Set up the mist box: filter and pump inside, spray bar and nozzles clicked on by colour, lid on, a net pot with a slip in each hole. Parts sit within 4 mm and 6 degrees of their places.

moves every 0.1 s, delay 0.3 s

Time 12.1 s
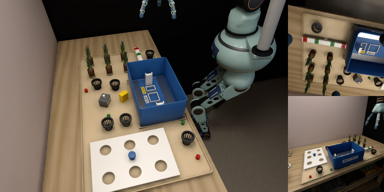C547 R515600475500600500489500401142t500418647i571541647m429541647e594509500

hold
B502502503
B507508512
B513515524
B518522535
B523528544
B526533550
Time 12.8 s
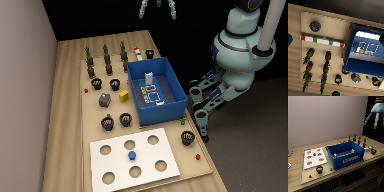C547 R514600469500600500492500400142t500418647i571541647m429541647e591509496

B528534552
B527534552
B526532550
B523528544
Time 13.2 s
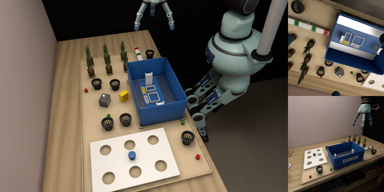C547 R508600441500600501507501400142t500418647i571541647m429541647e581509480

B519523536
B513516525
B507508514
hold
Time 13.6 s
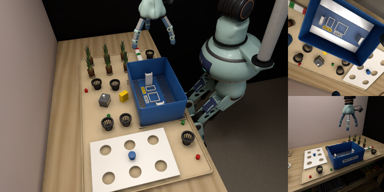C547 R506600415500600501520501402142t500418647i571541647m429541647e573509463

hold
hold
hold
hold
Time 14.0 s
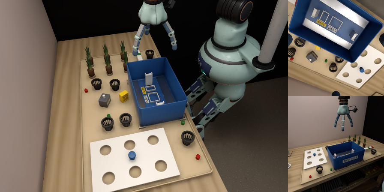C547 R507600411500600500522500403142t500418647i571541647m429541647e572509460

hold
hold
R494500500500505500500t500512500i490494500m510494500
R489502500501510501500
R488505500501513501500t500510499i491495499m509495499
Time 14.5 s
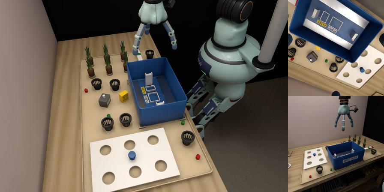C547 R507600411500600500522500403142t500418647i571541647m429541647e572509460

R490507500501516501500t500507499i491495499m509495499
R491508500501518501500t500506500i490495500m510495500
R491508500501518501500t500505500i490494500m510494500
R491508500501518501500t500506500i489494500m511494500
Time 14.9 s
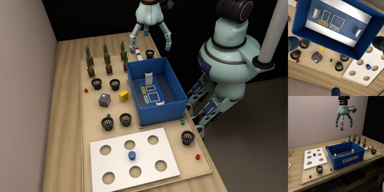C547 R503602411499600501507502400122t500431647i560534647m440534647e569510458

R492507500501518501500t500507500i490494500m510494500
R492507500501519501500t500508500i490494500m510494500
R492507500501519500500t500509500i490494500m510494500
R493507500501518500500t500509500i490494500m510494500
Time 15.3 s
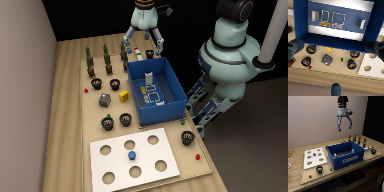C547 R499605411498600503480503402097t500439646i547527647m453527647e566512456

R493507499502518501500t500509500i496497500m504497500
R493506499502518501500t500511500i496498500m504498500
R493506500501518500500t500508500i499500500m501500500
R493506501501518500500t500509498i486492496m514492496
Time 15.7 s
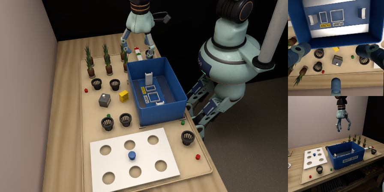C547 R496608411499600506453505412072t500450647i535520647m465520647e562514454

R494506500502519500500t500504500i499499500m501499500
R494506500502518500500t500511498i488493496m512493496
R493506500501518500500t500501501i505503502m495503502
R493507500501518499500
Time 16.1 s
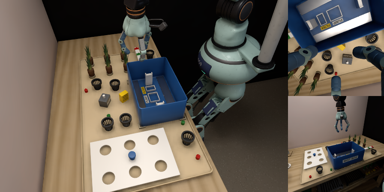C547 R493611411501600508431506428053t500461646i528516645m472516645e559517452

R493506500501519499500t500496501
R494506500501519500500
R494506500501518500500
R494507500502518499500
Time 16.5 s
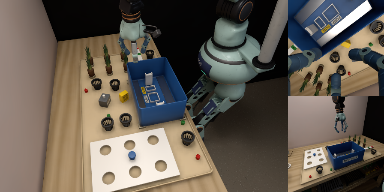C547 R490613411504599510414508450055t500464646i530518647m470518647e554520450

R493507500502518499500
R493507500501518499500
R494507500501518499500
R494507500501519499500
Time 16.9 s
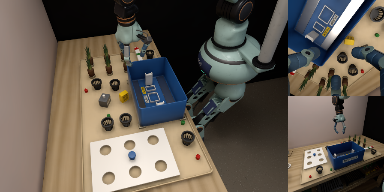C547 R487616411508599511403510477058t500463646i532518647m468518647e550523448

R494507500501519499500
R494507500500518499500
R494507500500518499500
R494508501501518499500
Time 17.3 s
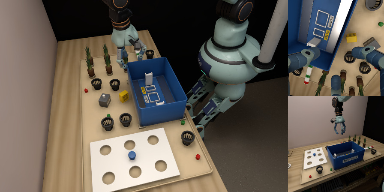C547 R485619411512599509401512505058t500463646i532518647m468518647e546526447

R494509500501518499500
R494509500500518499500
R494509501500519499500
R494510501500519499500
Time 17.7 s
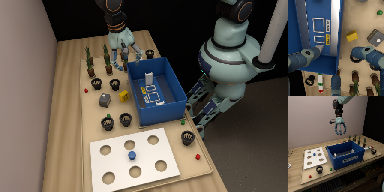C547 R482623411516599507406513531058t500463646i532518647m468518647e543530446

R494510500500518499500
R494511500500518498500
R493515501500517498500
R491527500500513499500
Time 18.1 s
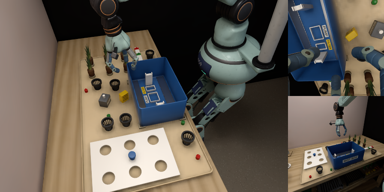C547 R480627411519598502419514556058t500463646i532518647m468518647e539532447

R489537500500508500500
R491537500500504500500
R495531500
R499517500
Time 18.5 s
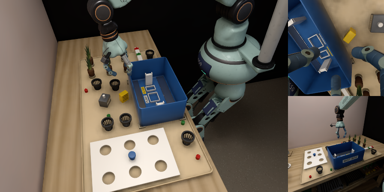C547 R476636411521598498433516573058t500463646i532518647m468518647e533539446

hold
R500500500
hold
R500502500
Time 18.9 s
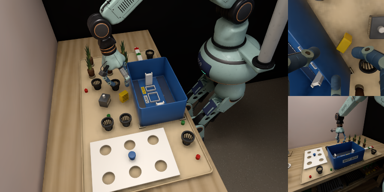C547 R474647411521598497435516574058t500463646i532518647m468518647e531543445

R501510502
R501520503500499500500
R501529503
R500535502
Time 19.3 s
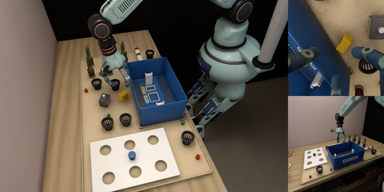C547 R474647411521598497435516574058t500463646i532518647m468518647e530544445

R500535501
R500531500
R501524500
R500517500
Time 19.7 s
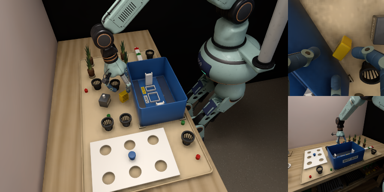C547 R475660412521598498434516574058t500463646i532518647m468518647e526550443

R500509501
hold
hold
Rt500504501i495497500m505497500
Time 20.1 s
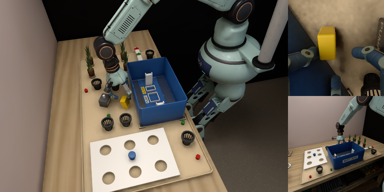C547 R475670412521598498434516574058t500463646i532518647m468518647e524555442

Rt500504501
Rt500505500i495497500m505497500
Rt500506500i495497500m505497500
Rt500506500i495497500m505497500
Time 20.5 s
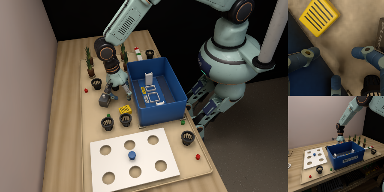C547 R475670412521598498434516574054t500465647i530517647m470517647e524555442

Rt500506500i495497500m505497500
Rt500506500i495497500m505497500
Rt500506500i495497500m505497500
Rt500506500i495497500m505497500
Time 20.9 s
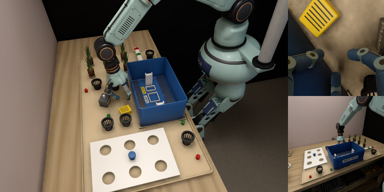C547 R475670412521598498434516574040t500472647i524514647m476514647e524555442

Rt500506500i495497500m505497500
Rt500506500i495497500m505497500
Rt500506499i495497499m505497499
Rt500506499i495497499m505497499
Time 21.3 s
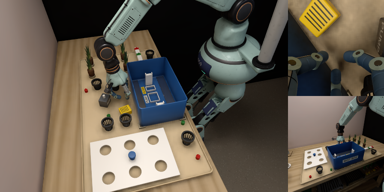C547 R475670412521598498434516574026t500479647i518510647m482510647e524555442

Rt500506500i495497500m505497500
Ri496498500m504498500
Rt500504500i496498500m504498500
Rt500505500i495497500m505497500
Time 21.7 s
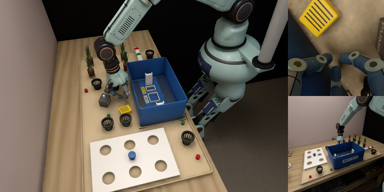C547 R475670412521598498434516574012t500487646i512507646m488507646e524555442

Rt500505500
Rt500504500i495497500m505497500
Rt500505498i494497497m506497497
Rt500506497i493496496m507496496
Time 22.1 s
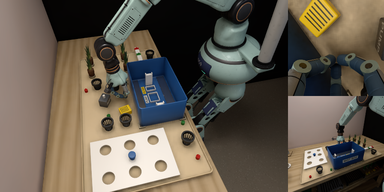C547 R475670412521598498434516574001t500492647i508505647m492505647e524555442

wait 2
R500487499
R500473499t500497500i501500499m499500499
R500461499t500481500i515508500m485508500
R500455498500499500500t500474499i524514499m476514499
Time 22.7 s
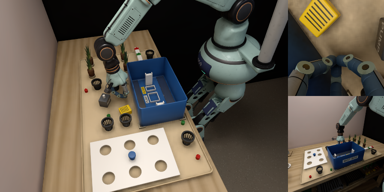C547 R475670412521598498434516574000t500493647i506504648m494504648e525554442

R500451493501496501500t500475499i523513500m477513500
R500454486502492501500
R500466473503488502500
R500483464504486503500
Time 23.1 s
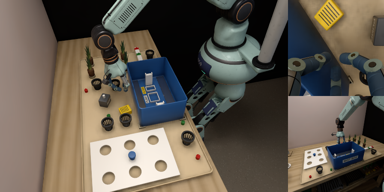C547 R475652411520598498433515573036t500473647i522513647m478513647e530544444

R500510465503488503500
R499532472502492502500
R499544483501496501500
R499545491
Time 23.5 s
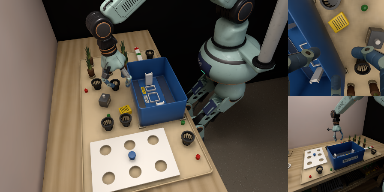C547 R475640400516599505421509561058t500463646i532518647m468518647e533545436

R500538497
R500529499
R500516500
R500505500
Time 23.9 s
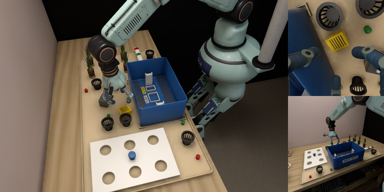C547 R475659393515599508418508556058t500463646i532519647m468518647e529557431

hold
hold
R502512501499499500500
R503524501
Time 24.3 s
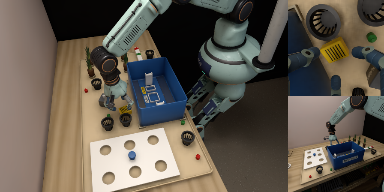C547 R475664393514599507418508556058t500463646i532519647m468518647e528559430

R503527501500499500500
R502521501
R502512501
R501503500
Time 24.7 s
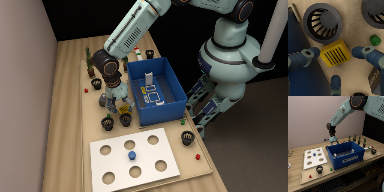C547 R476671393514599507417508556058t500463646i532519647m468518647e527562429

hold
Rt500505500i496498500m505497499
hold
Rt500505500m505497500
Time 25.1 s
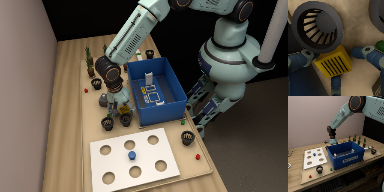C547 R476675393514599507417508555058t500463646i532519646m468518647e527563429

Rt500505500i496497500m504498500
Rt500505500i496497500m504498500
Rt500499500i496497500m501500500
Rt500499500i496498500
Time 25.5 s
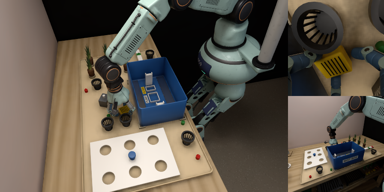C547 R476675393513599507417508555050t500468646i530518646m472516647e527563429

Ri496498500m499500500
Ri496498500
Ri496498500
Rt500502499i498499499m502498499
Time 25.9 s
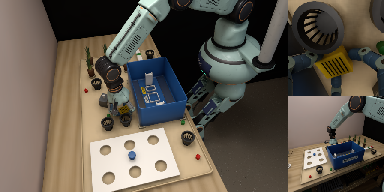C547 R476675393514599507417508555046t500468647i526515647m473516647e527563429

Rt500505499i495497498m507496498
Rt500509497i491495496m511494496
Rt500509497i490494496m511493496
hold
hold
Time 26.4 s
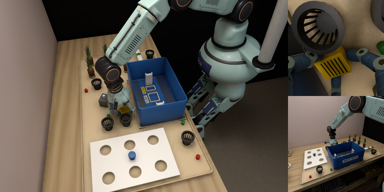C547 R476675394514599507417508555042t500470646i523513646m474515646e527564429

R499492499t500509497i490494496m511492496
R497483499
R495474498
R493469497
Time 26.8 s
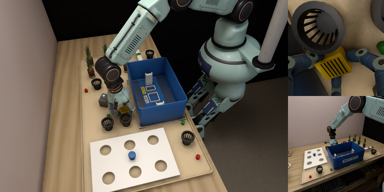C547 R476675394514599507417508555041t500471646i523513646m475515646e527563429

R487467495
R481470493
R480478493
R483485493
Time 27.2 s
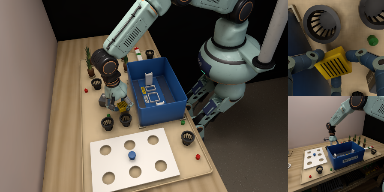C547 R473663392514599507417508555040t500471646i523513646m475515646e528559430

R490493496
hold
hold
R500500500
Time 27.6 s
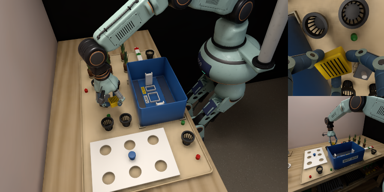C547 R466654389514599507417508555040t500471646i523513646m475515646e526564429

hold
B500503500
B500507500
B499513499
B499518499
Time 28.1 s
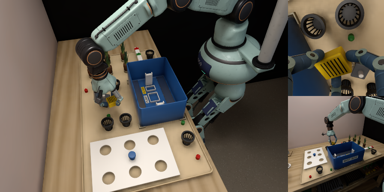C547 R465654389514599507417508555040t500471646i523513646m475515646e526564429

B500523499
B500527499
B499531499
B499533499
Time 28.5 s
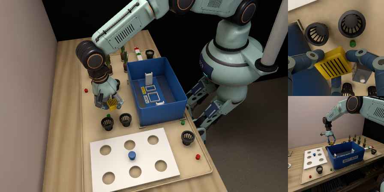C547 R467654382514599507417508555040t500471646i523513646m475515646e528564422

B499535499
B499537499
B499537499
B500536499
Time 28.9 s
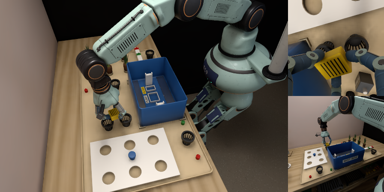C547 R470654369514599507417508556040t500471646i523513646m475515646e531564409

B500535499
B499532499
B499530499
Ri490495496m511492495 B500526499
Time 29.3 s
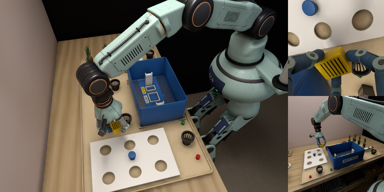C547 R474654354514599507418508556040t500471646i523513646m475515646e535564394

B500521499
B500516500
B499511500
B499506500
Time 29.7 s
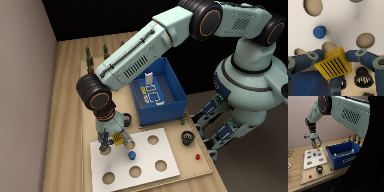C547 R476654343514599507418508556040t500471646i522513646m475515646e537564383

hold
hold
hold
hold
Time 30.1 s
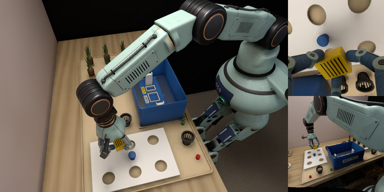C547 R477654340514599507418508556040t500471646i522513646m475515646e538564380

hold
R499500499497497502500
R497500498493495504500
R497500498490492506500
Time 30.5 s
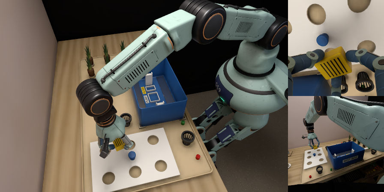C547 R477654340514599507418508556040t500471646i522513646m475515646e538564380

R497500498488491507500
R496500498488490508500
R496500499487490508500
R497500498487490508500
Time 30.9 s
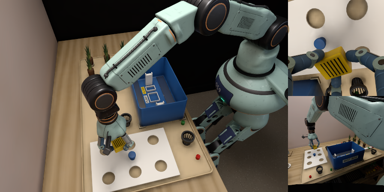C547 R476655339506600494411508546040t500471646i522513646m475515646e540557383

R497500499487490508500
R497501499487490508500
R497501499487490508500
R497502499487489508500
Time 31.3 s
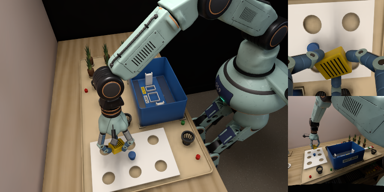C547 R474655337497597476405505530040t500471646i522513646m475515646e542549389

R497502499487489508500
R497502499488490507500
R497502499488490508500
R497503499487489508500
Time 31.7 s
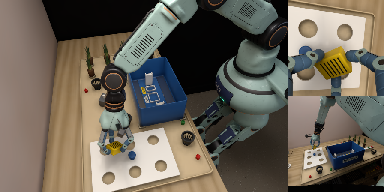C547 R473655336492590456401498515040t500471646i522513646m475515646e541547393

R498503499487489508500
R497502499487489508500
R497503499487489508500
R497504499487489508500
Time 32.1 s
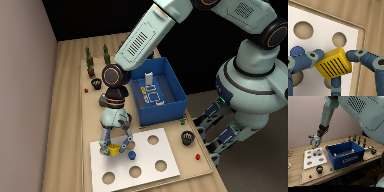C547 R472656335490579439401488501040t500471646i522513646m475515646e538549397

R497504498486489508500
R497504499486490508500
R497505499487490508500
R497506500487490509500
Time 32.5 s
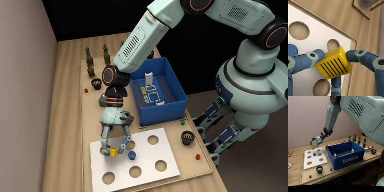C547 R470657334493564424404476488040t500471646i522513646m475515646e533555400

R498506500487489509500
R498506500488490508500
R498508499489491506500
R499512499492494504500
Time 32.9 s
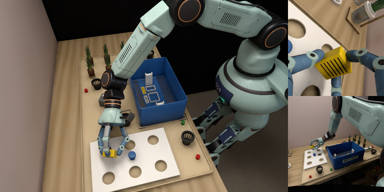C547 R470659334499548412410461480040t500471646i522513646m475515646e528566403

R500515500496497502500m511491496
R500510500498499501500
hold
hold
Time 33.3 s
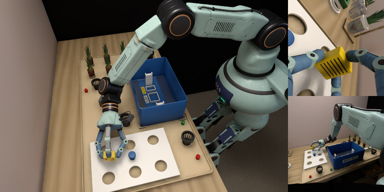C547 R469663333505537407415453476040t500471646i522513646m475515646e524577404

hold
R501505501500500501500
R501510502501500501500
R501510502
R500506501
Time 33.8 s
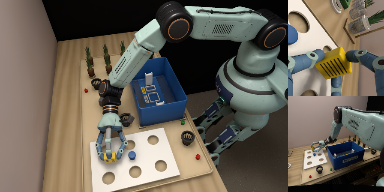C547 R469664333505536407415452477040t500471646i522513646m474515646e524578404

R500505500
R500504500t500507498i493496498m509494497
Rt500502499i498499499m503498499
R500502500t500499500i501500500m499500500
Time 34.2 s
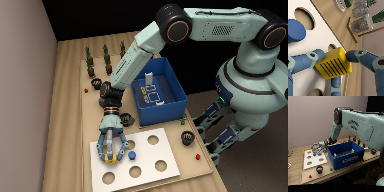C547 R469668334505537407416452476040t500471646i522513646m474515646e524581404

Rt500497500i502501500m497501500
Rt500495500i504502500m495502500
Rt500492500i509504500m493503500
Rt500495500i509505500
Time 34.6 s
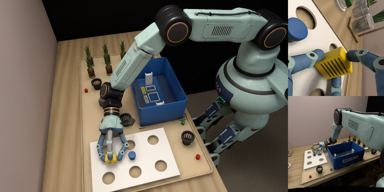C547 R469669334505537407416452476044t500469646i524514646m474516646e524581404

Ri506503500m497501500
Ri502501500
hold
hold
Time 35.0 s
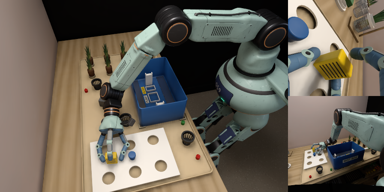C547 R469669334505537407416452476059t500462646i533519646m467519646e523581404

hold
hold
R500492506
R500484513
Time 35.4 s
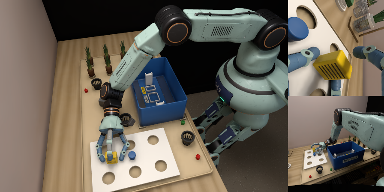C547 R469669334505537407416452476060t500462646i533519646m467519646e523581404

R500480515501503498500
R500480512503506496500
R500485508504509493500
R500491503505512491500
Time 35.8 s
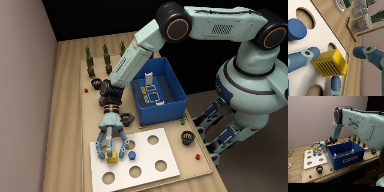C547 R469665337504537407415452477060t500462646i533519646m467519646e524575407

R501494501506514491500
R501494500506514491500m501500500
R501495500506514490500t500503500i495497499m505497499
R501495500506514490500t500499500i500500501m501500500
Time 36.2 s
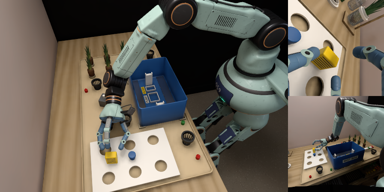C547 R469659340494543410408463488060t500462646i533519646m467519646e528563407

R501495500506514491500t500499500i500500501
R501495500506514491500
R501495499506515490500
R500495499506515490500
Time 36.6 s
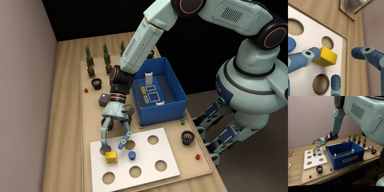C547 R469657341483553417403476505057t500463646i532518646m469518646e533554405

R500495499506514491500
R500495499506514491500
R501495499507514490500
R501495498507513490500
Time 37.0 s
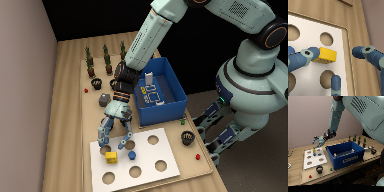C547 R469655341474563427404489525059t500462646i533519647m468518646e538547402

R500496498506514490500
R500496498506514491500
R500496497506514491500
R500496496506515490500
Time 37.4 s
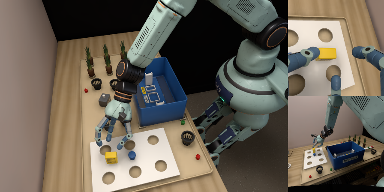C547 R469653340470574439410499544059t500462646i533519647m468518646e543542399

R500496496506515490500
R500496496506514490500
R500497495506514490500
R500499496506515490500
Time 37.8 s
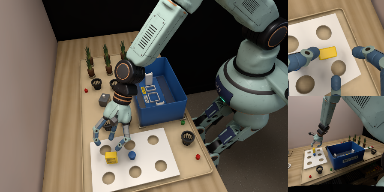C547 R469652340469583453422506562059t500462646i533519647m468518646e546540395

R500500496506515491500
R500500496507515491500
R500500495507515490500
R499500495506515490500
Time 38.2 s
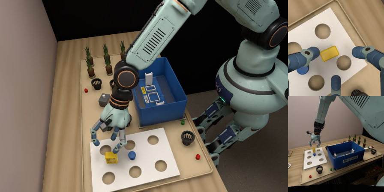C547 R469651338473590467438510578059t500462646i533519647m468518646e546541391

R499501495506515491500
R499502494506514491500
R499502495506514490500
R499503496506514490500
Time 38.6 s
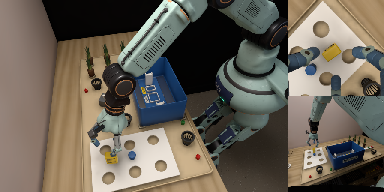C547 R469651336481596481458509590059t500462646i533519647m468518646e545547386

R500504496506514491500
R500505496505513492500
R499506497504510493500
R499506499503507495500
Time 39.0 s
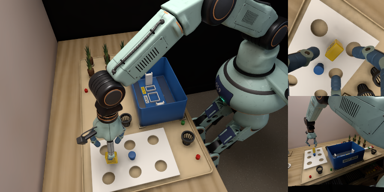C547 R469652335492599494479504598059t500462646i533519647m468518646e541557381

R500504500
hold
R500500500500500500500
hold
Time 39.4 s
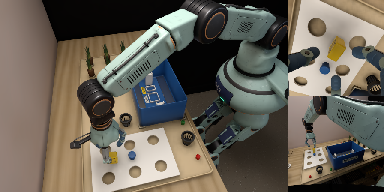C547 R469655334500600500493500600059t500462646i533519647m468518646e539565379

hold
R500512499
R500524498
R500527498
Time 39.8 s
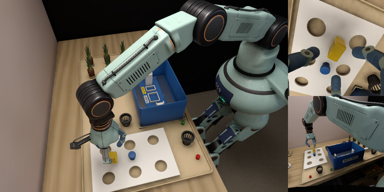C547 R469655334500600500493500600059t500462646i533519647m468518646e539565379

R500521499
R500512500
hold
hold
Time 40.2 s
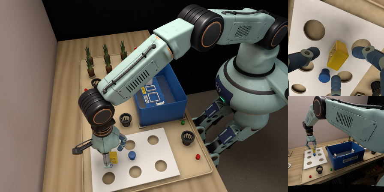C547 R469664333500600500493500600059t500462646i533519647m468518646e537571377

Rt500504500i495497499m504498500
hold
Rt500504501i495497500m504498500
Rt500504500i496498500m504498500
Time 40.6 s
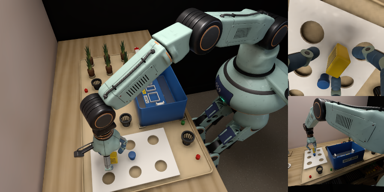C547 R469666333500600500493500600057t500463646i532518647m469518646e537571377

Rt500504500i496498500m504498500
Rt500505500i496498500m504498500
Rt500504500i500501500m499500500
Rt500504500i500501500m499501500
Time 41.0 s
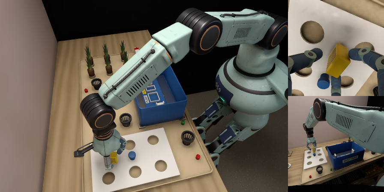C547 R469666333500600500493500600046t500468646i527515647m473516647e537571377

Rt500505500
hold
Rt500504500
Rt500505500
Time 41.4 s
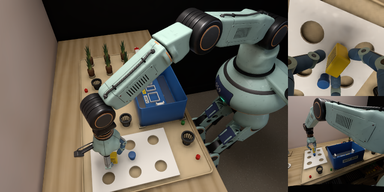C547 R469666333500600500493500600044t500474646i527516647m472516647e537571377

hold
Rt500504500
Rt500504500
Rt500504500
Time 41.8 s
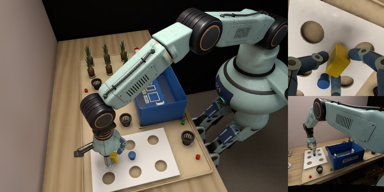C547 R469666333500600500493500600040t500480646i527516647m472516647e537571377

Rt500504500
Rt500505500
Rt500500499i498499499m502499499
Rt500502498i494496498m507496498
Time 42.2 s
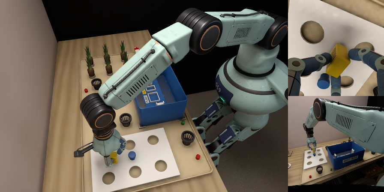C547 R469666333500600500493500600037t500484647i527516647m472516647e537571377

Rt500505497i490494497m511494497
Ri490494497m510494497
Rt500506498
Ri490496497m509496497
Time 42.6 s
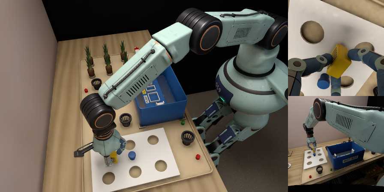C547 R469666333500600500493500600033t500486646i526514646m474515646e537571377

hold
hold
R500489500t500509495i485493494m514493494
R500476500t500511494i482491493m517491493
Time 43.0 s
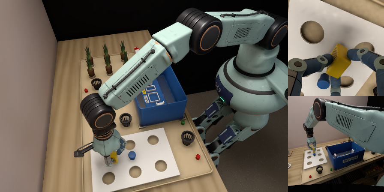C547 R469666333500600500493500600032t500487646i525514646m474514646e537571377

R500464500i482491492m518491493
R501457502
R504453508501499500500
R507454516
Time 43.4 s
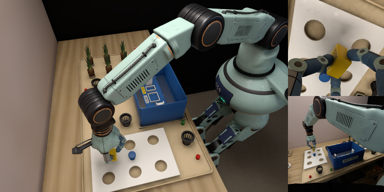C547 R469657333500600500493500600031t500488645i525514646m474514646e538566378

R511461527500499499500
R515470537500498499500
R518479543
R519487546501498499500
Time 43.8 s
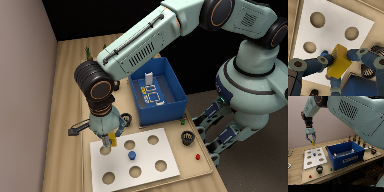C547 R472638340500600500492500600031t500488645i525514646m474514646e543551384

R520494547501497499500
R520499547
R520500548500498499500
R520500548501497499500
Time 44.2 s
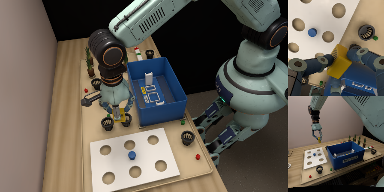C547 R480631360501600501488499599031t500488645i525514646m474514646e551534396

R520501547501497499500
R520501547501497499500
R520501548501497499500
R520501548
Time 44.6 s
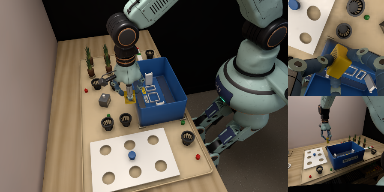C547 R488632381501600501484499599031t500488645i525514646m474514646e558524406

R520503547501498500500
R520505547501497500500
R519509546501498499500
R518515545501498499500
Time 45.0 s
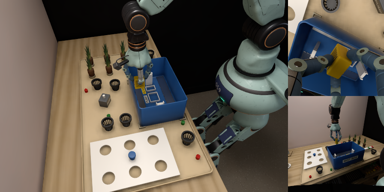C547 R497632402501600501480499598031t500488645i525514646m474514646e564518415

R517524541
R514532534501499500500i482492492m518492493
R510540524
R505542515
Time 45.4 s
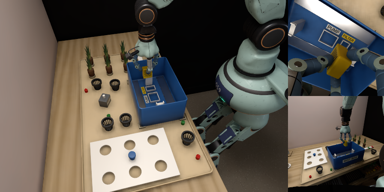C547 R505639421502600502477499597031t500488645i525514646m474514646e566516421

R502537507
R501529502
R501516500
R501505500500500500500
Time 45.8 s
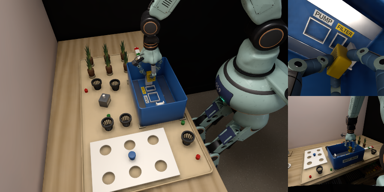C547 R507656428502600502477498597031t500488645i525514646m474514646e557523424

hold
hold
R498508499502500500500
R498515498504500500500
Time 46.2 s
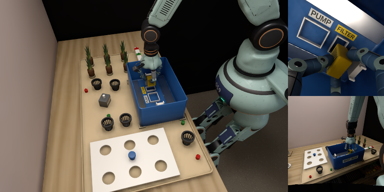C547 R508660429502600502477498597031t500488645i525514646m474514646e554525424

R498515498
R499511499
R500508500500500500500
R500507500
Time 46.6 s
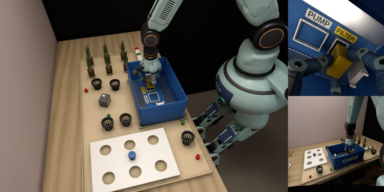C547 R507665428503600506477495597031t500488645i525514646m474514646e551528422

R500507500
R500508500
Rt500509496i482492493m519493493
R500505500
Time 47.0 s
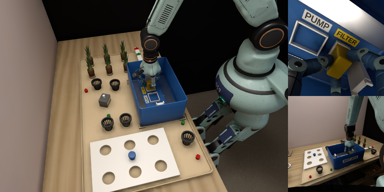C547 R507668428503600506477495597030t500488645i524514646m474514646e548530422

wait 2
R500502500
R500500500t500506497i486494495m515494495
R499500500t500502499i495498499m505498499
Rt500499500i501500500m499500500
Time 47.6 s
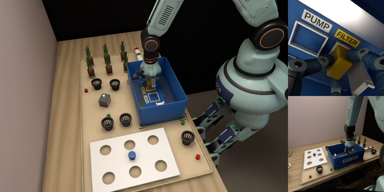C547 R507668428502600506477495597030t500488645i524514645m474515646e548530422

R500500500t500497500i502501500m498501500
Rt500495500i504502500m497502500
Rt500479501i510506500m491506500
Rt500481502
Rt500487501i503502501m497502500
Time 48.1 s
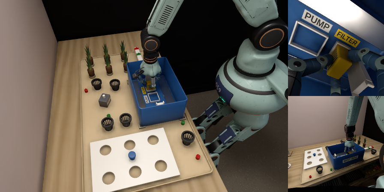C547 R507668428502600506477495597036t500486645i526515646m471516647e549530422

R500498500i497498501m504498500
R500488500i495497500m506497500
R500475500t500505500m504498500
R497463500t500512500i489494500m511494500
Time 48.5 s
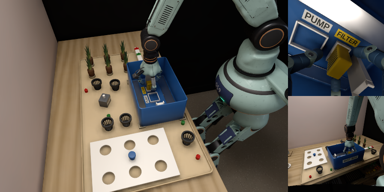C547 R507668428503600506477495597059t500467647i534520646m465520647e549529422

R493457498t500512500m511494500
R484457494499499500500t500505500i490494500m511494500
R474460491t500503500i495497500m505497500
R464470488499499500500t500502499i497498499m503498499
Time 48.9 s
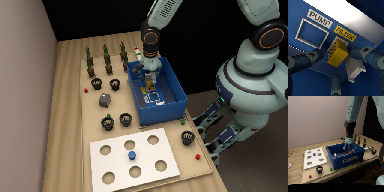C547 R506656428502600506477495597041t500474647i526515647m474515647e558522422

R458481485499499500500t500508497i493496496m507496496
R454490483498499500500t500501500i499499500m501499500
R452496483498499501500t500498501
R452501483498498501500
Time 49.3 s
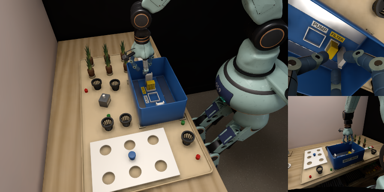C547 R494640423502600505475496597026t500479646i519511646m481511646e558522421

R453505483498498501500i501501501
R454512484
R456519485499499502500
R463527487
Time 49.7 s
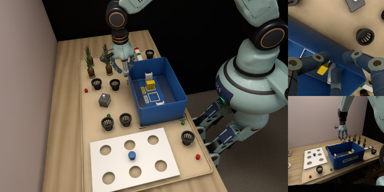C547 R473639416502600502473499596025t500479646i518510646m482510647e545533418

R471534490
R483534494499500501500
R492529498
R497517500
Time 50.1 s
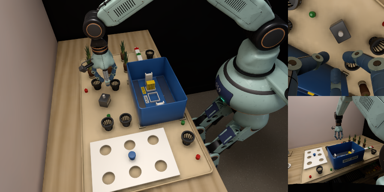C547 R456648409501600501472499596026t500479646i518511647m482510647e533551415

hold
hold
R501500500
R501501500
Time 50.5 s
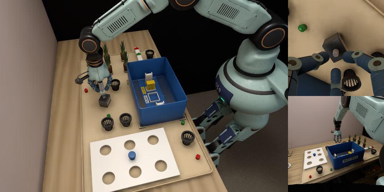C547 R453658408501600500472500596026t500479646i518511647m482510647e530556415

R500508500
R500516500
R500519500
R501516500
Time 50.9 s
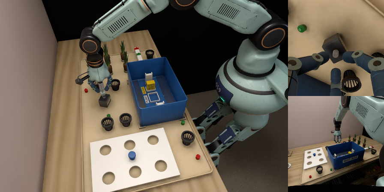C547 R453659408500600500472500596026t500479646i518511647m482510647e530557415

R501509500
hold
Rm500501500
Rt500504500i496498500m504498500
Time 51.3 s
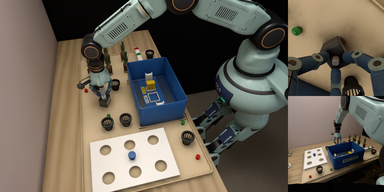C547 R453666408500600500472500596025t500479646i518510647m482510647e528560415

Ri496497500
Rt500504500i496497500m504498500
Rt500504500i495497500m504498500
Rt500504500m504498500
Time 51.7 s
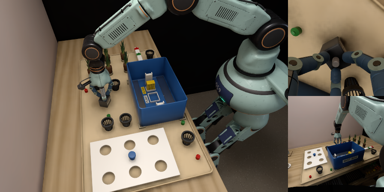C547 R453666408500600500472500596020t500482646i516509647m484509647e528560415

Rt500504500i495498500m504498500
Rt500504500i495498500m504498500
Rt500499500i495497500m504497500
R500502500t500502499i497498498m503498498
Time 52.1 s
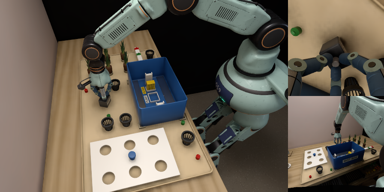C547 R453666408500600500472500596011t500486646i511507647m488507647e528560415

Rt500506497i493496495m507496495
Rt500510495i490494493m511494493
hold
Rt500508496
hold
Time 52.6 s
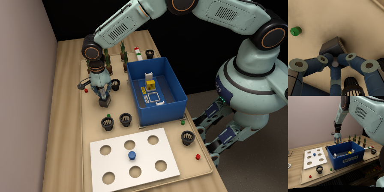C547 R453666408500600500472500596008t500487646i510506646m490506646e528560415

hold
R500489500t500509496i489493493m512493493
R501476500t500511494i486492491m515492491
R501461500t500512494i485491491
R503452500m515491491
R510448501501497500500
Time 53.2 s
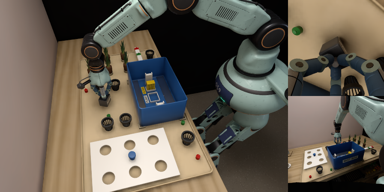C547 R453661408500600500472500596007t500488646i509505646m490506646e529557415

R519451502501494500500
R530458503500492500500
R540465504500489500500
R548475505500486501500
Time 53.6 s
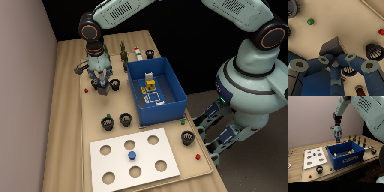C547 R457640408500600501468499595006t500488646i509505646m490506646e537543416

R552483505500485501500
R553490506500485500500
R554495506500486499500
R554503506500487500500
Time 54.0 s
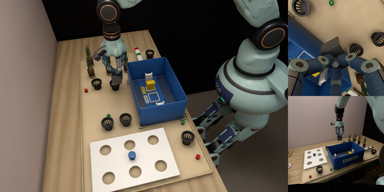C547 R477629411497600500451498587006t500488646i509505646m490505646e555525417

R552512505500488500500
R545525505500491499500
R535537504500494499500
R521545502
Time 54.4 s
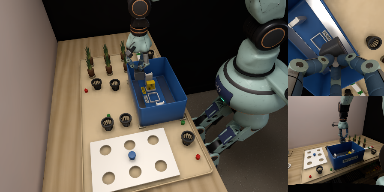C547 R500630413496600500434498575006t500488646i509505646m490505646e570514419

R510547501
R503541500
R501532500
R501517500
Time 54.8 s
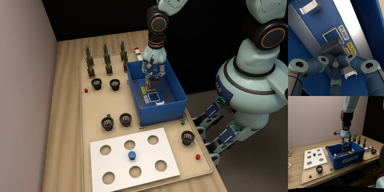C547 R510648415497600499430498572006t500488646i509505646m490505646e565517419

R500505500
hold
hold
R500506501501501499500
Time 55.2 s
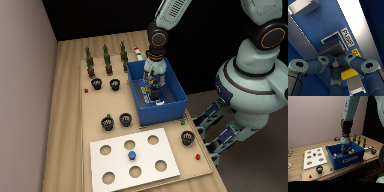C547 R510657415497600499430499572006t500488646i509505646m490505646e559521418

R500513501502502498500
R499514500
R500511500
R500507500500500499500
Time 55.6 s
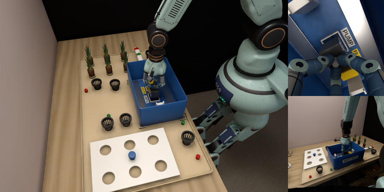C547 R510660415499600501431499573006t500488646i509505646m490505646e557523418

R500506500
R500508501500500500500
R500506500
R500503500
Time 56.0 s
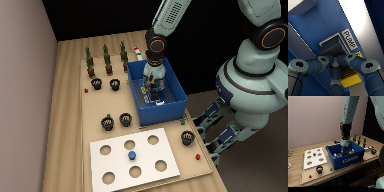C547 R510664415500600501432499573006t500488646i509505646m490505646e553526417

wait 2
R500501500
R500499500t500509496i489493493m511493493
R500498500t500503499i496498498m504498498
Rt500499500i501501500m499501500
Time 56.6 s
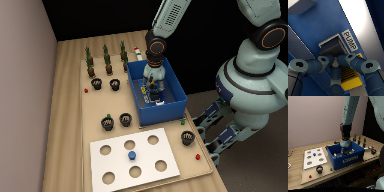C547 R510665415500600501432499573006t500488646i509505646m490505646e553526417

Rt500497500i503502500m497502500
Rt500495500i504502500m496502500
R500499500t500487500i512507500m489506500
Rt500491500i510506500m491505500
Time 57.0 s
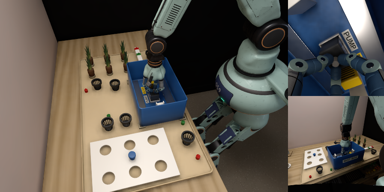C547 R510664415500600501432499573011t500486646i511506647m488507646e553526417

Ri507504500
Rt500499500
R500498500t500494500i505503500m494503500
R500487501i505503500m494504500
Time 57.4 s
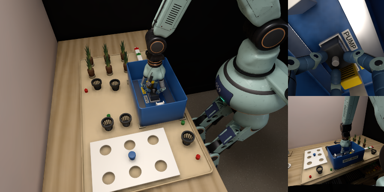C547 R510664415500600501432499573032t500476646i521512646m479512646e553526417

R499474503500499500500t500495500
R498465510500495500500
R496461518500491500500
R493466527500486500500
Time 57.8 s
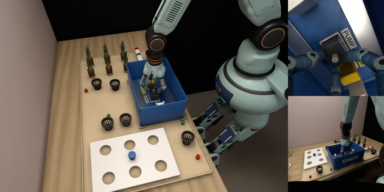C547 R510658415500600501431499573044t500470646i526515646m474515646e557522418

R491474533500483500500
R491483535500483499500
R490489535500483499500
R490494535500482500500
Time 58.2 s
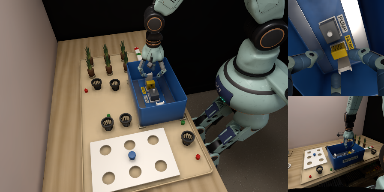C547 R507644426499600501419499558046t500469647i526515646m473516646e566516423

R491497535501482500500
R491498534501483500500
R491499533500483500500
R491500534500482500500
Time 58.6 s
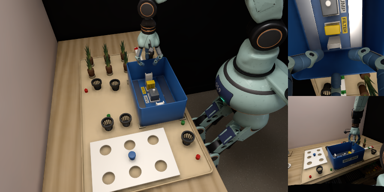C547 R503640441500600500406500535046t500469647i526515646m473516646e565517428

R491501535501482500500
R491503536501483500500
R490504538500483500500
R490510540500482500500
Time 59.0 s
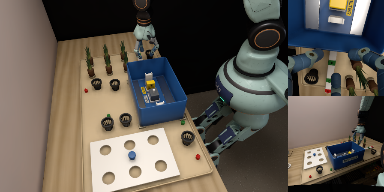C547 R499640456500600500400500509046t500469647i526515646m473516646e561520435

R489517540501483501500
R491526535501488501500
R493533528500493500500
R496532516500497500500
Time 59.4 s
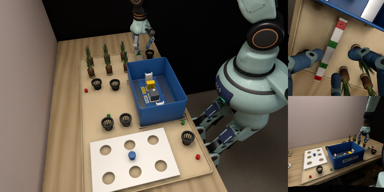C547 R494644473500600500401500484046t500469647i526515646m473516646e555526443

R498527507
R499515502
R500505501
hold
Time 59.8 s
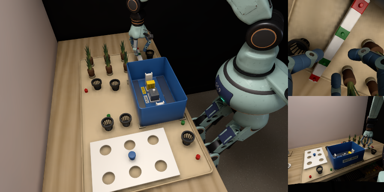C547 R492658481500600499403500477046t500469647i526515646m473516646e547535450

hold
R500512499501500500500
R500524499
R500527499
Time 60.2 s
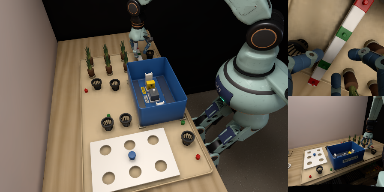C547 R492659481500600500403500477046t500469647i526515646m473516646e547536450

R500521500
R501511500
hold
R500500500
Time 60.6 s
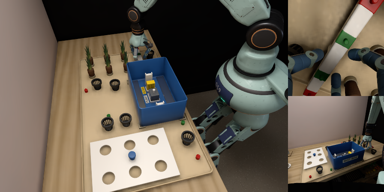C547 R492669481500600500403500477046t500469647i526515646m473516646e543541452

Rt500506500i495497500m505497500
Rt500511500i490495500m510494500
Rt500506500i496498500m505497500
Rt500504499i494496498m506497498
Rt500510495i488492493m512492493
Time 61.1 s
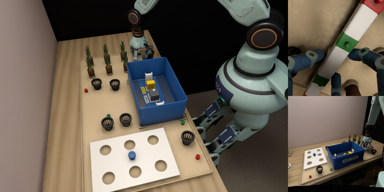C547 R492670481500600500403500477040t500472647i524514647m475514646e543542452

Rt500516492i480487489m519488489
Rt500517492i483488490m515489491
Rt500519492i487488493m511489494
Rt500518493i489489493m511490494
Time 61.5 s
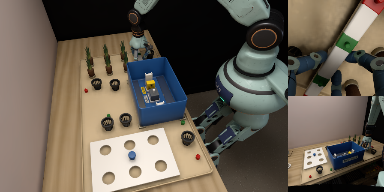C547 R492670481500600500403500477027t500476646i516511645m483512644e543542452

hold
hold
R500488499
R500475499
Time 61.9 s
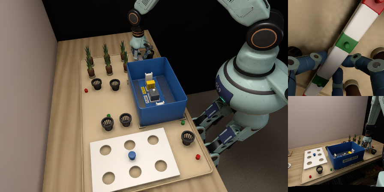C547 R492670481500600500403500477021t500476646i511511643m488510643e543542452

R500462500
R500454500
R500448500
R500446499
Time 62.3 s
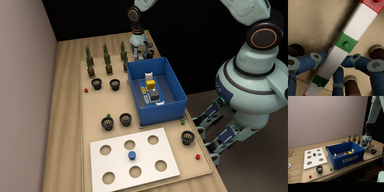C547 R492663481500600501403500477020t500476647i510511643m490511643e547536450

R501446497
R502450491
R506466474500500499500
R510484457
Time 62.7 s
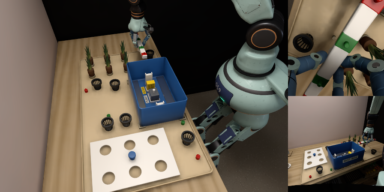C547 R492640480499600501403500477020t500476647i510511643m490511643e556526445

R511499448500499499500
R511507447
R511510448500500498500
R512510449
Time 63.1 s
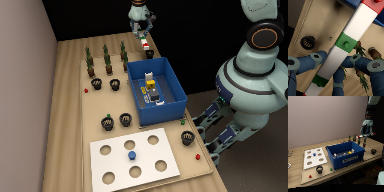C547 R496628467500600501403500477020t500476647i510511643m490511643e564518436

R512511448
R512511448500500499500
R512512448
R511514449499500499500
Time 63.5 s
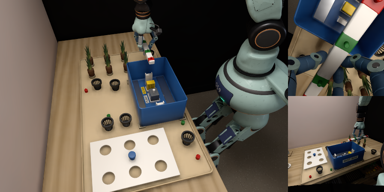C547 R501632445502600502403502477020t500476647i510511643m490511643e567515428

R510521455
R509529464
R505531478
R502528491
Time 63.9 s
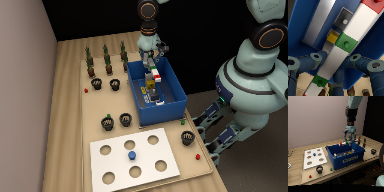C547 R506638422503600502403503477020t500476647i510511643m490511643e567516421

R500517498
hold
R500500500500500500500
hold
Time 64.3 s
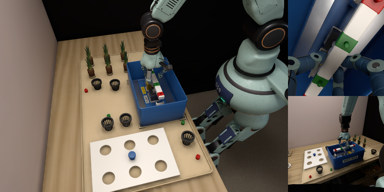C547 R508650414503600502403504477020t500476647i510511643m490511643e561520418

hold
R500507500500500499500
R500514501500500498500
R500514501500500498500
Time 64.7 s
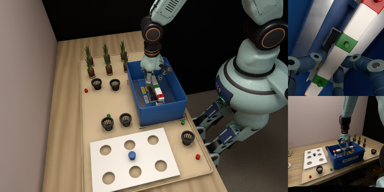C547 R508651414503600502403504477020t500476647i510511643m490511643e560520418

R500511500
R500508500
R500507500
R500506500
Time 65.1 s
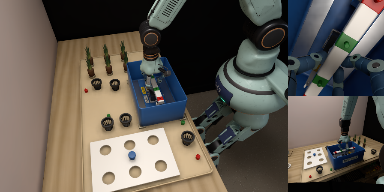C547 R508656414506600502403506477019t500476647i510511643m490511643e556523417

R500507500
R500509500
R500510500
R500510500
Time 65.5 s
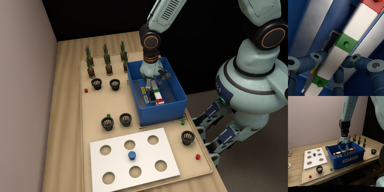C547 R508658414506600502403506477019t500476647i510511643m491511642e555525417

hold
hold
R500502500
R500498500
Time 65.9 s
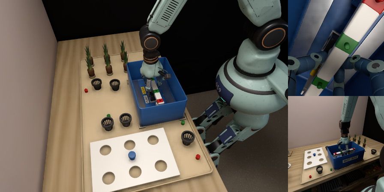C547 R509659414506600502403506477017t500477646i508511642m492511641e554525417

R500496500
R500495500
R500496500
hold
hold
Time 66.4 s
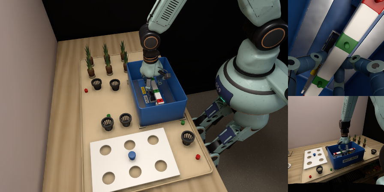C547 R509658414506600502403506477018t500477646i508511642m492511642e555524417

R499501500500500499500t500521490i488487491m511487491
R499504500t500529483i479481481m520482482
R500506500t500530482i478481479m521481480
R500506500t500533481i478480479m522480480
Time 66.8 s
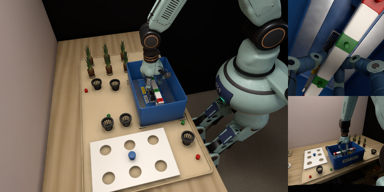C547 R509658414506600502403506477018t500477646i508511642m492511642e555524417

R500507500m521480481
R500509500
R500512500
R500514500
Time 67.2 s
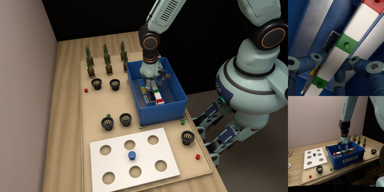C547 R508659414507600502403507477016t500477646i506511641m494511641e554525417

hold
R500513500
hold
hold
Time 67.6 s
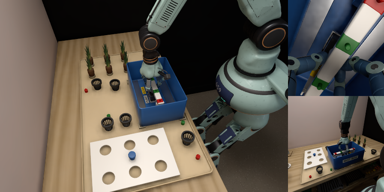C547 R509660414507600502403507477015t500478645i505511640m495511640e553526417

R500505500
R500499500
R499496500
R499495500
R499496500
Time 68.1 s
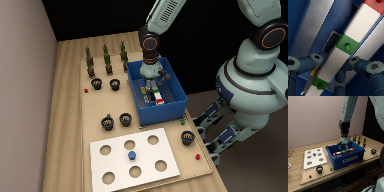C547 R509659414508600502403508477015t500478645i505511641m495511641e554526417

hold
hold
R499501500
R499502500t500530483i478480480m520481481
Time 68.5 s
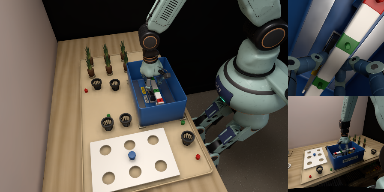C547 R509658414507600502403508477015t500478645i506511641m495511641e554525417

R499502500500500500500t500522489i486485488m513486489
R499502500t500504497i505496500m495497500
Rt500492501i519505505m480505505
Rt500490501i523506505m477506505
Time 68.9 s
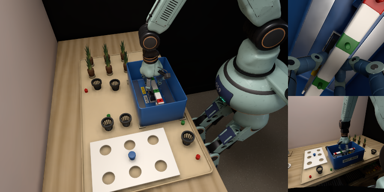C547 R509659414508600502403508477015t500478645i506511641m495511641e554525417

Rt500491501i524506505m476506505
Rt500496501i511503502m489502502
R500498500i502500500m498500500
R500486500t500501500m502499500
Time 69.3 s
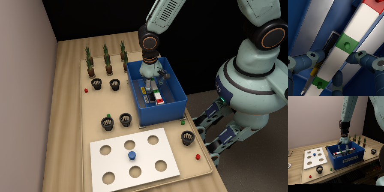C547 R508659414508600502403508477046t500468646i526516646m474516646e554525417

R501473499500501500500t500506500i494497500m506497500
R504461494500503500500t500512500i490494500m511494500
R507456487500505500500i490494500
R513462475500508501500t500508497i489494496m511494496
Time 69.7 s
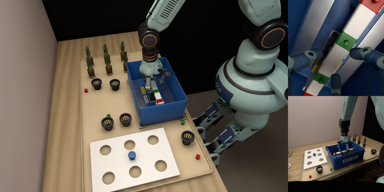C547 R508653414507600502403507477047t500469647i528516647m472516647e558522418

R519473464500511501500t500502500i496498500m503498500
R522486456500513500500t500509496i490494495m511494495
R523496454500515500500t500498501i502501501m498501501
R524503453500516501500t500498501
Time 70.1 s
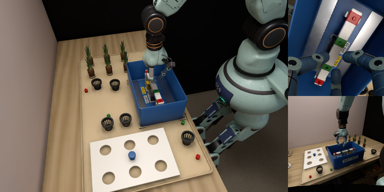C547 R514637404506600501401506489022t500480645i516509645m483509645e571514416

R525507453499517501500i505503503m495503503
R524510453499517501500
R524511453499517501500
R524512452500517501500
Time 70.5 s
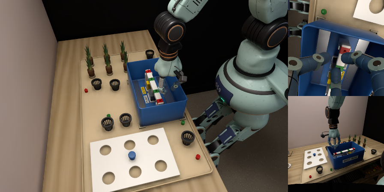C547 R524637384504600501401504512024t500480646i517510646m483510646e576512410

R524512453500517501500
R523513453499517501500
R523514454499515501500
R522520457500514501500
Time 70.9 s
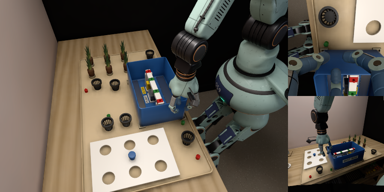C547 R535642364502600501407502537025t500480646i518510647m482510647e577514402

R520527459500512501500
R517534466500509500500
R513538475499506500500
R508536485
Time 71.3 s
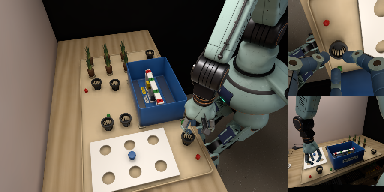C547 R545651345500600501417500555025t500480646i518510647m482510647e575520389

R503529493
R501517498
hold
hold
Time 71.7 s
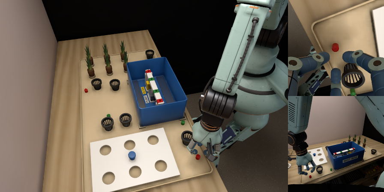C547 R549666338500600501420500560025t500480646i518510647m482510647e571529377

hold
R499509500
R499519500
R500521500
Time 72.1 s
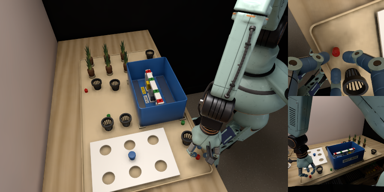C547 R549667338500600500420500560025t500480646i518510647m482510647e570529377

R500516501
R500509501
hold
hold
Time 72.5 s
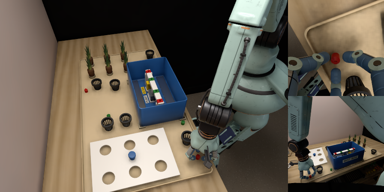C547 R549675338500600500420500560025t500480646i518510647m482510647e567534373

Rt500504500i495498500m505498500
hold
Rt500505500i495497500m505497500
Rt500504500i495497500m505497500
Rt500504500i495497500m505497500
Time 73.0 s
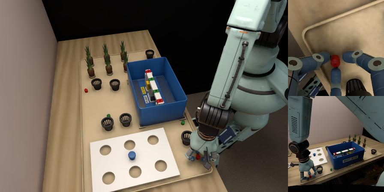C547 R549675338500600500420500560021t500482646i516510647m484509647e567535372

Rt500501500i499499499m502499499
Rt500503498i495497496m506497496
Rt500507496i491495494m509494494
Rm508495495
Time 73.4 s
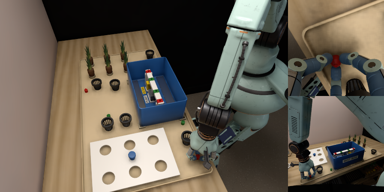C547 R549675338500600500420500560013t500485647i512507648m488507648e567535372

Rt500506497i492496496
hold
Ri492495496
hold
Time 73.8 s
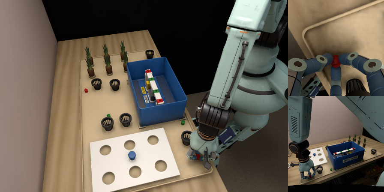C547 R549675338500600500420500560011t500486646i512507646m489507646e567535372

R500498500t500506497m508495496
R500489500t500507497m509495495
R499478502i491495495
R496467506
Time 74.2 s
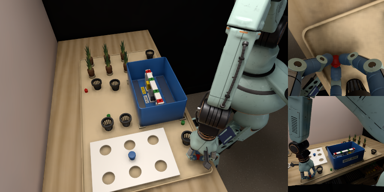C547 R549675338500600500420500560011t500486646i512507646m489507646e567535373

R493460512
R487460521
R483464529
R479469534500500499500
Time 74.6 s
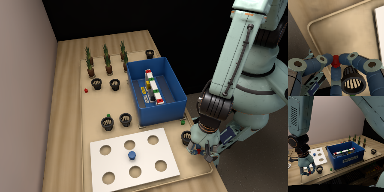C547 R547662340500600500420500560011t500486646i512507646m489507646e571526381

R477474538
R475478540
R474480541501499499500
R475482541
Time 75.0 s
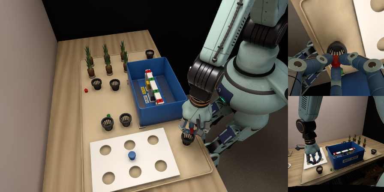C547 R538648355501600499420501560011t500486646i512507646m489507646e574517395

R475484541
R474487542500500500500
R474493543
R476507539
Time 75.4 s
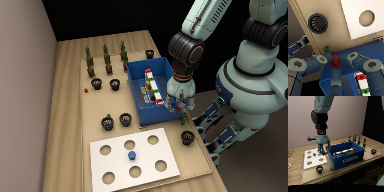C547 R527640372502600499419502559011t500486646i512507646m489507646e575514406

R480520532
R487526520501500500500
R495525509
R499516502
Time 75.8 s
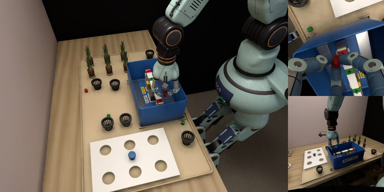C547 R517642389503600499419503559011t500486646i512507646m489507646e570515411

hold
R500500500
hold
hold
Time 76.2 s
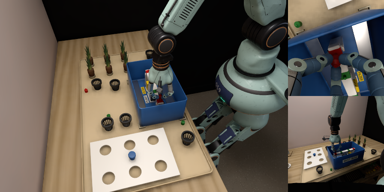C547 R515649391503600499419502559011t500486646i512507646m489507646e565518410

R500503500
R500505500500500499500i492494496
R500505500
R500505500
hold
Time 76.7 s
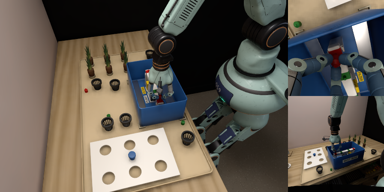C547 R515650391503600500419503559011t500486646i512507646m489507646e564519409

Ri490495495m507496496
hold
hold
R500502500t500511494i483491490m514495493
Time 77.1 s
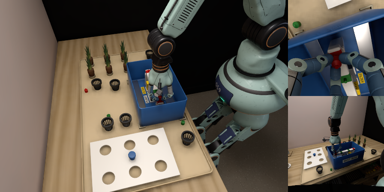C547 R515652391503600500419503559010t500487646i513506647m489505645e563520409

R501505499t500517490i476486483m522491487
R501508499t500518490i475485482m522491486
R500509500t500517490i474484481
R500511500t500516491m522492486
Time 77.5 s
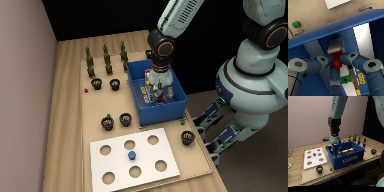C547 R516652391503600499419503559009t500488645i512508647m490504645e563520409

R500512500i476484482m522493487
R500512501i476485483m523490485
R500512501
hold
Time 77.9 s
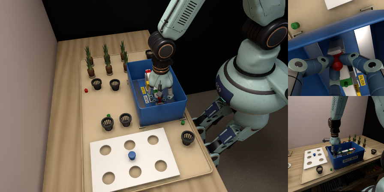C547 R516654391503600499419503559008t500489645i512507646m490503644e562521408

hold
R501504500t500515492i479487487m521492487
R501499500t500511494i484491491m515494491
R500499500t500504498i494496497m505498497
Rt500499500i500500499m499500500
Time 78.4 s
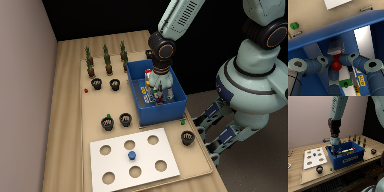C547 R516654391503600499419503559008t500488645i511507645m489502644e562521409

R500500500t500497500i502501499m498501500
Rt500497500m498501500
hold
hold
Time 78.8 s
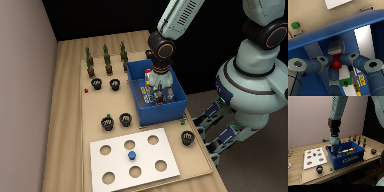C547 R516653391503600499419503559012t500486645i513509646m488503645e562520409

hold
Rt500495500i505502500m494504500
Rt500494501i506503501m494506501
Rt500494501m494507501
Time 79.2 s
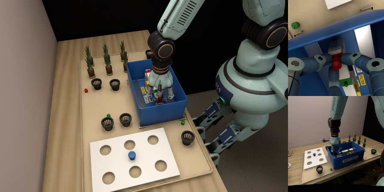C547 R516653391503600500419503559015t500484645i514509645m486503645e562520409

Rm497505501
R500498500t500498501m498503501
R499491500500500502500i501500501
R499485499501500503500t500504501i497498501m503499501
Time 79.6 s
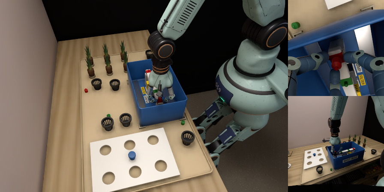C547 R516653391503600500419503559029t500477646i519512646m480510646e562520409

R500486499501500502500t500504499i497498499m504498499
R500490500t500503500i497498500m503499500
R500495500t500505498i495497498m505497498
Rt500500501i501500500m499500500
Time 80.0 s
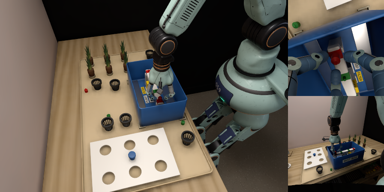C547 R515648391500600500419500559026t500480647i518511647m482510646e566518409

Rt500499501i501500501m500500501
Rm499501501
Rt500506500i497498501m503498501
Ri495497500m504498500
Rt500506500i495497500m505498500
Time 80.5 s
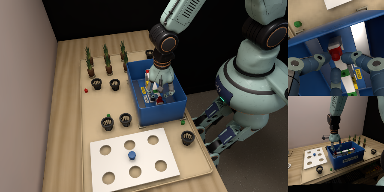C547 R515647391500600500419500559023t500481647i517510647m483510647e567517410

Rt500506500i495497500m505497500
Rt500506500i495497500m505497500
Rt500506500i495497500m505497500
Rt500505499i494497499m505497499
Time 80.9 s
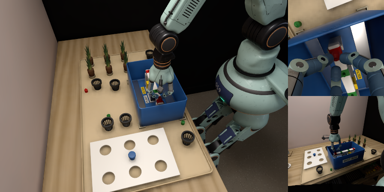C547 R515647391500600500419500559010t500488647i512507647m488507647e567517410

Ri494497499m505497499
Ri497498499m502498499
Rt500505498i495497497m505497497
Rt500506498
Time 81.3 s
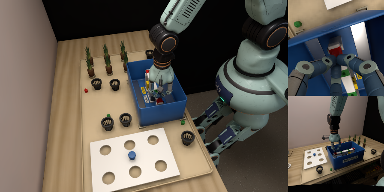C547 R515647391500600500419500559000t500493647i507504648m492505647e567517410

hold
Ri495496497
hold
R500503500m505496497
R500506500
R500508500
R500511501t500507496i492494495m508495495
R500515501m507495496
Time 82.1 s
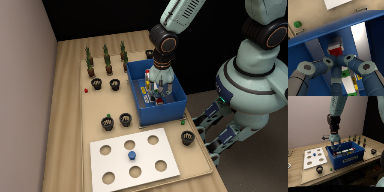C547 R515648391500600500419500559000t500495647i507505647m493505647e566517410

R500517500
R500517500
hold
hold
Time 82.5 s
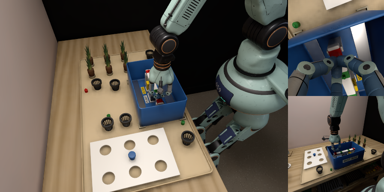C547 R515650391500600500419500559000t500496646i506504646m494505646e565518409

R499507501
R499500501t500505498i494496497m505496497
R499500501t500502499i498498499m501499499
Rt500499500i501500500m498501500
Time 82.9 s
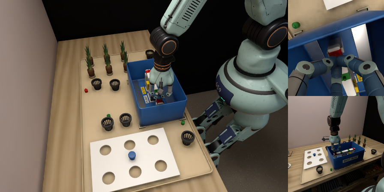C547 R515650391500600500419500559000t500495646i507505647m494504646e565518409

R500501500t500486500i510505500m489506501
Rt500481499i511506499m489505500
Rt500482499
Rt500494500m495502500
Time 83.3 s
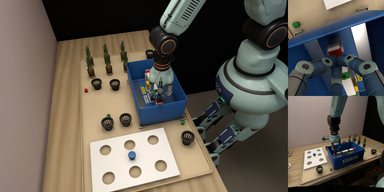C547 R515649391500600500419500559004t500491647i509506647m491506646e566518409

Rt500501500
Rt500503501
hold
hold
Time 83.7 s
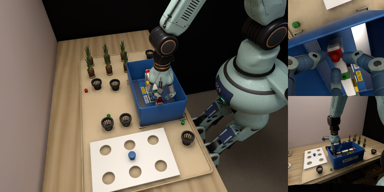C547 R515649391500600500419500559028t500476646i518511646m482510646e565518409

Rt500501500
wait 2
R500506500
R500511500
R500510500
R500506500
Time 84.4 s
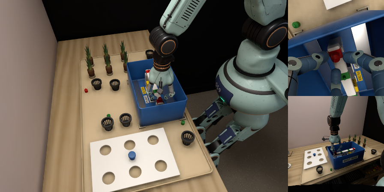C547 R515650391500600500419500559026t500479647i518511646m482511646e565519409

hold
hold
Rt500505500i497497500m504498500
hold
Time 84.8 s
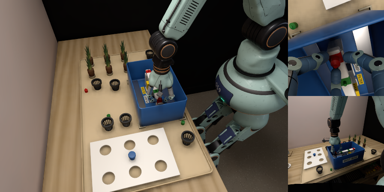C547 R515653391501600500419500559026t500479647i518511646m482511646e563520408

Rt500505500i497498500m504498500
Rt500505500i496498500m504498500
Rt500505500i496498500m504498500
Rt500500499i496498500m504497500
Rt500499499i498499500m502499500
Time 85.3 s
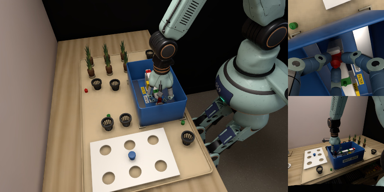C547 R515653391500600500419500559018t500484647i515509646m485509646e563520408

Rt500507497i495497497m506496497
Rt500513495i489494493m512493493
Rt500516493i485491490m516491489
Rt500514493
R499498500m515491490
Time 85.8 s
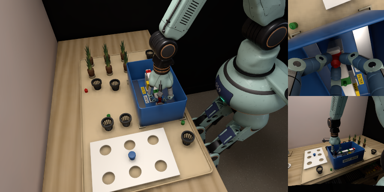C547 R515653391500600500419500559011t500487646i512507646m489507646e563520408

R499496500
hold
hold
hold
R500501500
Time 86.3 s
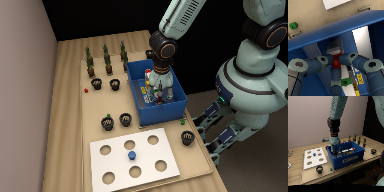C547 R515652391500600500419500559010t500487646i512507646m489507646e563520409

R500502500t500510496i489493494m512493494
Rt500503499i496498498m504498498
R500501500t500499500i501501500m499501500
Rt500497500i503502500m497501500
Rt500495500i504502500m496502500
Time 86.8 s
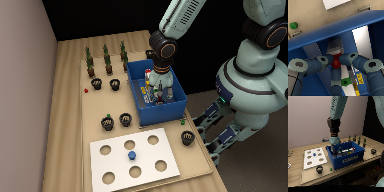C547 R515653391501600500419500559011t500487647i512507646m488507646e563520408

Rt500489499i509505500m491505500
Rt500491499i507504500m493504500
Rt500495500m495503500
R500498500
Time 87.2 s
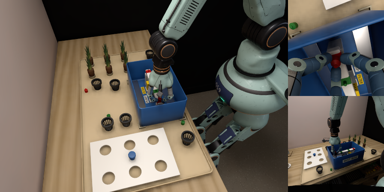C547 R515653391500600500419500559019t500482647i515509646m485509646e563520408

R500488500
R499475500t500505500i497498501m503498500
R495465500
R487463499500499500500t500501500i499499500m501500500
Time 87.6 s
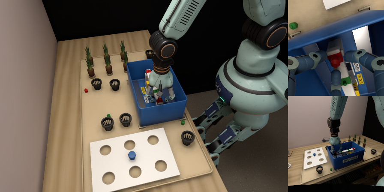C547 R515652391501600500419500559033t500475647i521512646m479512646e564519409

R471475498500498500500t500504498i495497498m505497498
R457491498500497500500t500501500i499499500m501499500
R451505498500496500500
R451511498500495500500t500499501
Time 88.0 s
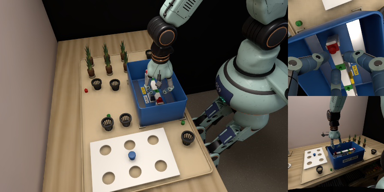C547 R511638390500600500419500558027t500478647i519511646m481511646e569516411

R452513498500495500500
R452514498500495501500
R451515497500495501500
R452516497500495501500
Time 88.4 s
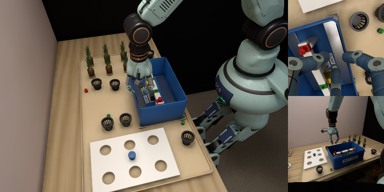C547 R490640389501600500415501553025t500480647i518510647m482510646e555526408

R455520497500496501500
R460527498
R472536499500499501500
R485540499
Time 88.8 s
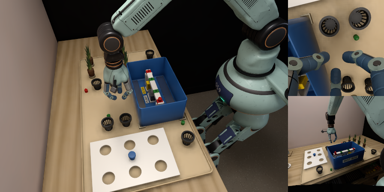C547 R470646388501600500411501546025t500480647i518510647m482510646e540542406

R494537499
R499528500
R500515500
hold
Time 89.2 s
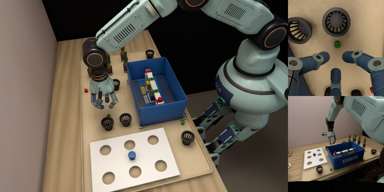C547 R459661387501600501411501545025t500480647i518510647m482510646e532557405

hold
hold
R500510500
R501519500
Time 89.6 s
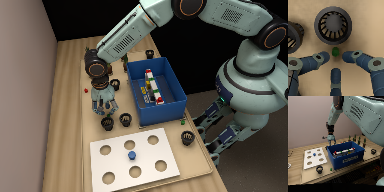C547 R459667387500600500411500545025t500480647i518510647m482510646e531558404

R501520500
R500516500
R500509500
hold
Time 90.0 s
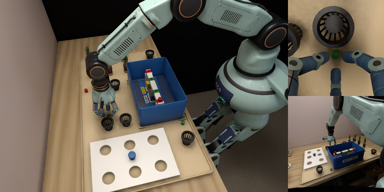C547 R459672387500600500411500545025t500480647i518510647m482510646e529562404

hold
Rt500505500i495498500m504498500
hold
Rt500505500i495497500m504498500
Rt500505500i495497500m504498500
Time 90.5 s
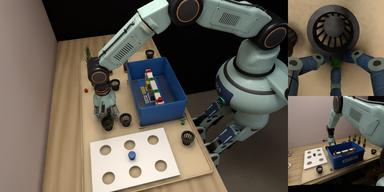C547 R459676387500600500411500545025t500480647i518510647m482510646e529563404

Rt500505500i495497500m504498500
Rt500500499i499499500m502499500
Rt500503498i495497497m504498498
Rt500507496i491494494m508495495
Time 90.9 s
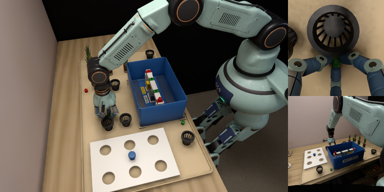C547 R459675387500600500411500545014t500486647i513508647m487508647e529563404

Rm508495495
hold
hold
R500488500t500508497i491495495m509496496
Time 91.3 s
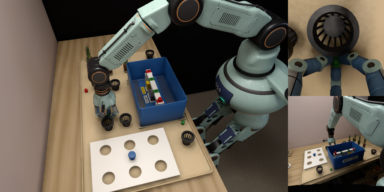C547 R459675387500600500411500545011t500486646i511507647m487507646e529563404

R500475500
R502463502
R506456504m509494495
R513454510
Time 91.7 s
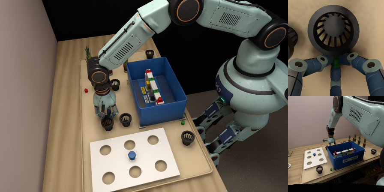C547 R459672387500600500411500545011t500487647i511507647m488507646e530560404

R521456516
R529461522499500499500
R534468526
R538476528
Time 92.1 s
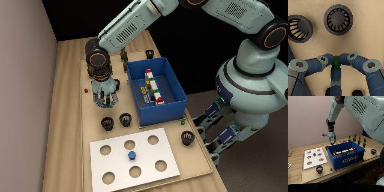C547 R463654390500600500411500545011t500487647i511507647m487507646e538544407

R540481530500500499500
R542485531
R542489532499500499500
R543494533
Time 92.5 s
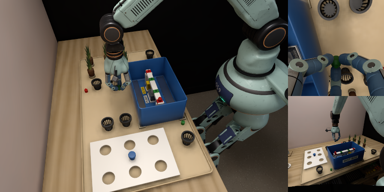C547 R478641402500600499411500545011t500487647i511507647m487507646e551528414

R542500532
R537512528
R531524523
R519529515
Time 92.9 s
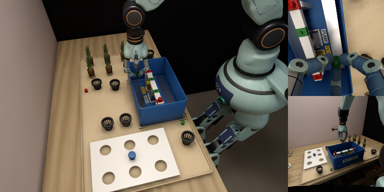C547 R496637416500600498411501545011t500487647i511507647m487507646e564517421

R508527507
R502517502
hold
hold
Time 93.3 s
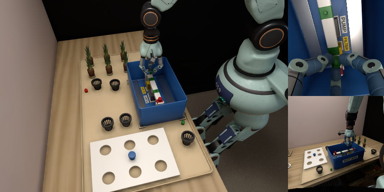C547 R507646424501600498411502545011t500487647i511507647m487507646e563518423

hold
R500502500501500500500
R500504499502500500500
R501505499502500500500
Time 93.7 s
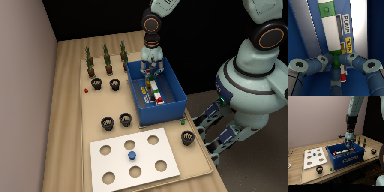C547 R508649425501600498411502545011t500487647i511507647m487507646e562519423

R501505500
hold
Rt500506497i492496496m508497496
Rt500504498i494498498m507498497
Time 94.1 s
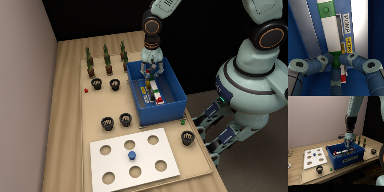C547 R508651424501600500411501545011t500487647i511507646m487507646e561520422

Ri494500498m508496496
Rt500505498i492499497m510494495
R500502499t500509495i486495492m515490491
R500505498t500512493i483492490m518488488
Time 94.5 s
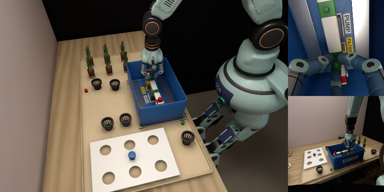C547 R508651425501600500411501545010t500488646i511505646m487508647e561520422

R500508498m519488488
R500510500i484494491
R500511501t500513493i481493489m522487485
R500512500t500515492i479492487m523486484
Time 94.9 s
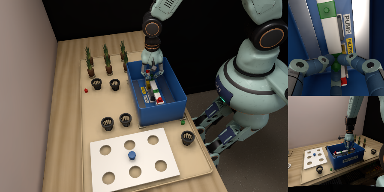C547 R508653424501600500411501545009t500489645i510505646m487507646e560520422

Rt500518490i477488484m524487484
hold
Ri477488484
Rm524486484
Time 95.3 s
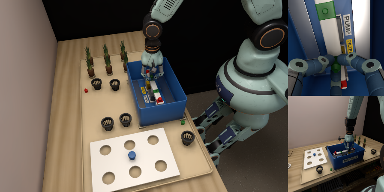C547 R508654424500600500411500545008t500489645i510505645m488507645e559521422

R500510500t500516491i478489485m523487485
R500504500t500515492i480490487m521488487
R500499500t500511494i485493491m515491491
R500498500t500504498i495498497m506497497
Rt500499500i501501500m500500499
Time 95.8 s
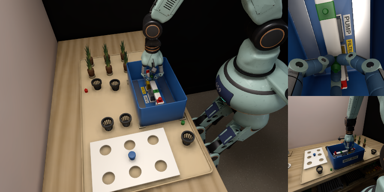C547 R508654424501600500411500545008t500489645i510504645m488507645e559521422

Rt500497500i502501500m498501500
Rt500497500i503501500m497501500
hold
Ri501501500m499500500
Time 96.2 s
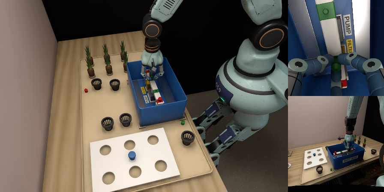C547 R508653424501600500411501545013t500487646i512505646m486509646e559521422

Rt500497500i502503500
Rt500497501i502503501
Rt500497501i502503501m500501500
Rt500498501i502502501
hold
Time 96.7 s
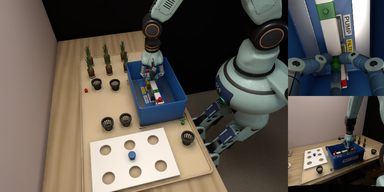C547 R508653424501600500411501545018t500483645i514507645m484509646e559521422

Rm499500500
Rt500495500i504503500m495502500
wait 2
Ri502501500
R500498500
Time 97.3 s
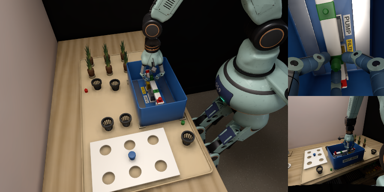C547 R508653424501600500411501545026t500479647i518511646m482511646e559521422

R500491501
R499485502500500501500t500504500i496498500m503498500
R499486502
R500491501i497498500m503498500
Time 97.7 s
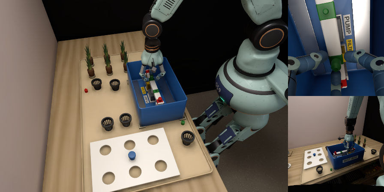C547 R508652424501600500411501545032t500476647i521512646m479512646e560520422

R500495500t500503499i496497498m504498499
Rt500501500i500499500m501500500
Rt500504498i495497498m504498498
Rt500499501i501501501m500500501
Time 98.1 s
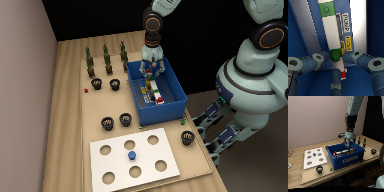C547 R508647425500600500411500545024t500480646i517510646m482510646e564518422

Rt500503501i497499501m502499501
Ri498499501m502499501
Rt500505500i496498500m504498500
Rt500506500i496497500m504498500
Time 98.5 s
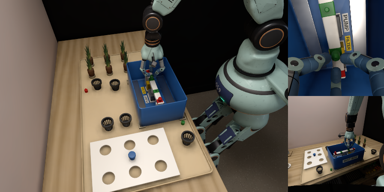C547 R508647425500600500411500545020t500482647i515509646m484509646e564518422

Rt500505500i496497500m504498500
Rt500505500i496498500m504498500
Rt500505500i495498500m504498500
Rt500505500i496498500m504497500
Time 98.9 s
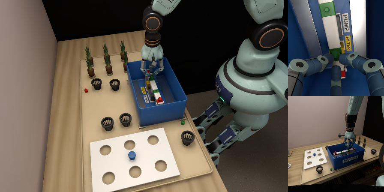C547 R508647425500600500411500545008t500489647i511506647m489507646e564518422

Rt500504500i496497500m504497500
Ri496497500m505497500
Rt500505498i495497498m504498498
Rt500506497i493496496m506497496
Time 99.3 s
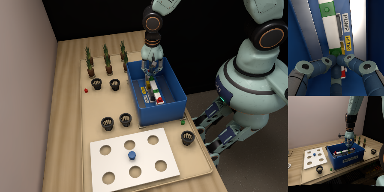C547 R508647424500600500411500545000t500493648i507505648m492505647e564518422

Ri494496496m505497497
Rt500506497i494496496m506496497
R500502500
R500505500
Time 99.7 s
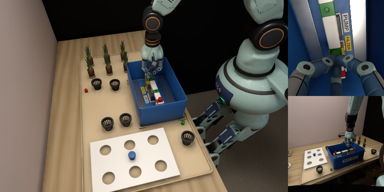C547 R508647424500600500411500545000t500494648i506504648m493504647e564518422

R500508500
R500511500t500509496i491493495m508495495
R500514500
R500514500
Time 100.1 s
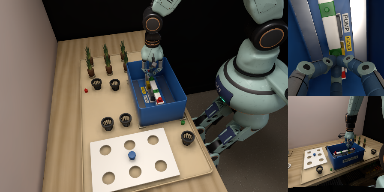C547 R508648424500600500411500545000t500495647i505505647m494504647e563518422

R500514501
hold
hold
R500507501
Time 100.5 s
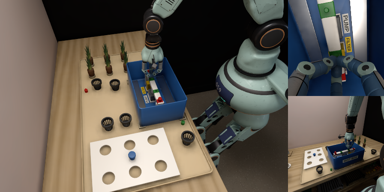C547 R508649424499600500411499545000t500495647i505505647m494505647e562519422

R499500501t500506497i494495496m506496497
R499500501t500502499i498498499m502499499
Rt500498500i501500500m499501500
R500501500t500486499i511505499m488506500
Rt500481499i514506499
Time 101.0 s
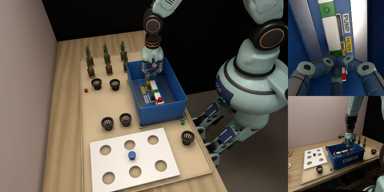C547 R508649425500600500411500545000t500495647i505505647m494505647e563519422

Rt500483499
Rt500495500i506503500m495502500
Rt500501500i502501500
Rt500503500
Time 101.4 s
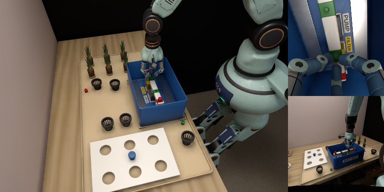C547 R508649425500600500411500545022t500479646i515509646m485509647e562519422

hold
hold
R500506500
R500511500
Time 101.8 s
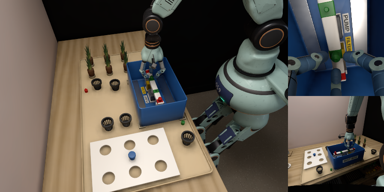C547 R508649425500600500411500545027t500478646i519511647m482511647e562519422

R500511500
R499506500
R500502500
hold
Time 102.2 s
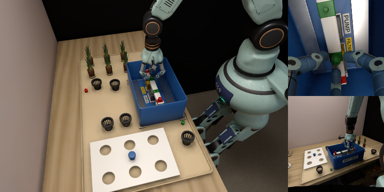C547 R508653425500600500411500545027t500478646i519511647m482511647e560520422

Rt500504500i496497500m504498500
hold
Rt500504500i496497500m504497500
Rt500504500i495498500m504497500
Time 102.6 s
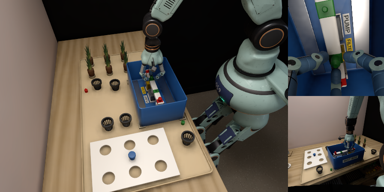C547 R508653425500600500411500545026t500479646i518511647m482510647e560520422

Rt500504500i495498500m504497500
Rt500504500i495498500m505498500
Rt500501500i499499500m501500500
Rt500505498i493496496m507496496
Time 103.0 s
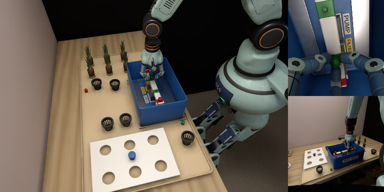C547 R508653425500600500411500545014t500484646i513508647m487507647e560520422

Rt500509495i487492492m513493492
Rt500513493i484490489m517490489
Rm516491490
R500498500
R500496500i485491491
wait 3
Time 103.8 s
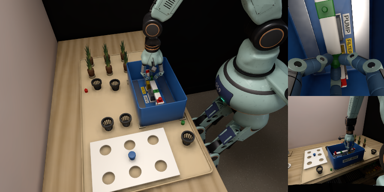C547 R508653424500600500411500545010t500486646i511507646m489506646e560520422

R500500500
R500501500t500509495i489493493m512493493
R500502500t500503499i496498498m504498498
Rt500499500i501501500m499501500
Rt500497500i502502500m497502500
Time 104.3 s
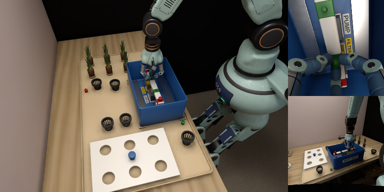C547 R508653424500600500411500545011t500486646i511507646m489506646e560520422

Rt500495500i504502500m496502500
Rt500490500i510505500m491505500
Rt500493500i508504500
hold
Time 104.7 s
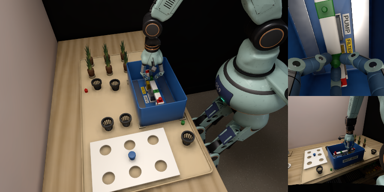C547 R508653424500600500411500545017t500482646i514508646m486508646e560520422

R500493500t500499500
R500481500
R500473500
R500471500
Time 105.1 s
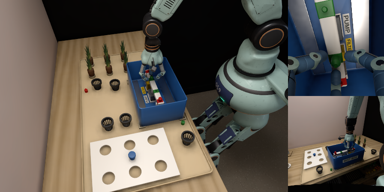C547 R508652424500600500411500545033t500475646i521512646m478512647e560520422

R500479501
R500490501
hold
hold
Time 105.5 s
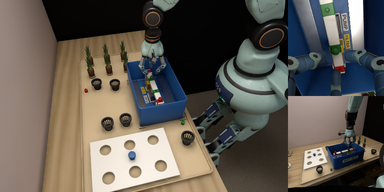C547 R508641425500600500411500545034t500475646i522512646m478512647e568515422

hold
B500498500
B500494500
B500488500
R500501501 B500482500
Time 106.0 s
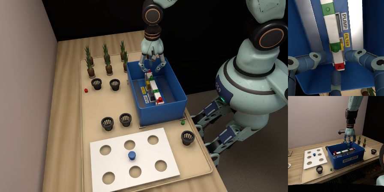C547 R508640425500600500411500545034t500475646i522512646m478512647e568515423

B500477500
B501473500
B501469500
B500466500
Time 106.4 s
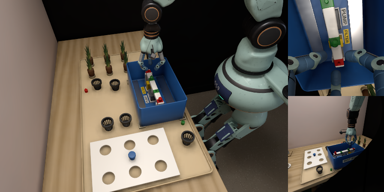C547 R506640430500600500411500545034t500475646i522512646m478512647e567515430

B500465500
B500464500
B501464500
B501466500
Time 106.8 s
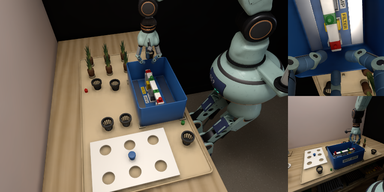C547 R503641444500600500411500545034t500475646i522512646m478512647e563515443

B500469500
B500472500
B500477499
B500482499
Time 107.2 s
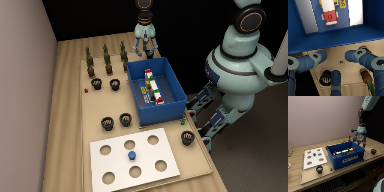C547 R499641459500600500411500545034t500475646i522512646m478512647e560515458

B500487500
B500493501
hold
hold
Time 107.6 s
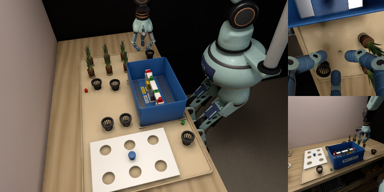C547 R497640468500600500411500545034t500475646i522512646m478512647e558515466

R495488496t500504500i496498500m504498500
R487478493
R473480485500498501500t500505500i496498500m504498500
R460490477500497501500t500503499i496498498m504498498
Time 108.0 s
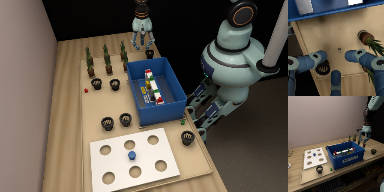C547 R497640468500600500411500545034t500475646i521512646m478512647e559515466

R453496472500497501500t500499500i500499500m501500500
R452499472500496502500t500504498i494496497m506496497
R452500472500495502500t500509497i489493495m512493495
R452500472500495503500t500512495i485492492m515491492
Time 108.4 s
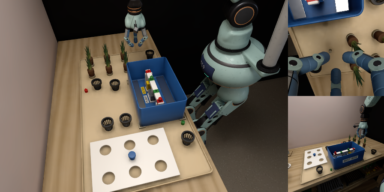C547 R484633461499600501410499543023t500481646i517510646m483510646e552519463

R452500472500496503500t500496502i505503503m496503503
R453500473500496503500m490506505
R452503473500495503500
R452506472500495503500
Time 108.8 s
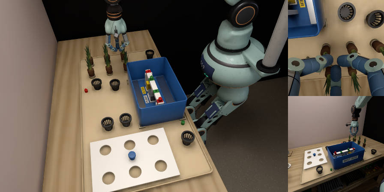C547 R463633448496600501407496536001t500489642i507503641m493503641e539529458

R454512473500496503500
R456520475500497502500
R463532479500498502500
R471542484499498502500
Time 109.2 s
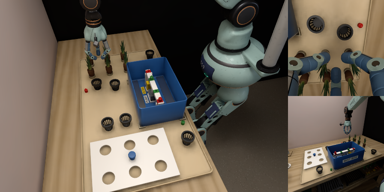C547 R443634436494600501405494530023t500480646i517509646m483510646e526547452

R482547490
R491550496
R497543499500500501500
R499533500
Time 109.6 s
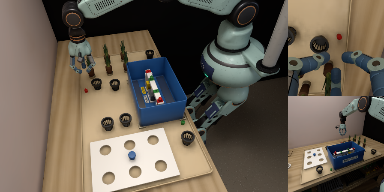C547 R429649428492600501404492527023t500480647i517509647m483510646e516571447

R500518500
R500506500
hold
R500500500
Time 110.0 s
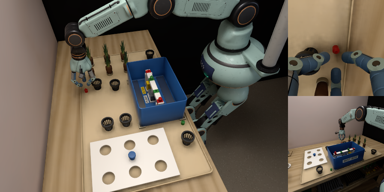C547 R427666427492600501404492527023t500480647i517509647m483510646e514580446

R500502500
R499510500
R498519501501500501500
R499521501
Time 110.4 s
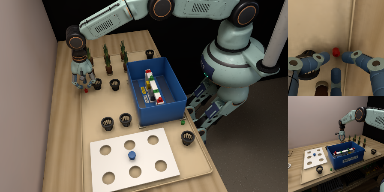C547 R427667427491600500404492527023t500480647i517509647m483510646e514580446

R500517500
R500509500
hold
hold
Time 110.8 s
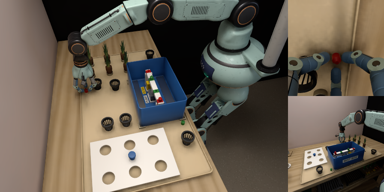C547 R427674427491600501404491527023t500480647i517509647m483510646e513585446

Rt500505500i496498500m504498500
hold
Rt500505500i496498500m504498500
Rt500505500i495498500m504497500
Rt500505500i499500500m500499500
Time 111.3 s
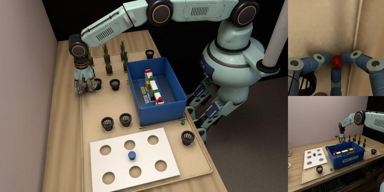C547 R427675427490600501404490527017t500484647i515508647m485509647e513585446

Rt500503500
Rt500503498i494497497m506497497
Rt500505497i490494495m511494495
Rt500505497
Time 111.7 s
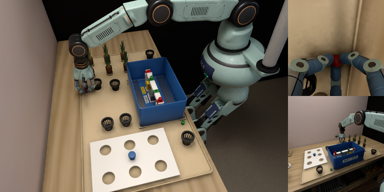C547 R427675427490600501404490527014t500488647i514508647m486508647e513585446

Rm509496495
Rt500506497
hold
Rm509496496
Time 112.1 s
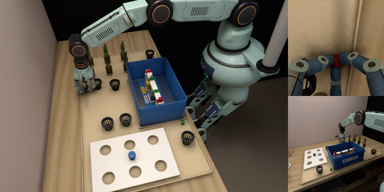C547 R427675427490600501404490527011t500488646i513507647m487507647e513585446

R500498500i490495495
R500489500m510495495
R500478500t500507497
R502466500
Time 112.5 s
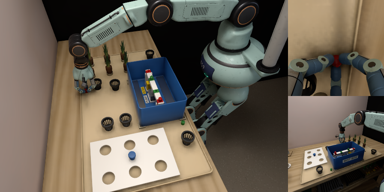C547 R427675427490600501404490527011t500488646i512507647m487507646e513585446

R506459501
R515455502500504500500
R524457503500508499500
R533462504499511499500
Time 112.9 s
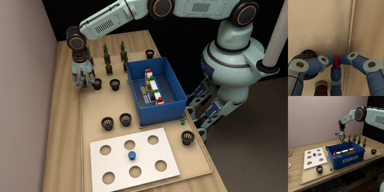C547 R428661427490600501404490527011t500488646i512507647m487507646e515574447

R540469505499512500500
R545476506500513500500
R548482506500514500500
R550487506499515499500
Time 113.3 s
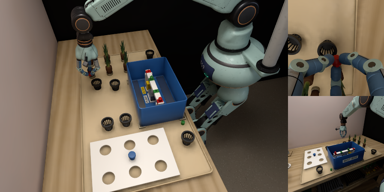C547 R441645429490599501409490541011t500488646i512507647m487507646e525549448

R550489506499515499500
R550491506500515500500
R550491506500515500500i489495494
R550492506499514499500
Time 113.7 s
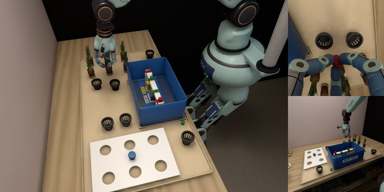C547 R462639432490599503420490559011t500488646i512507647m487507646e540530451

R551493506500513499500
R550498506500512500500
R548505506500511500500
R542516505500507499500
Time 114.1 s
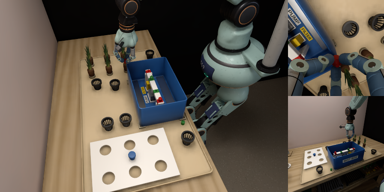C547 R484635435489599504435490575011t500488646i512507647m487507646e555518454

R534526504500504499500
R521530503500502499500
R509526501
R503516500
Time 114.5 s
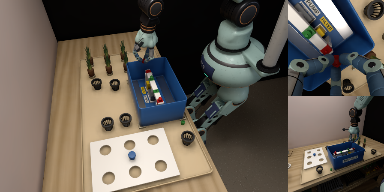C547 R502641438489599505444490582011t500488646i512507647m487507646e563514455

hold
hold
hold
hold
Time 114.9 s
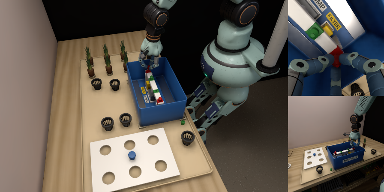C547 R505649438490599505444490582011t500488646i512507647m487507646e559516454

hold
R499500500
R499500501
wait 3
R499502499502500500500
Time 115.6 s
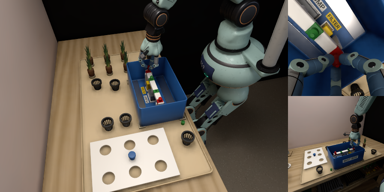C547 R505648438490599505444490582011t500488646i512507647m487507646e559516454

R499504498503500500500
R500505498
R500505499501500500500
hold
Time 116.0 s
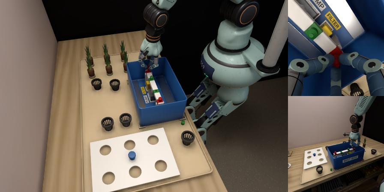C547 R505649438490599507444488582011t500488646i512507647m487507646e558517453

hold
hold
R500503501t500512493i484492491m517492491
R500506501t500518489i476487484m524488484
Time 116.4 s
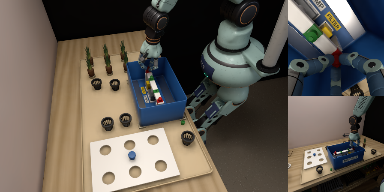C547 R504650438490599508444488582011t500488646i512507646m487507646e557517452

R500508501t500519489i475487483m525487483
R500510500t500517490m525486483
R500512500500500499500
R500513501i476485483m524485483
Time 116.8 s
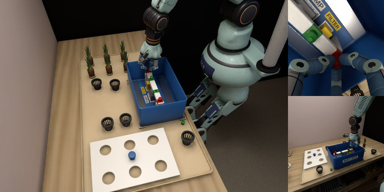C547 R504651438490599508444487582009t500490645i512507646m488508646e556518452

R500511501
hold
hold
R500503501t500515492i478487486m522486486
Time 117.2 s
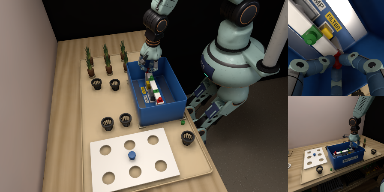C547 R505653438490599508444488582009t500490645i512507646m488508646e555519451

R500499501t500513493i479488487m520487487
R500497500t500513493i480489488m519488488
R500496500t500512493i481490488m519489488
Ri482490489m518490489
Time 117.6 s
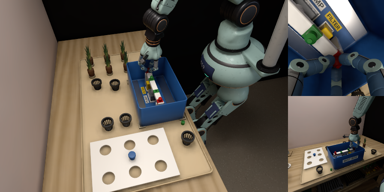C547 R505653438491599508444488582010t500489645i512507646m488507646e556518452

Rt500512493i483490489
Ri483491490m517491490
hold
Ri484491490
R500501500
R500502500t500509495i488493493m513493493
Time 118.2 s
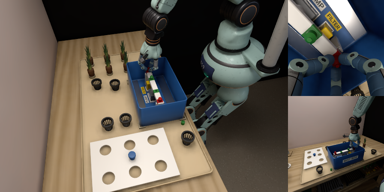C547 R504652438491599508444488582010t500489646i512506646m488507646e556518452

Rt500503499i496498498m504497498
R500501500t500499500i501501500m499500500
Rt500497500i503502500m497502500
Rt500495500i504502500m496502500
Rt500488500i509505500m491505500
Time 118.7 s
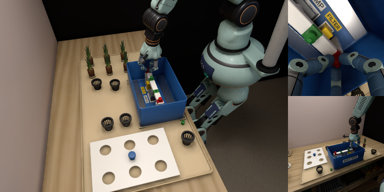C547 R504652438491599508444488582012t500487646i513507646m487508647e556518452

Rt500490500i507504500m493504500
Rt500494500
R500499500m499501500
R501488500t500499501
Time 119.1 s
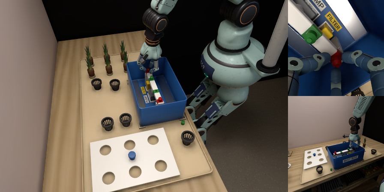C547 R504652438491599508444488582030t500477646i520511646m480512647e556518452

R501475500
R503464496
R506459490t500505500i496498500m504497500
R512462478501502500500
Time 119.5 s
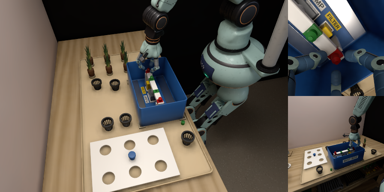C547 R505647438491599508444488582034t500475647i522512646m478513647e560516453

R518470467502504500500t500505500i496498500m504497500
R521480459502505500500t500502499i498499499m503499499
R523487457502505500500t500506498i493496497m508496497
R524489456502505500500t500502499i497499499m503499499
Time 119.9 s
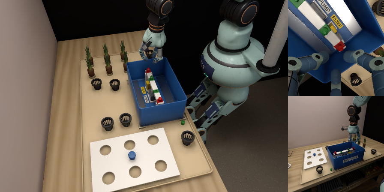C547 R510631429490599510446486583025t500480647i518510646m482510647e571510455

R524489455502506500500t500506498i493496497m507496497
R524490455502506500500t500498501i502502502m497502502
R524490455502506500500i503502502
R524490456502506499500
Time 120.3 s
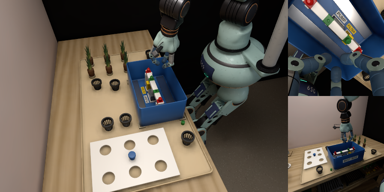C547 R520625410490598514454483587015t500484645i513508644m487508645e574510450

R524490456502506499500t500498501
R524492456502505500500m499500500
R523496456501504500500
R520510462
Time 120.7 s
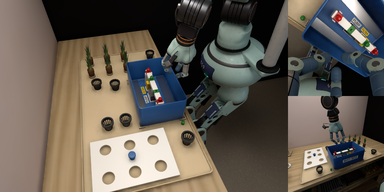C547 R531621391492598519462479590021t500482646i516509646m484510647e575512441

R515526471500501499500
R508540483
R503548494
R500552500
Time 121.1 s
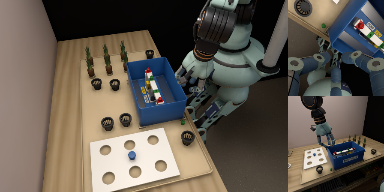C547 R540625375492597521465478591022t500481647i516509646m484509647e574517429

R500551501
R500550500
R500547500
R500539500
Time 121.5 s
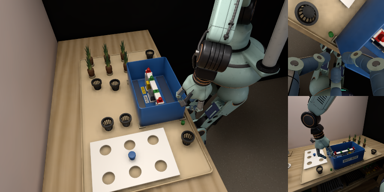C547 R541647374493597521465478591022t500481647i516509646m484509647e569526419

R500530501
R500517500
R500506500
hold
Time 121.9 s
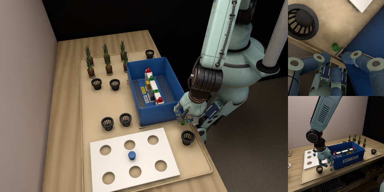C547 R541664373493598521465478591022t500481647i516509646m484509647e565534411

hold
R499509504
R498518508499500500500
R498519507
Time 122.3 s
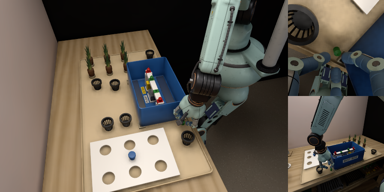C547 R541666373493598521465478591022t500481647i516509646m484509647e565535410

R499515504
R500510501
R500507500
hold
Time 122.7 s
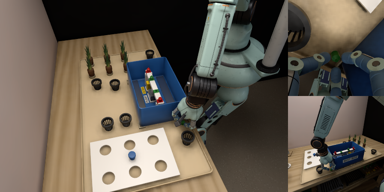C547 R540673376493598520465479591022t500481647i516509646m484509647e562539408

hold
Rt500505500i496498500m504498500
hold
Rt500506500i496498500m504497500
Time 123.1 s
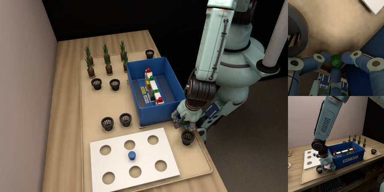C547 R540675376493598520465479591022t500481647i516509646m484509647e562540407

Rt500505500i496497500m505497500
Rt500505500i500499500m501500500
Rt500503498i497498498m504498498
Rt500505496i492496495m508495495
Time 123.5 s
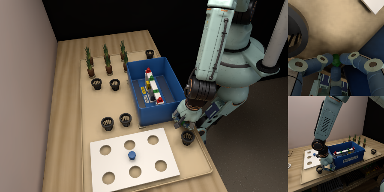C547 R540675376493598520465479591013t500487647i513508647m487507647e562540407

Rt500506496i491495495m509494494
hold
Rm508495496
Rt500504498i494497497m506496497
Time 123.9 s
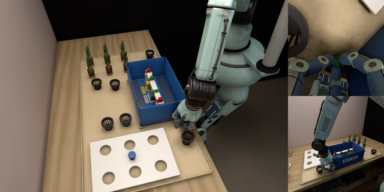C547 R540675376493598520465479591010t500488646i512507646m488507646e562540407

hold
hold
R500492500
R500484498500501500500
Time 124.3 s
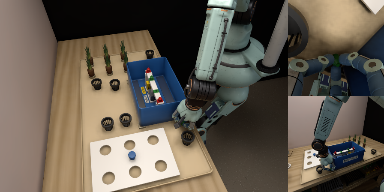C547 R540675376493598520465479591010t500488646i512507646m488507646e562540407

R496483494500502500500t500503499i496497498
R492487491501503500500t500503499i495497498m506498497
R491493490501505500500
R491498491501507501500
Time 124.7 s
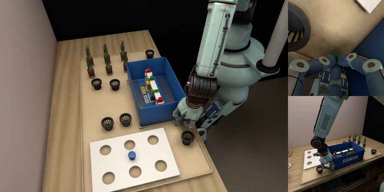C547 R539669375493598520466479592004t500491645i509505645m491504645e563537409

R492500492501508501500m503499499
R493500493501509501500t500503499i497498498m504498498
R493501493501509501500t500501502i500500503m500500503
R492500493501508501500
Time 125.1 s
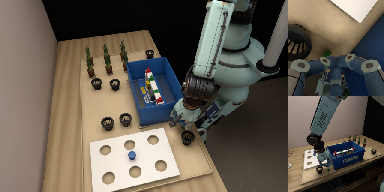C547 R536667371494597522475477594000t500492645i507504644m493504644e562539408

R492500493502508500500t500502501i499499502m501499502
R493501493502508500500t500504500i496498500m504498500
R493502493501507501500t500504498i495497497m505497497
R496501496t500505498i494497497m506497497
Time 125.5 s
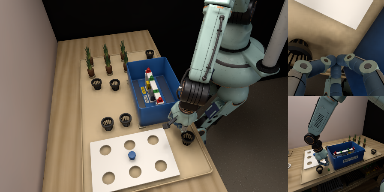C547 R533667368496597525488475596001t500492647i508504647m492504647e560543406

R498500499500502500500t500505498
R500500500t500505498i494497497m506497497
R500500500500500500500
R500500500500500500500
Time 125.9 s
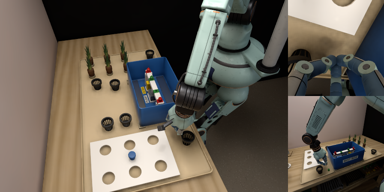C547 R531668366498597526495474596000t500493647i507504647m493504647e559545405

R503496500t500500498i499499498m501499498
R506492499t500490499i507504499m492504499
R506488499t500483500i514508500m486508500
R503488500t500484500i514508500m486508500
R501493500t500491500
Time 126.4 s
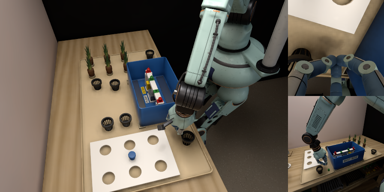C547 R532666366498597526495474596002t500491646i508505646m492505646e560544405

hold
R500500500
hold
hold
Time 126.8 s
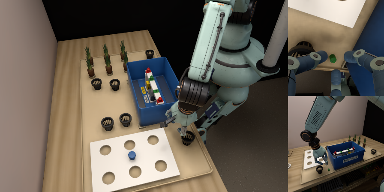C547 R533663366498597526495474596033t500475646i521512646m479512646e561542406

R503501502498495500500t500505500i497498500m503498500
R505502504497490500500
R507502505495486500500i497498500m503498500
R508503506494484500500t500501500i499500500m501500500
R507503506494483499500t500504498i495497498m505497498
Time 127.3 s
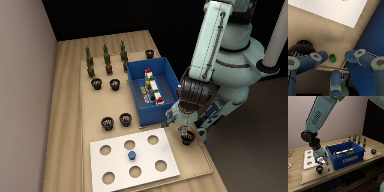C547 R534663367496597523488476596029t500479646i520512646m480511646e562540407

R507503506494482499500t500501500i498499500m502499500
R507503506494483499500t500502499i497498499m503498499
R507502506494484498500t500505499i495497498m505497498
R506502505496486498500t500501500i500499500m501500500
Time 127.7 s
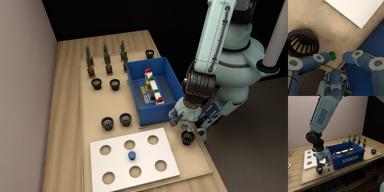C547 R537665369492599513464485592021t500482645i516510645m484510645e563535411

R505502504497490499500t500502499i497498499m503498499
R503502502498495499500t500496501i503502502m497502502
R501501501
hold
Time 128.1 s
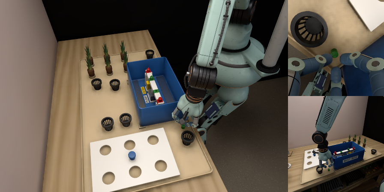C547 R540666371493600505446492584016t500484645i514508645m486508645e564532414

hold
Rt500499501
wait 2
R501500499
hold
R500500500
hold
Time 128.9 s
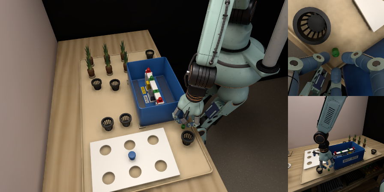C547 R540666371493600504445493583023t500480647i517510646m484510646e564532414

hold
R500511502500499500500
R499521504
R499522503
R500517501
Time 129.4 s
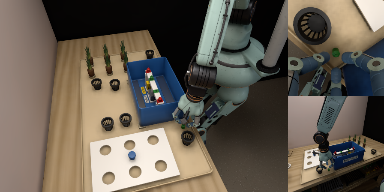C547 R540668371493600504444493583023t500480647i517510646m484510646e563533413

R500509500
R500503500
hold
Rt500506499i496498500m504498500
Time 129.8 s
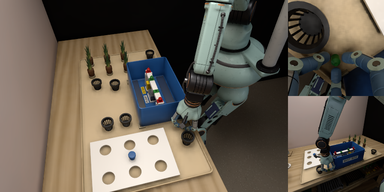C547 R540675372493600504444493582023t500480647i517510646m484510646e561538410

Rt500506499
Rt500505500i496498500m504497500
Rt500504500i496498500m504497500
Rt500499500i496497500m500499500
Rt500502499i497498498m504498498
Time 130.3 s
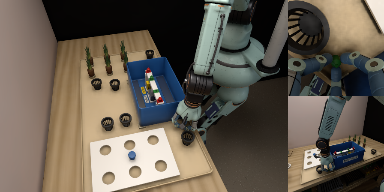C547 R540675372493600504444493582015t500485646i513508647m487508647e561538410

Rt500506497i493496495m508495495
Rt500505498i496498497m506497497
Ri496498498
hold
hold
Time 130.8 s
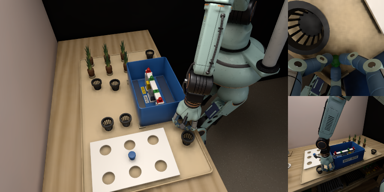C547 R540675372493600504444493582012t500486646i512507646m488507646e561538410

R500489500t500504498i494497497m506496497
R500477500
R501465500
R501458500
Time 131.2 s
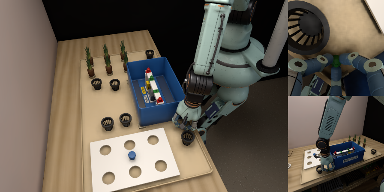C547 R540675372493600504444493582012t500486646i512507646m488507646e561536411

R500452500
R499449501t500506497i493496497m507496496
R499448501i492496496m508495495
R497452504t500507497m509495495
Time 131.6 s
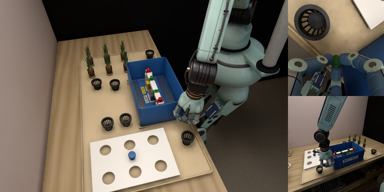C547 R540659372493600504444493582012t500486646i512507646m488507646e567526420

R487463515
R477478528500500499500
R470494536499500498500
R468506539499499498500
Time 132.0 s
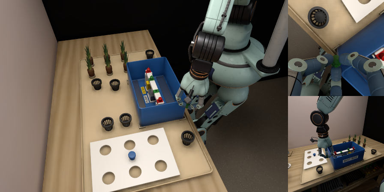C547 R539637373493600504444493582011t500487646i512507646m488507646e572517432

R467512538499499498500
R468514538
R470517536499500499500
R474520532
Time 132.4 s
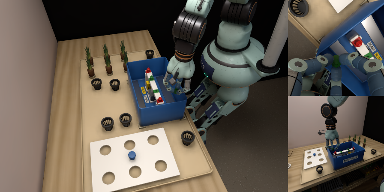C547 R526636389496600502443496582011t500487646i512507646m488507646e568516440

R482523523
R491524512
R497515504
R499505501
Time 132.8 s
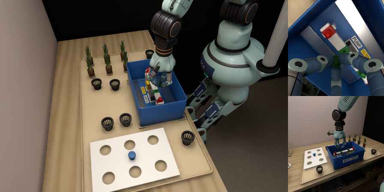C547 R513643403498600500443499582011t500487646i512507646m488507646e560519442

hold
hold
R500502499499500501500
R501504499
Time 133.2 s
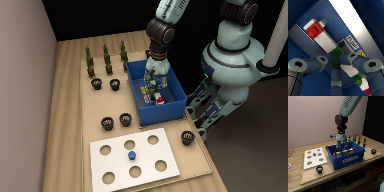C547 R512649405497600501443498582011t500487646i512507646m488507646e558520441

R501504499
R500504499m508494496
R500503500
hold
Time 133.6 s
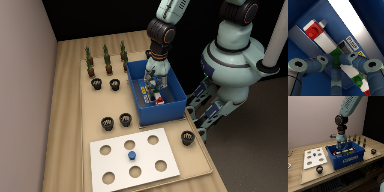C547 R512650405497600500443498582011t500487646i512507646m488507646e557520440

hold
R500503500t500509495i489494494m511493494
R500506500t500515491i482490488m518489488
R500508500t500518489i477487484m523486484
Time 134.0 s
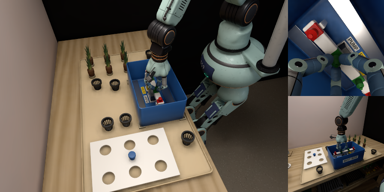C547 R512651405497600500443498582011t500487646i512507646m488507646e557521440

R500510500
R500512500i478487485
R500513500500500500500
R500512500
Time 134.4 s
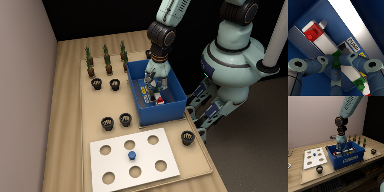C547 R512652405496600500443498582009t500488645i511507645m488507645e556522439

hold
hold
hold
R501503500t500516492i481489488m521489487
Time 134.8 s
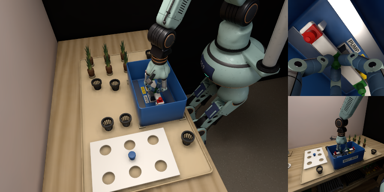C547 R512654405496600499443498582009t500488645i511506644m488506645e555522439

R501499500t500514493i482490489m519490488
R500497500t500512494i486492492m516492491
R500497500t500511494i486492492m515492492
R500497500t500508496i490495495m510495495
Rt500509495i489494494m512494493
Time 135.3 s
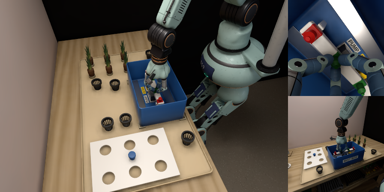C547 R512653405496600500443498582010t500487646i511506645m488506645e556522439

Rt500511495i487493493m514492492
Rt500512494i485492492m515492491
hold
R500500500
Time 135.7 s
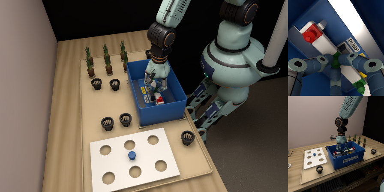C547 R512652405496600500443498582010t500487646i511506645m488506646e556522439

R500501500t500509496i489494494m512494494
R500502500t500503499i496498498m504498498
Rt500499500i501501500m499501500
R500501500t500497500i503502500m497502500
Rt500495500i504503500m496502500
Rt500490499i509505500m492505500
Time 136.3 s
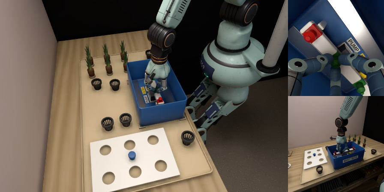C547 R512653405496600500443498582013t500485647i512507646m487507646e556522439

Rt500492500i508504501
hold
R500498500t500495501i505503501m495503501
R500487499t500495500i505503500m495503500
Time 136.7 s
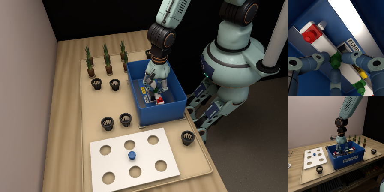C547 R512653405496600500443498582030t500476646i519511646m480511646e556522439

R499474496i504503500m496503500
R494467484t500498500
R489468471
R484479459
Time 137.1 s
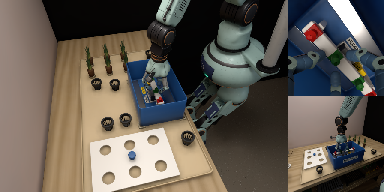C547 R512648404496600500443498582041t500471646i525514646m475514646e559520441

R481490451500501499500
R480498449
R480501449500501499500
R480501449
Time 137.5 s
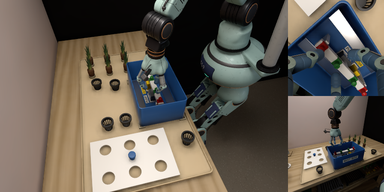C547 R506638388497600500443498582044t500470647i526515646m474515646e558522435

R479502449499500499500
R480505449499500499500
R480509449
R481516451499501500500
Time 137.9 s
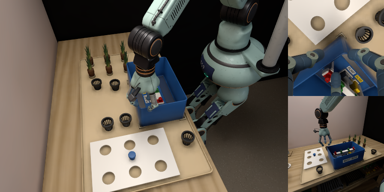C547 R497638366499600500444499583044t500470647i526515646m474515646e551535422

R481523455
R485533464
R489541474
R493539485
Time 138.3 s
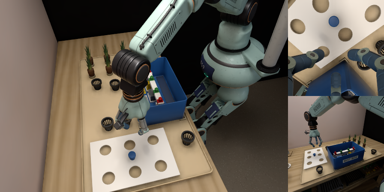C547 R490645345500600501445500584044t500470647i526515646m474515646e544558408

R496532493
R498518498
R499506500500500500500
hold
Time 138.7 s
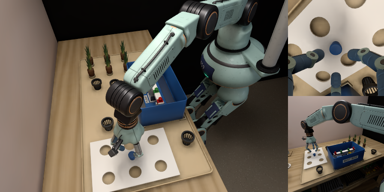C547 R487661337500600500445500584044t500470647i526515646m474515646e542577401

R500500500
R500501500
R501508500
R501516501
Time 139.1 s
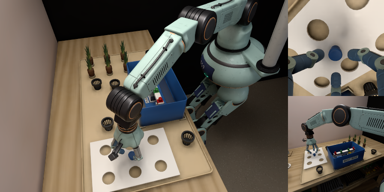C547 R487662337500600500445500584044t500470647i526515646m474515646e542579401

R500518500
R500516500
R500509500
R500503500
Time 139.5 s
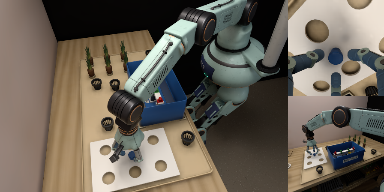C547 R487668337500600500445500584044t500470647i526515646m474515646e541581400

hold
Rt500505500i496498500m504498500
hold
Rt500505500i496498500m504498500
Rt500505500i496497500m504498500
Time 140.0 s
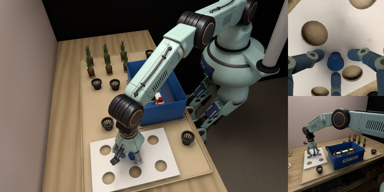C547 R487670337500600500445500584042t500471647i525515646m475515646e541583400

Rt500505500i496497500m504498500
Rt500505500i496498500m504498500
Rt500505500i496498500m504498500
Rt500501500i496498500m504498500
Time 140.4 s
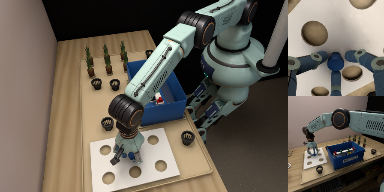C547 R487670337500600500445500584030t500478647i520512646m480512646e541583400

Rt500499500i496497500m499500500
Rt500504499i497498499m503498499
Rt500508497i494497497m507495497
hold
Ri495497497m507496497
hold
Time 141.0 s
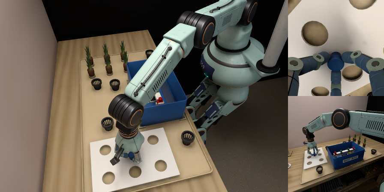C547 R487670337500600500445500584023t500482647i516510646m482511647e541583400

hold
R500489500t500507497i493495496m509494496
R500476500t500512495i487492493m515491492
R500462500t500516492i481489489m520487488
R501454501t500518490i479488487m522486486
R500448501t500520489i476487485m524484484
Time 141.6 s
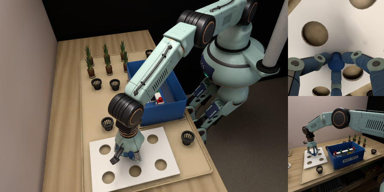C547 R487666337500600500445500584022t500482647i516509646m483511647e542580401

R500446501t500520489i475486484m525484483
R502448505500497500500
R504452511500492500500
R506460519500487500500
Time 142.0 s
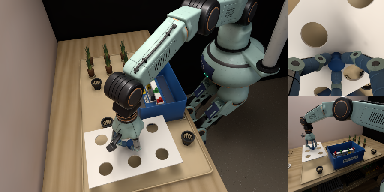C547 R487644337500600500445500584020t500483646i515509646m483511646e543569403

R508470525500483500500
R509481529500482500500
R509488530501482500500
R510493529501482499500
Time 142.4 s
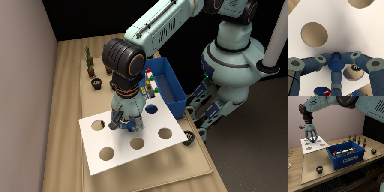C547 R489628345499600499431500572020t500483646i515509646m483511646e546552410

R510496528500482499500
R509499528500482500500
R508501528500482500500
R508502527501482500500
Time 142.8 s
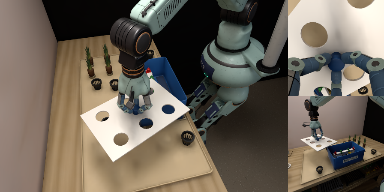C547 R493624357500600500414500551020t500483646i515509646m483511646e550538419

R508502526501482500500
R509503526500482500500
R509503526500482500500
R508503526500482500500i476487484m525483483
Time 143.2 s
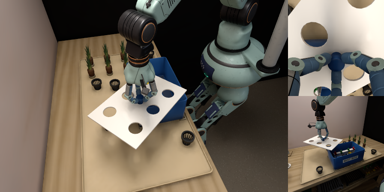C547 R496625369500600500403500526020t500483646i515509646m483511646e553530427

R508503526501482499500
R508503527501482499500
R508503527500482500500
R509504528500482500500
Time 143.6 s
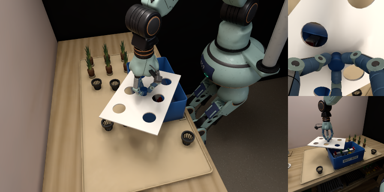C547 R500627380500600500400500498020t500483646i515509646m483511646e556524433

R510504530501482500500
R510504532501482500500
R510504533500482500500
R511505535500483500500
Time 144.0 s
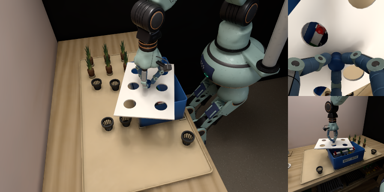C547 R504629393500600500404500471020t500483646i515509646m483510646e560519440

R512506537500485500500
R511509532501490500500
R508511524
R504508512
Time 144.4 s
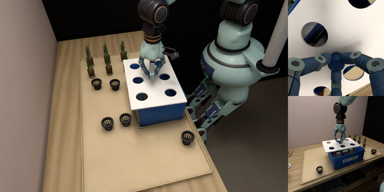C547 R508632408500600499414500448020t500483646i515509646m483510646e564515448

R501502503
hold
R500499500
R500500500500500499500
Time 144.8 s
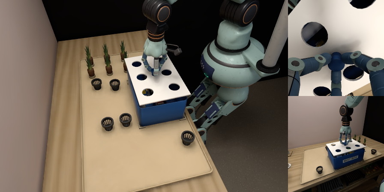C547 R510635415500600500416500445020t500483646i515509646m483510646e565514450

R501503499500501498500
R502506497500503497500
R502506498i475488484m525483482
R501505500
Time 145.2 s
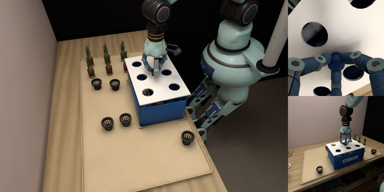C547 R510636414501600500416501446020t500483646i515509646m483510646e564514449

R498503502
R496501503
R496501503
R498501502500500501500
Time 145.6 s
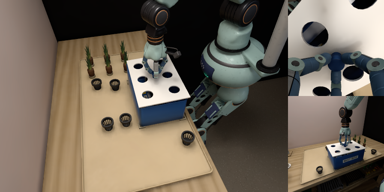C547 R511638414503600500415503448020t500483646i515509646m483510646e562516448

R500502500501500502500
R502503499501500503500
R502504499501500503500
R502502499
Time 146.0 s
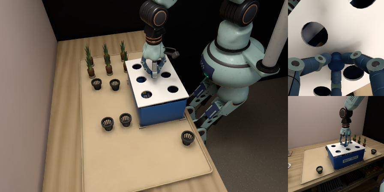C547 R510639415502600501415502448020t500483646i515509646m483510646e561516448

R502502499
R501502499
R500502500
hold
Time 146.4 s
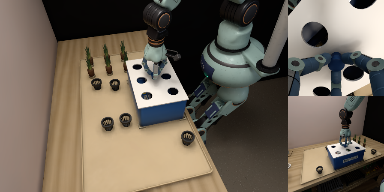C547 R510641414499600502415500448020t500483646i515509646m483510646e562516448

hold
Rt500510495i487493493m514491492
R500500500t500499500i499500500m501500500
Rt500498500i502501500m498501500
Rt500496500i503502500m497502500
Rt500489500i509505500m492505500
Rt500488500i511506500m490506500
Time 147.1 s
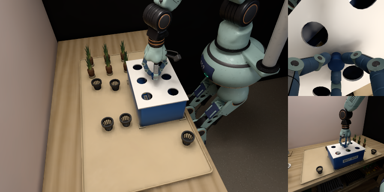C547 R510641414499600502415500448024t500481646i516510646m481511647e562516447

Rt500492500i508504500m494503500
Rm498501500
R500498500t500495500i505503500m497502500
R501488499t500491500i508504500m493504500
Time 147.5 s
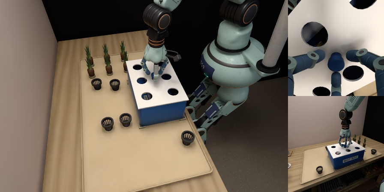C547 R510641414499600502415500448046t500469646i526515646m473516647e562516447

R502477496
R508474484
R514478471
R519490461
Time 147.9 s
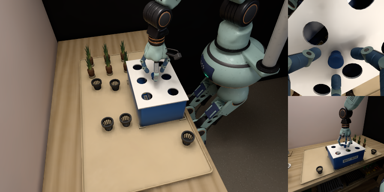C547 R511636414499600501415500447060t500461646i533519646m467519647e564514449

R521503457499499499500
R522509455
R522511455
R522512456
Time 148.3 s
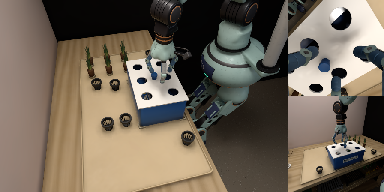C547 R518631399499600501415500447064t500460646i535520646m466520647e568514445

R522512456499499499500
R521513456
R521516457
R520522459
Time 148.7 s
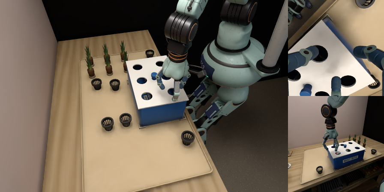C547 R528636379500600501416500446064t500460646i535520646m466520647e567518434

R519527462499499500500
R515532470
R511537478
R506535487
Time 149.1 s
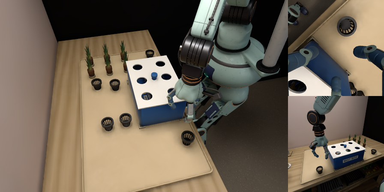C547 R537645362500600501416501446064t500460646i535520646m466520647e567526420

R503528494
R501516498
R500506500
hold
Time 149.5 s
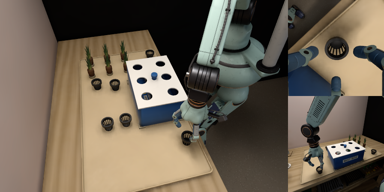C547 R541660355500600501416500445064t500460646i535520646m466520647e565535411

hold
R500508500
R500517500
R500519500
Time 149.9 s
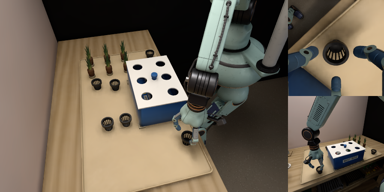C547 R541661355500600500416500445064t500460646i535520646m466520647e564535410

R500514500
R500508501
hold
R500500500
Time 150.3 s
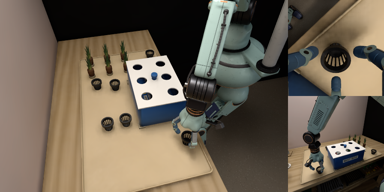C547 R541668355500600500416500445064t500460646i535520646m466520647e563539407

Rt500505500i496498500m504497500
hold
Rt500505500m504497500
Rt500505500i496498500m504498500
Rt500504500m504498500
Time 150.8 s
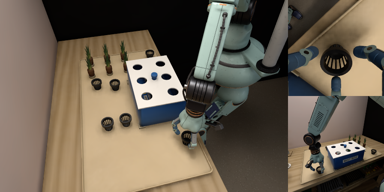C547 R541669355500600500416500445059t500463646i533519646m467519647e563540407

Rt500505500i496498500m504498500
Rt500505500m504498500
Rt500501500i499499500m502499500
Rt500504499i495497499m506496498
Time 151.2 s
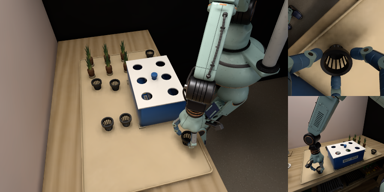C547 R541669355500600500416500445049t500468647i529517646m472516647e563540407

hold
Rt500505498i494496498m507496497
Rm507496498
hold
hold
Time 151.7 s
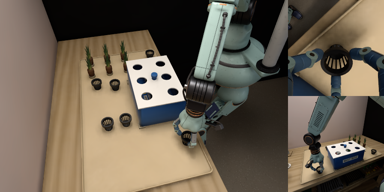C547 R541669355500600500416500445047t500469647i528516646m473516647e563540407

R500488500
R500474501
R499461505499499500500
R497454510500497500500
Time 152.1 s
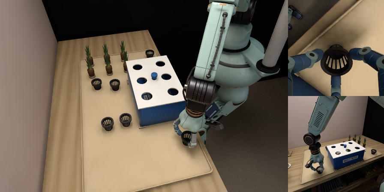C547 R541668355500600500416500445047t500469646i528516646m473516646e563539408

R495452519500494499500
R493453526500491499500
R490457533500488500500
R488463539500487500500
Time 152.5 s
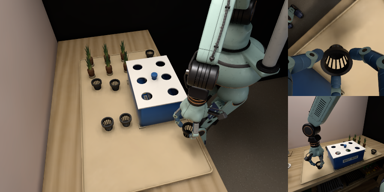C547 R540651358500600500418500443047t500469646i528516646m473516646e567527418

R487468543500487499500
R486473545501488499500
R486482546501491500500
R486493545501493500500
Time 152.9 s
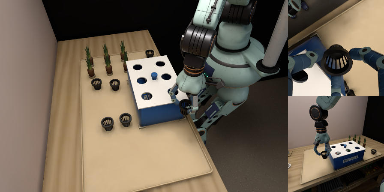C547 R535633373501600498429499429047t500469646i528516646m473516646e571516435

R490509532
R494520517
R498516506
R500506501
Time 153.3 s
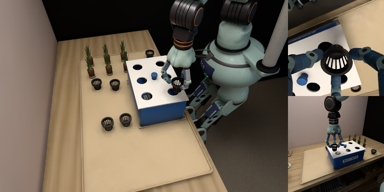C547 R529627392501600498439500421047t500469646i528516646m473516646e572512446

hold
R500500500
R499501500
R500509500499499501500
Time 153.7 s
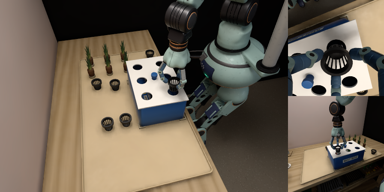C547 R528632395501600499439500421047t500469646i528516646m473516646e571513445

R500517500
R500521500499500501500
R500520499
R500516500
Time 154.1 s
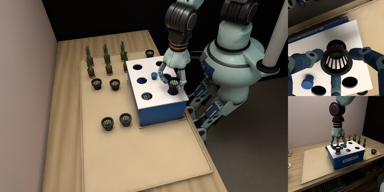C547 R528635395501600498440499420047t500469646i528516646m473516646e569513443

R500510500t500504499i495498499m504497499
R500506500t500501500i498499500m501499500
Rt500499500i501500500m499501500
Rt500497500i503501500m497502500
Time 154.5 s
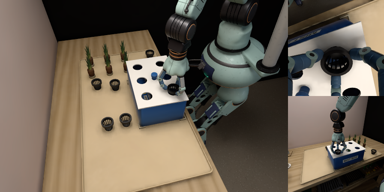C547 R528643395500600498440498420047t500469646i528516646m473516647e567516440

Rt500495500i505502500m496503500
Rt500490500i507504500m492505500
Rt500489500i505503500m491505500
Rt500491500m492505500
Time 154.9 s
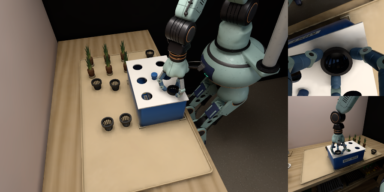C547 R528644395500600498440498420051t500467646i530517647m471516647e566516440

R500498500t500497500
R500487501t500501500
R499474504t500503500i496498500m503498500
R498465513t500505499i493497499m508495499
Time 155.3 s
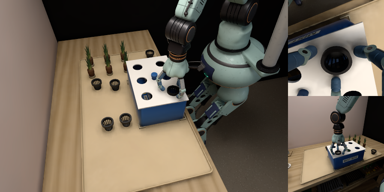C547 R528644395500600498440498420069t500456646i536520647m463522646e566516440

R496463524t500501500i498500500m501499500
R493472537t500505499i496498499m505497499
R491486546501500500500t500500501i503502501m499500501
R490498550
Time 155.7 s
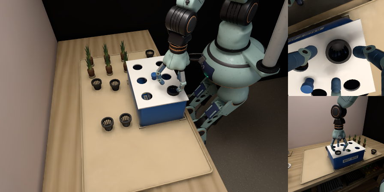C547 R528632398500600498440498420061t500460646i531518646m466520646e573510449

R490506551
R490511551i502501500
R490513550
R490514551
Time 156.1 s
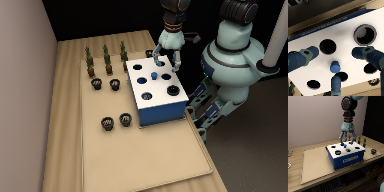C547 R523627418500600498440498420063t500460647i533519647m465520647e578507458

R490514551
R490514551502499500500
R490514551
R490515550
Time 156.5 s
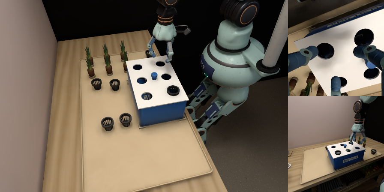C547 R519632440500600497440498420064t500460647i534520647m465520647e576508462

R490514551
R490514551
R489515550502500501500
R490518549
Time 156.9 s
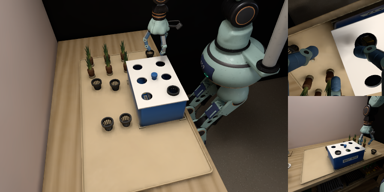C547 R515638462501600498440499420064t500460647i535520647m465520647e570509466

R491522547
R492528542
R493534534
R495534521
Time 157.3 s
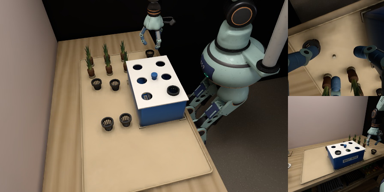C547 R510645483500600499440499420064t500460647i535520647m465520647e560514473

R498529510
R499517503
hold
hold
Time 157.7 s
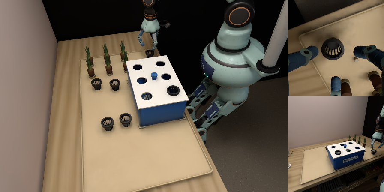C547 R508658495500600499440499420064t500460647i535520647m465520647e548522479

hold
R500509500
R501517501501501500500
R500518501
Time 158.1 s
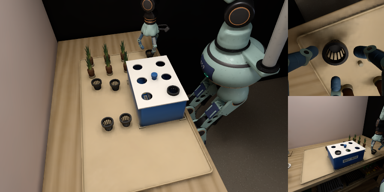C547 R507661496500600500440500420064t500460647i535520647m465520647e547522480

R500514500
R500508500
hold
hold
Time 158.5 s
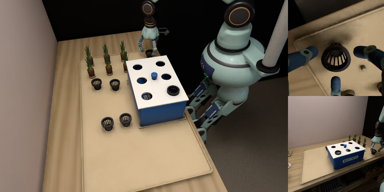C547 R507667496500600501440500420064t500460647i535520647m465520647e543527481

Rt500506500i495497500m505498500
hold
Rt500506500m505497500
Rt500506500i495497500m505497500
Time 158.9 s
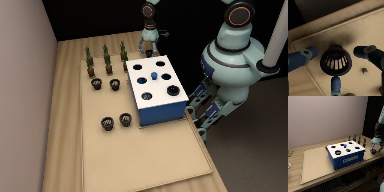C547 R508668496500600501440500420062t500461647i534520647m466519647e542527481

Rt500506500i495497500m505497500
Rt500506500i495497500m505497500
Rt500503499i497498499m504498499
Rt500505498i494496498m507496497
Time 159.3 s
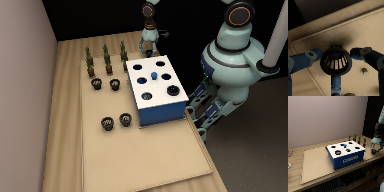C547 R508668496500600501440500420049t500468647i528517647m471517647e542527481

Ri494496497
hold
Ri494497498
hold
hold
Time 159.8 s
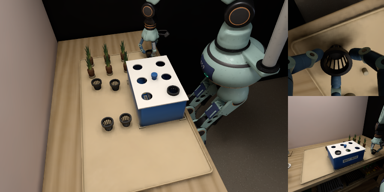C547 R508668496500600501440500420047t500469647i528516647m472516647e542527481

R500488500
R500474499
R501462496
R502454492500499499500
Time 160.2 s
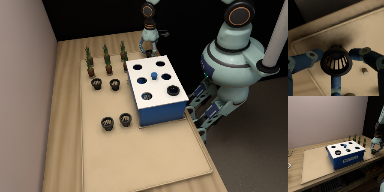C547 R507667496500600501440500420047t500469647i527516646m472516647e543526481

R503452484500498499500
R505455474500497500500
R507461464500495500500
R508468456500495499500
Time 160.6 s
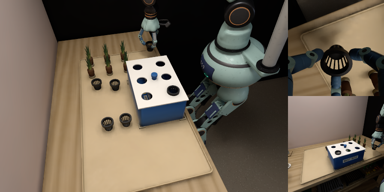C547 R508648492500600501441501419047t500469647i527516646m472516647e558515475

R508477452500495499500
R509483449499495500500
R509486447499495500500
R509487447500495499500
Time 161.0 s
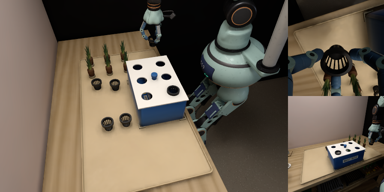C547 R512634475500600502447502416047t500469647i527516646m472516647e572509468

R509491447499496499500
R508497451499497500500
R506508463
R504517477
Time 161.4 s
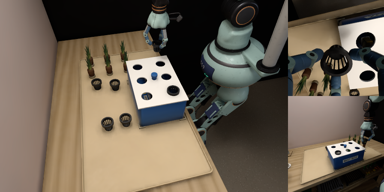C547 R516628452500600502452502412047t500469647i527516646m472516647e579507464

R502514489
hold
hold
hold
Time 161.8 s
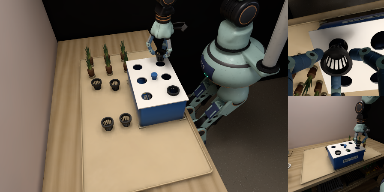C547 R518632441500600502454502411047t500469647i527516646m472516647e576508461

R499509501500500499500
R499518501
R499522500
R500520500
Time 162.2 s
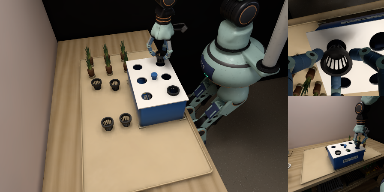C547 R518634441500600502454502411047t500469647i527516646m472516647e575508460

R501515500t500505498i495496498
R500510500t500504499i496497499m504497499
R500506500t500501500i499499500m501499500
Rt500499500i501501500m499501500
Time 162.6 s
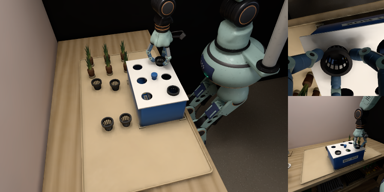C547 R518642441501600502454502411047t500469647i527516646m472516647e568511458

R500501500t500497500i503502500m497502500
Rt500495500i505503500m495503500
Rt500491500i509505500m491505500
Ri510505500m491505500
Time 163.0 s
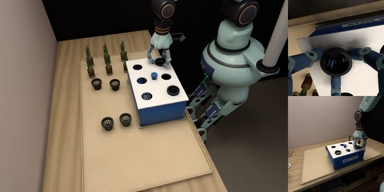C547 R518644441500600502454502411050t500467647i528517646m471517646e567511458

Rt500496499i509505500m491505500
Ri507504500
R500499500
R498488500i503501501
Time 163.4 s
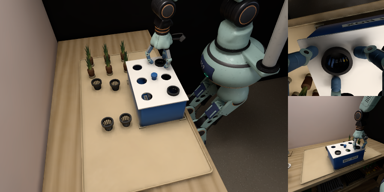C547 R518644441500600502454502411068t500459647i537521646m463521646e567511458

R495475499500501499500t500501501i498499501m502499501
R488472498500505499500t500501500i496498500m504498500
R481475498500511500500t500501500i496498500
R477482497500515500500i496497500m504498500
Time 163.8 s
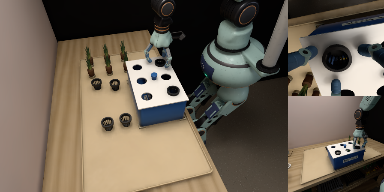C547 R517638441501600502453502412073t500459646i541523647m460523646e570510459

R476489497500517500500t500504500i496498500m504498500
R477494497500518500500t500501500i498499500m502499500
R479496497500518500500t500499500
R480498497500518501500t500498500
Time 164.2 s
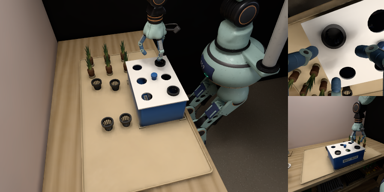C547 R508630440501600502436502423065t500461646i536520647m465521647e570510459

R480499497500518501500
R480499497499517500500
R481498497499517500500
R481499498500518501500
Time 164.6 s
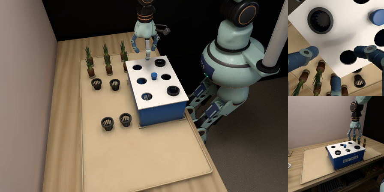C547 R499629438501600501418502443064t500460646i535520647m466520646e564513458

R482499498500518501500
R482499498500517500500
R482499497500517500500
R482501497500518501500
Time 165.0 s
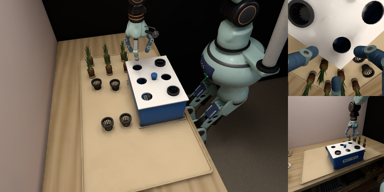C547 R491629437501600500406501467064t500460646i535520647m466520646e559516457

R481501497500518501500
R481502498500517500500
R481503498500517500500
R481505497500518501500
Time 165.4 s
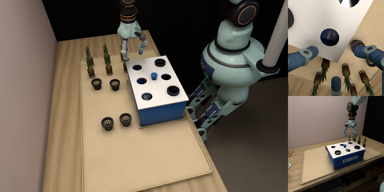C547 R483628436501600500400501493064t500460646i535520647m466520646e553519455

R480506497500518501500
R480509497500517501500
R479513497500517500500
R479519497500517500500
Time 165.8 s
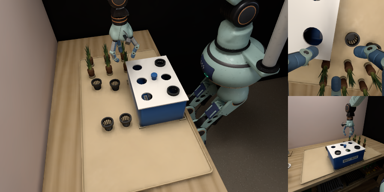C547 R474630434501600500402500520064t500460646i535520647m466520646e547524454

R479526498500515501500
R484535498500508501500
R490541499
R495538499
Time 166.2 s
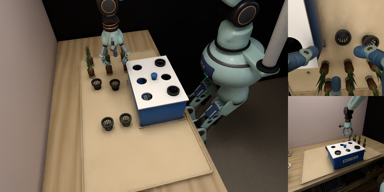C547 R465638433500600500410500543064t500460646i535520647m466520646e538532452

R498530500500500501500
R500516500
R501505500
hold
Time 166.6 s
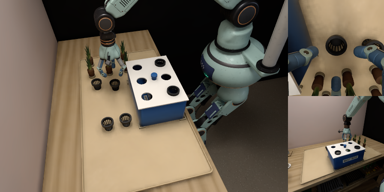C547 R462654433500600500411500545064t500460646i535520647m466520646e531541450

hold
R500509500
R500518500
R500524500
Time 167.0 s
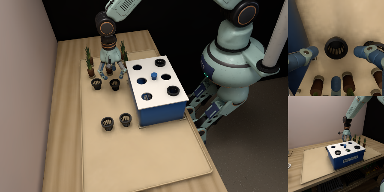C547 R463655433500600500411500545064t500460646i535520647m466520646e531541450

R499524499
R500520500
R500514500
R500508500
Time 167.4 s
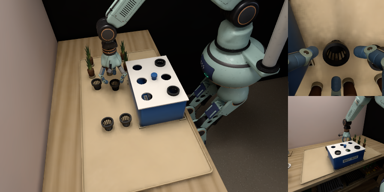C547 R463665433500600500411500545064t500460646i535520647m466520646e527546449

hold
R500500500
Rt500505500i496497500m504497500
hold
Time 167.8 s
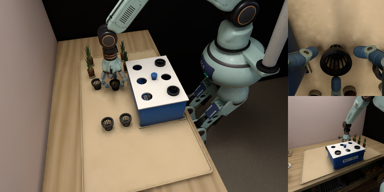C547 R462669433500600500411500545064t500460646i535520647m466520646e526548449

Rt500505500i496497500m504497500
Rt500505500i496498500m504498500
Rt500505500i495498500m504498500
Rt500505500i496498500m504498500
Rt500505500i496498500m504498500
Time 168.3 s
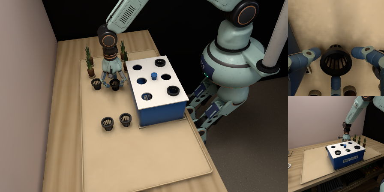C547 R462669433500600500411500545054t500465646i531517647m470517646e526548449

Rt500502499i497498499m503498499
Rt500504499i494496498m506496498
hold
Ri495497498m505497498
hold
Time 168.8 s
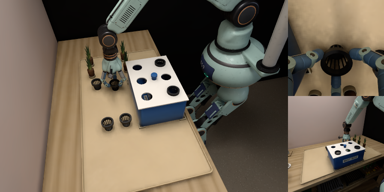C547 R462669433500600500411500545047t500469647i528516647m472516647e526548449

hold
R500488500
R500475500
R501463500
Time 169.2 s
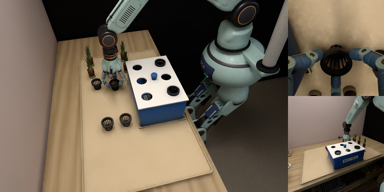C547 R462669433500600500411500545046t500469647i527516646m473516646e526548449

R502457499500501499500
R504454497500505499500
R508456494500509500500
R512463492500514500500
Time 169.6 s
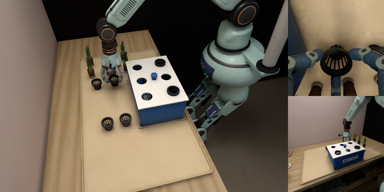C547 R463657433500600500411500545046t500469647i527516646m473516646e531540450

R514470491500517499500
R515478490500518499500
R516482489500519500500
R519485488500519500500
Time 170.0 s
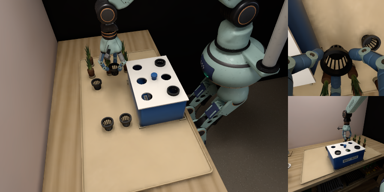C547 R467639430500600500419500559046t500469647i527516646m473516646e539531451

R520488488499518499500
R520491487499518499500
R521493486500518500500
R523493485500518500500
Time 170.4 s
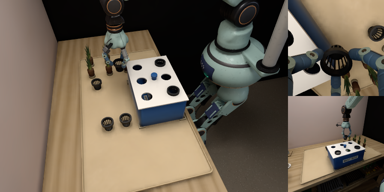C547 R474631425500600500439500579046t500469647i527516646m473516646e547525450

R526494484500518499500
R529496482500516499500
R530500480500513500500
R525509484499507500500
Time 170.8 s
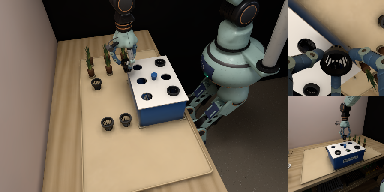C547 R484628419500600499463500593046t500469647i527516646m473516646e554520449

R516517490
R507514495500500499500
hold
R500500500
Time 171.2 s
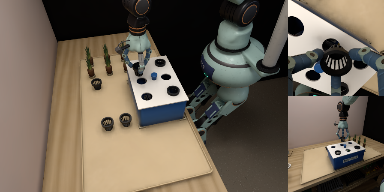C547 R496630412499600499477501597046t500469647i527516646m473516646e558518447

hold
R500501501
R499509501
R499517500499501500500
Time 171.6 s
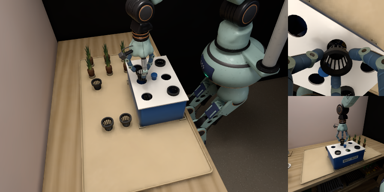C547 R497633411500600499477501597046t500469647i527516646m473516646e557518447

R500520500
R500520500
R500516500
R500511500i497498499m503498499
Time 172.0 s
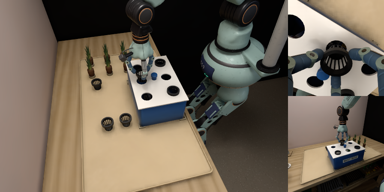C547 R496637411500600499478501598046t500469647i527516646m473516646e555520446

R500505500t500501500i499499500m501499500
Rt500499500i501501500m499501500
R500501500t500497500i503502500m497502500
R500501500t500495500i504503500m496503500
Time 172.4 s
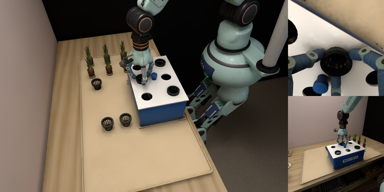C547 R496643411500600499478501598047t500469647i527516646m472516646e552522444

Rt500490499i509505500m491505500
Rt500492499i510505500m490506500
Rt500496500i509505500m491505500
Rm493504500
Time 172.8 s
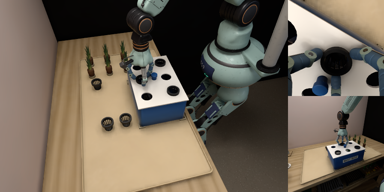C547 R496644411500600499478501598054t500465647i530518646m470517646e552522444

Ri504502500
R500499500m497501501
R499488498500499500500i501501501m499500501
R495476495t500501500i497499501m502499501
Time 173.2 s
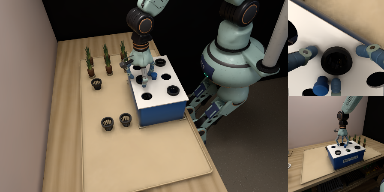C547 R496644411500600499478501598071t500459647i539522646m461523646e552522444

R485476485500496500500i496498500m504498500
R473485473500493500500i496497500m504498500
R466499465501491500500i496498500m505498500
R464510462501489500500t500504499i496498499m504498499
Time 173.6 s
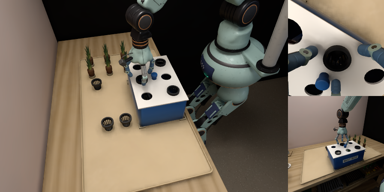C547 R495637410500600499476501597072t500459647i539523647m460523647e554521445

R464516462500488500500t500500499i498499500m502499500
R464517464500488501500t500499500m501499500
R465520464500489501500
R466524465500490501500
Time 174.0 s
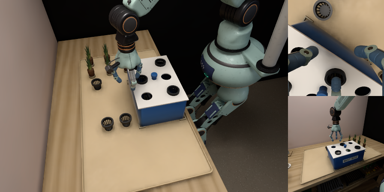C547 R481638395501600500462500593063t500462646i535520646m465521646e543535434

R470531470499492501500
R475536475499495501500
R484535484
R492530492
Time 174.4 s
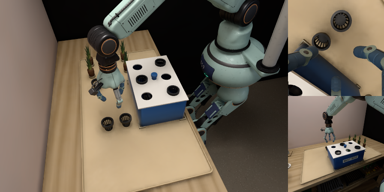C547 R466647379501600501448500586064t500460647i534520647m465520647e532556424

R497518497
hold
hold
hold
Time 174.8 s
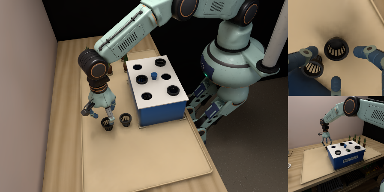C547 R461661373501600500446500584064t500460647i534520647m466520647e528570420

R499509500
R499517500
R500519500501499500500
R500514500
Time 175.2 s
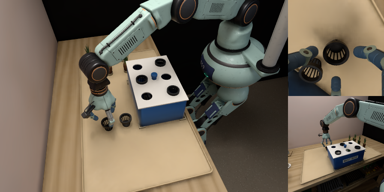C547 R460661373500600500446500584064t500460647i534520647m466520647e528571420

R500508500
R500502500
hold
R500500500t500505500i496497500m504497500
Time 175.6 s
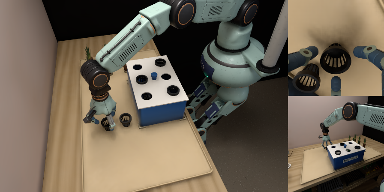C547 R460669373500600501445499584064t500460647i534520647m466520647e527575419

hold
Rt500505500i496497500m504498500
Rt500505500i496498500m504498500
Rt500505500i496498500m504498500
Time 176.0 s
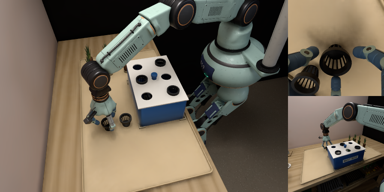C547 R460669373500600501445499584057t500463647i532518647m468518647e527575419

Rt500505500i496498500m504498500
Rt500501500i499499500m501499500
Rt500503499i496498499m504497499
Rt500504498i494497498m506496498
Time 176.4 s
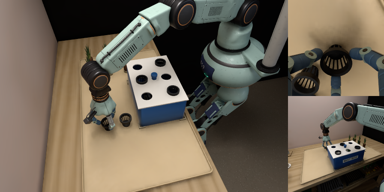C547 R460669373500600501445499584049t500468647i528516647m472516647e527575419

Rt500505499i493496498m507496498
Rt500505499
hold
hold
R500489500
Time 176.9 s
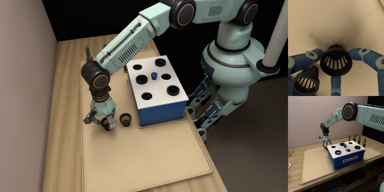C547 R460669373500600501445499584047t500469647i527516647m472516647e527575419

R501477500
R504467501499498500500
R507463503500495500500
R510463504500490500500
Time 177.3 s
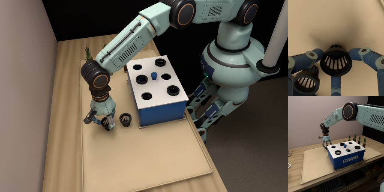C547 R460666373500600501445499584047t500469647i527516647m472516647e528572419

R513468505500485500500
R514474505500483500500
R515478506501483500500
R517482506501483499500
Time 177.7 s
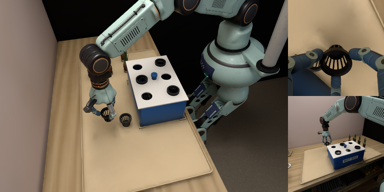C547 R464650374499600500436500577047t500469647i527516647m472516647e532558422

R517484506500483499500
R518485506500482500500
R519486506500482500500
R519488507500483500500
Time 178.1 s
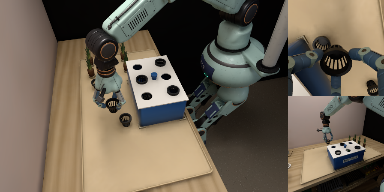C547 R470641377499600500419499558047t500469647i527516647m472516647e537547425

R520489507500483499500
R521489508501483499500
R522490508501483500500
R523490508500483500500
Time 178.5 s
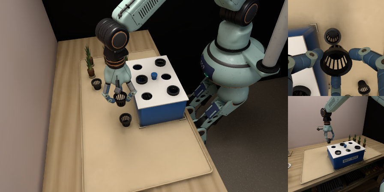C547 R479636380499600500406499535047t500469647i527516647m472516647e544537429

R525489509500483500500
R530490511500485499500
R532493512500488499500
R526504509
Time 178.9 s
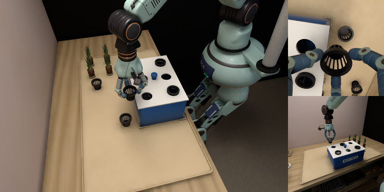C547 R488631384499600500400499509047t500469647i527516647m472516647e551528433

R517513506
R507511503
R502504501
R500501500500500500500
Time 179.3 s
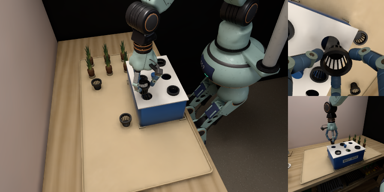C547 R500631388499600500400499495047t500469647i527516647m472516647e557522437

R500500500
R500501500
R500508499499500499500
R500517499499499498500
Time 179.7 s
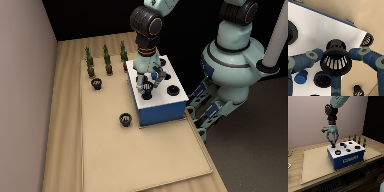C547 R501633389499600500400499495047t500469647i527516647m472516647e557522437

R500521499
R500520499499500500500
R500515500
R500510501t500504499i496498499m504497499
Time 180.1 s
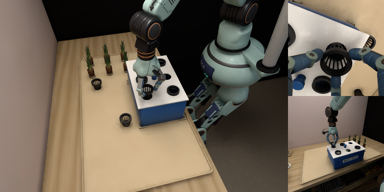C547 R501639388501600499400501494047t500469647i527516647m472516647e554525435

R500506501t500501500i499499500m501499500
Rt500499500i501501500m499501500
Rt500497500i503502500m497502500
R500501500t500495500i504503500m495503500
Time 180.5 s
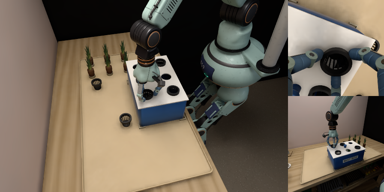C547 R501644388501600498400501495047t500469647i528516647m472516647e553527434

Rt500491500i507504500m491505500
Rt500493500i505503500m490506501
Rm491505501
R500499500m492504501
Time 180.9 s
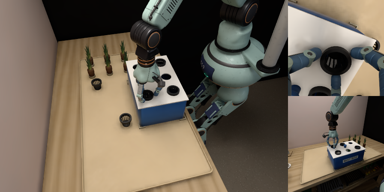C547 R502644388501600498400501495057t500463647i532519647m469518646e553527434

R498488499
R495477498500502500500t500501500i499499500m499501500
R492477496500508500500t500505499i494497499m508496499
R489482495500514500500t500501500i499500500m504498500
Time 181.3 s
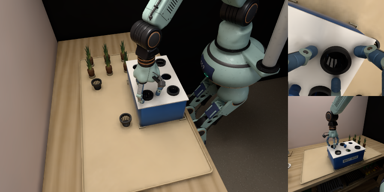C547 R501642388501600498400501495069t500459647i535520647m460523647e553526434

R487487494501517500500t500501500i499500500m501499500
R488490494501517500500t500499500i503501500m501500500
R488491494500517500500t500499500i502501500
R488492495500518500500
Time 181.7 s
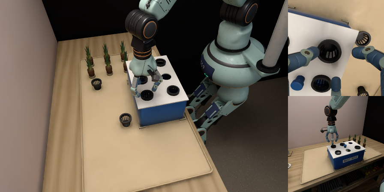C547 R497633386500600499401501512063t500461647i533519647m464521647e554525435

R488494495501518500500
R488494495501517500500
R487495494500517500500
R486496494500517500500
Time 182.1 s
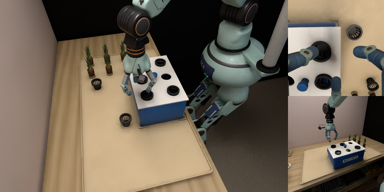C547 R492630384500600499408501538064t500460647i534520647m465521647e552528433

R485499494501517500500
R484504493501517500500
R483515492500514501500
R483528492500511501500
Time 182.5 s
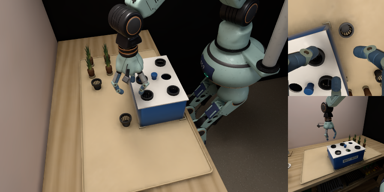C547 R486628381501600500420500561064t500460647i534520647m465521647e548531431

R488538494500506500500
R494542497
R498538499
R500529500
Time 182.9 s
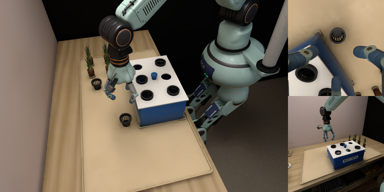C547 R479639378501600501432500573064t500460647i534520647m465520647e542541426

R500516500
hold
hold
hold
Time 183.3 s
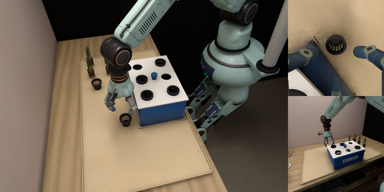C547 R479652378500600501432500573064t500460647i534520647m465520647e539546424

R500512500
R500523500
R500530500
R500532501
R500527501
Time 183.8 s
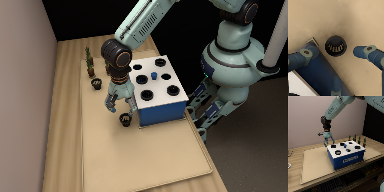C547 R479655378500600500431500573064t500460647i534520647m465520647e537549423

R500519500
R500510500
hold
hold
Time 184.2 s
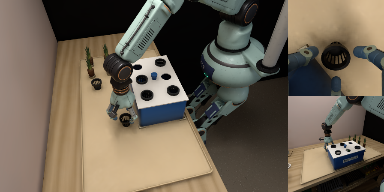C547 R479667378500600501431500573064t500460647i534520647m465520647e535555421

Rt500505500i496498500m504497500
hold
Rt500505500i496498500m504497500
Rt500505500i496497500m504497500
Rt500505500i496497500m504498500
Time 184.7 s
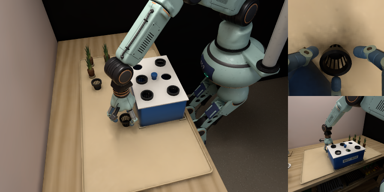C547 R479669378500600500431500573060t500463647i533519647m467519647e534555421

Rt500505500i496497500m504498500
Rt500501500i499499500m501500500
Rt500503499i496498499m504497499
Rt500505498i494497498m506496498
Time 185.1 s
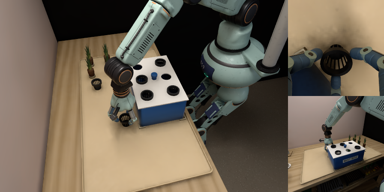C547 R479669378500600500431500573049t500469647i528516647m471516647e534555421

Ri493496498m507496498
hold
hold
R500489500
R500476500
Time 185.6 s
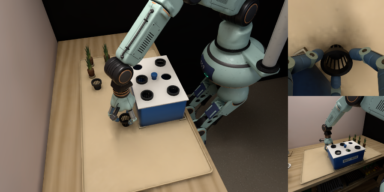C547 R479669378500600500431500573047t500469646i528516647m472516647e534555421

R500463500
R501456500
R501451500
R502448502500501500500
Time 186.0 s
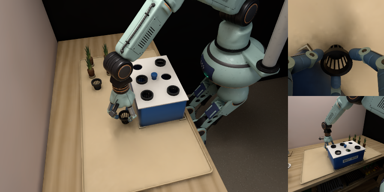C547 R479659378500600500431500573047t500469646i527516647m472516647e537550423

R508450507500504500500
R516453513500507500500
R524461520501510500500
R531469526501513500500
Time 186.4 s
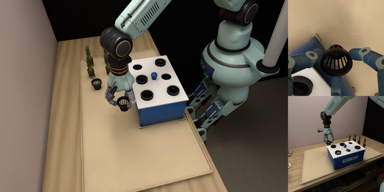C547 R480638379500600500433500575047t500469646i527516647m472516647e543538428

R536479531501515499500
R538487533501515499500
R539492534501515499500
R540495535501516499500
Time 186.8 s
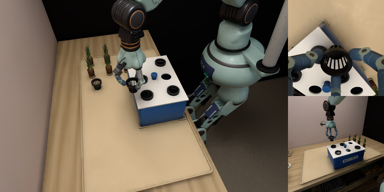C547 R493624390499600501448499585047t500469646i527516647m472516647e555523438

R540499535501515500500
R540502534501513500500
R537510532501509499500
R531519527501505499500
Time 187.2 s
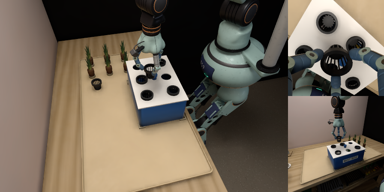C547 R510621405499600501469499595047t500469646i527516647m472516647e569512449

R520525517
R509525508
R503516503
hold
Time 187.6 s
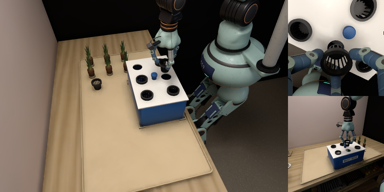C547 R523628417499600502477498597047t500469646i527516647m472516647e575509455

R500500500
hold
hold
hold
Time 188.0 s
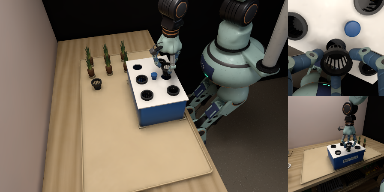C547 R524632418500600502477498597047t500469646i527516647m472516647e574509454

R500509500499501501500
R500518500498501502500
R500521500
R500520500499500501500
R500516500
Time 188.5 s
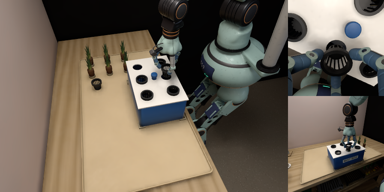C547 R523636417499600501478499598047t500469646i527516647m472516647e572510453

R500510500t500503500i496497499m505498499
R500505500t500501500i499499500m502499500
R500502500t500499500i501501500m499501500
Rt500497500i503502500m497502500
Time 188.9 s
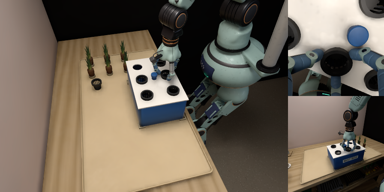C547 R523643417498600500478500598047t500469646i528516647m472516647e568512450

Rt500495500i504503500m495503500
Rt500491500i507504500m491505501
Ri505503500m490506501
Rm491506501
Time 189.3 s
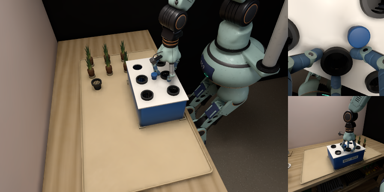C547 R523644417498600500478500598053t500466647i531518647m471517646e568512450

Rm492505501
R500499500
R500488500
R499474500t500501500i499500500m498501500
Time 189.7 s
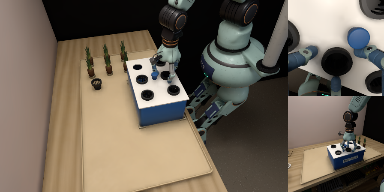C547 R523644417498600500478499598066t500459647i535520647m464521646e568512450

R495462502t500504499i495497499m506496499
R487458503t500501500i499500500m504498500
R472466505m504498500
R459480508500500499500i502501500m502499500
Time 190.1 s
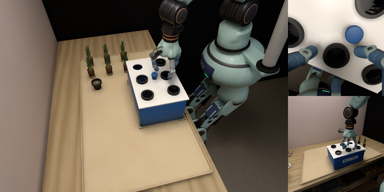C547 R522634418498600500478500598067t500460647i534520647m461522647e573509454

R452496510
R450508510
R451516510
R452519510
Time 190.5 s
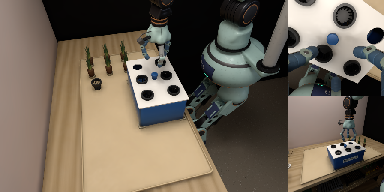C547 R507624421499600500478500598064t500460647i534520647m465520647e570511455

R453521510
R453522510500500500500
R453521510
R453521510
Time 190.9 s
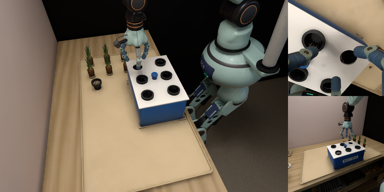C547 R486632425499600500478500598064t500460647i535520646m465520647e553520451

R453522510
R453522510
R453522510501499500500
R454523509
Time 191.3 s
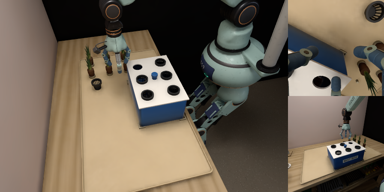C547 R466641429500600500478500598064t500460647i535520646m465520647e537533450

R458526508500500501500
R465529507
R477530505
R488526502
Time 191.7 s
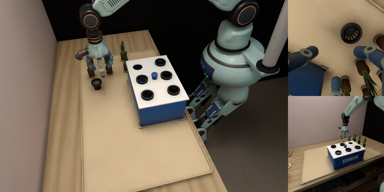C547 R446651433501600500478500597064t500460647i535520646m465520647e523552450

R495516500
hold
hold
hold
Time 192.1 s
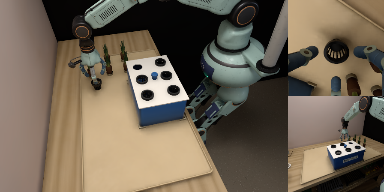C547 R439661434501600500478500597064t500460647i535520646m465520647e518564450

R501508500
R501517500
R500519500
R500514500
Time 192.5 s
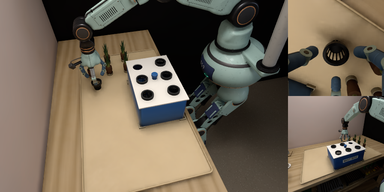C547 R439662434500600500478500597064t500460647i535520646m465520647e517565450

R500507500
hold
hold
Rt500505500i496497500m504497500
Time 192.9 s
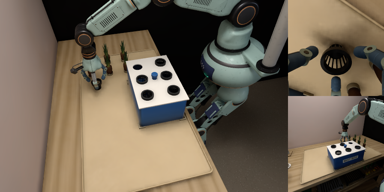C547 R439668434500600500478500597064t500460647i535520646m465520647e516568450

hold
Rt500505500i496498500m504497500
Rt500505500i496498500m505498500
Rt500505500i496498500m505498500
Rt500505500i496498500m505498500
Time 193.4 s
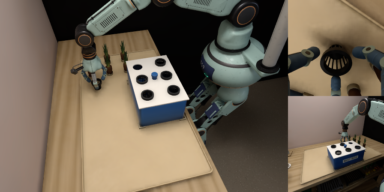C547 R439668434500600500478500597056t500464647i532518646m468518647e516568450

Rt500505500i496498500m504497500
Rt500502499i498499499m503498499
Rt500505498i494496498m506496498
hold
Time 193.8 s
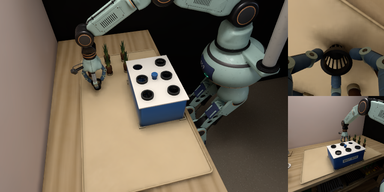C547 R439668434500600500478500597047t500469647i528516647m473516647e516568450

hold
Rt500504499
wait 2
R500489500
R501476500
R503464500
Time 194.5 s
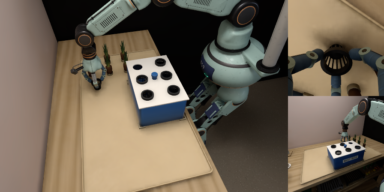C547 R439668434500600500478500597046t500470647i528516646m473516647e516568450

R506457500
R513452500500502500500
R523454500500504499500
R533460499500505499500
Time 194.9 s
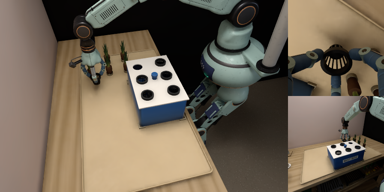C547 R441654434500600500478500597046t500470647i527516646m473516647e520559451

R540466499501505499500
R545474500501505499500
R549479500500506499500
R551484500500506499500
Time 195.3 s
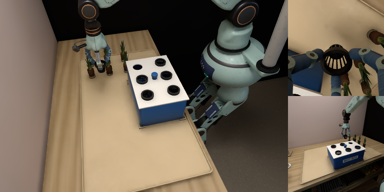C547 R454637434500600501484499599046t500470647i527516646m473516647e532539452

R551486500501505499500
R550490499501504499500
R547496499
R535507500500501499500
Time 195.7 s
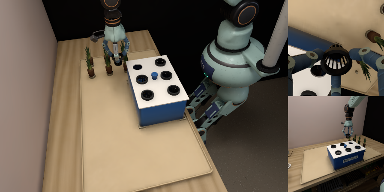C547 R475629434500600501492499600046t500470647i527516646m473516647e548523454

R521515500
R509513500
hold
hold
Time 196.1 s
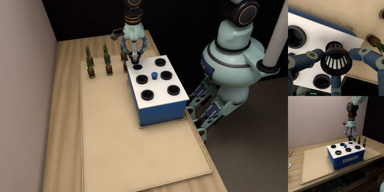C547 R491631434500600501495499600046t500470647i527516646m473516647e557517455

hold
R500509500500500501500
R500518500500500502500
R500522500
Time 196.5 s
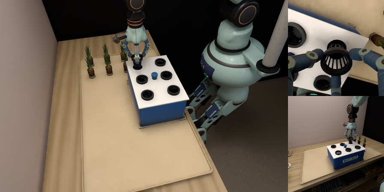C547 R491632435501600501495499600046t500470647i527516646m473516647e557517455

R499520500499500501500
R500516500
R500510500t500503499i496498499m505498498
R500506500t500501500i499499500m502499500
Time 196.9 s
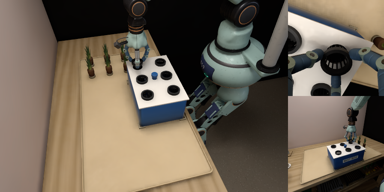C547 R491641434499600501495499600046t500470647i527516646m473516647e553519454

Rt500499500i501500500m499500500
Rt500497500i503501500m497502500
Rt500495500i504503500m495503500
Rt500490500i508505500m490505500
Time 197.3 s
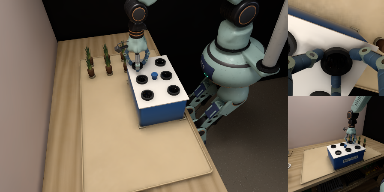C547 R491644435498600500495500600048t500469647i528516647m473516647e552520454

Rt500493500i505503500m490506500
Rm491505500
R500499500m494504500
R500488501
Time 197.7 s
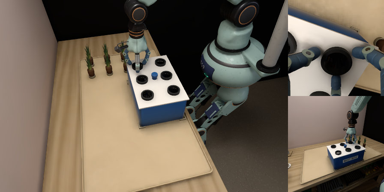C547 R491644435498600500495500600064t500460647i535520647m466520646e552520454

R498473503t500505500i496498500m502499501
R493465513m509494501
R487465525t500506500i496497500m510494500
R481477538500500499500t500505500i496497500m505497500
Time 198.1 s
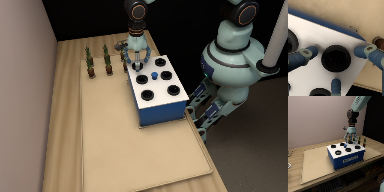C547 R491638435498600500495500600067t500460647i534520647m461523646e555518455

R477492546500500498500t500501500i499500500
R476503548t500504499i495497499m505497499
R477508545t500501500i498499500m503498500
R482514535t500504499i496498499m504498499
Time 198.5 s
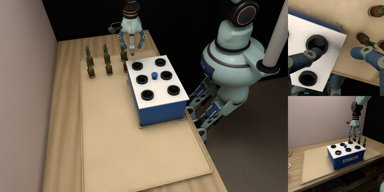C547 R483628450500600500495500600053t500467647i530517647m469518647e555517461

R488517524501500500500t500499500i501500500m500500501
R494512512m499500500
R498504504m499500500
hold
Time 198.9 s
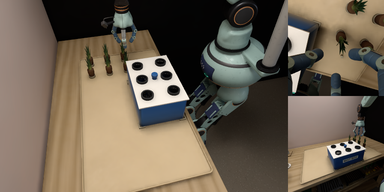C547 R475633465501600500495500600046t500469646i527515646m473516646e547522466

hold
R500512499
R500525500
R500537500
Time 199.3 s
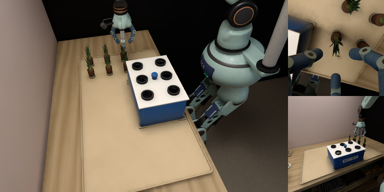C547 R475634466500600500495500600049t500468646i528516646m472516646e546523466

R500542500
R500541500
R500537500t500505500i495498500m505498500
R501530500t500511500i490495500m510495500
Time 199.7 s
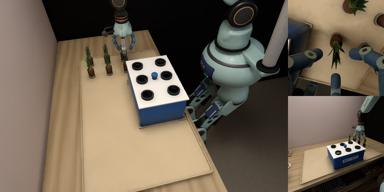C547 R475649466501600500495500600049t500468646i528516646m472516646e540528466

R501521500t500511500i490495500m510495500
R500511500t500503499i496498499m504498499
Rt500503500i497498500m503498500
Rt500502499i498498499m503498499
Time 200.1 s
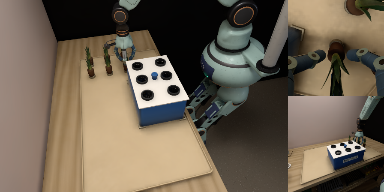C547 R475662466501600500495500600032t500477646i521512646m479512647e533535466

Rt500504499i496497498m505497498
Rt500504501i497498501m503498501
Rt500502501m502499501
Rt500503501i498499501m502499501
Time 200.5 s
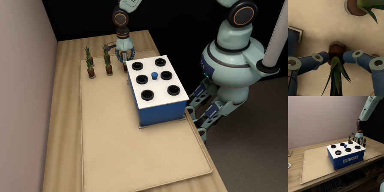C547 R475663466500600500495500600024t500480645i517510645m483510645e533535465

Rt500505500i496498500m504498500
Ri495498500m504497500
Rt500505500i496498500m502499500
Rt500502499i497498498m503498498
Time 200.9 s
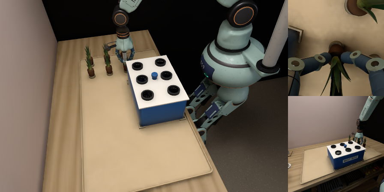C547 R475663466500600500495500600017t500484647i515508647m486508647e533535465

Rt500504497i495497496m507496496
hold
Ri496498498
hold
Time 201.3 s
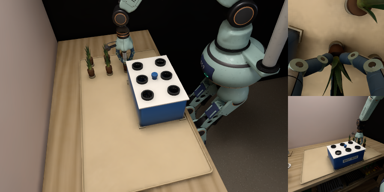C547 R475663466500600500495500600013t500486647i513507646m486508647e533535465

Rt500503499
R500498500
R500488500
R501476500
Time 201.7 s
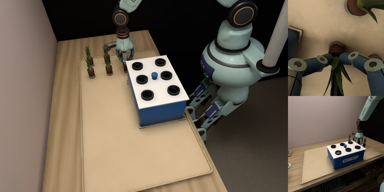C547 R475663466500600500495500600013t500486646i513507646m487508646e533535465

R501464499
R501455498
R505451493
R510452486
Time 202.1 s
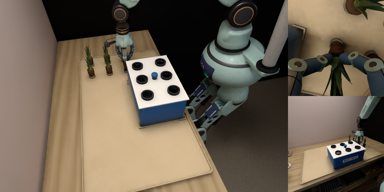C547 R475653466500600500495500600013t500486646i513507646m487507646e538530466

R516457477
R521462470
R525470465
R528476462
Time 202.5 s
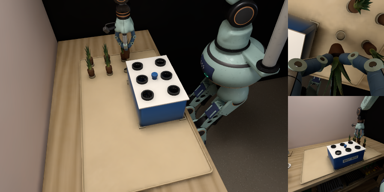C547 R479633460500600501495499600012t500486646i513507646m487507646e550520464

R529482460
R530485459
R530487458
R530488458
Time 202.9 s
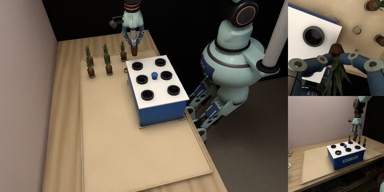C547 R491622445500600501495499600012t500486646i513507646m487507646e563513460

R531489457
R531489457
R530489458
R530490457
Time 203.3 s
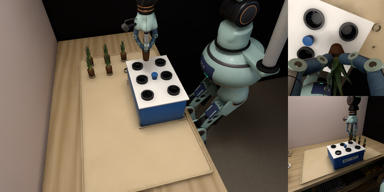C547 R505616426500600501495499600012t500486646i513507646m487507646e572509458

R531494457
R530500458
R527512462
R522524469
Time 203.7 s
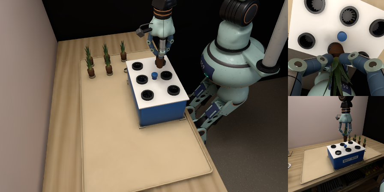C547 R518613408500600501495499600012t500486646i513507646m487507646e578508455

R514530480
R506528491
R501516498
hold
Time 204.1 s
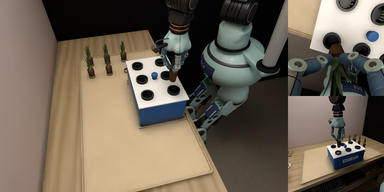C547 R528621395500600501495499600012t500486646i513507646m487507646e575510449

R500500500
R500500500
R500502500
R500510500500500499500
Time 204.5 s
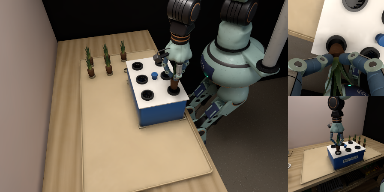C547 R528625394500600501495499600012t500486646i513507646m487507646e574511447

R500518500
R500523500500500499500
R500523500
R500518500
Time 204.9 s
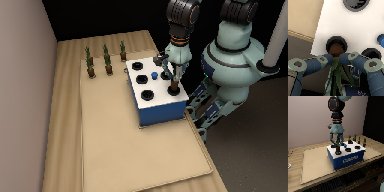C547 R528629394501600501495499600012t500486646i513507646m487507646e572512445

R500511500t500502499i497500499m504498498
R500506500t500501500i499500500m502499500
R500503500t500499500i501500500m499501500
Rt500497500i503501500m497502500
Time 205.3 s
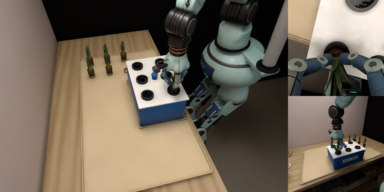C547 R528637394502600501495499600012t500486646i513507646m487507646e568514442

R500501500t500494500i505503500m496502500
Rt500483500i514509500m486508500
Ri516510500
Ri514509500
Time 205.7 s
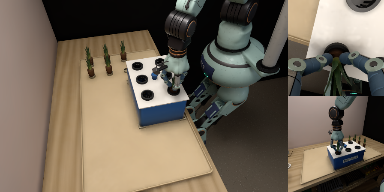C547 R528638394501600501495500600018t500483646i515508646m485509646e568515441

Rt500496500i505503500
Ri500500501
hold
hold
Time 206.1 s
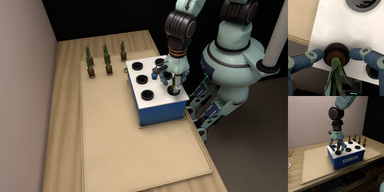C547 R528638394501600501495500600049t500468646i530517646m472516647e568515441

hold
hold
R500486500
R500471500
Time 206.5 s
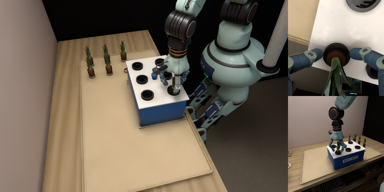C547 R528638394501600501495500600049t500468646i528517647m472516647e568515441

R501458500
R501451500
R500447500
R498447502
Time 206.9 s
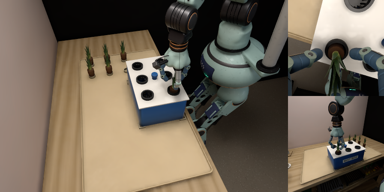C547 R528627394501600500495500600049t500468646i528517647m472516647e573511446

R488457511
R476471521
R466490529
R462506533
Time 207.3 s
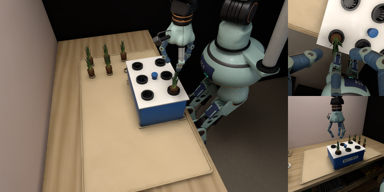C547 R527606396501600500495500600049t500468646i528517647m472516647e580507454

R461515534
R461517535
R461517535
R461517535
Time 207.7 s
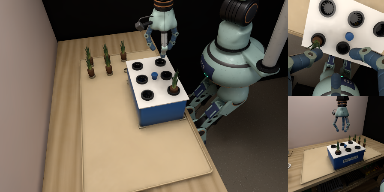C547 R511605409502600500495500600049t500468646i528517647m472516647e575509455

R461517534
R461517534500500502500
R461518535
R461517535
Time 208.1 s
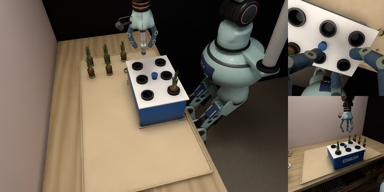C547 R494613424502600500495500600049t500468646i528517647m472516647e565513455

R461517534
R461517534
R461517535
R462517535
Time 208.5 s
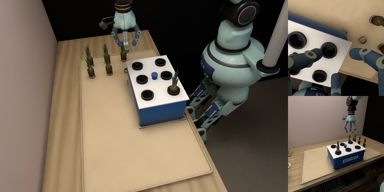C547 R477620439501600500495500600049t500468646i528517647m472516647e552519457

R463517533
R465517531
R473519524
R483520515
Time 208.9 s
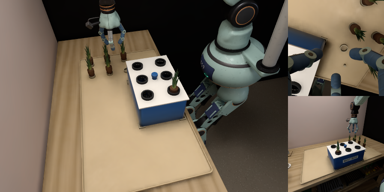C547 R460627454501600500495500600049t500468646i528517647m472516647e539529461

R492513507
hold
R500500499500500501500
hold
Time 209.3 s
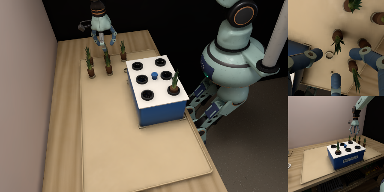C547 R452635461501600500495500600049t500468646i528517647m472516647e531538464

R500502500
R500512500
R500524500501500501500
R500535500
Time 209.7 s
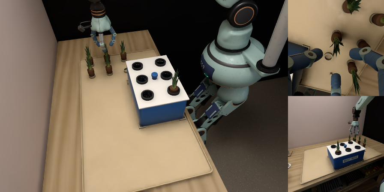C547 R452635461500600500495500600049t500468646i528517647m472516647e531537464

R500541500
R500542500
R500538500t500505500i494497500m505497500
R500529500t500511500i489494500m510494500
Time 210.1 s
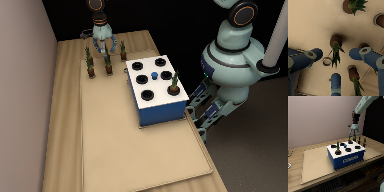C547 R452649461500600501495499600049t500468646i528517647m472516647e527542463

R500521500t500509500i493496500m507496500
R500511500t500503499i495497498m505497498
Rt500503501i497498500m503498500
Rt500502500i496497499m504498499
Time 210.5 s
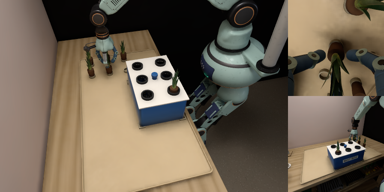C547 R452662461500600501495499600032t500476646i521512647m479512647e523549463

Rt500503501i497498501m502499501
Rt500505500i496498500m503498500
Rt500505500i496498500m503498500
Rt500506500i495497500m504498500
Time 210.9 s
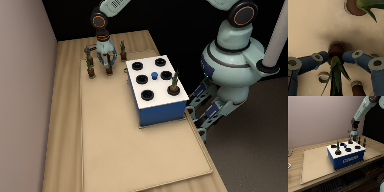C547 R452663461499600501495499600024t500479647i517510646m483510646e523549463

Rt500505500m504498500
Rt500505500i498499500m501499500
Rt500502498i497498498m503498498
Rt500504497i494496496m506496496
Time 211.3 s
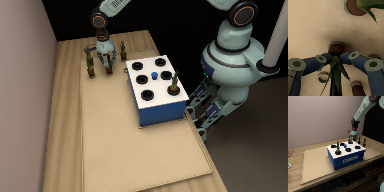C547 R452663461499600501495499600015t500485647i513508647m485508647e523549463

Ri494497497
Ri495498498m506497498
hold
hold
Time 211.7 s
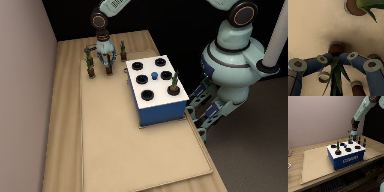C547 R452663461499600501495499600013t500486646i512506646m486508646e523549463

R500489499t500503499
R501476498
R504464494
R508458489
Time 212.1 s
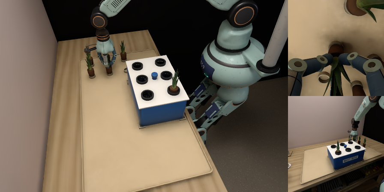C547 R452661461499600501495499600013t500486646i511507646m486508646e523548463

R513456481
R518460474
R521465467
R524471463
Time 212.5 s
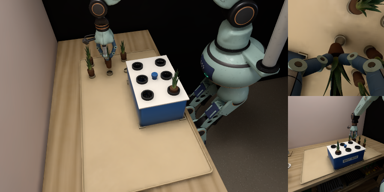C547 R455644456499600501495499600012t500486646i511506646m486508646e531538461

R527478460
R528482459
R528484458
R528485457
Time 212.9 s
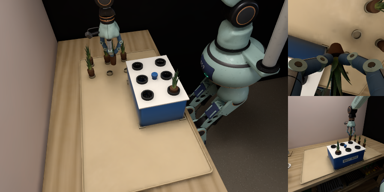C547 R465631441499600501495499600012t500486646i511506646m486508646e542528456

R529485457
R529485457
R529485457
R528486458
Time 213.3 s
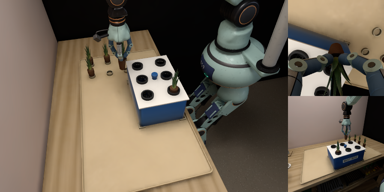C547 R478624422499600501495499600012t500486646i511506646m486507646e551522450

R528487457
R529489457
R527498459i496499498m506497497
R524508463
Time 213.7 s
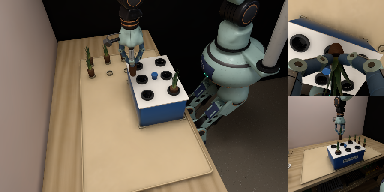C547 R491618404499600501495499600012t500487646i511506646m486507646e558518445

R517519475
R508523488
R502516496
hold
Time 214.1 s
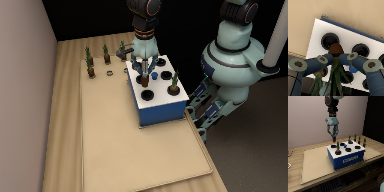C547 R501621389499600501495499600012t500487646i511507646m486507646e560519439

hold
hold
R500509501500500499500
R499519501501500498500
R498524500501500498500
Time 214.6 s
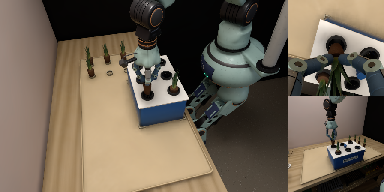C547 R502625388499600501495499600012t500487646i511507646m486507646e559520438

R499523500
R500517501
R501511500t500502499i497499499m505498498
R500506500t500501500i499500500m502499500
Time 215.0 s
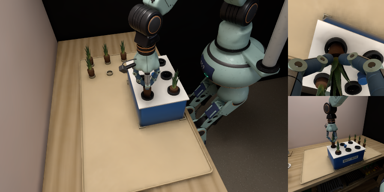C547 R501633388502600502495498600012t500487646i511507646m486507646e555524435

Rt500499500i501501500m499501500
R500501500t500497500i503502500m497502500
Rt500495500i504503500m496502500
Rt500483500i515508500m486508500
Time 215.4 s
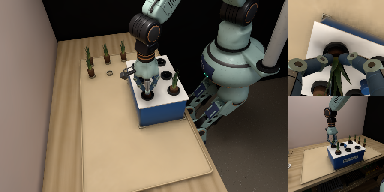C547 R501637388502600502495498600013t500486646i512507646m486508647e554525434

Ri514508500m488507500
Rt500489500
hold
R500498500
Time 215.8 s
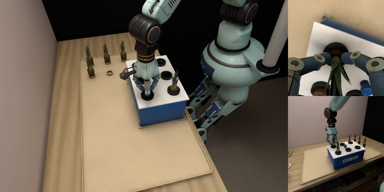C547 R501638388502600502495498600034t500475647i520512646m478512647e554525434

R500487500
R500473500
R500461500
R500453500
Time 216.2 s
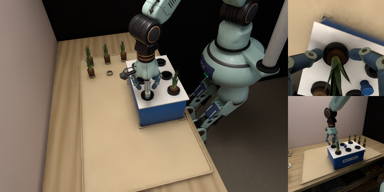C547 R501637388502600502495498600048t500468647i528516646m472516647e555524435

R500450500
R499450502
R496456512
R492466525
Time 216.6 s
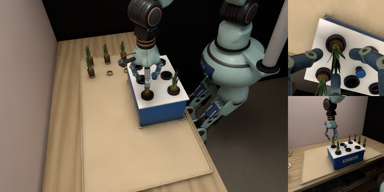C547 R501619388501600501495499600048t500468647i528516646m472516647e561519440

R489485538
R486502546
R485512548
R486515547
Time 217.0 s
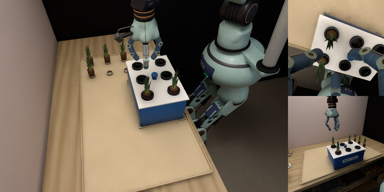C547 R499602395501600501495499600048t500468647i528516646m472516647e565515447

R486515548500500501500
R486515548
R486515548
R485515548
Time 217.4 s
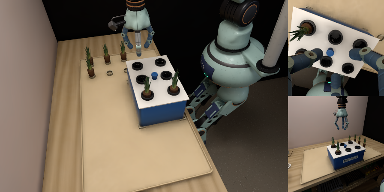C547 R493607416502600501495499600048t500468647i528516646m472516647e564513453

R485515548
R486515547
R486515547500500501500
R486515547
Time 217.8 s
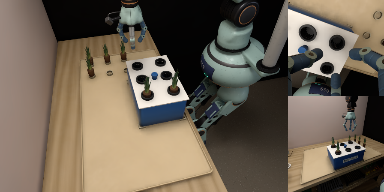C547 R486613437501600501495500600048t500468647i528516646m472516647e561514459

R486515549
R485515548
R486515547
R486515547
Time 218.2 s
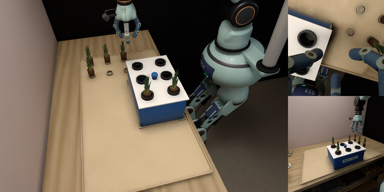C547 R480620458501600500495500600048t500468647i528516646m472516647e555517464

R486515546
R487515542
R490518533
R494519521500500501500
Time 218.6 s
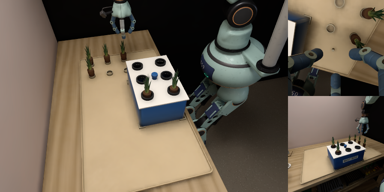C547 R473627478501600500495500600048t500468647i528516646m472516647e547522471

R497512509
R500504502
hold
hold
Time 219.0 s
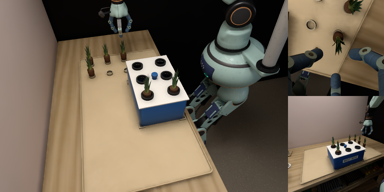C547 R469634491500600499495501600048t500468647i528516646m472516647e542526476

R500512500501500500500
R499525500
R499536500
R500541500
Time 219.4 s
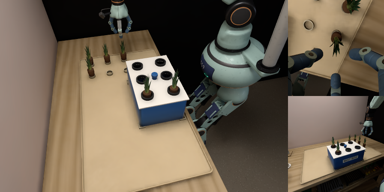C547 R469635491500600500495500600048t500468647i528516646m472516647e541527476

R501541500
R500538500t500506500i495497500m505498500
R500530500t500512500i490494500m510494500
R500521500t500506500i495497500m505497500
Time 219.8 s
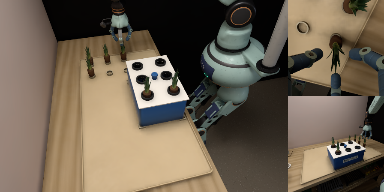C547 R469651491500600501495499600048t500468647i528516646m472516647e534534477

R500510500t500504498i495497498m506497498
R500503500t500503500i497498500m504498500
Rt500503499i497498499m504498499
Rt500504500i496498499m504498499
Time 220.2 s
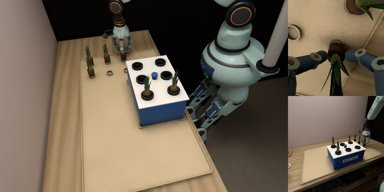C547 R469662491500600501495499600032t500477646i521512646m479512647e530539477

Rt500503501i498499501m503498501
Ri498499501m502499501
Rt500503501i498499501m502499501
Rt500505500i496498500m504498500
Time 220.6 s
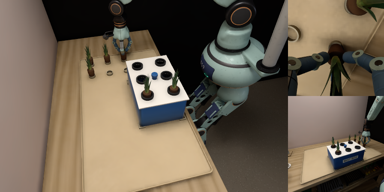C547 R469663491500600501495499600023t500481646i517510645m483510645e530539477

Rt500506500i496498500m504498500
Rt500506500i496498500m505497500
Rt500502499i499499499m502498499
Rt500504497i495497497m507495496
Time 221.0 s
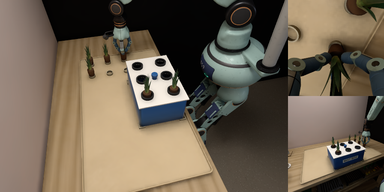C547 R469663491500600501495499600017t500485647i515509646m486508647e530539477

hold
hold
Rm506497497
hold
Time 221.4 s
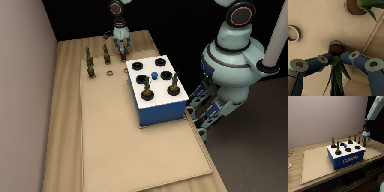C547 R469663491500600501495499600014t500486647i513508646m487508647e530539478

hold
R500488500
R500475499
R502462497
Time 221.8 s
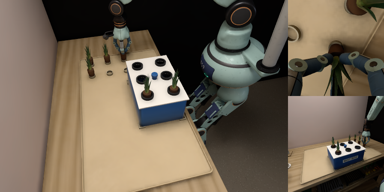C547 R469663491500600501495499600013t500486646i513507646m487508647e530539477

R505455494
R510453486
R516456477
R522463469
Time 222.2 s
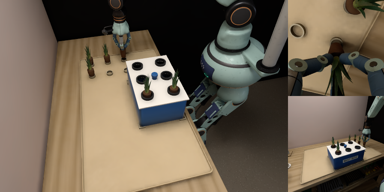C547 R470650490500600501495499600013t500487646i513507646m487508647e537531476

R526470463
R529478460
R530483459
R530487457
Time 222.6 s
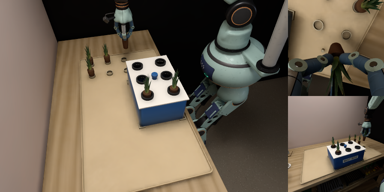C547 R478633479499600501495499600013t500487646i513507646m487508647e551519470

R530489457
R531490456
R532490456
R532490456
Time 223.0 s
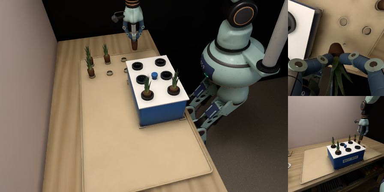C547 R491626461499600501495499600013t500487646i513507646m487508647e564512464

R531491456i496499498m505496497
R531491456
R530491456
R530494458
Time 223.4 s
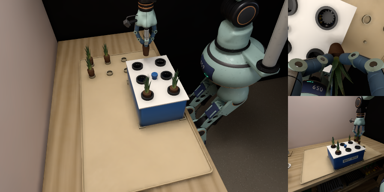C547 R505621443499600501495499600013t500487646i513507646m487508646e575508461

R528498460
R520509471
R511517482
R504514492
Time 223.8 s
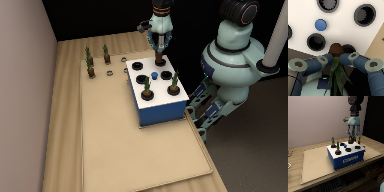C547 R518618424499600501495498600012t500487646i512508645m487507646e581506460

hold
Rm506498497
hold
R500502500
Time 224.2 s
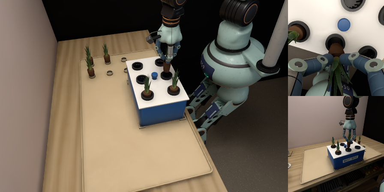C547 R523623418500600501495499600012t500487646i512508645m487507646e579507458

R500511499501500499500
R500520499502500498500
R500526499502500498500
R500527499
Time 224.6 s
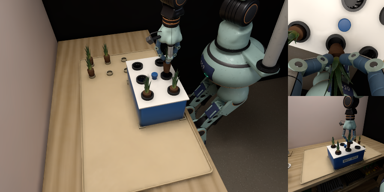C547 R523624418500600501495499600012t500487646i513508645m487507646e577508457

R500521499
R500513500500500500500t500502499i498499499m505498498
R500507500t500501500i499500500m502499500
R500503500t500499500i501501500m499501500
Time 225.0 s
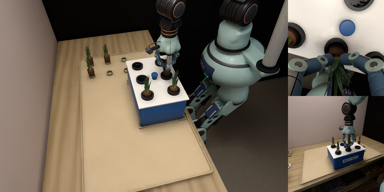C547 R523635417502600503495497600012t500487646i513508645m487507646e571511452

Rt500497500i503502500m497501500
R500501500t500495500i505503500m496502500
R500501500t500482500i515508501m486508500
Ri512507501
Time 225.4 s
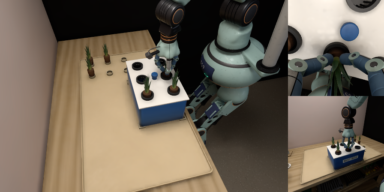C547 R523638417502600503495497600015t500486646i513508646m486508647e569512451

hold
Ri504502500
R500497500
R500486500
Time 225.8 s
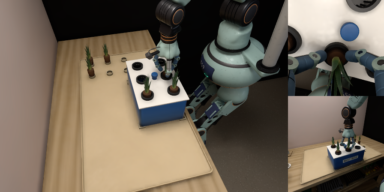C547 R523638417502600503495497600044t500469646i526515647m474515647e569512451

R500472500
R500458500
R500450500
R500447500
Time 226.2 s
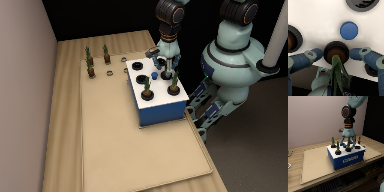C547 R523634417502600503495497600049t500467646i528516646m472516647e573510453

R498448502
R487458511
R475472522
R466492530
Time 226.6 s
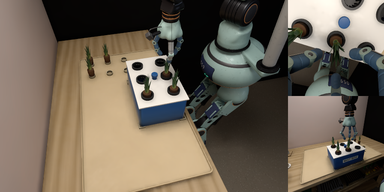C547 R523612417502600503495497600049t500467646i528516646m472516647e584506461

R462507534500500500500
R461515535
R461517536500500501500
R461518536
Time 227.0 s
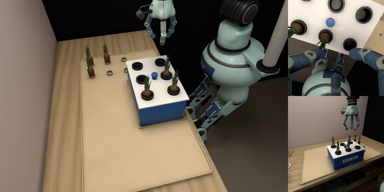C547 R512603427503600503495497600049t500467646i528516646m472516647e580506461

R461518536
R460518535500500502500
R460518535
R461517535
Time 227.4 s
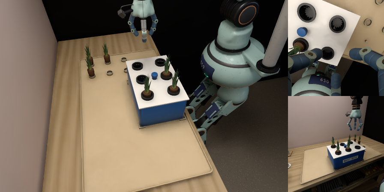C547 R495610442503600502495498600049t500467646i528516646m472516647e568511461

R461517535500500501500
R461518535
R461518536
R461518536500500501500
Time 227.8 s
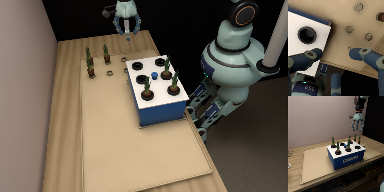C547 R478617457502600501495499600049t500467646i528516646m472516647e553518464

R461518535
R462518534500500502500
R465518531
R474519524
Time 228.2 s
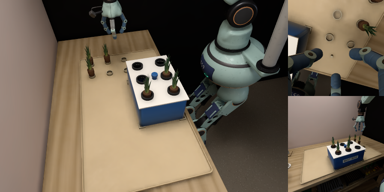C547 R461624473502600501495500600049t500467646i528516646m472516647e538530469

R483520515
R492513507
hold
R500500500
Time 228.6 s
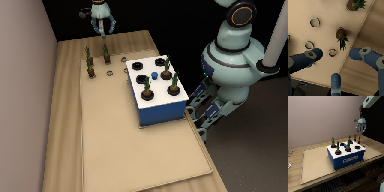C547 R447632485501600500495500600049t500467646i528516646m472516647e528541474

hold
R499502500
R499512500
R499524499
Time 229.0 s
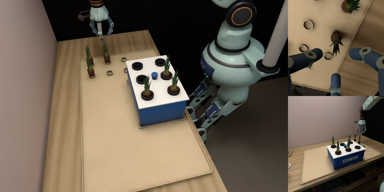C547 R446634486500600501495499600049t500467646i528516646m472516647e528542475

R500535499
R500541500
R500542500
R500538500t500505500i495497500m505497500
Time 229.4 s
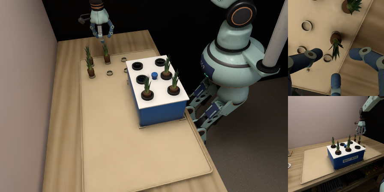C547 R446641485500600501495499600049t500467646i528516646m472516647e525546475

R500530500t500511500i490494500m510494500
R500521500t500509500i493496500m507496500
R500510500t500503499i495497498m505497498
Rt500503500i497498500m503498500
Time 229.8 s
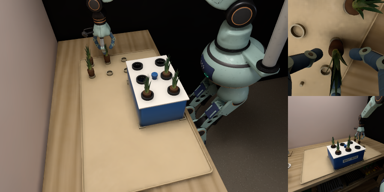C547 R446659485500600501495499600044t500470646i526515647m474515647e521553475

Rt500502500i497498499m504498499
Rt500503501i498499501m502499501
Rt500504501i497498501m503498501
Rt500504501i497498501m503498501
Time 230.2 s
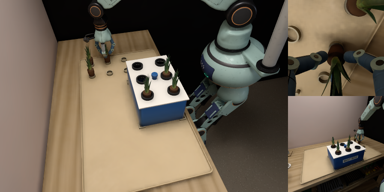C547 R446663485500600501495499600028t500478646i519511646m481511646e520555475

Rt500505500i496498500m505498500
Rt500506500i495497500m505497500
Rt500506500i495497500m505497500
Rt500502499i498499499m502499499
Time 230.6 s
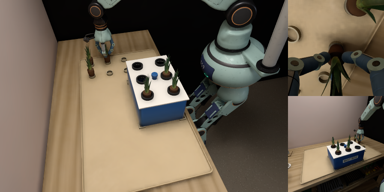C547 R446663485500600501495499600020t500482647i516509647m484509647e520555475

Rt500504497i494497496m507496495
hold
Rm507496496
Ri496498498m506497497
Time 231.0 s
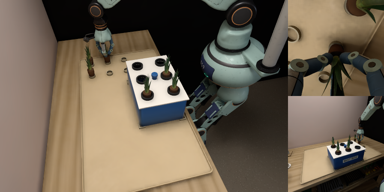C547 R446662485500600501495499600015t500486647i513508647m486508648e520555475

hold
hold
R500489500
R501476498
R505465493
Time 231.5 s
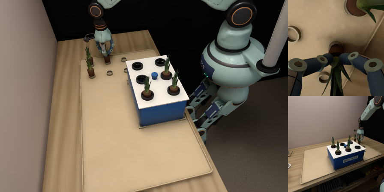C547 R446663485500600501495499600013t500486646i513507646m487507646e520555475

R509460487
R514459478
R520464470
R524471464
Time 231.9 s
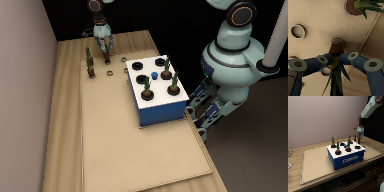C547 R447651483499600501495499600013t500486646i512507646m487507646e525546473

R526476461
R527479459
R527482458
R528483458
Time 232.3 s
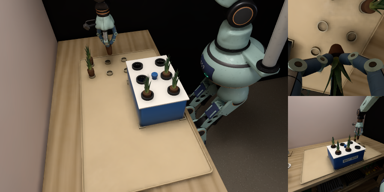C547 R456637470499600501495499600013t500486646i512507646m487507646e535532466

R528483458
R527483458
R527483458
R528483458
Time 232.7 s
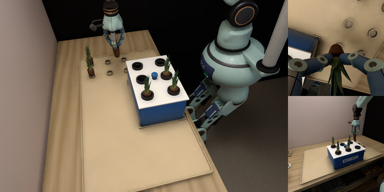C547 R469629452499600501495499600012t500486646i512507646m487507646e546523460

R527484459
R527484458
R528487458
R527495460
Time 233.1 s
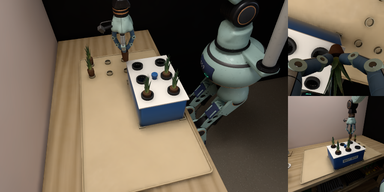C547 R481622434499600501495499600012t500486646i512507646m487507646e556517455

R524506463
R516517475
R508523488
R502515496
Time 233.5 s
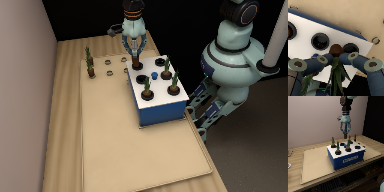C547 R493618416499600501495499600012t500486646i512507646m487507646e562515450

R500505499
hold
hold
R501509501
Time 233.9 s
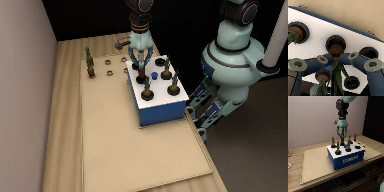C547 R496625411500600501495499600012t500486646i512507646m487507646e560516448

R501519501500500501500
R500524500
R500523499
R500518500
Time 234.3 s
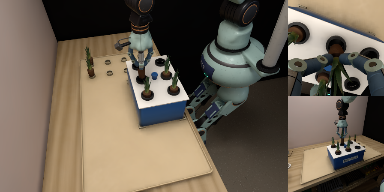C547 R496628411500600501495499600012t500486646i512507646m487507646e559517448

R500512500t500502499i497499499m505498498
R500506500t500501500i499500500m502499500
R500502500t500499500i501501500m499501500
R500501500t500497500i503501500m497502500
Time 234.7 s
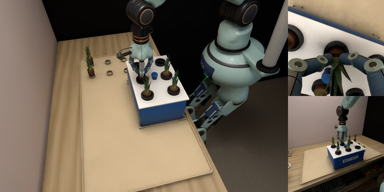C547 R496637411499600501495499600012t500486646i512507646m487507646e555520446

Rt500495500i505502500m496502500
R500501500t500483500i514508500m486508500
hold
Rt500489500
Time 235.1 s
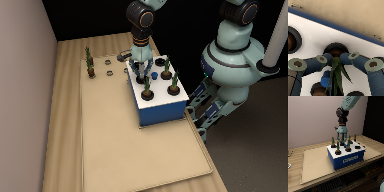C547 R496638411499600501495499600017t500484646i514508646m485508646e555520445

hold
R500498500
R500487500
R500474500
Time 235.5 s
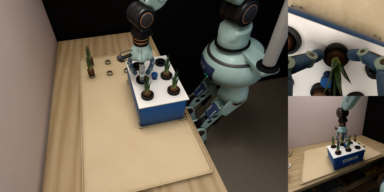C547 R496638411499600501495499600047t500468646i527515646m473516647e555520445

R501461500
R501454500
R500450500
R498450501
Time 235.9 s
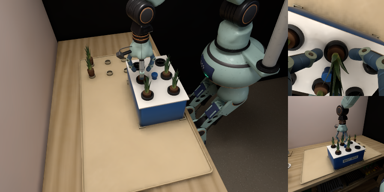C547 R496630411499600501495499600048t500468647i528516646m472516647e560517448

R490456506
R480466513
R469486520
R462506525
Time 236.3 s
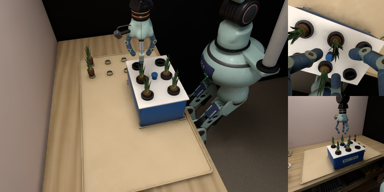C547 R496609412498600500495499600048t500468646i528516646m472516647e566513452

R459517527
R460519527
R461519527500500500500
R461519527
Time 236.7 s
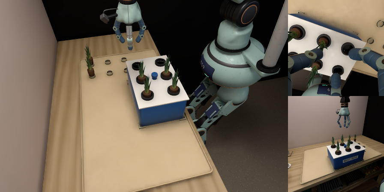C547 R482605421499600501495499600048t500468646i528516646m472516647e557517453

R460520527
R461519527
R461519527
R461519527500500500500
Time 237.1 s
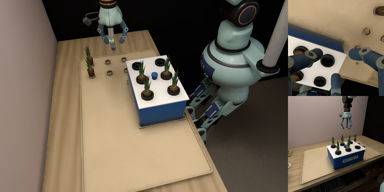C547 R464613432500600500495500600048t500468646i528516646m472516647e543527454

R461519526
R460520526
R462520526
R465519524
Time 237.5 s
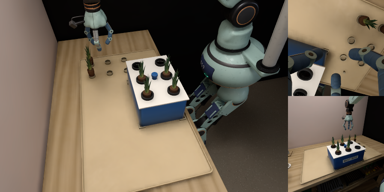C547 R447621444501600500495500600048t500468646i528516646m472516647e529541457

R474520518
R484520511
R492512504
hold
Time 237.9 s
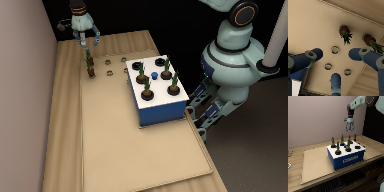C547 R432630454501600500495500600048t500468646i528516646m472516647e517562461

hold
hold
R499511500
R499525500
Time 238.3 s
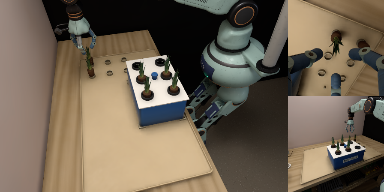C547 R429634456500600500495500600048t500468646i528516646m472516647e515566462

R499537500
R500542500
R500542500
R500538500t500506500i495498500m505497500
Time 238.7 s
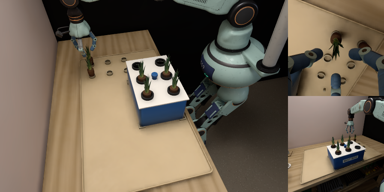C547 R428641456500600500495500600048t500468646i528516646m472516647e514569461

R500529500t500505500i497499500m503498500
R500521500t500504499i495497499m506497499
R500510500t500504500i497498500m504498500
Rt500504500i497498500m504498500
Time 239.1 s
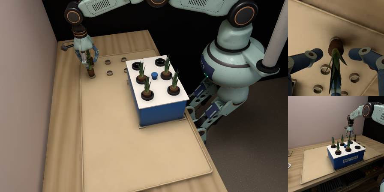C547 R429659456500600500495500600043t500471647i526515646m474515647e512575461

Ri497498501m503498501
Rt500504500i497498500m504498500
Rt500504500i496498500m504498500
Rt500504500i496498500m505497500
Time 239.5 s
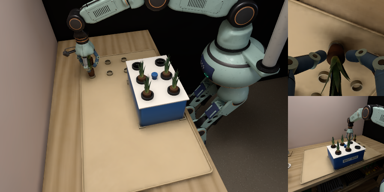C547 R428663456500600500495500600034t500476646i522513646m478512646e512577461

Rt500504500i496498500m504497500
Rt500504500i496498500m505497500
Rt500504500i496497500m505497500
Rt500504500i496497500m505497500
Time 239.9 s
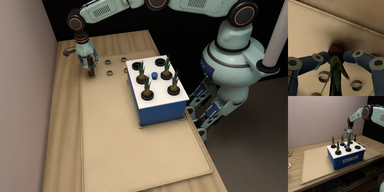C547 R429662456500600500495500600024t500480646i518510646m483510647e512577461

Rt500500501i496497500m501500499
Rt500502499i497499499m504498498
Rt500505498i495497497m507496496
Rt500503498i497499497m506497497
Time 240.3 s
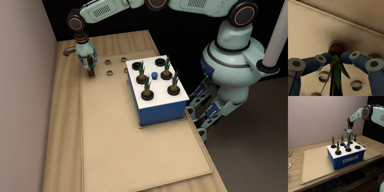C547 R429662456500600500495500600016t500484647i514508647m487508648e512576461

hold
Rm505497498
hold
hold
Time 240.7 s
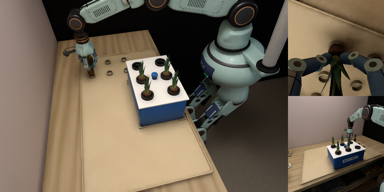C547 R429663456500600500495500600014t500485646i514508646m487507647e512577461

R500489500
R501476500
R507463499
R514457498t500503499i497498499
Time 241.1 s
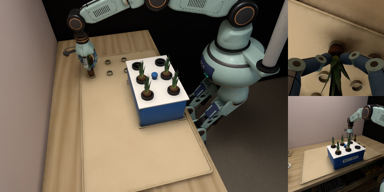C547 R429662456500600500495500600014t500484646i514508646m487507647e512576461

R524455495i496498499
R533459494t500504499m506497497
R540465492
R545471491
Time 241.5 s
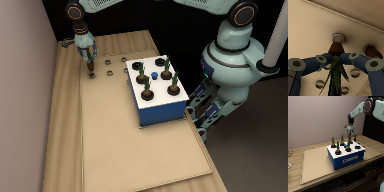C547 R433646456500600500495500600014t500485646i514508646m487507647e518558461

R549477491t500503498i496498498
R551481491
R551484491
R551485491
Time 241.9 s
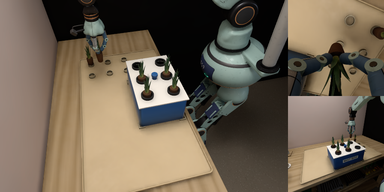C547 R450632452499600500495500600013t500485646i513507646m488507647e534535460

R552485490
R551486490
R551486490
R551485490
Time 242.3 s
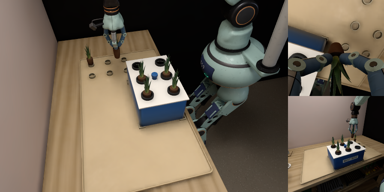C547 R473625449499600500495500600013t500485646i513507646m488507647e552519460

R552486490
R552489490
R549498491
R544508492
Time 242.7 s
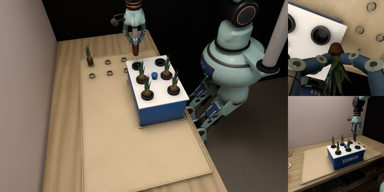C547 R495619445499600500495500600013t500485646i513507646m488507647e571509461

R530518494
R515522497
R504516499
hold
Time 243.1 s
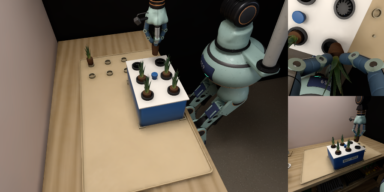C547 R516619441499600500495500600013t500485646i513507646m488507647e583506463

R500500500
hold
R500501500
R500510499502500499500
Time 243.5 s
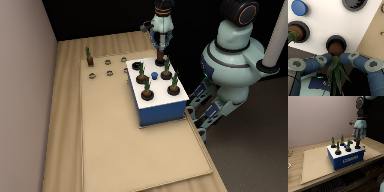C547 R518625441500600500495500600013t500485646i513507646m488507646e581506463

R500519499503500498500
R500523499503500498500
R500522500
R500518500
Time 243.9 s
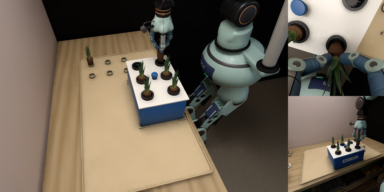C547 R518628441501600502495498600013t500485646i513507646m488507646e577507461

R500512500t500502499i497499499m504498498
R500506500t500501500i499500500m501499500
Rt500499500i501501500m499501500
R500501500t500497500i503501500m497502500
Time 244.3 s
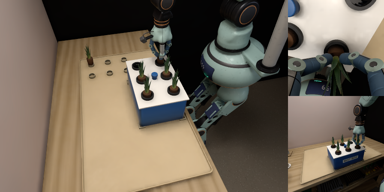C547 R518636441503600504495496600013t500485646i513507646m488507646e571510459

Rt500495500i505502500m496503500
R500501500t500484500i514508500m485509499
Rt500486501m487508500
hold
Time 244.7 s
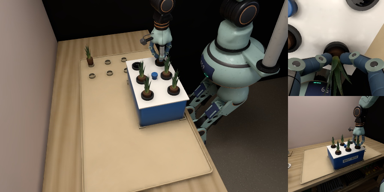C547 R518638441502600504495496600018t500483646i515508646m486508647e571510459

Rt500496500
R500498500
R500486500t500499500
R500471500
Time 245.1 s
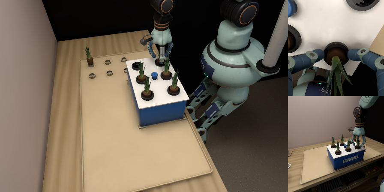C547 R518638441502600504495496600047t500469647i527516646m473516647e570510459

R500458500
R501451500
R500447500
R497449501
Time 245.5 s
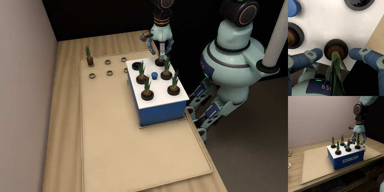C547 R518629441502600504495496600049t500467647i528516646m472516647e578507462

R484459506500500500500
R469472513
R458491518500500501500
R453507520
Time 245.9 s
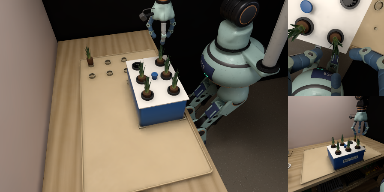C547 R517607441502600504495496600049t500467647i528516646m472516647e588505465

R451515521501500502500
R452518521501500503500
R452518521500500503500
R452517520500500503500
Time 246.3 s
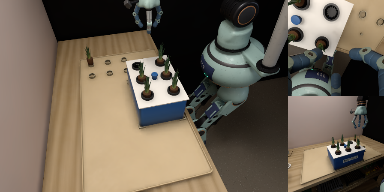C547 R499604449501600503495497600049t500467647i528516646m472516647e574508463

R452517520500500503500
R452518521500500503500
R452518521501500504500
R452518520
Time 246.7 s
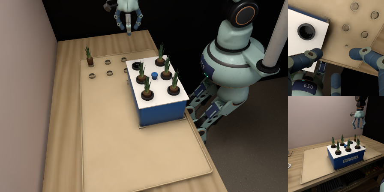C547 R478611457498600503495496600049t500467647i528516646m472516647e557516463

R452518520500500503500
R451518521500499503500
R452517521500499503500
R452518520500500503500
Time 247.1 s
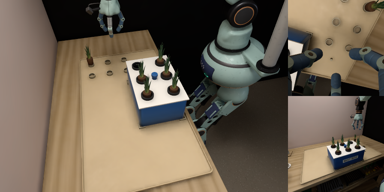C547 R457619466495600504495496600049t500467647i528516646m472516647e540528466

R452518520500500503500
R456518518
R466520514
R478521509
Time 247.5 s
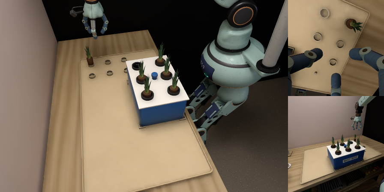C547 R436626475492600503495496600049t500467647i528516646m472516647e524547470

R489513504
R497504501
R500500500
hold
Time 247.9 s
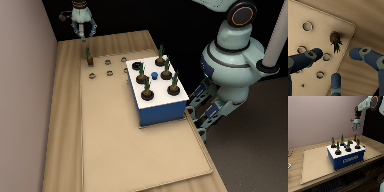C547 R424634480491600503494496600049t500467647i528516646m472516647e516564472

R499502500
R500512500
R500524500
R500536500
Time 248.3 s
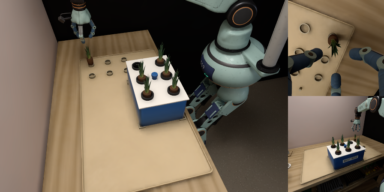C547 R423634480490599503494496600049t500467647i528516646m472516647e516564472

R499542500501501501500
R499543500
R500539500500500500500t500506500i496498500m505497500
R500530500t500512500i490495500m510494500
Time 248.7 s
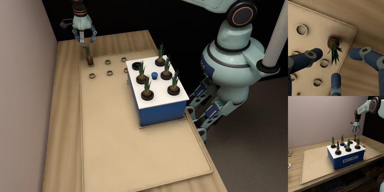C547 R423646480490599504495496600049t500467647i528516646m472516647e514568472

R500521500
R500511500t500503499i497498499m504498498
Rt500504498i494497498m507496497
Rt500501500i499499500m502499500
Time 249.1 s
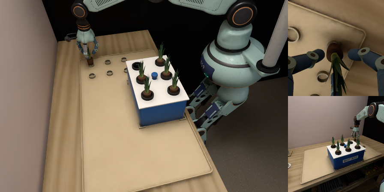C547 R423661480490599504495495600035t500476647i523513646m478513647e512574472

Rt500504499i496498499m504498499
Rt500502501i499499501m501499501
Rt500503501i498499501m502499501
Rt500502501i498499501
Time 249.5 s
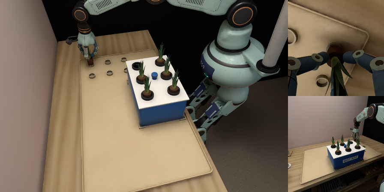C547 R423663480490599504495495600024t500480646i518511645m484510645e512575472

Rt500504501i497498501m503498501
Rt500505500i496498500m504498500
Rt500505500i496497500m504497500
Rt500500499i498499500m500500499
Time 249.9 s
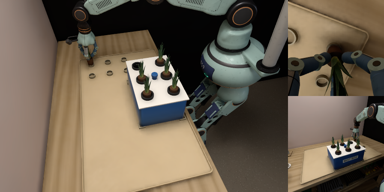C547 R423663480490599504495495600019t500483647i516509646m485509646e512575472

Rt500504498i496498498m505496497
Rt500505497i494497497m507495496
Rm507496497
Ri496498498
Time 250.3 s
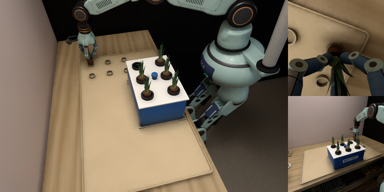C547 R423663480490599504495495600015t500485647i514508647m486508647e512575472

hold
hold
R501489500
R502476499
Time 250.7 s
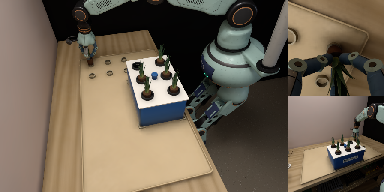C547 R423663480490599504495495600013t500486646i513507646m487508647e512575472

R505465496
R510459492
R519458487
R528461481
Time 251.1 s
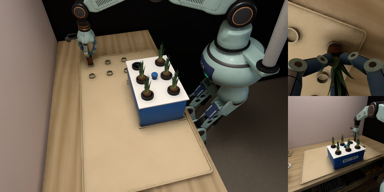C547 R424656480490599504495495600013t500486646i513507646m487508647e514568472

R534467476
R538474474
R540481473
R541485472
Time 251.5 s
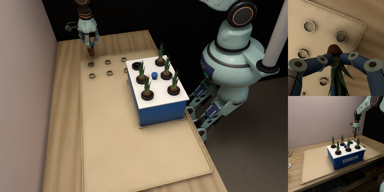C547 R433639473489599504495495600013t500486646i513507646m487507647e524547468

R542488471
R543489470
R543489470
R542489471
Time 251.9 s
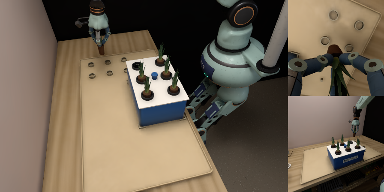C547 R450631462489599504495495600012t500487646i513507646m487507646e538530463

R542489471
R542489471
R541490471
R538492473
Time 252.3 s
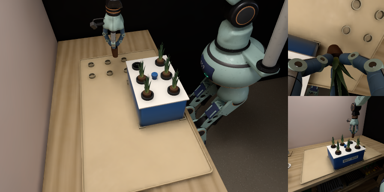C547 R469626449489599504495495600012t500487646i513507646m487507646e552519459

R530497479
R522502485
R512503491t500503499i495498498m506496497
hold
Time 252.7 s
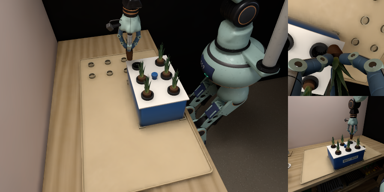C547 R486622437489599504495495600012t500487646i513507646m487507646e564513457

hold
hold
Rt500502499i498499498m505498497
R500502500
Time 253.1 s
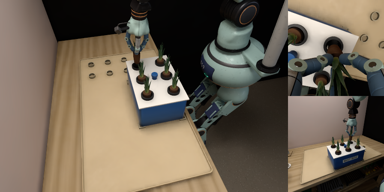C547 R491623434490599504495495600012t500486646i512507646m487507646e565512457

R500511500501500499500m505498498
R500521500501500498500t500503499i497499499
R499527500501500498500
R499527501
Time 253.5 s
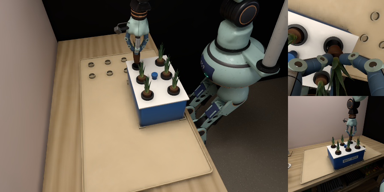C547 R491624434490599504495495600013t500486646i513507646m487507646e564513456

R500521501
R500513500t500502499i498499499m504498498
R501507500t500501500i499500500m501499500
R501503500t500499500i501501500m499501500
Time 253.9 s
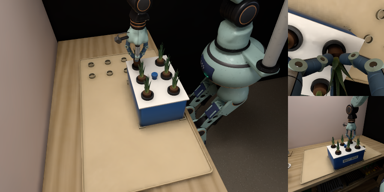C547 R491635435492600505495494600013t500486646i513508646m487507646e558517454

R500501500t500496500i503502500m497502500
Rt500494500i505503500m496503500
R499501500t500483500i515508500m485509500
R500501500i512507500m482510499
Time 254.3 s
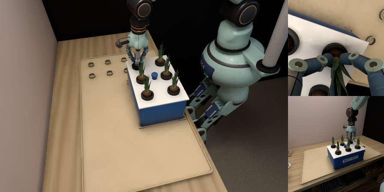C547 R491638435492600505495494600015t500486647i514508646m486508647e557517454

Rm483509499
Rm495503500
R500499500i502501501m501499501
R500491500m504498501
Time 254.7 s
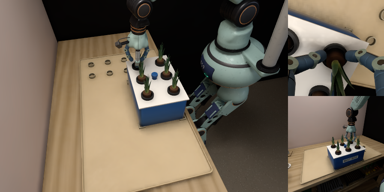C547 R491638435492600505495494600045t500470647i526515646m472516646e557517454

R500479500
R500468500
R500460500
R500455500
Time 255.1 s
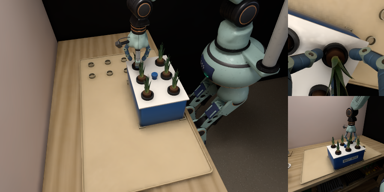C547 R491635435492600505495494600050t500468647i528516647m471517647e559516454

R500454500
R500455499
R499458499t500496500i503501500m497501500
R499465500t500492500i507504500m493504500
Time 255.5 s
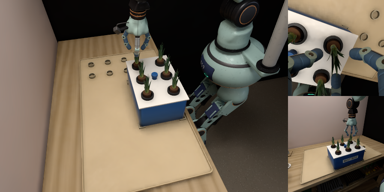C547 R491618435492600505495494600049t500468647i528517647m472517647e568511458

R500473500
R500484500
R500495500t500498500
hold
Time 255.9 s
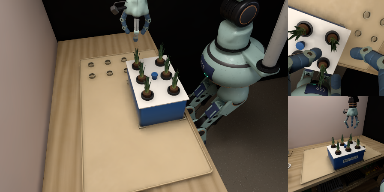C547 R491601434492600505495494600059t500462647i532519647m468519647e573509460

hold
hold
hold
hold
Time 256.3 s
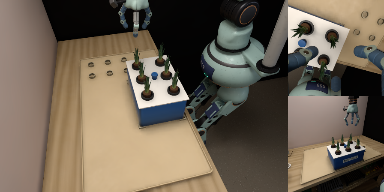C547 R491598434492600505495494600065t500460647i535520647m465520647e573509460

hold
hold
hold
hold
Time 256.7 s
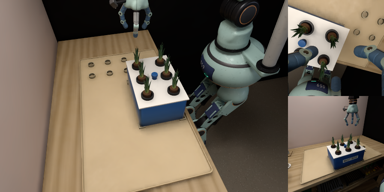C547 R491598434492600505495494600065t500460647i535520647m465520647e573509460

hold
hold
hold
hold
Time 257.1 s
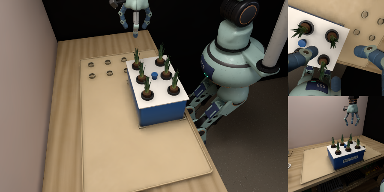C547 R491598434492600505495494600065t500460647i535520647m465520647e573509460

done
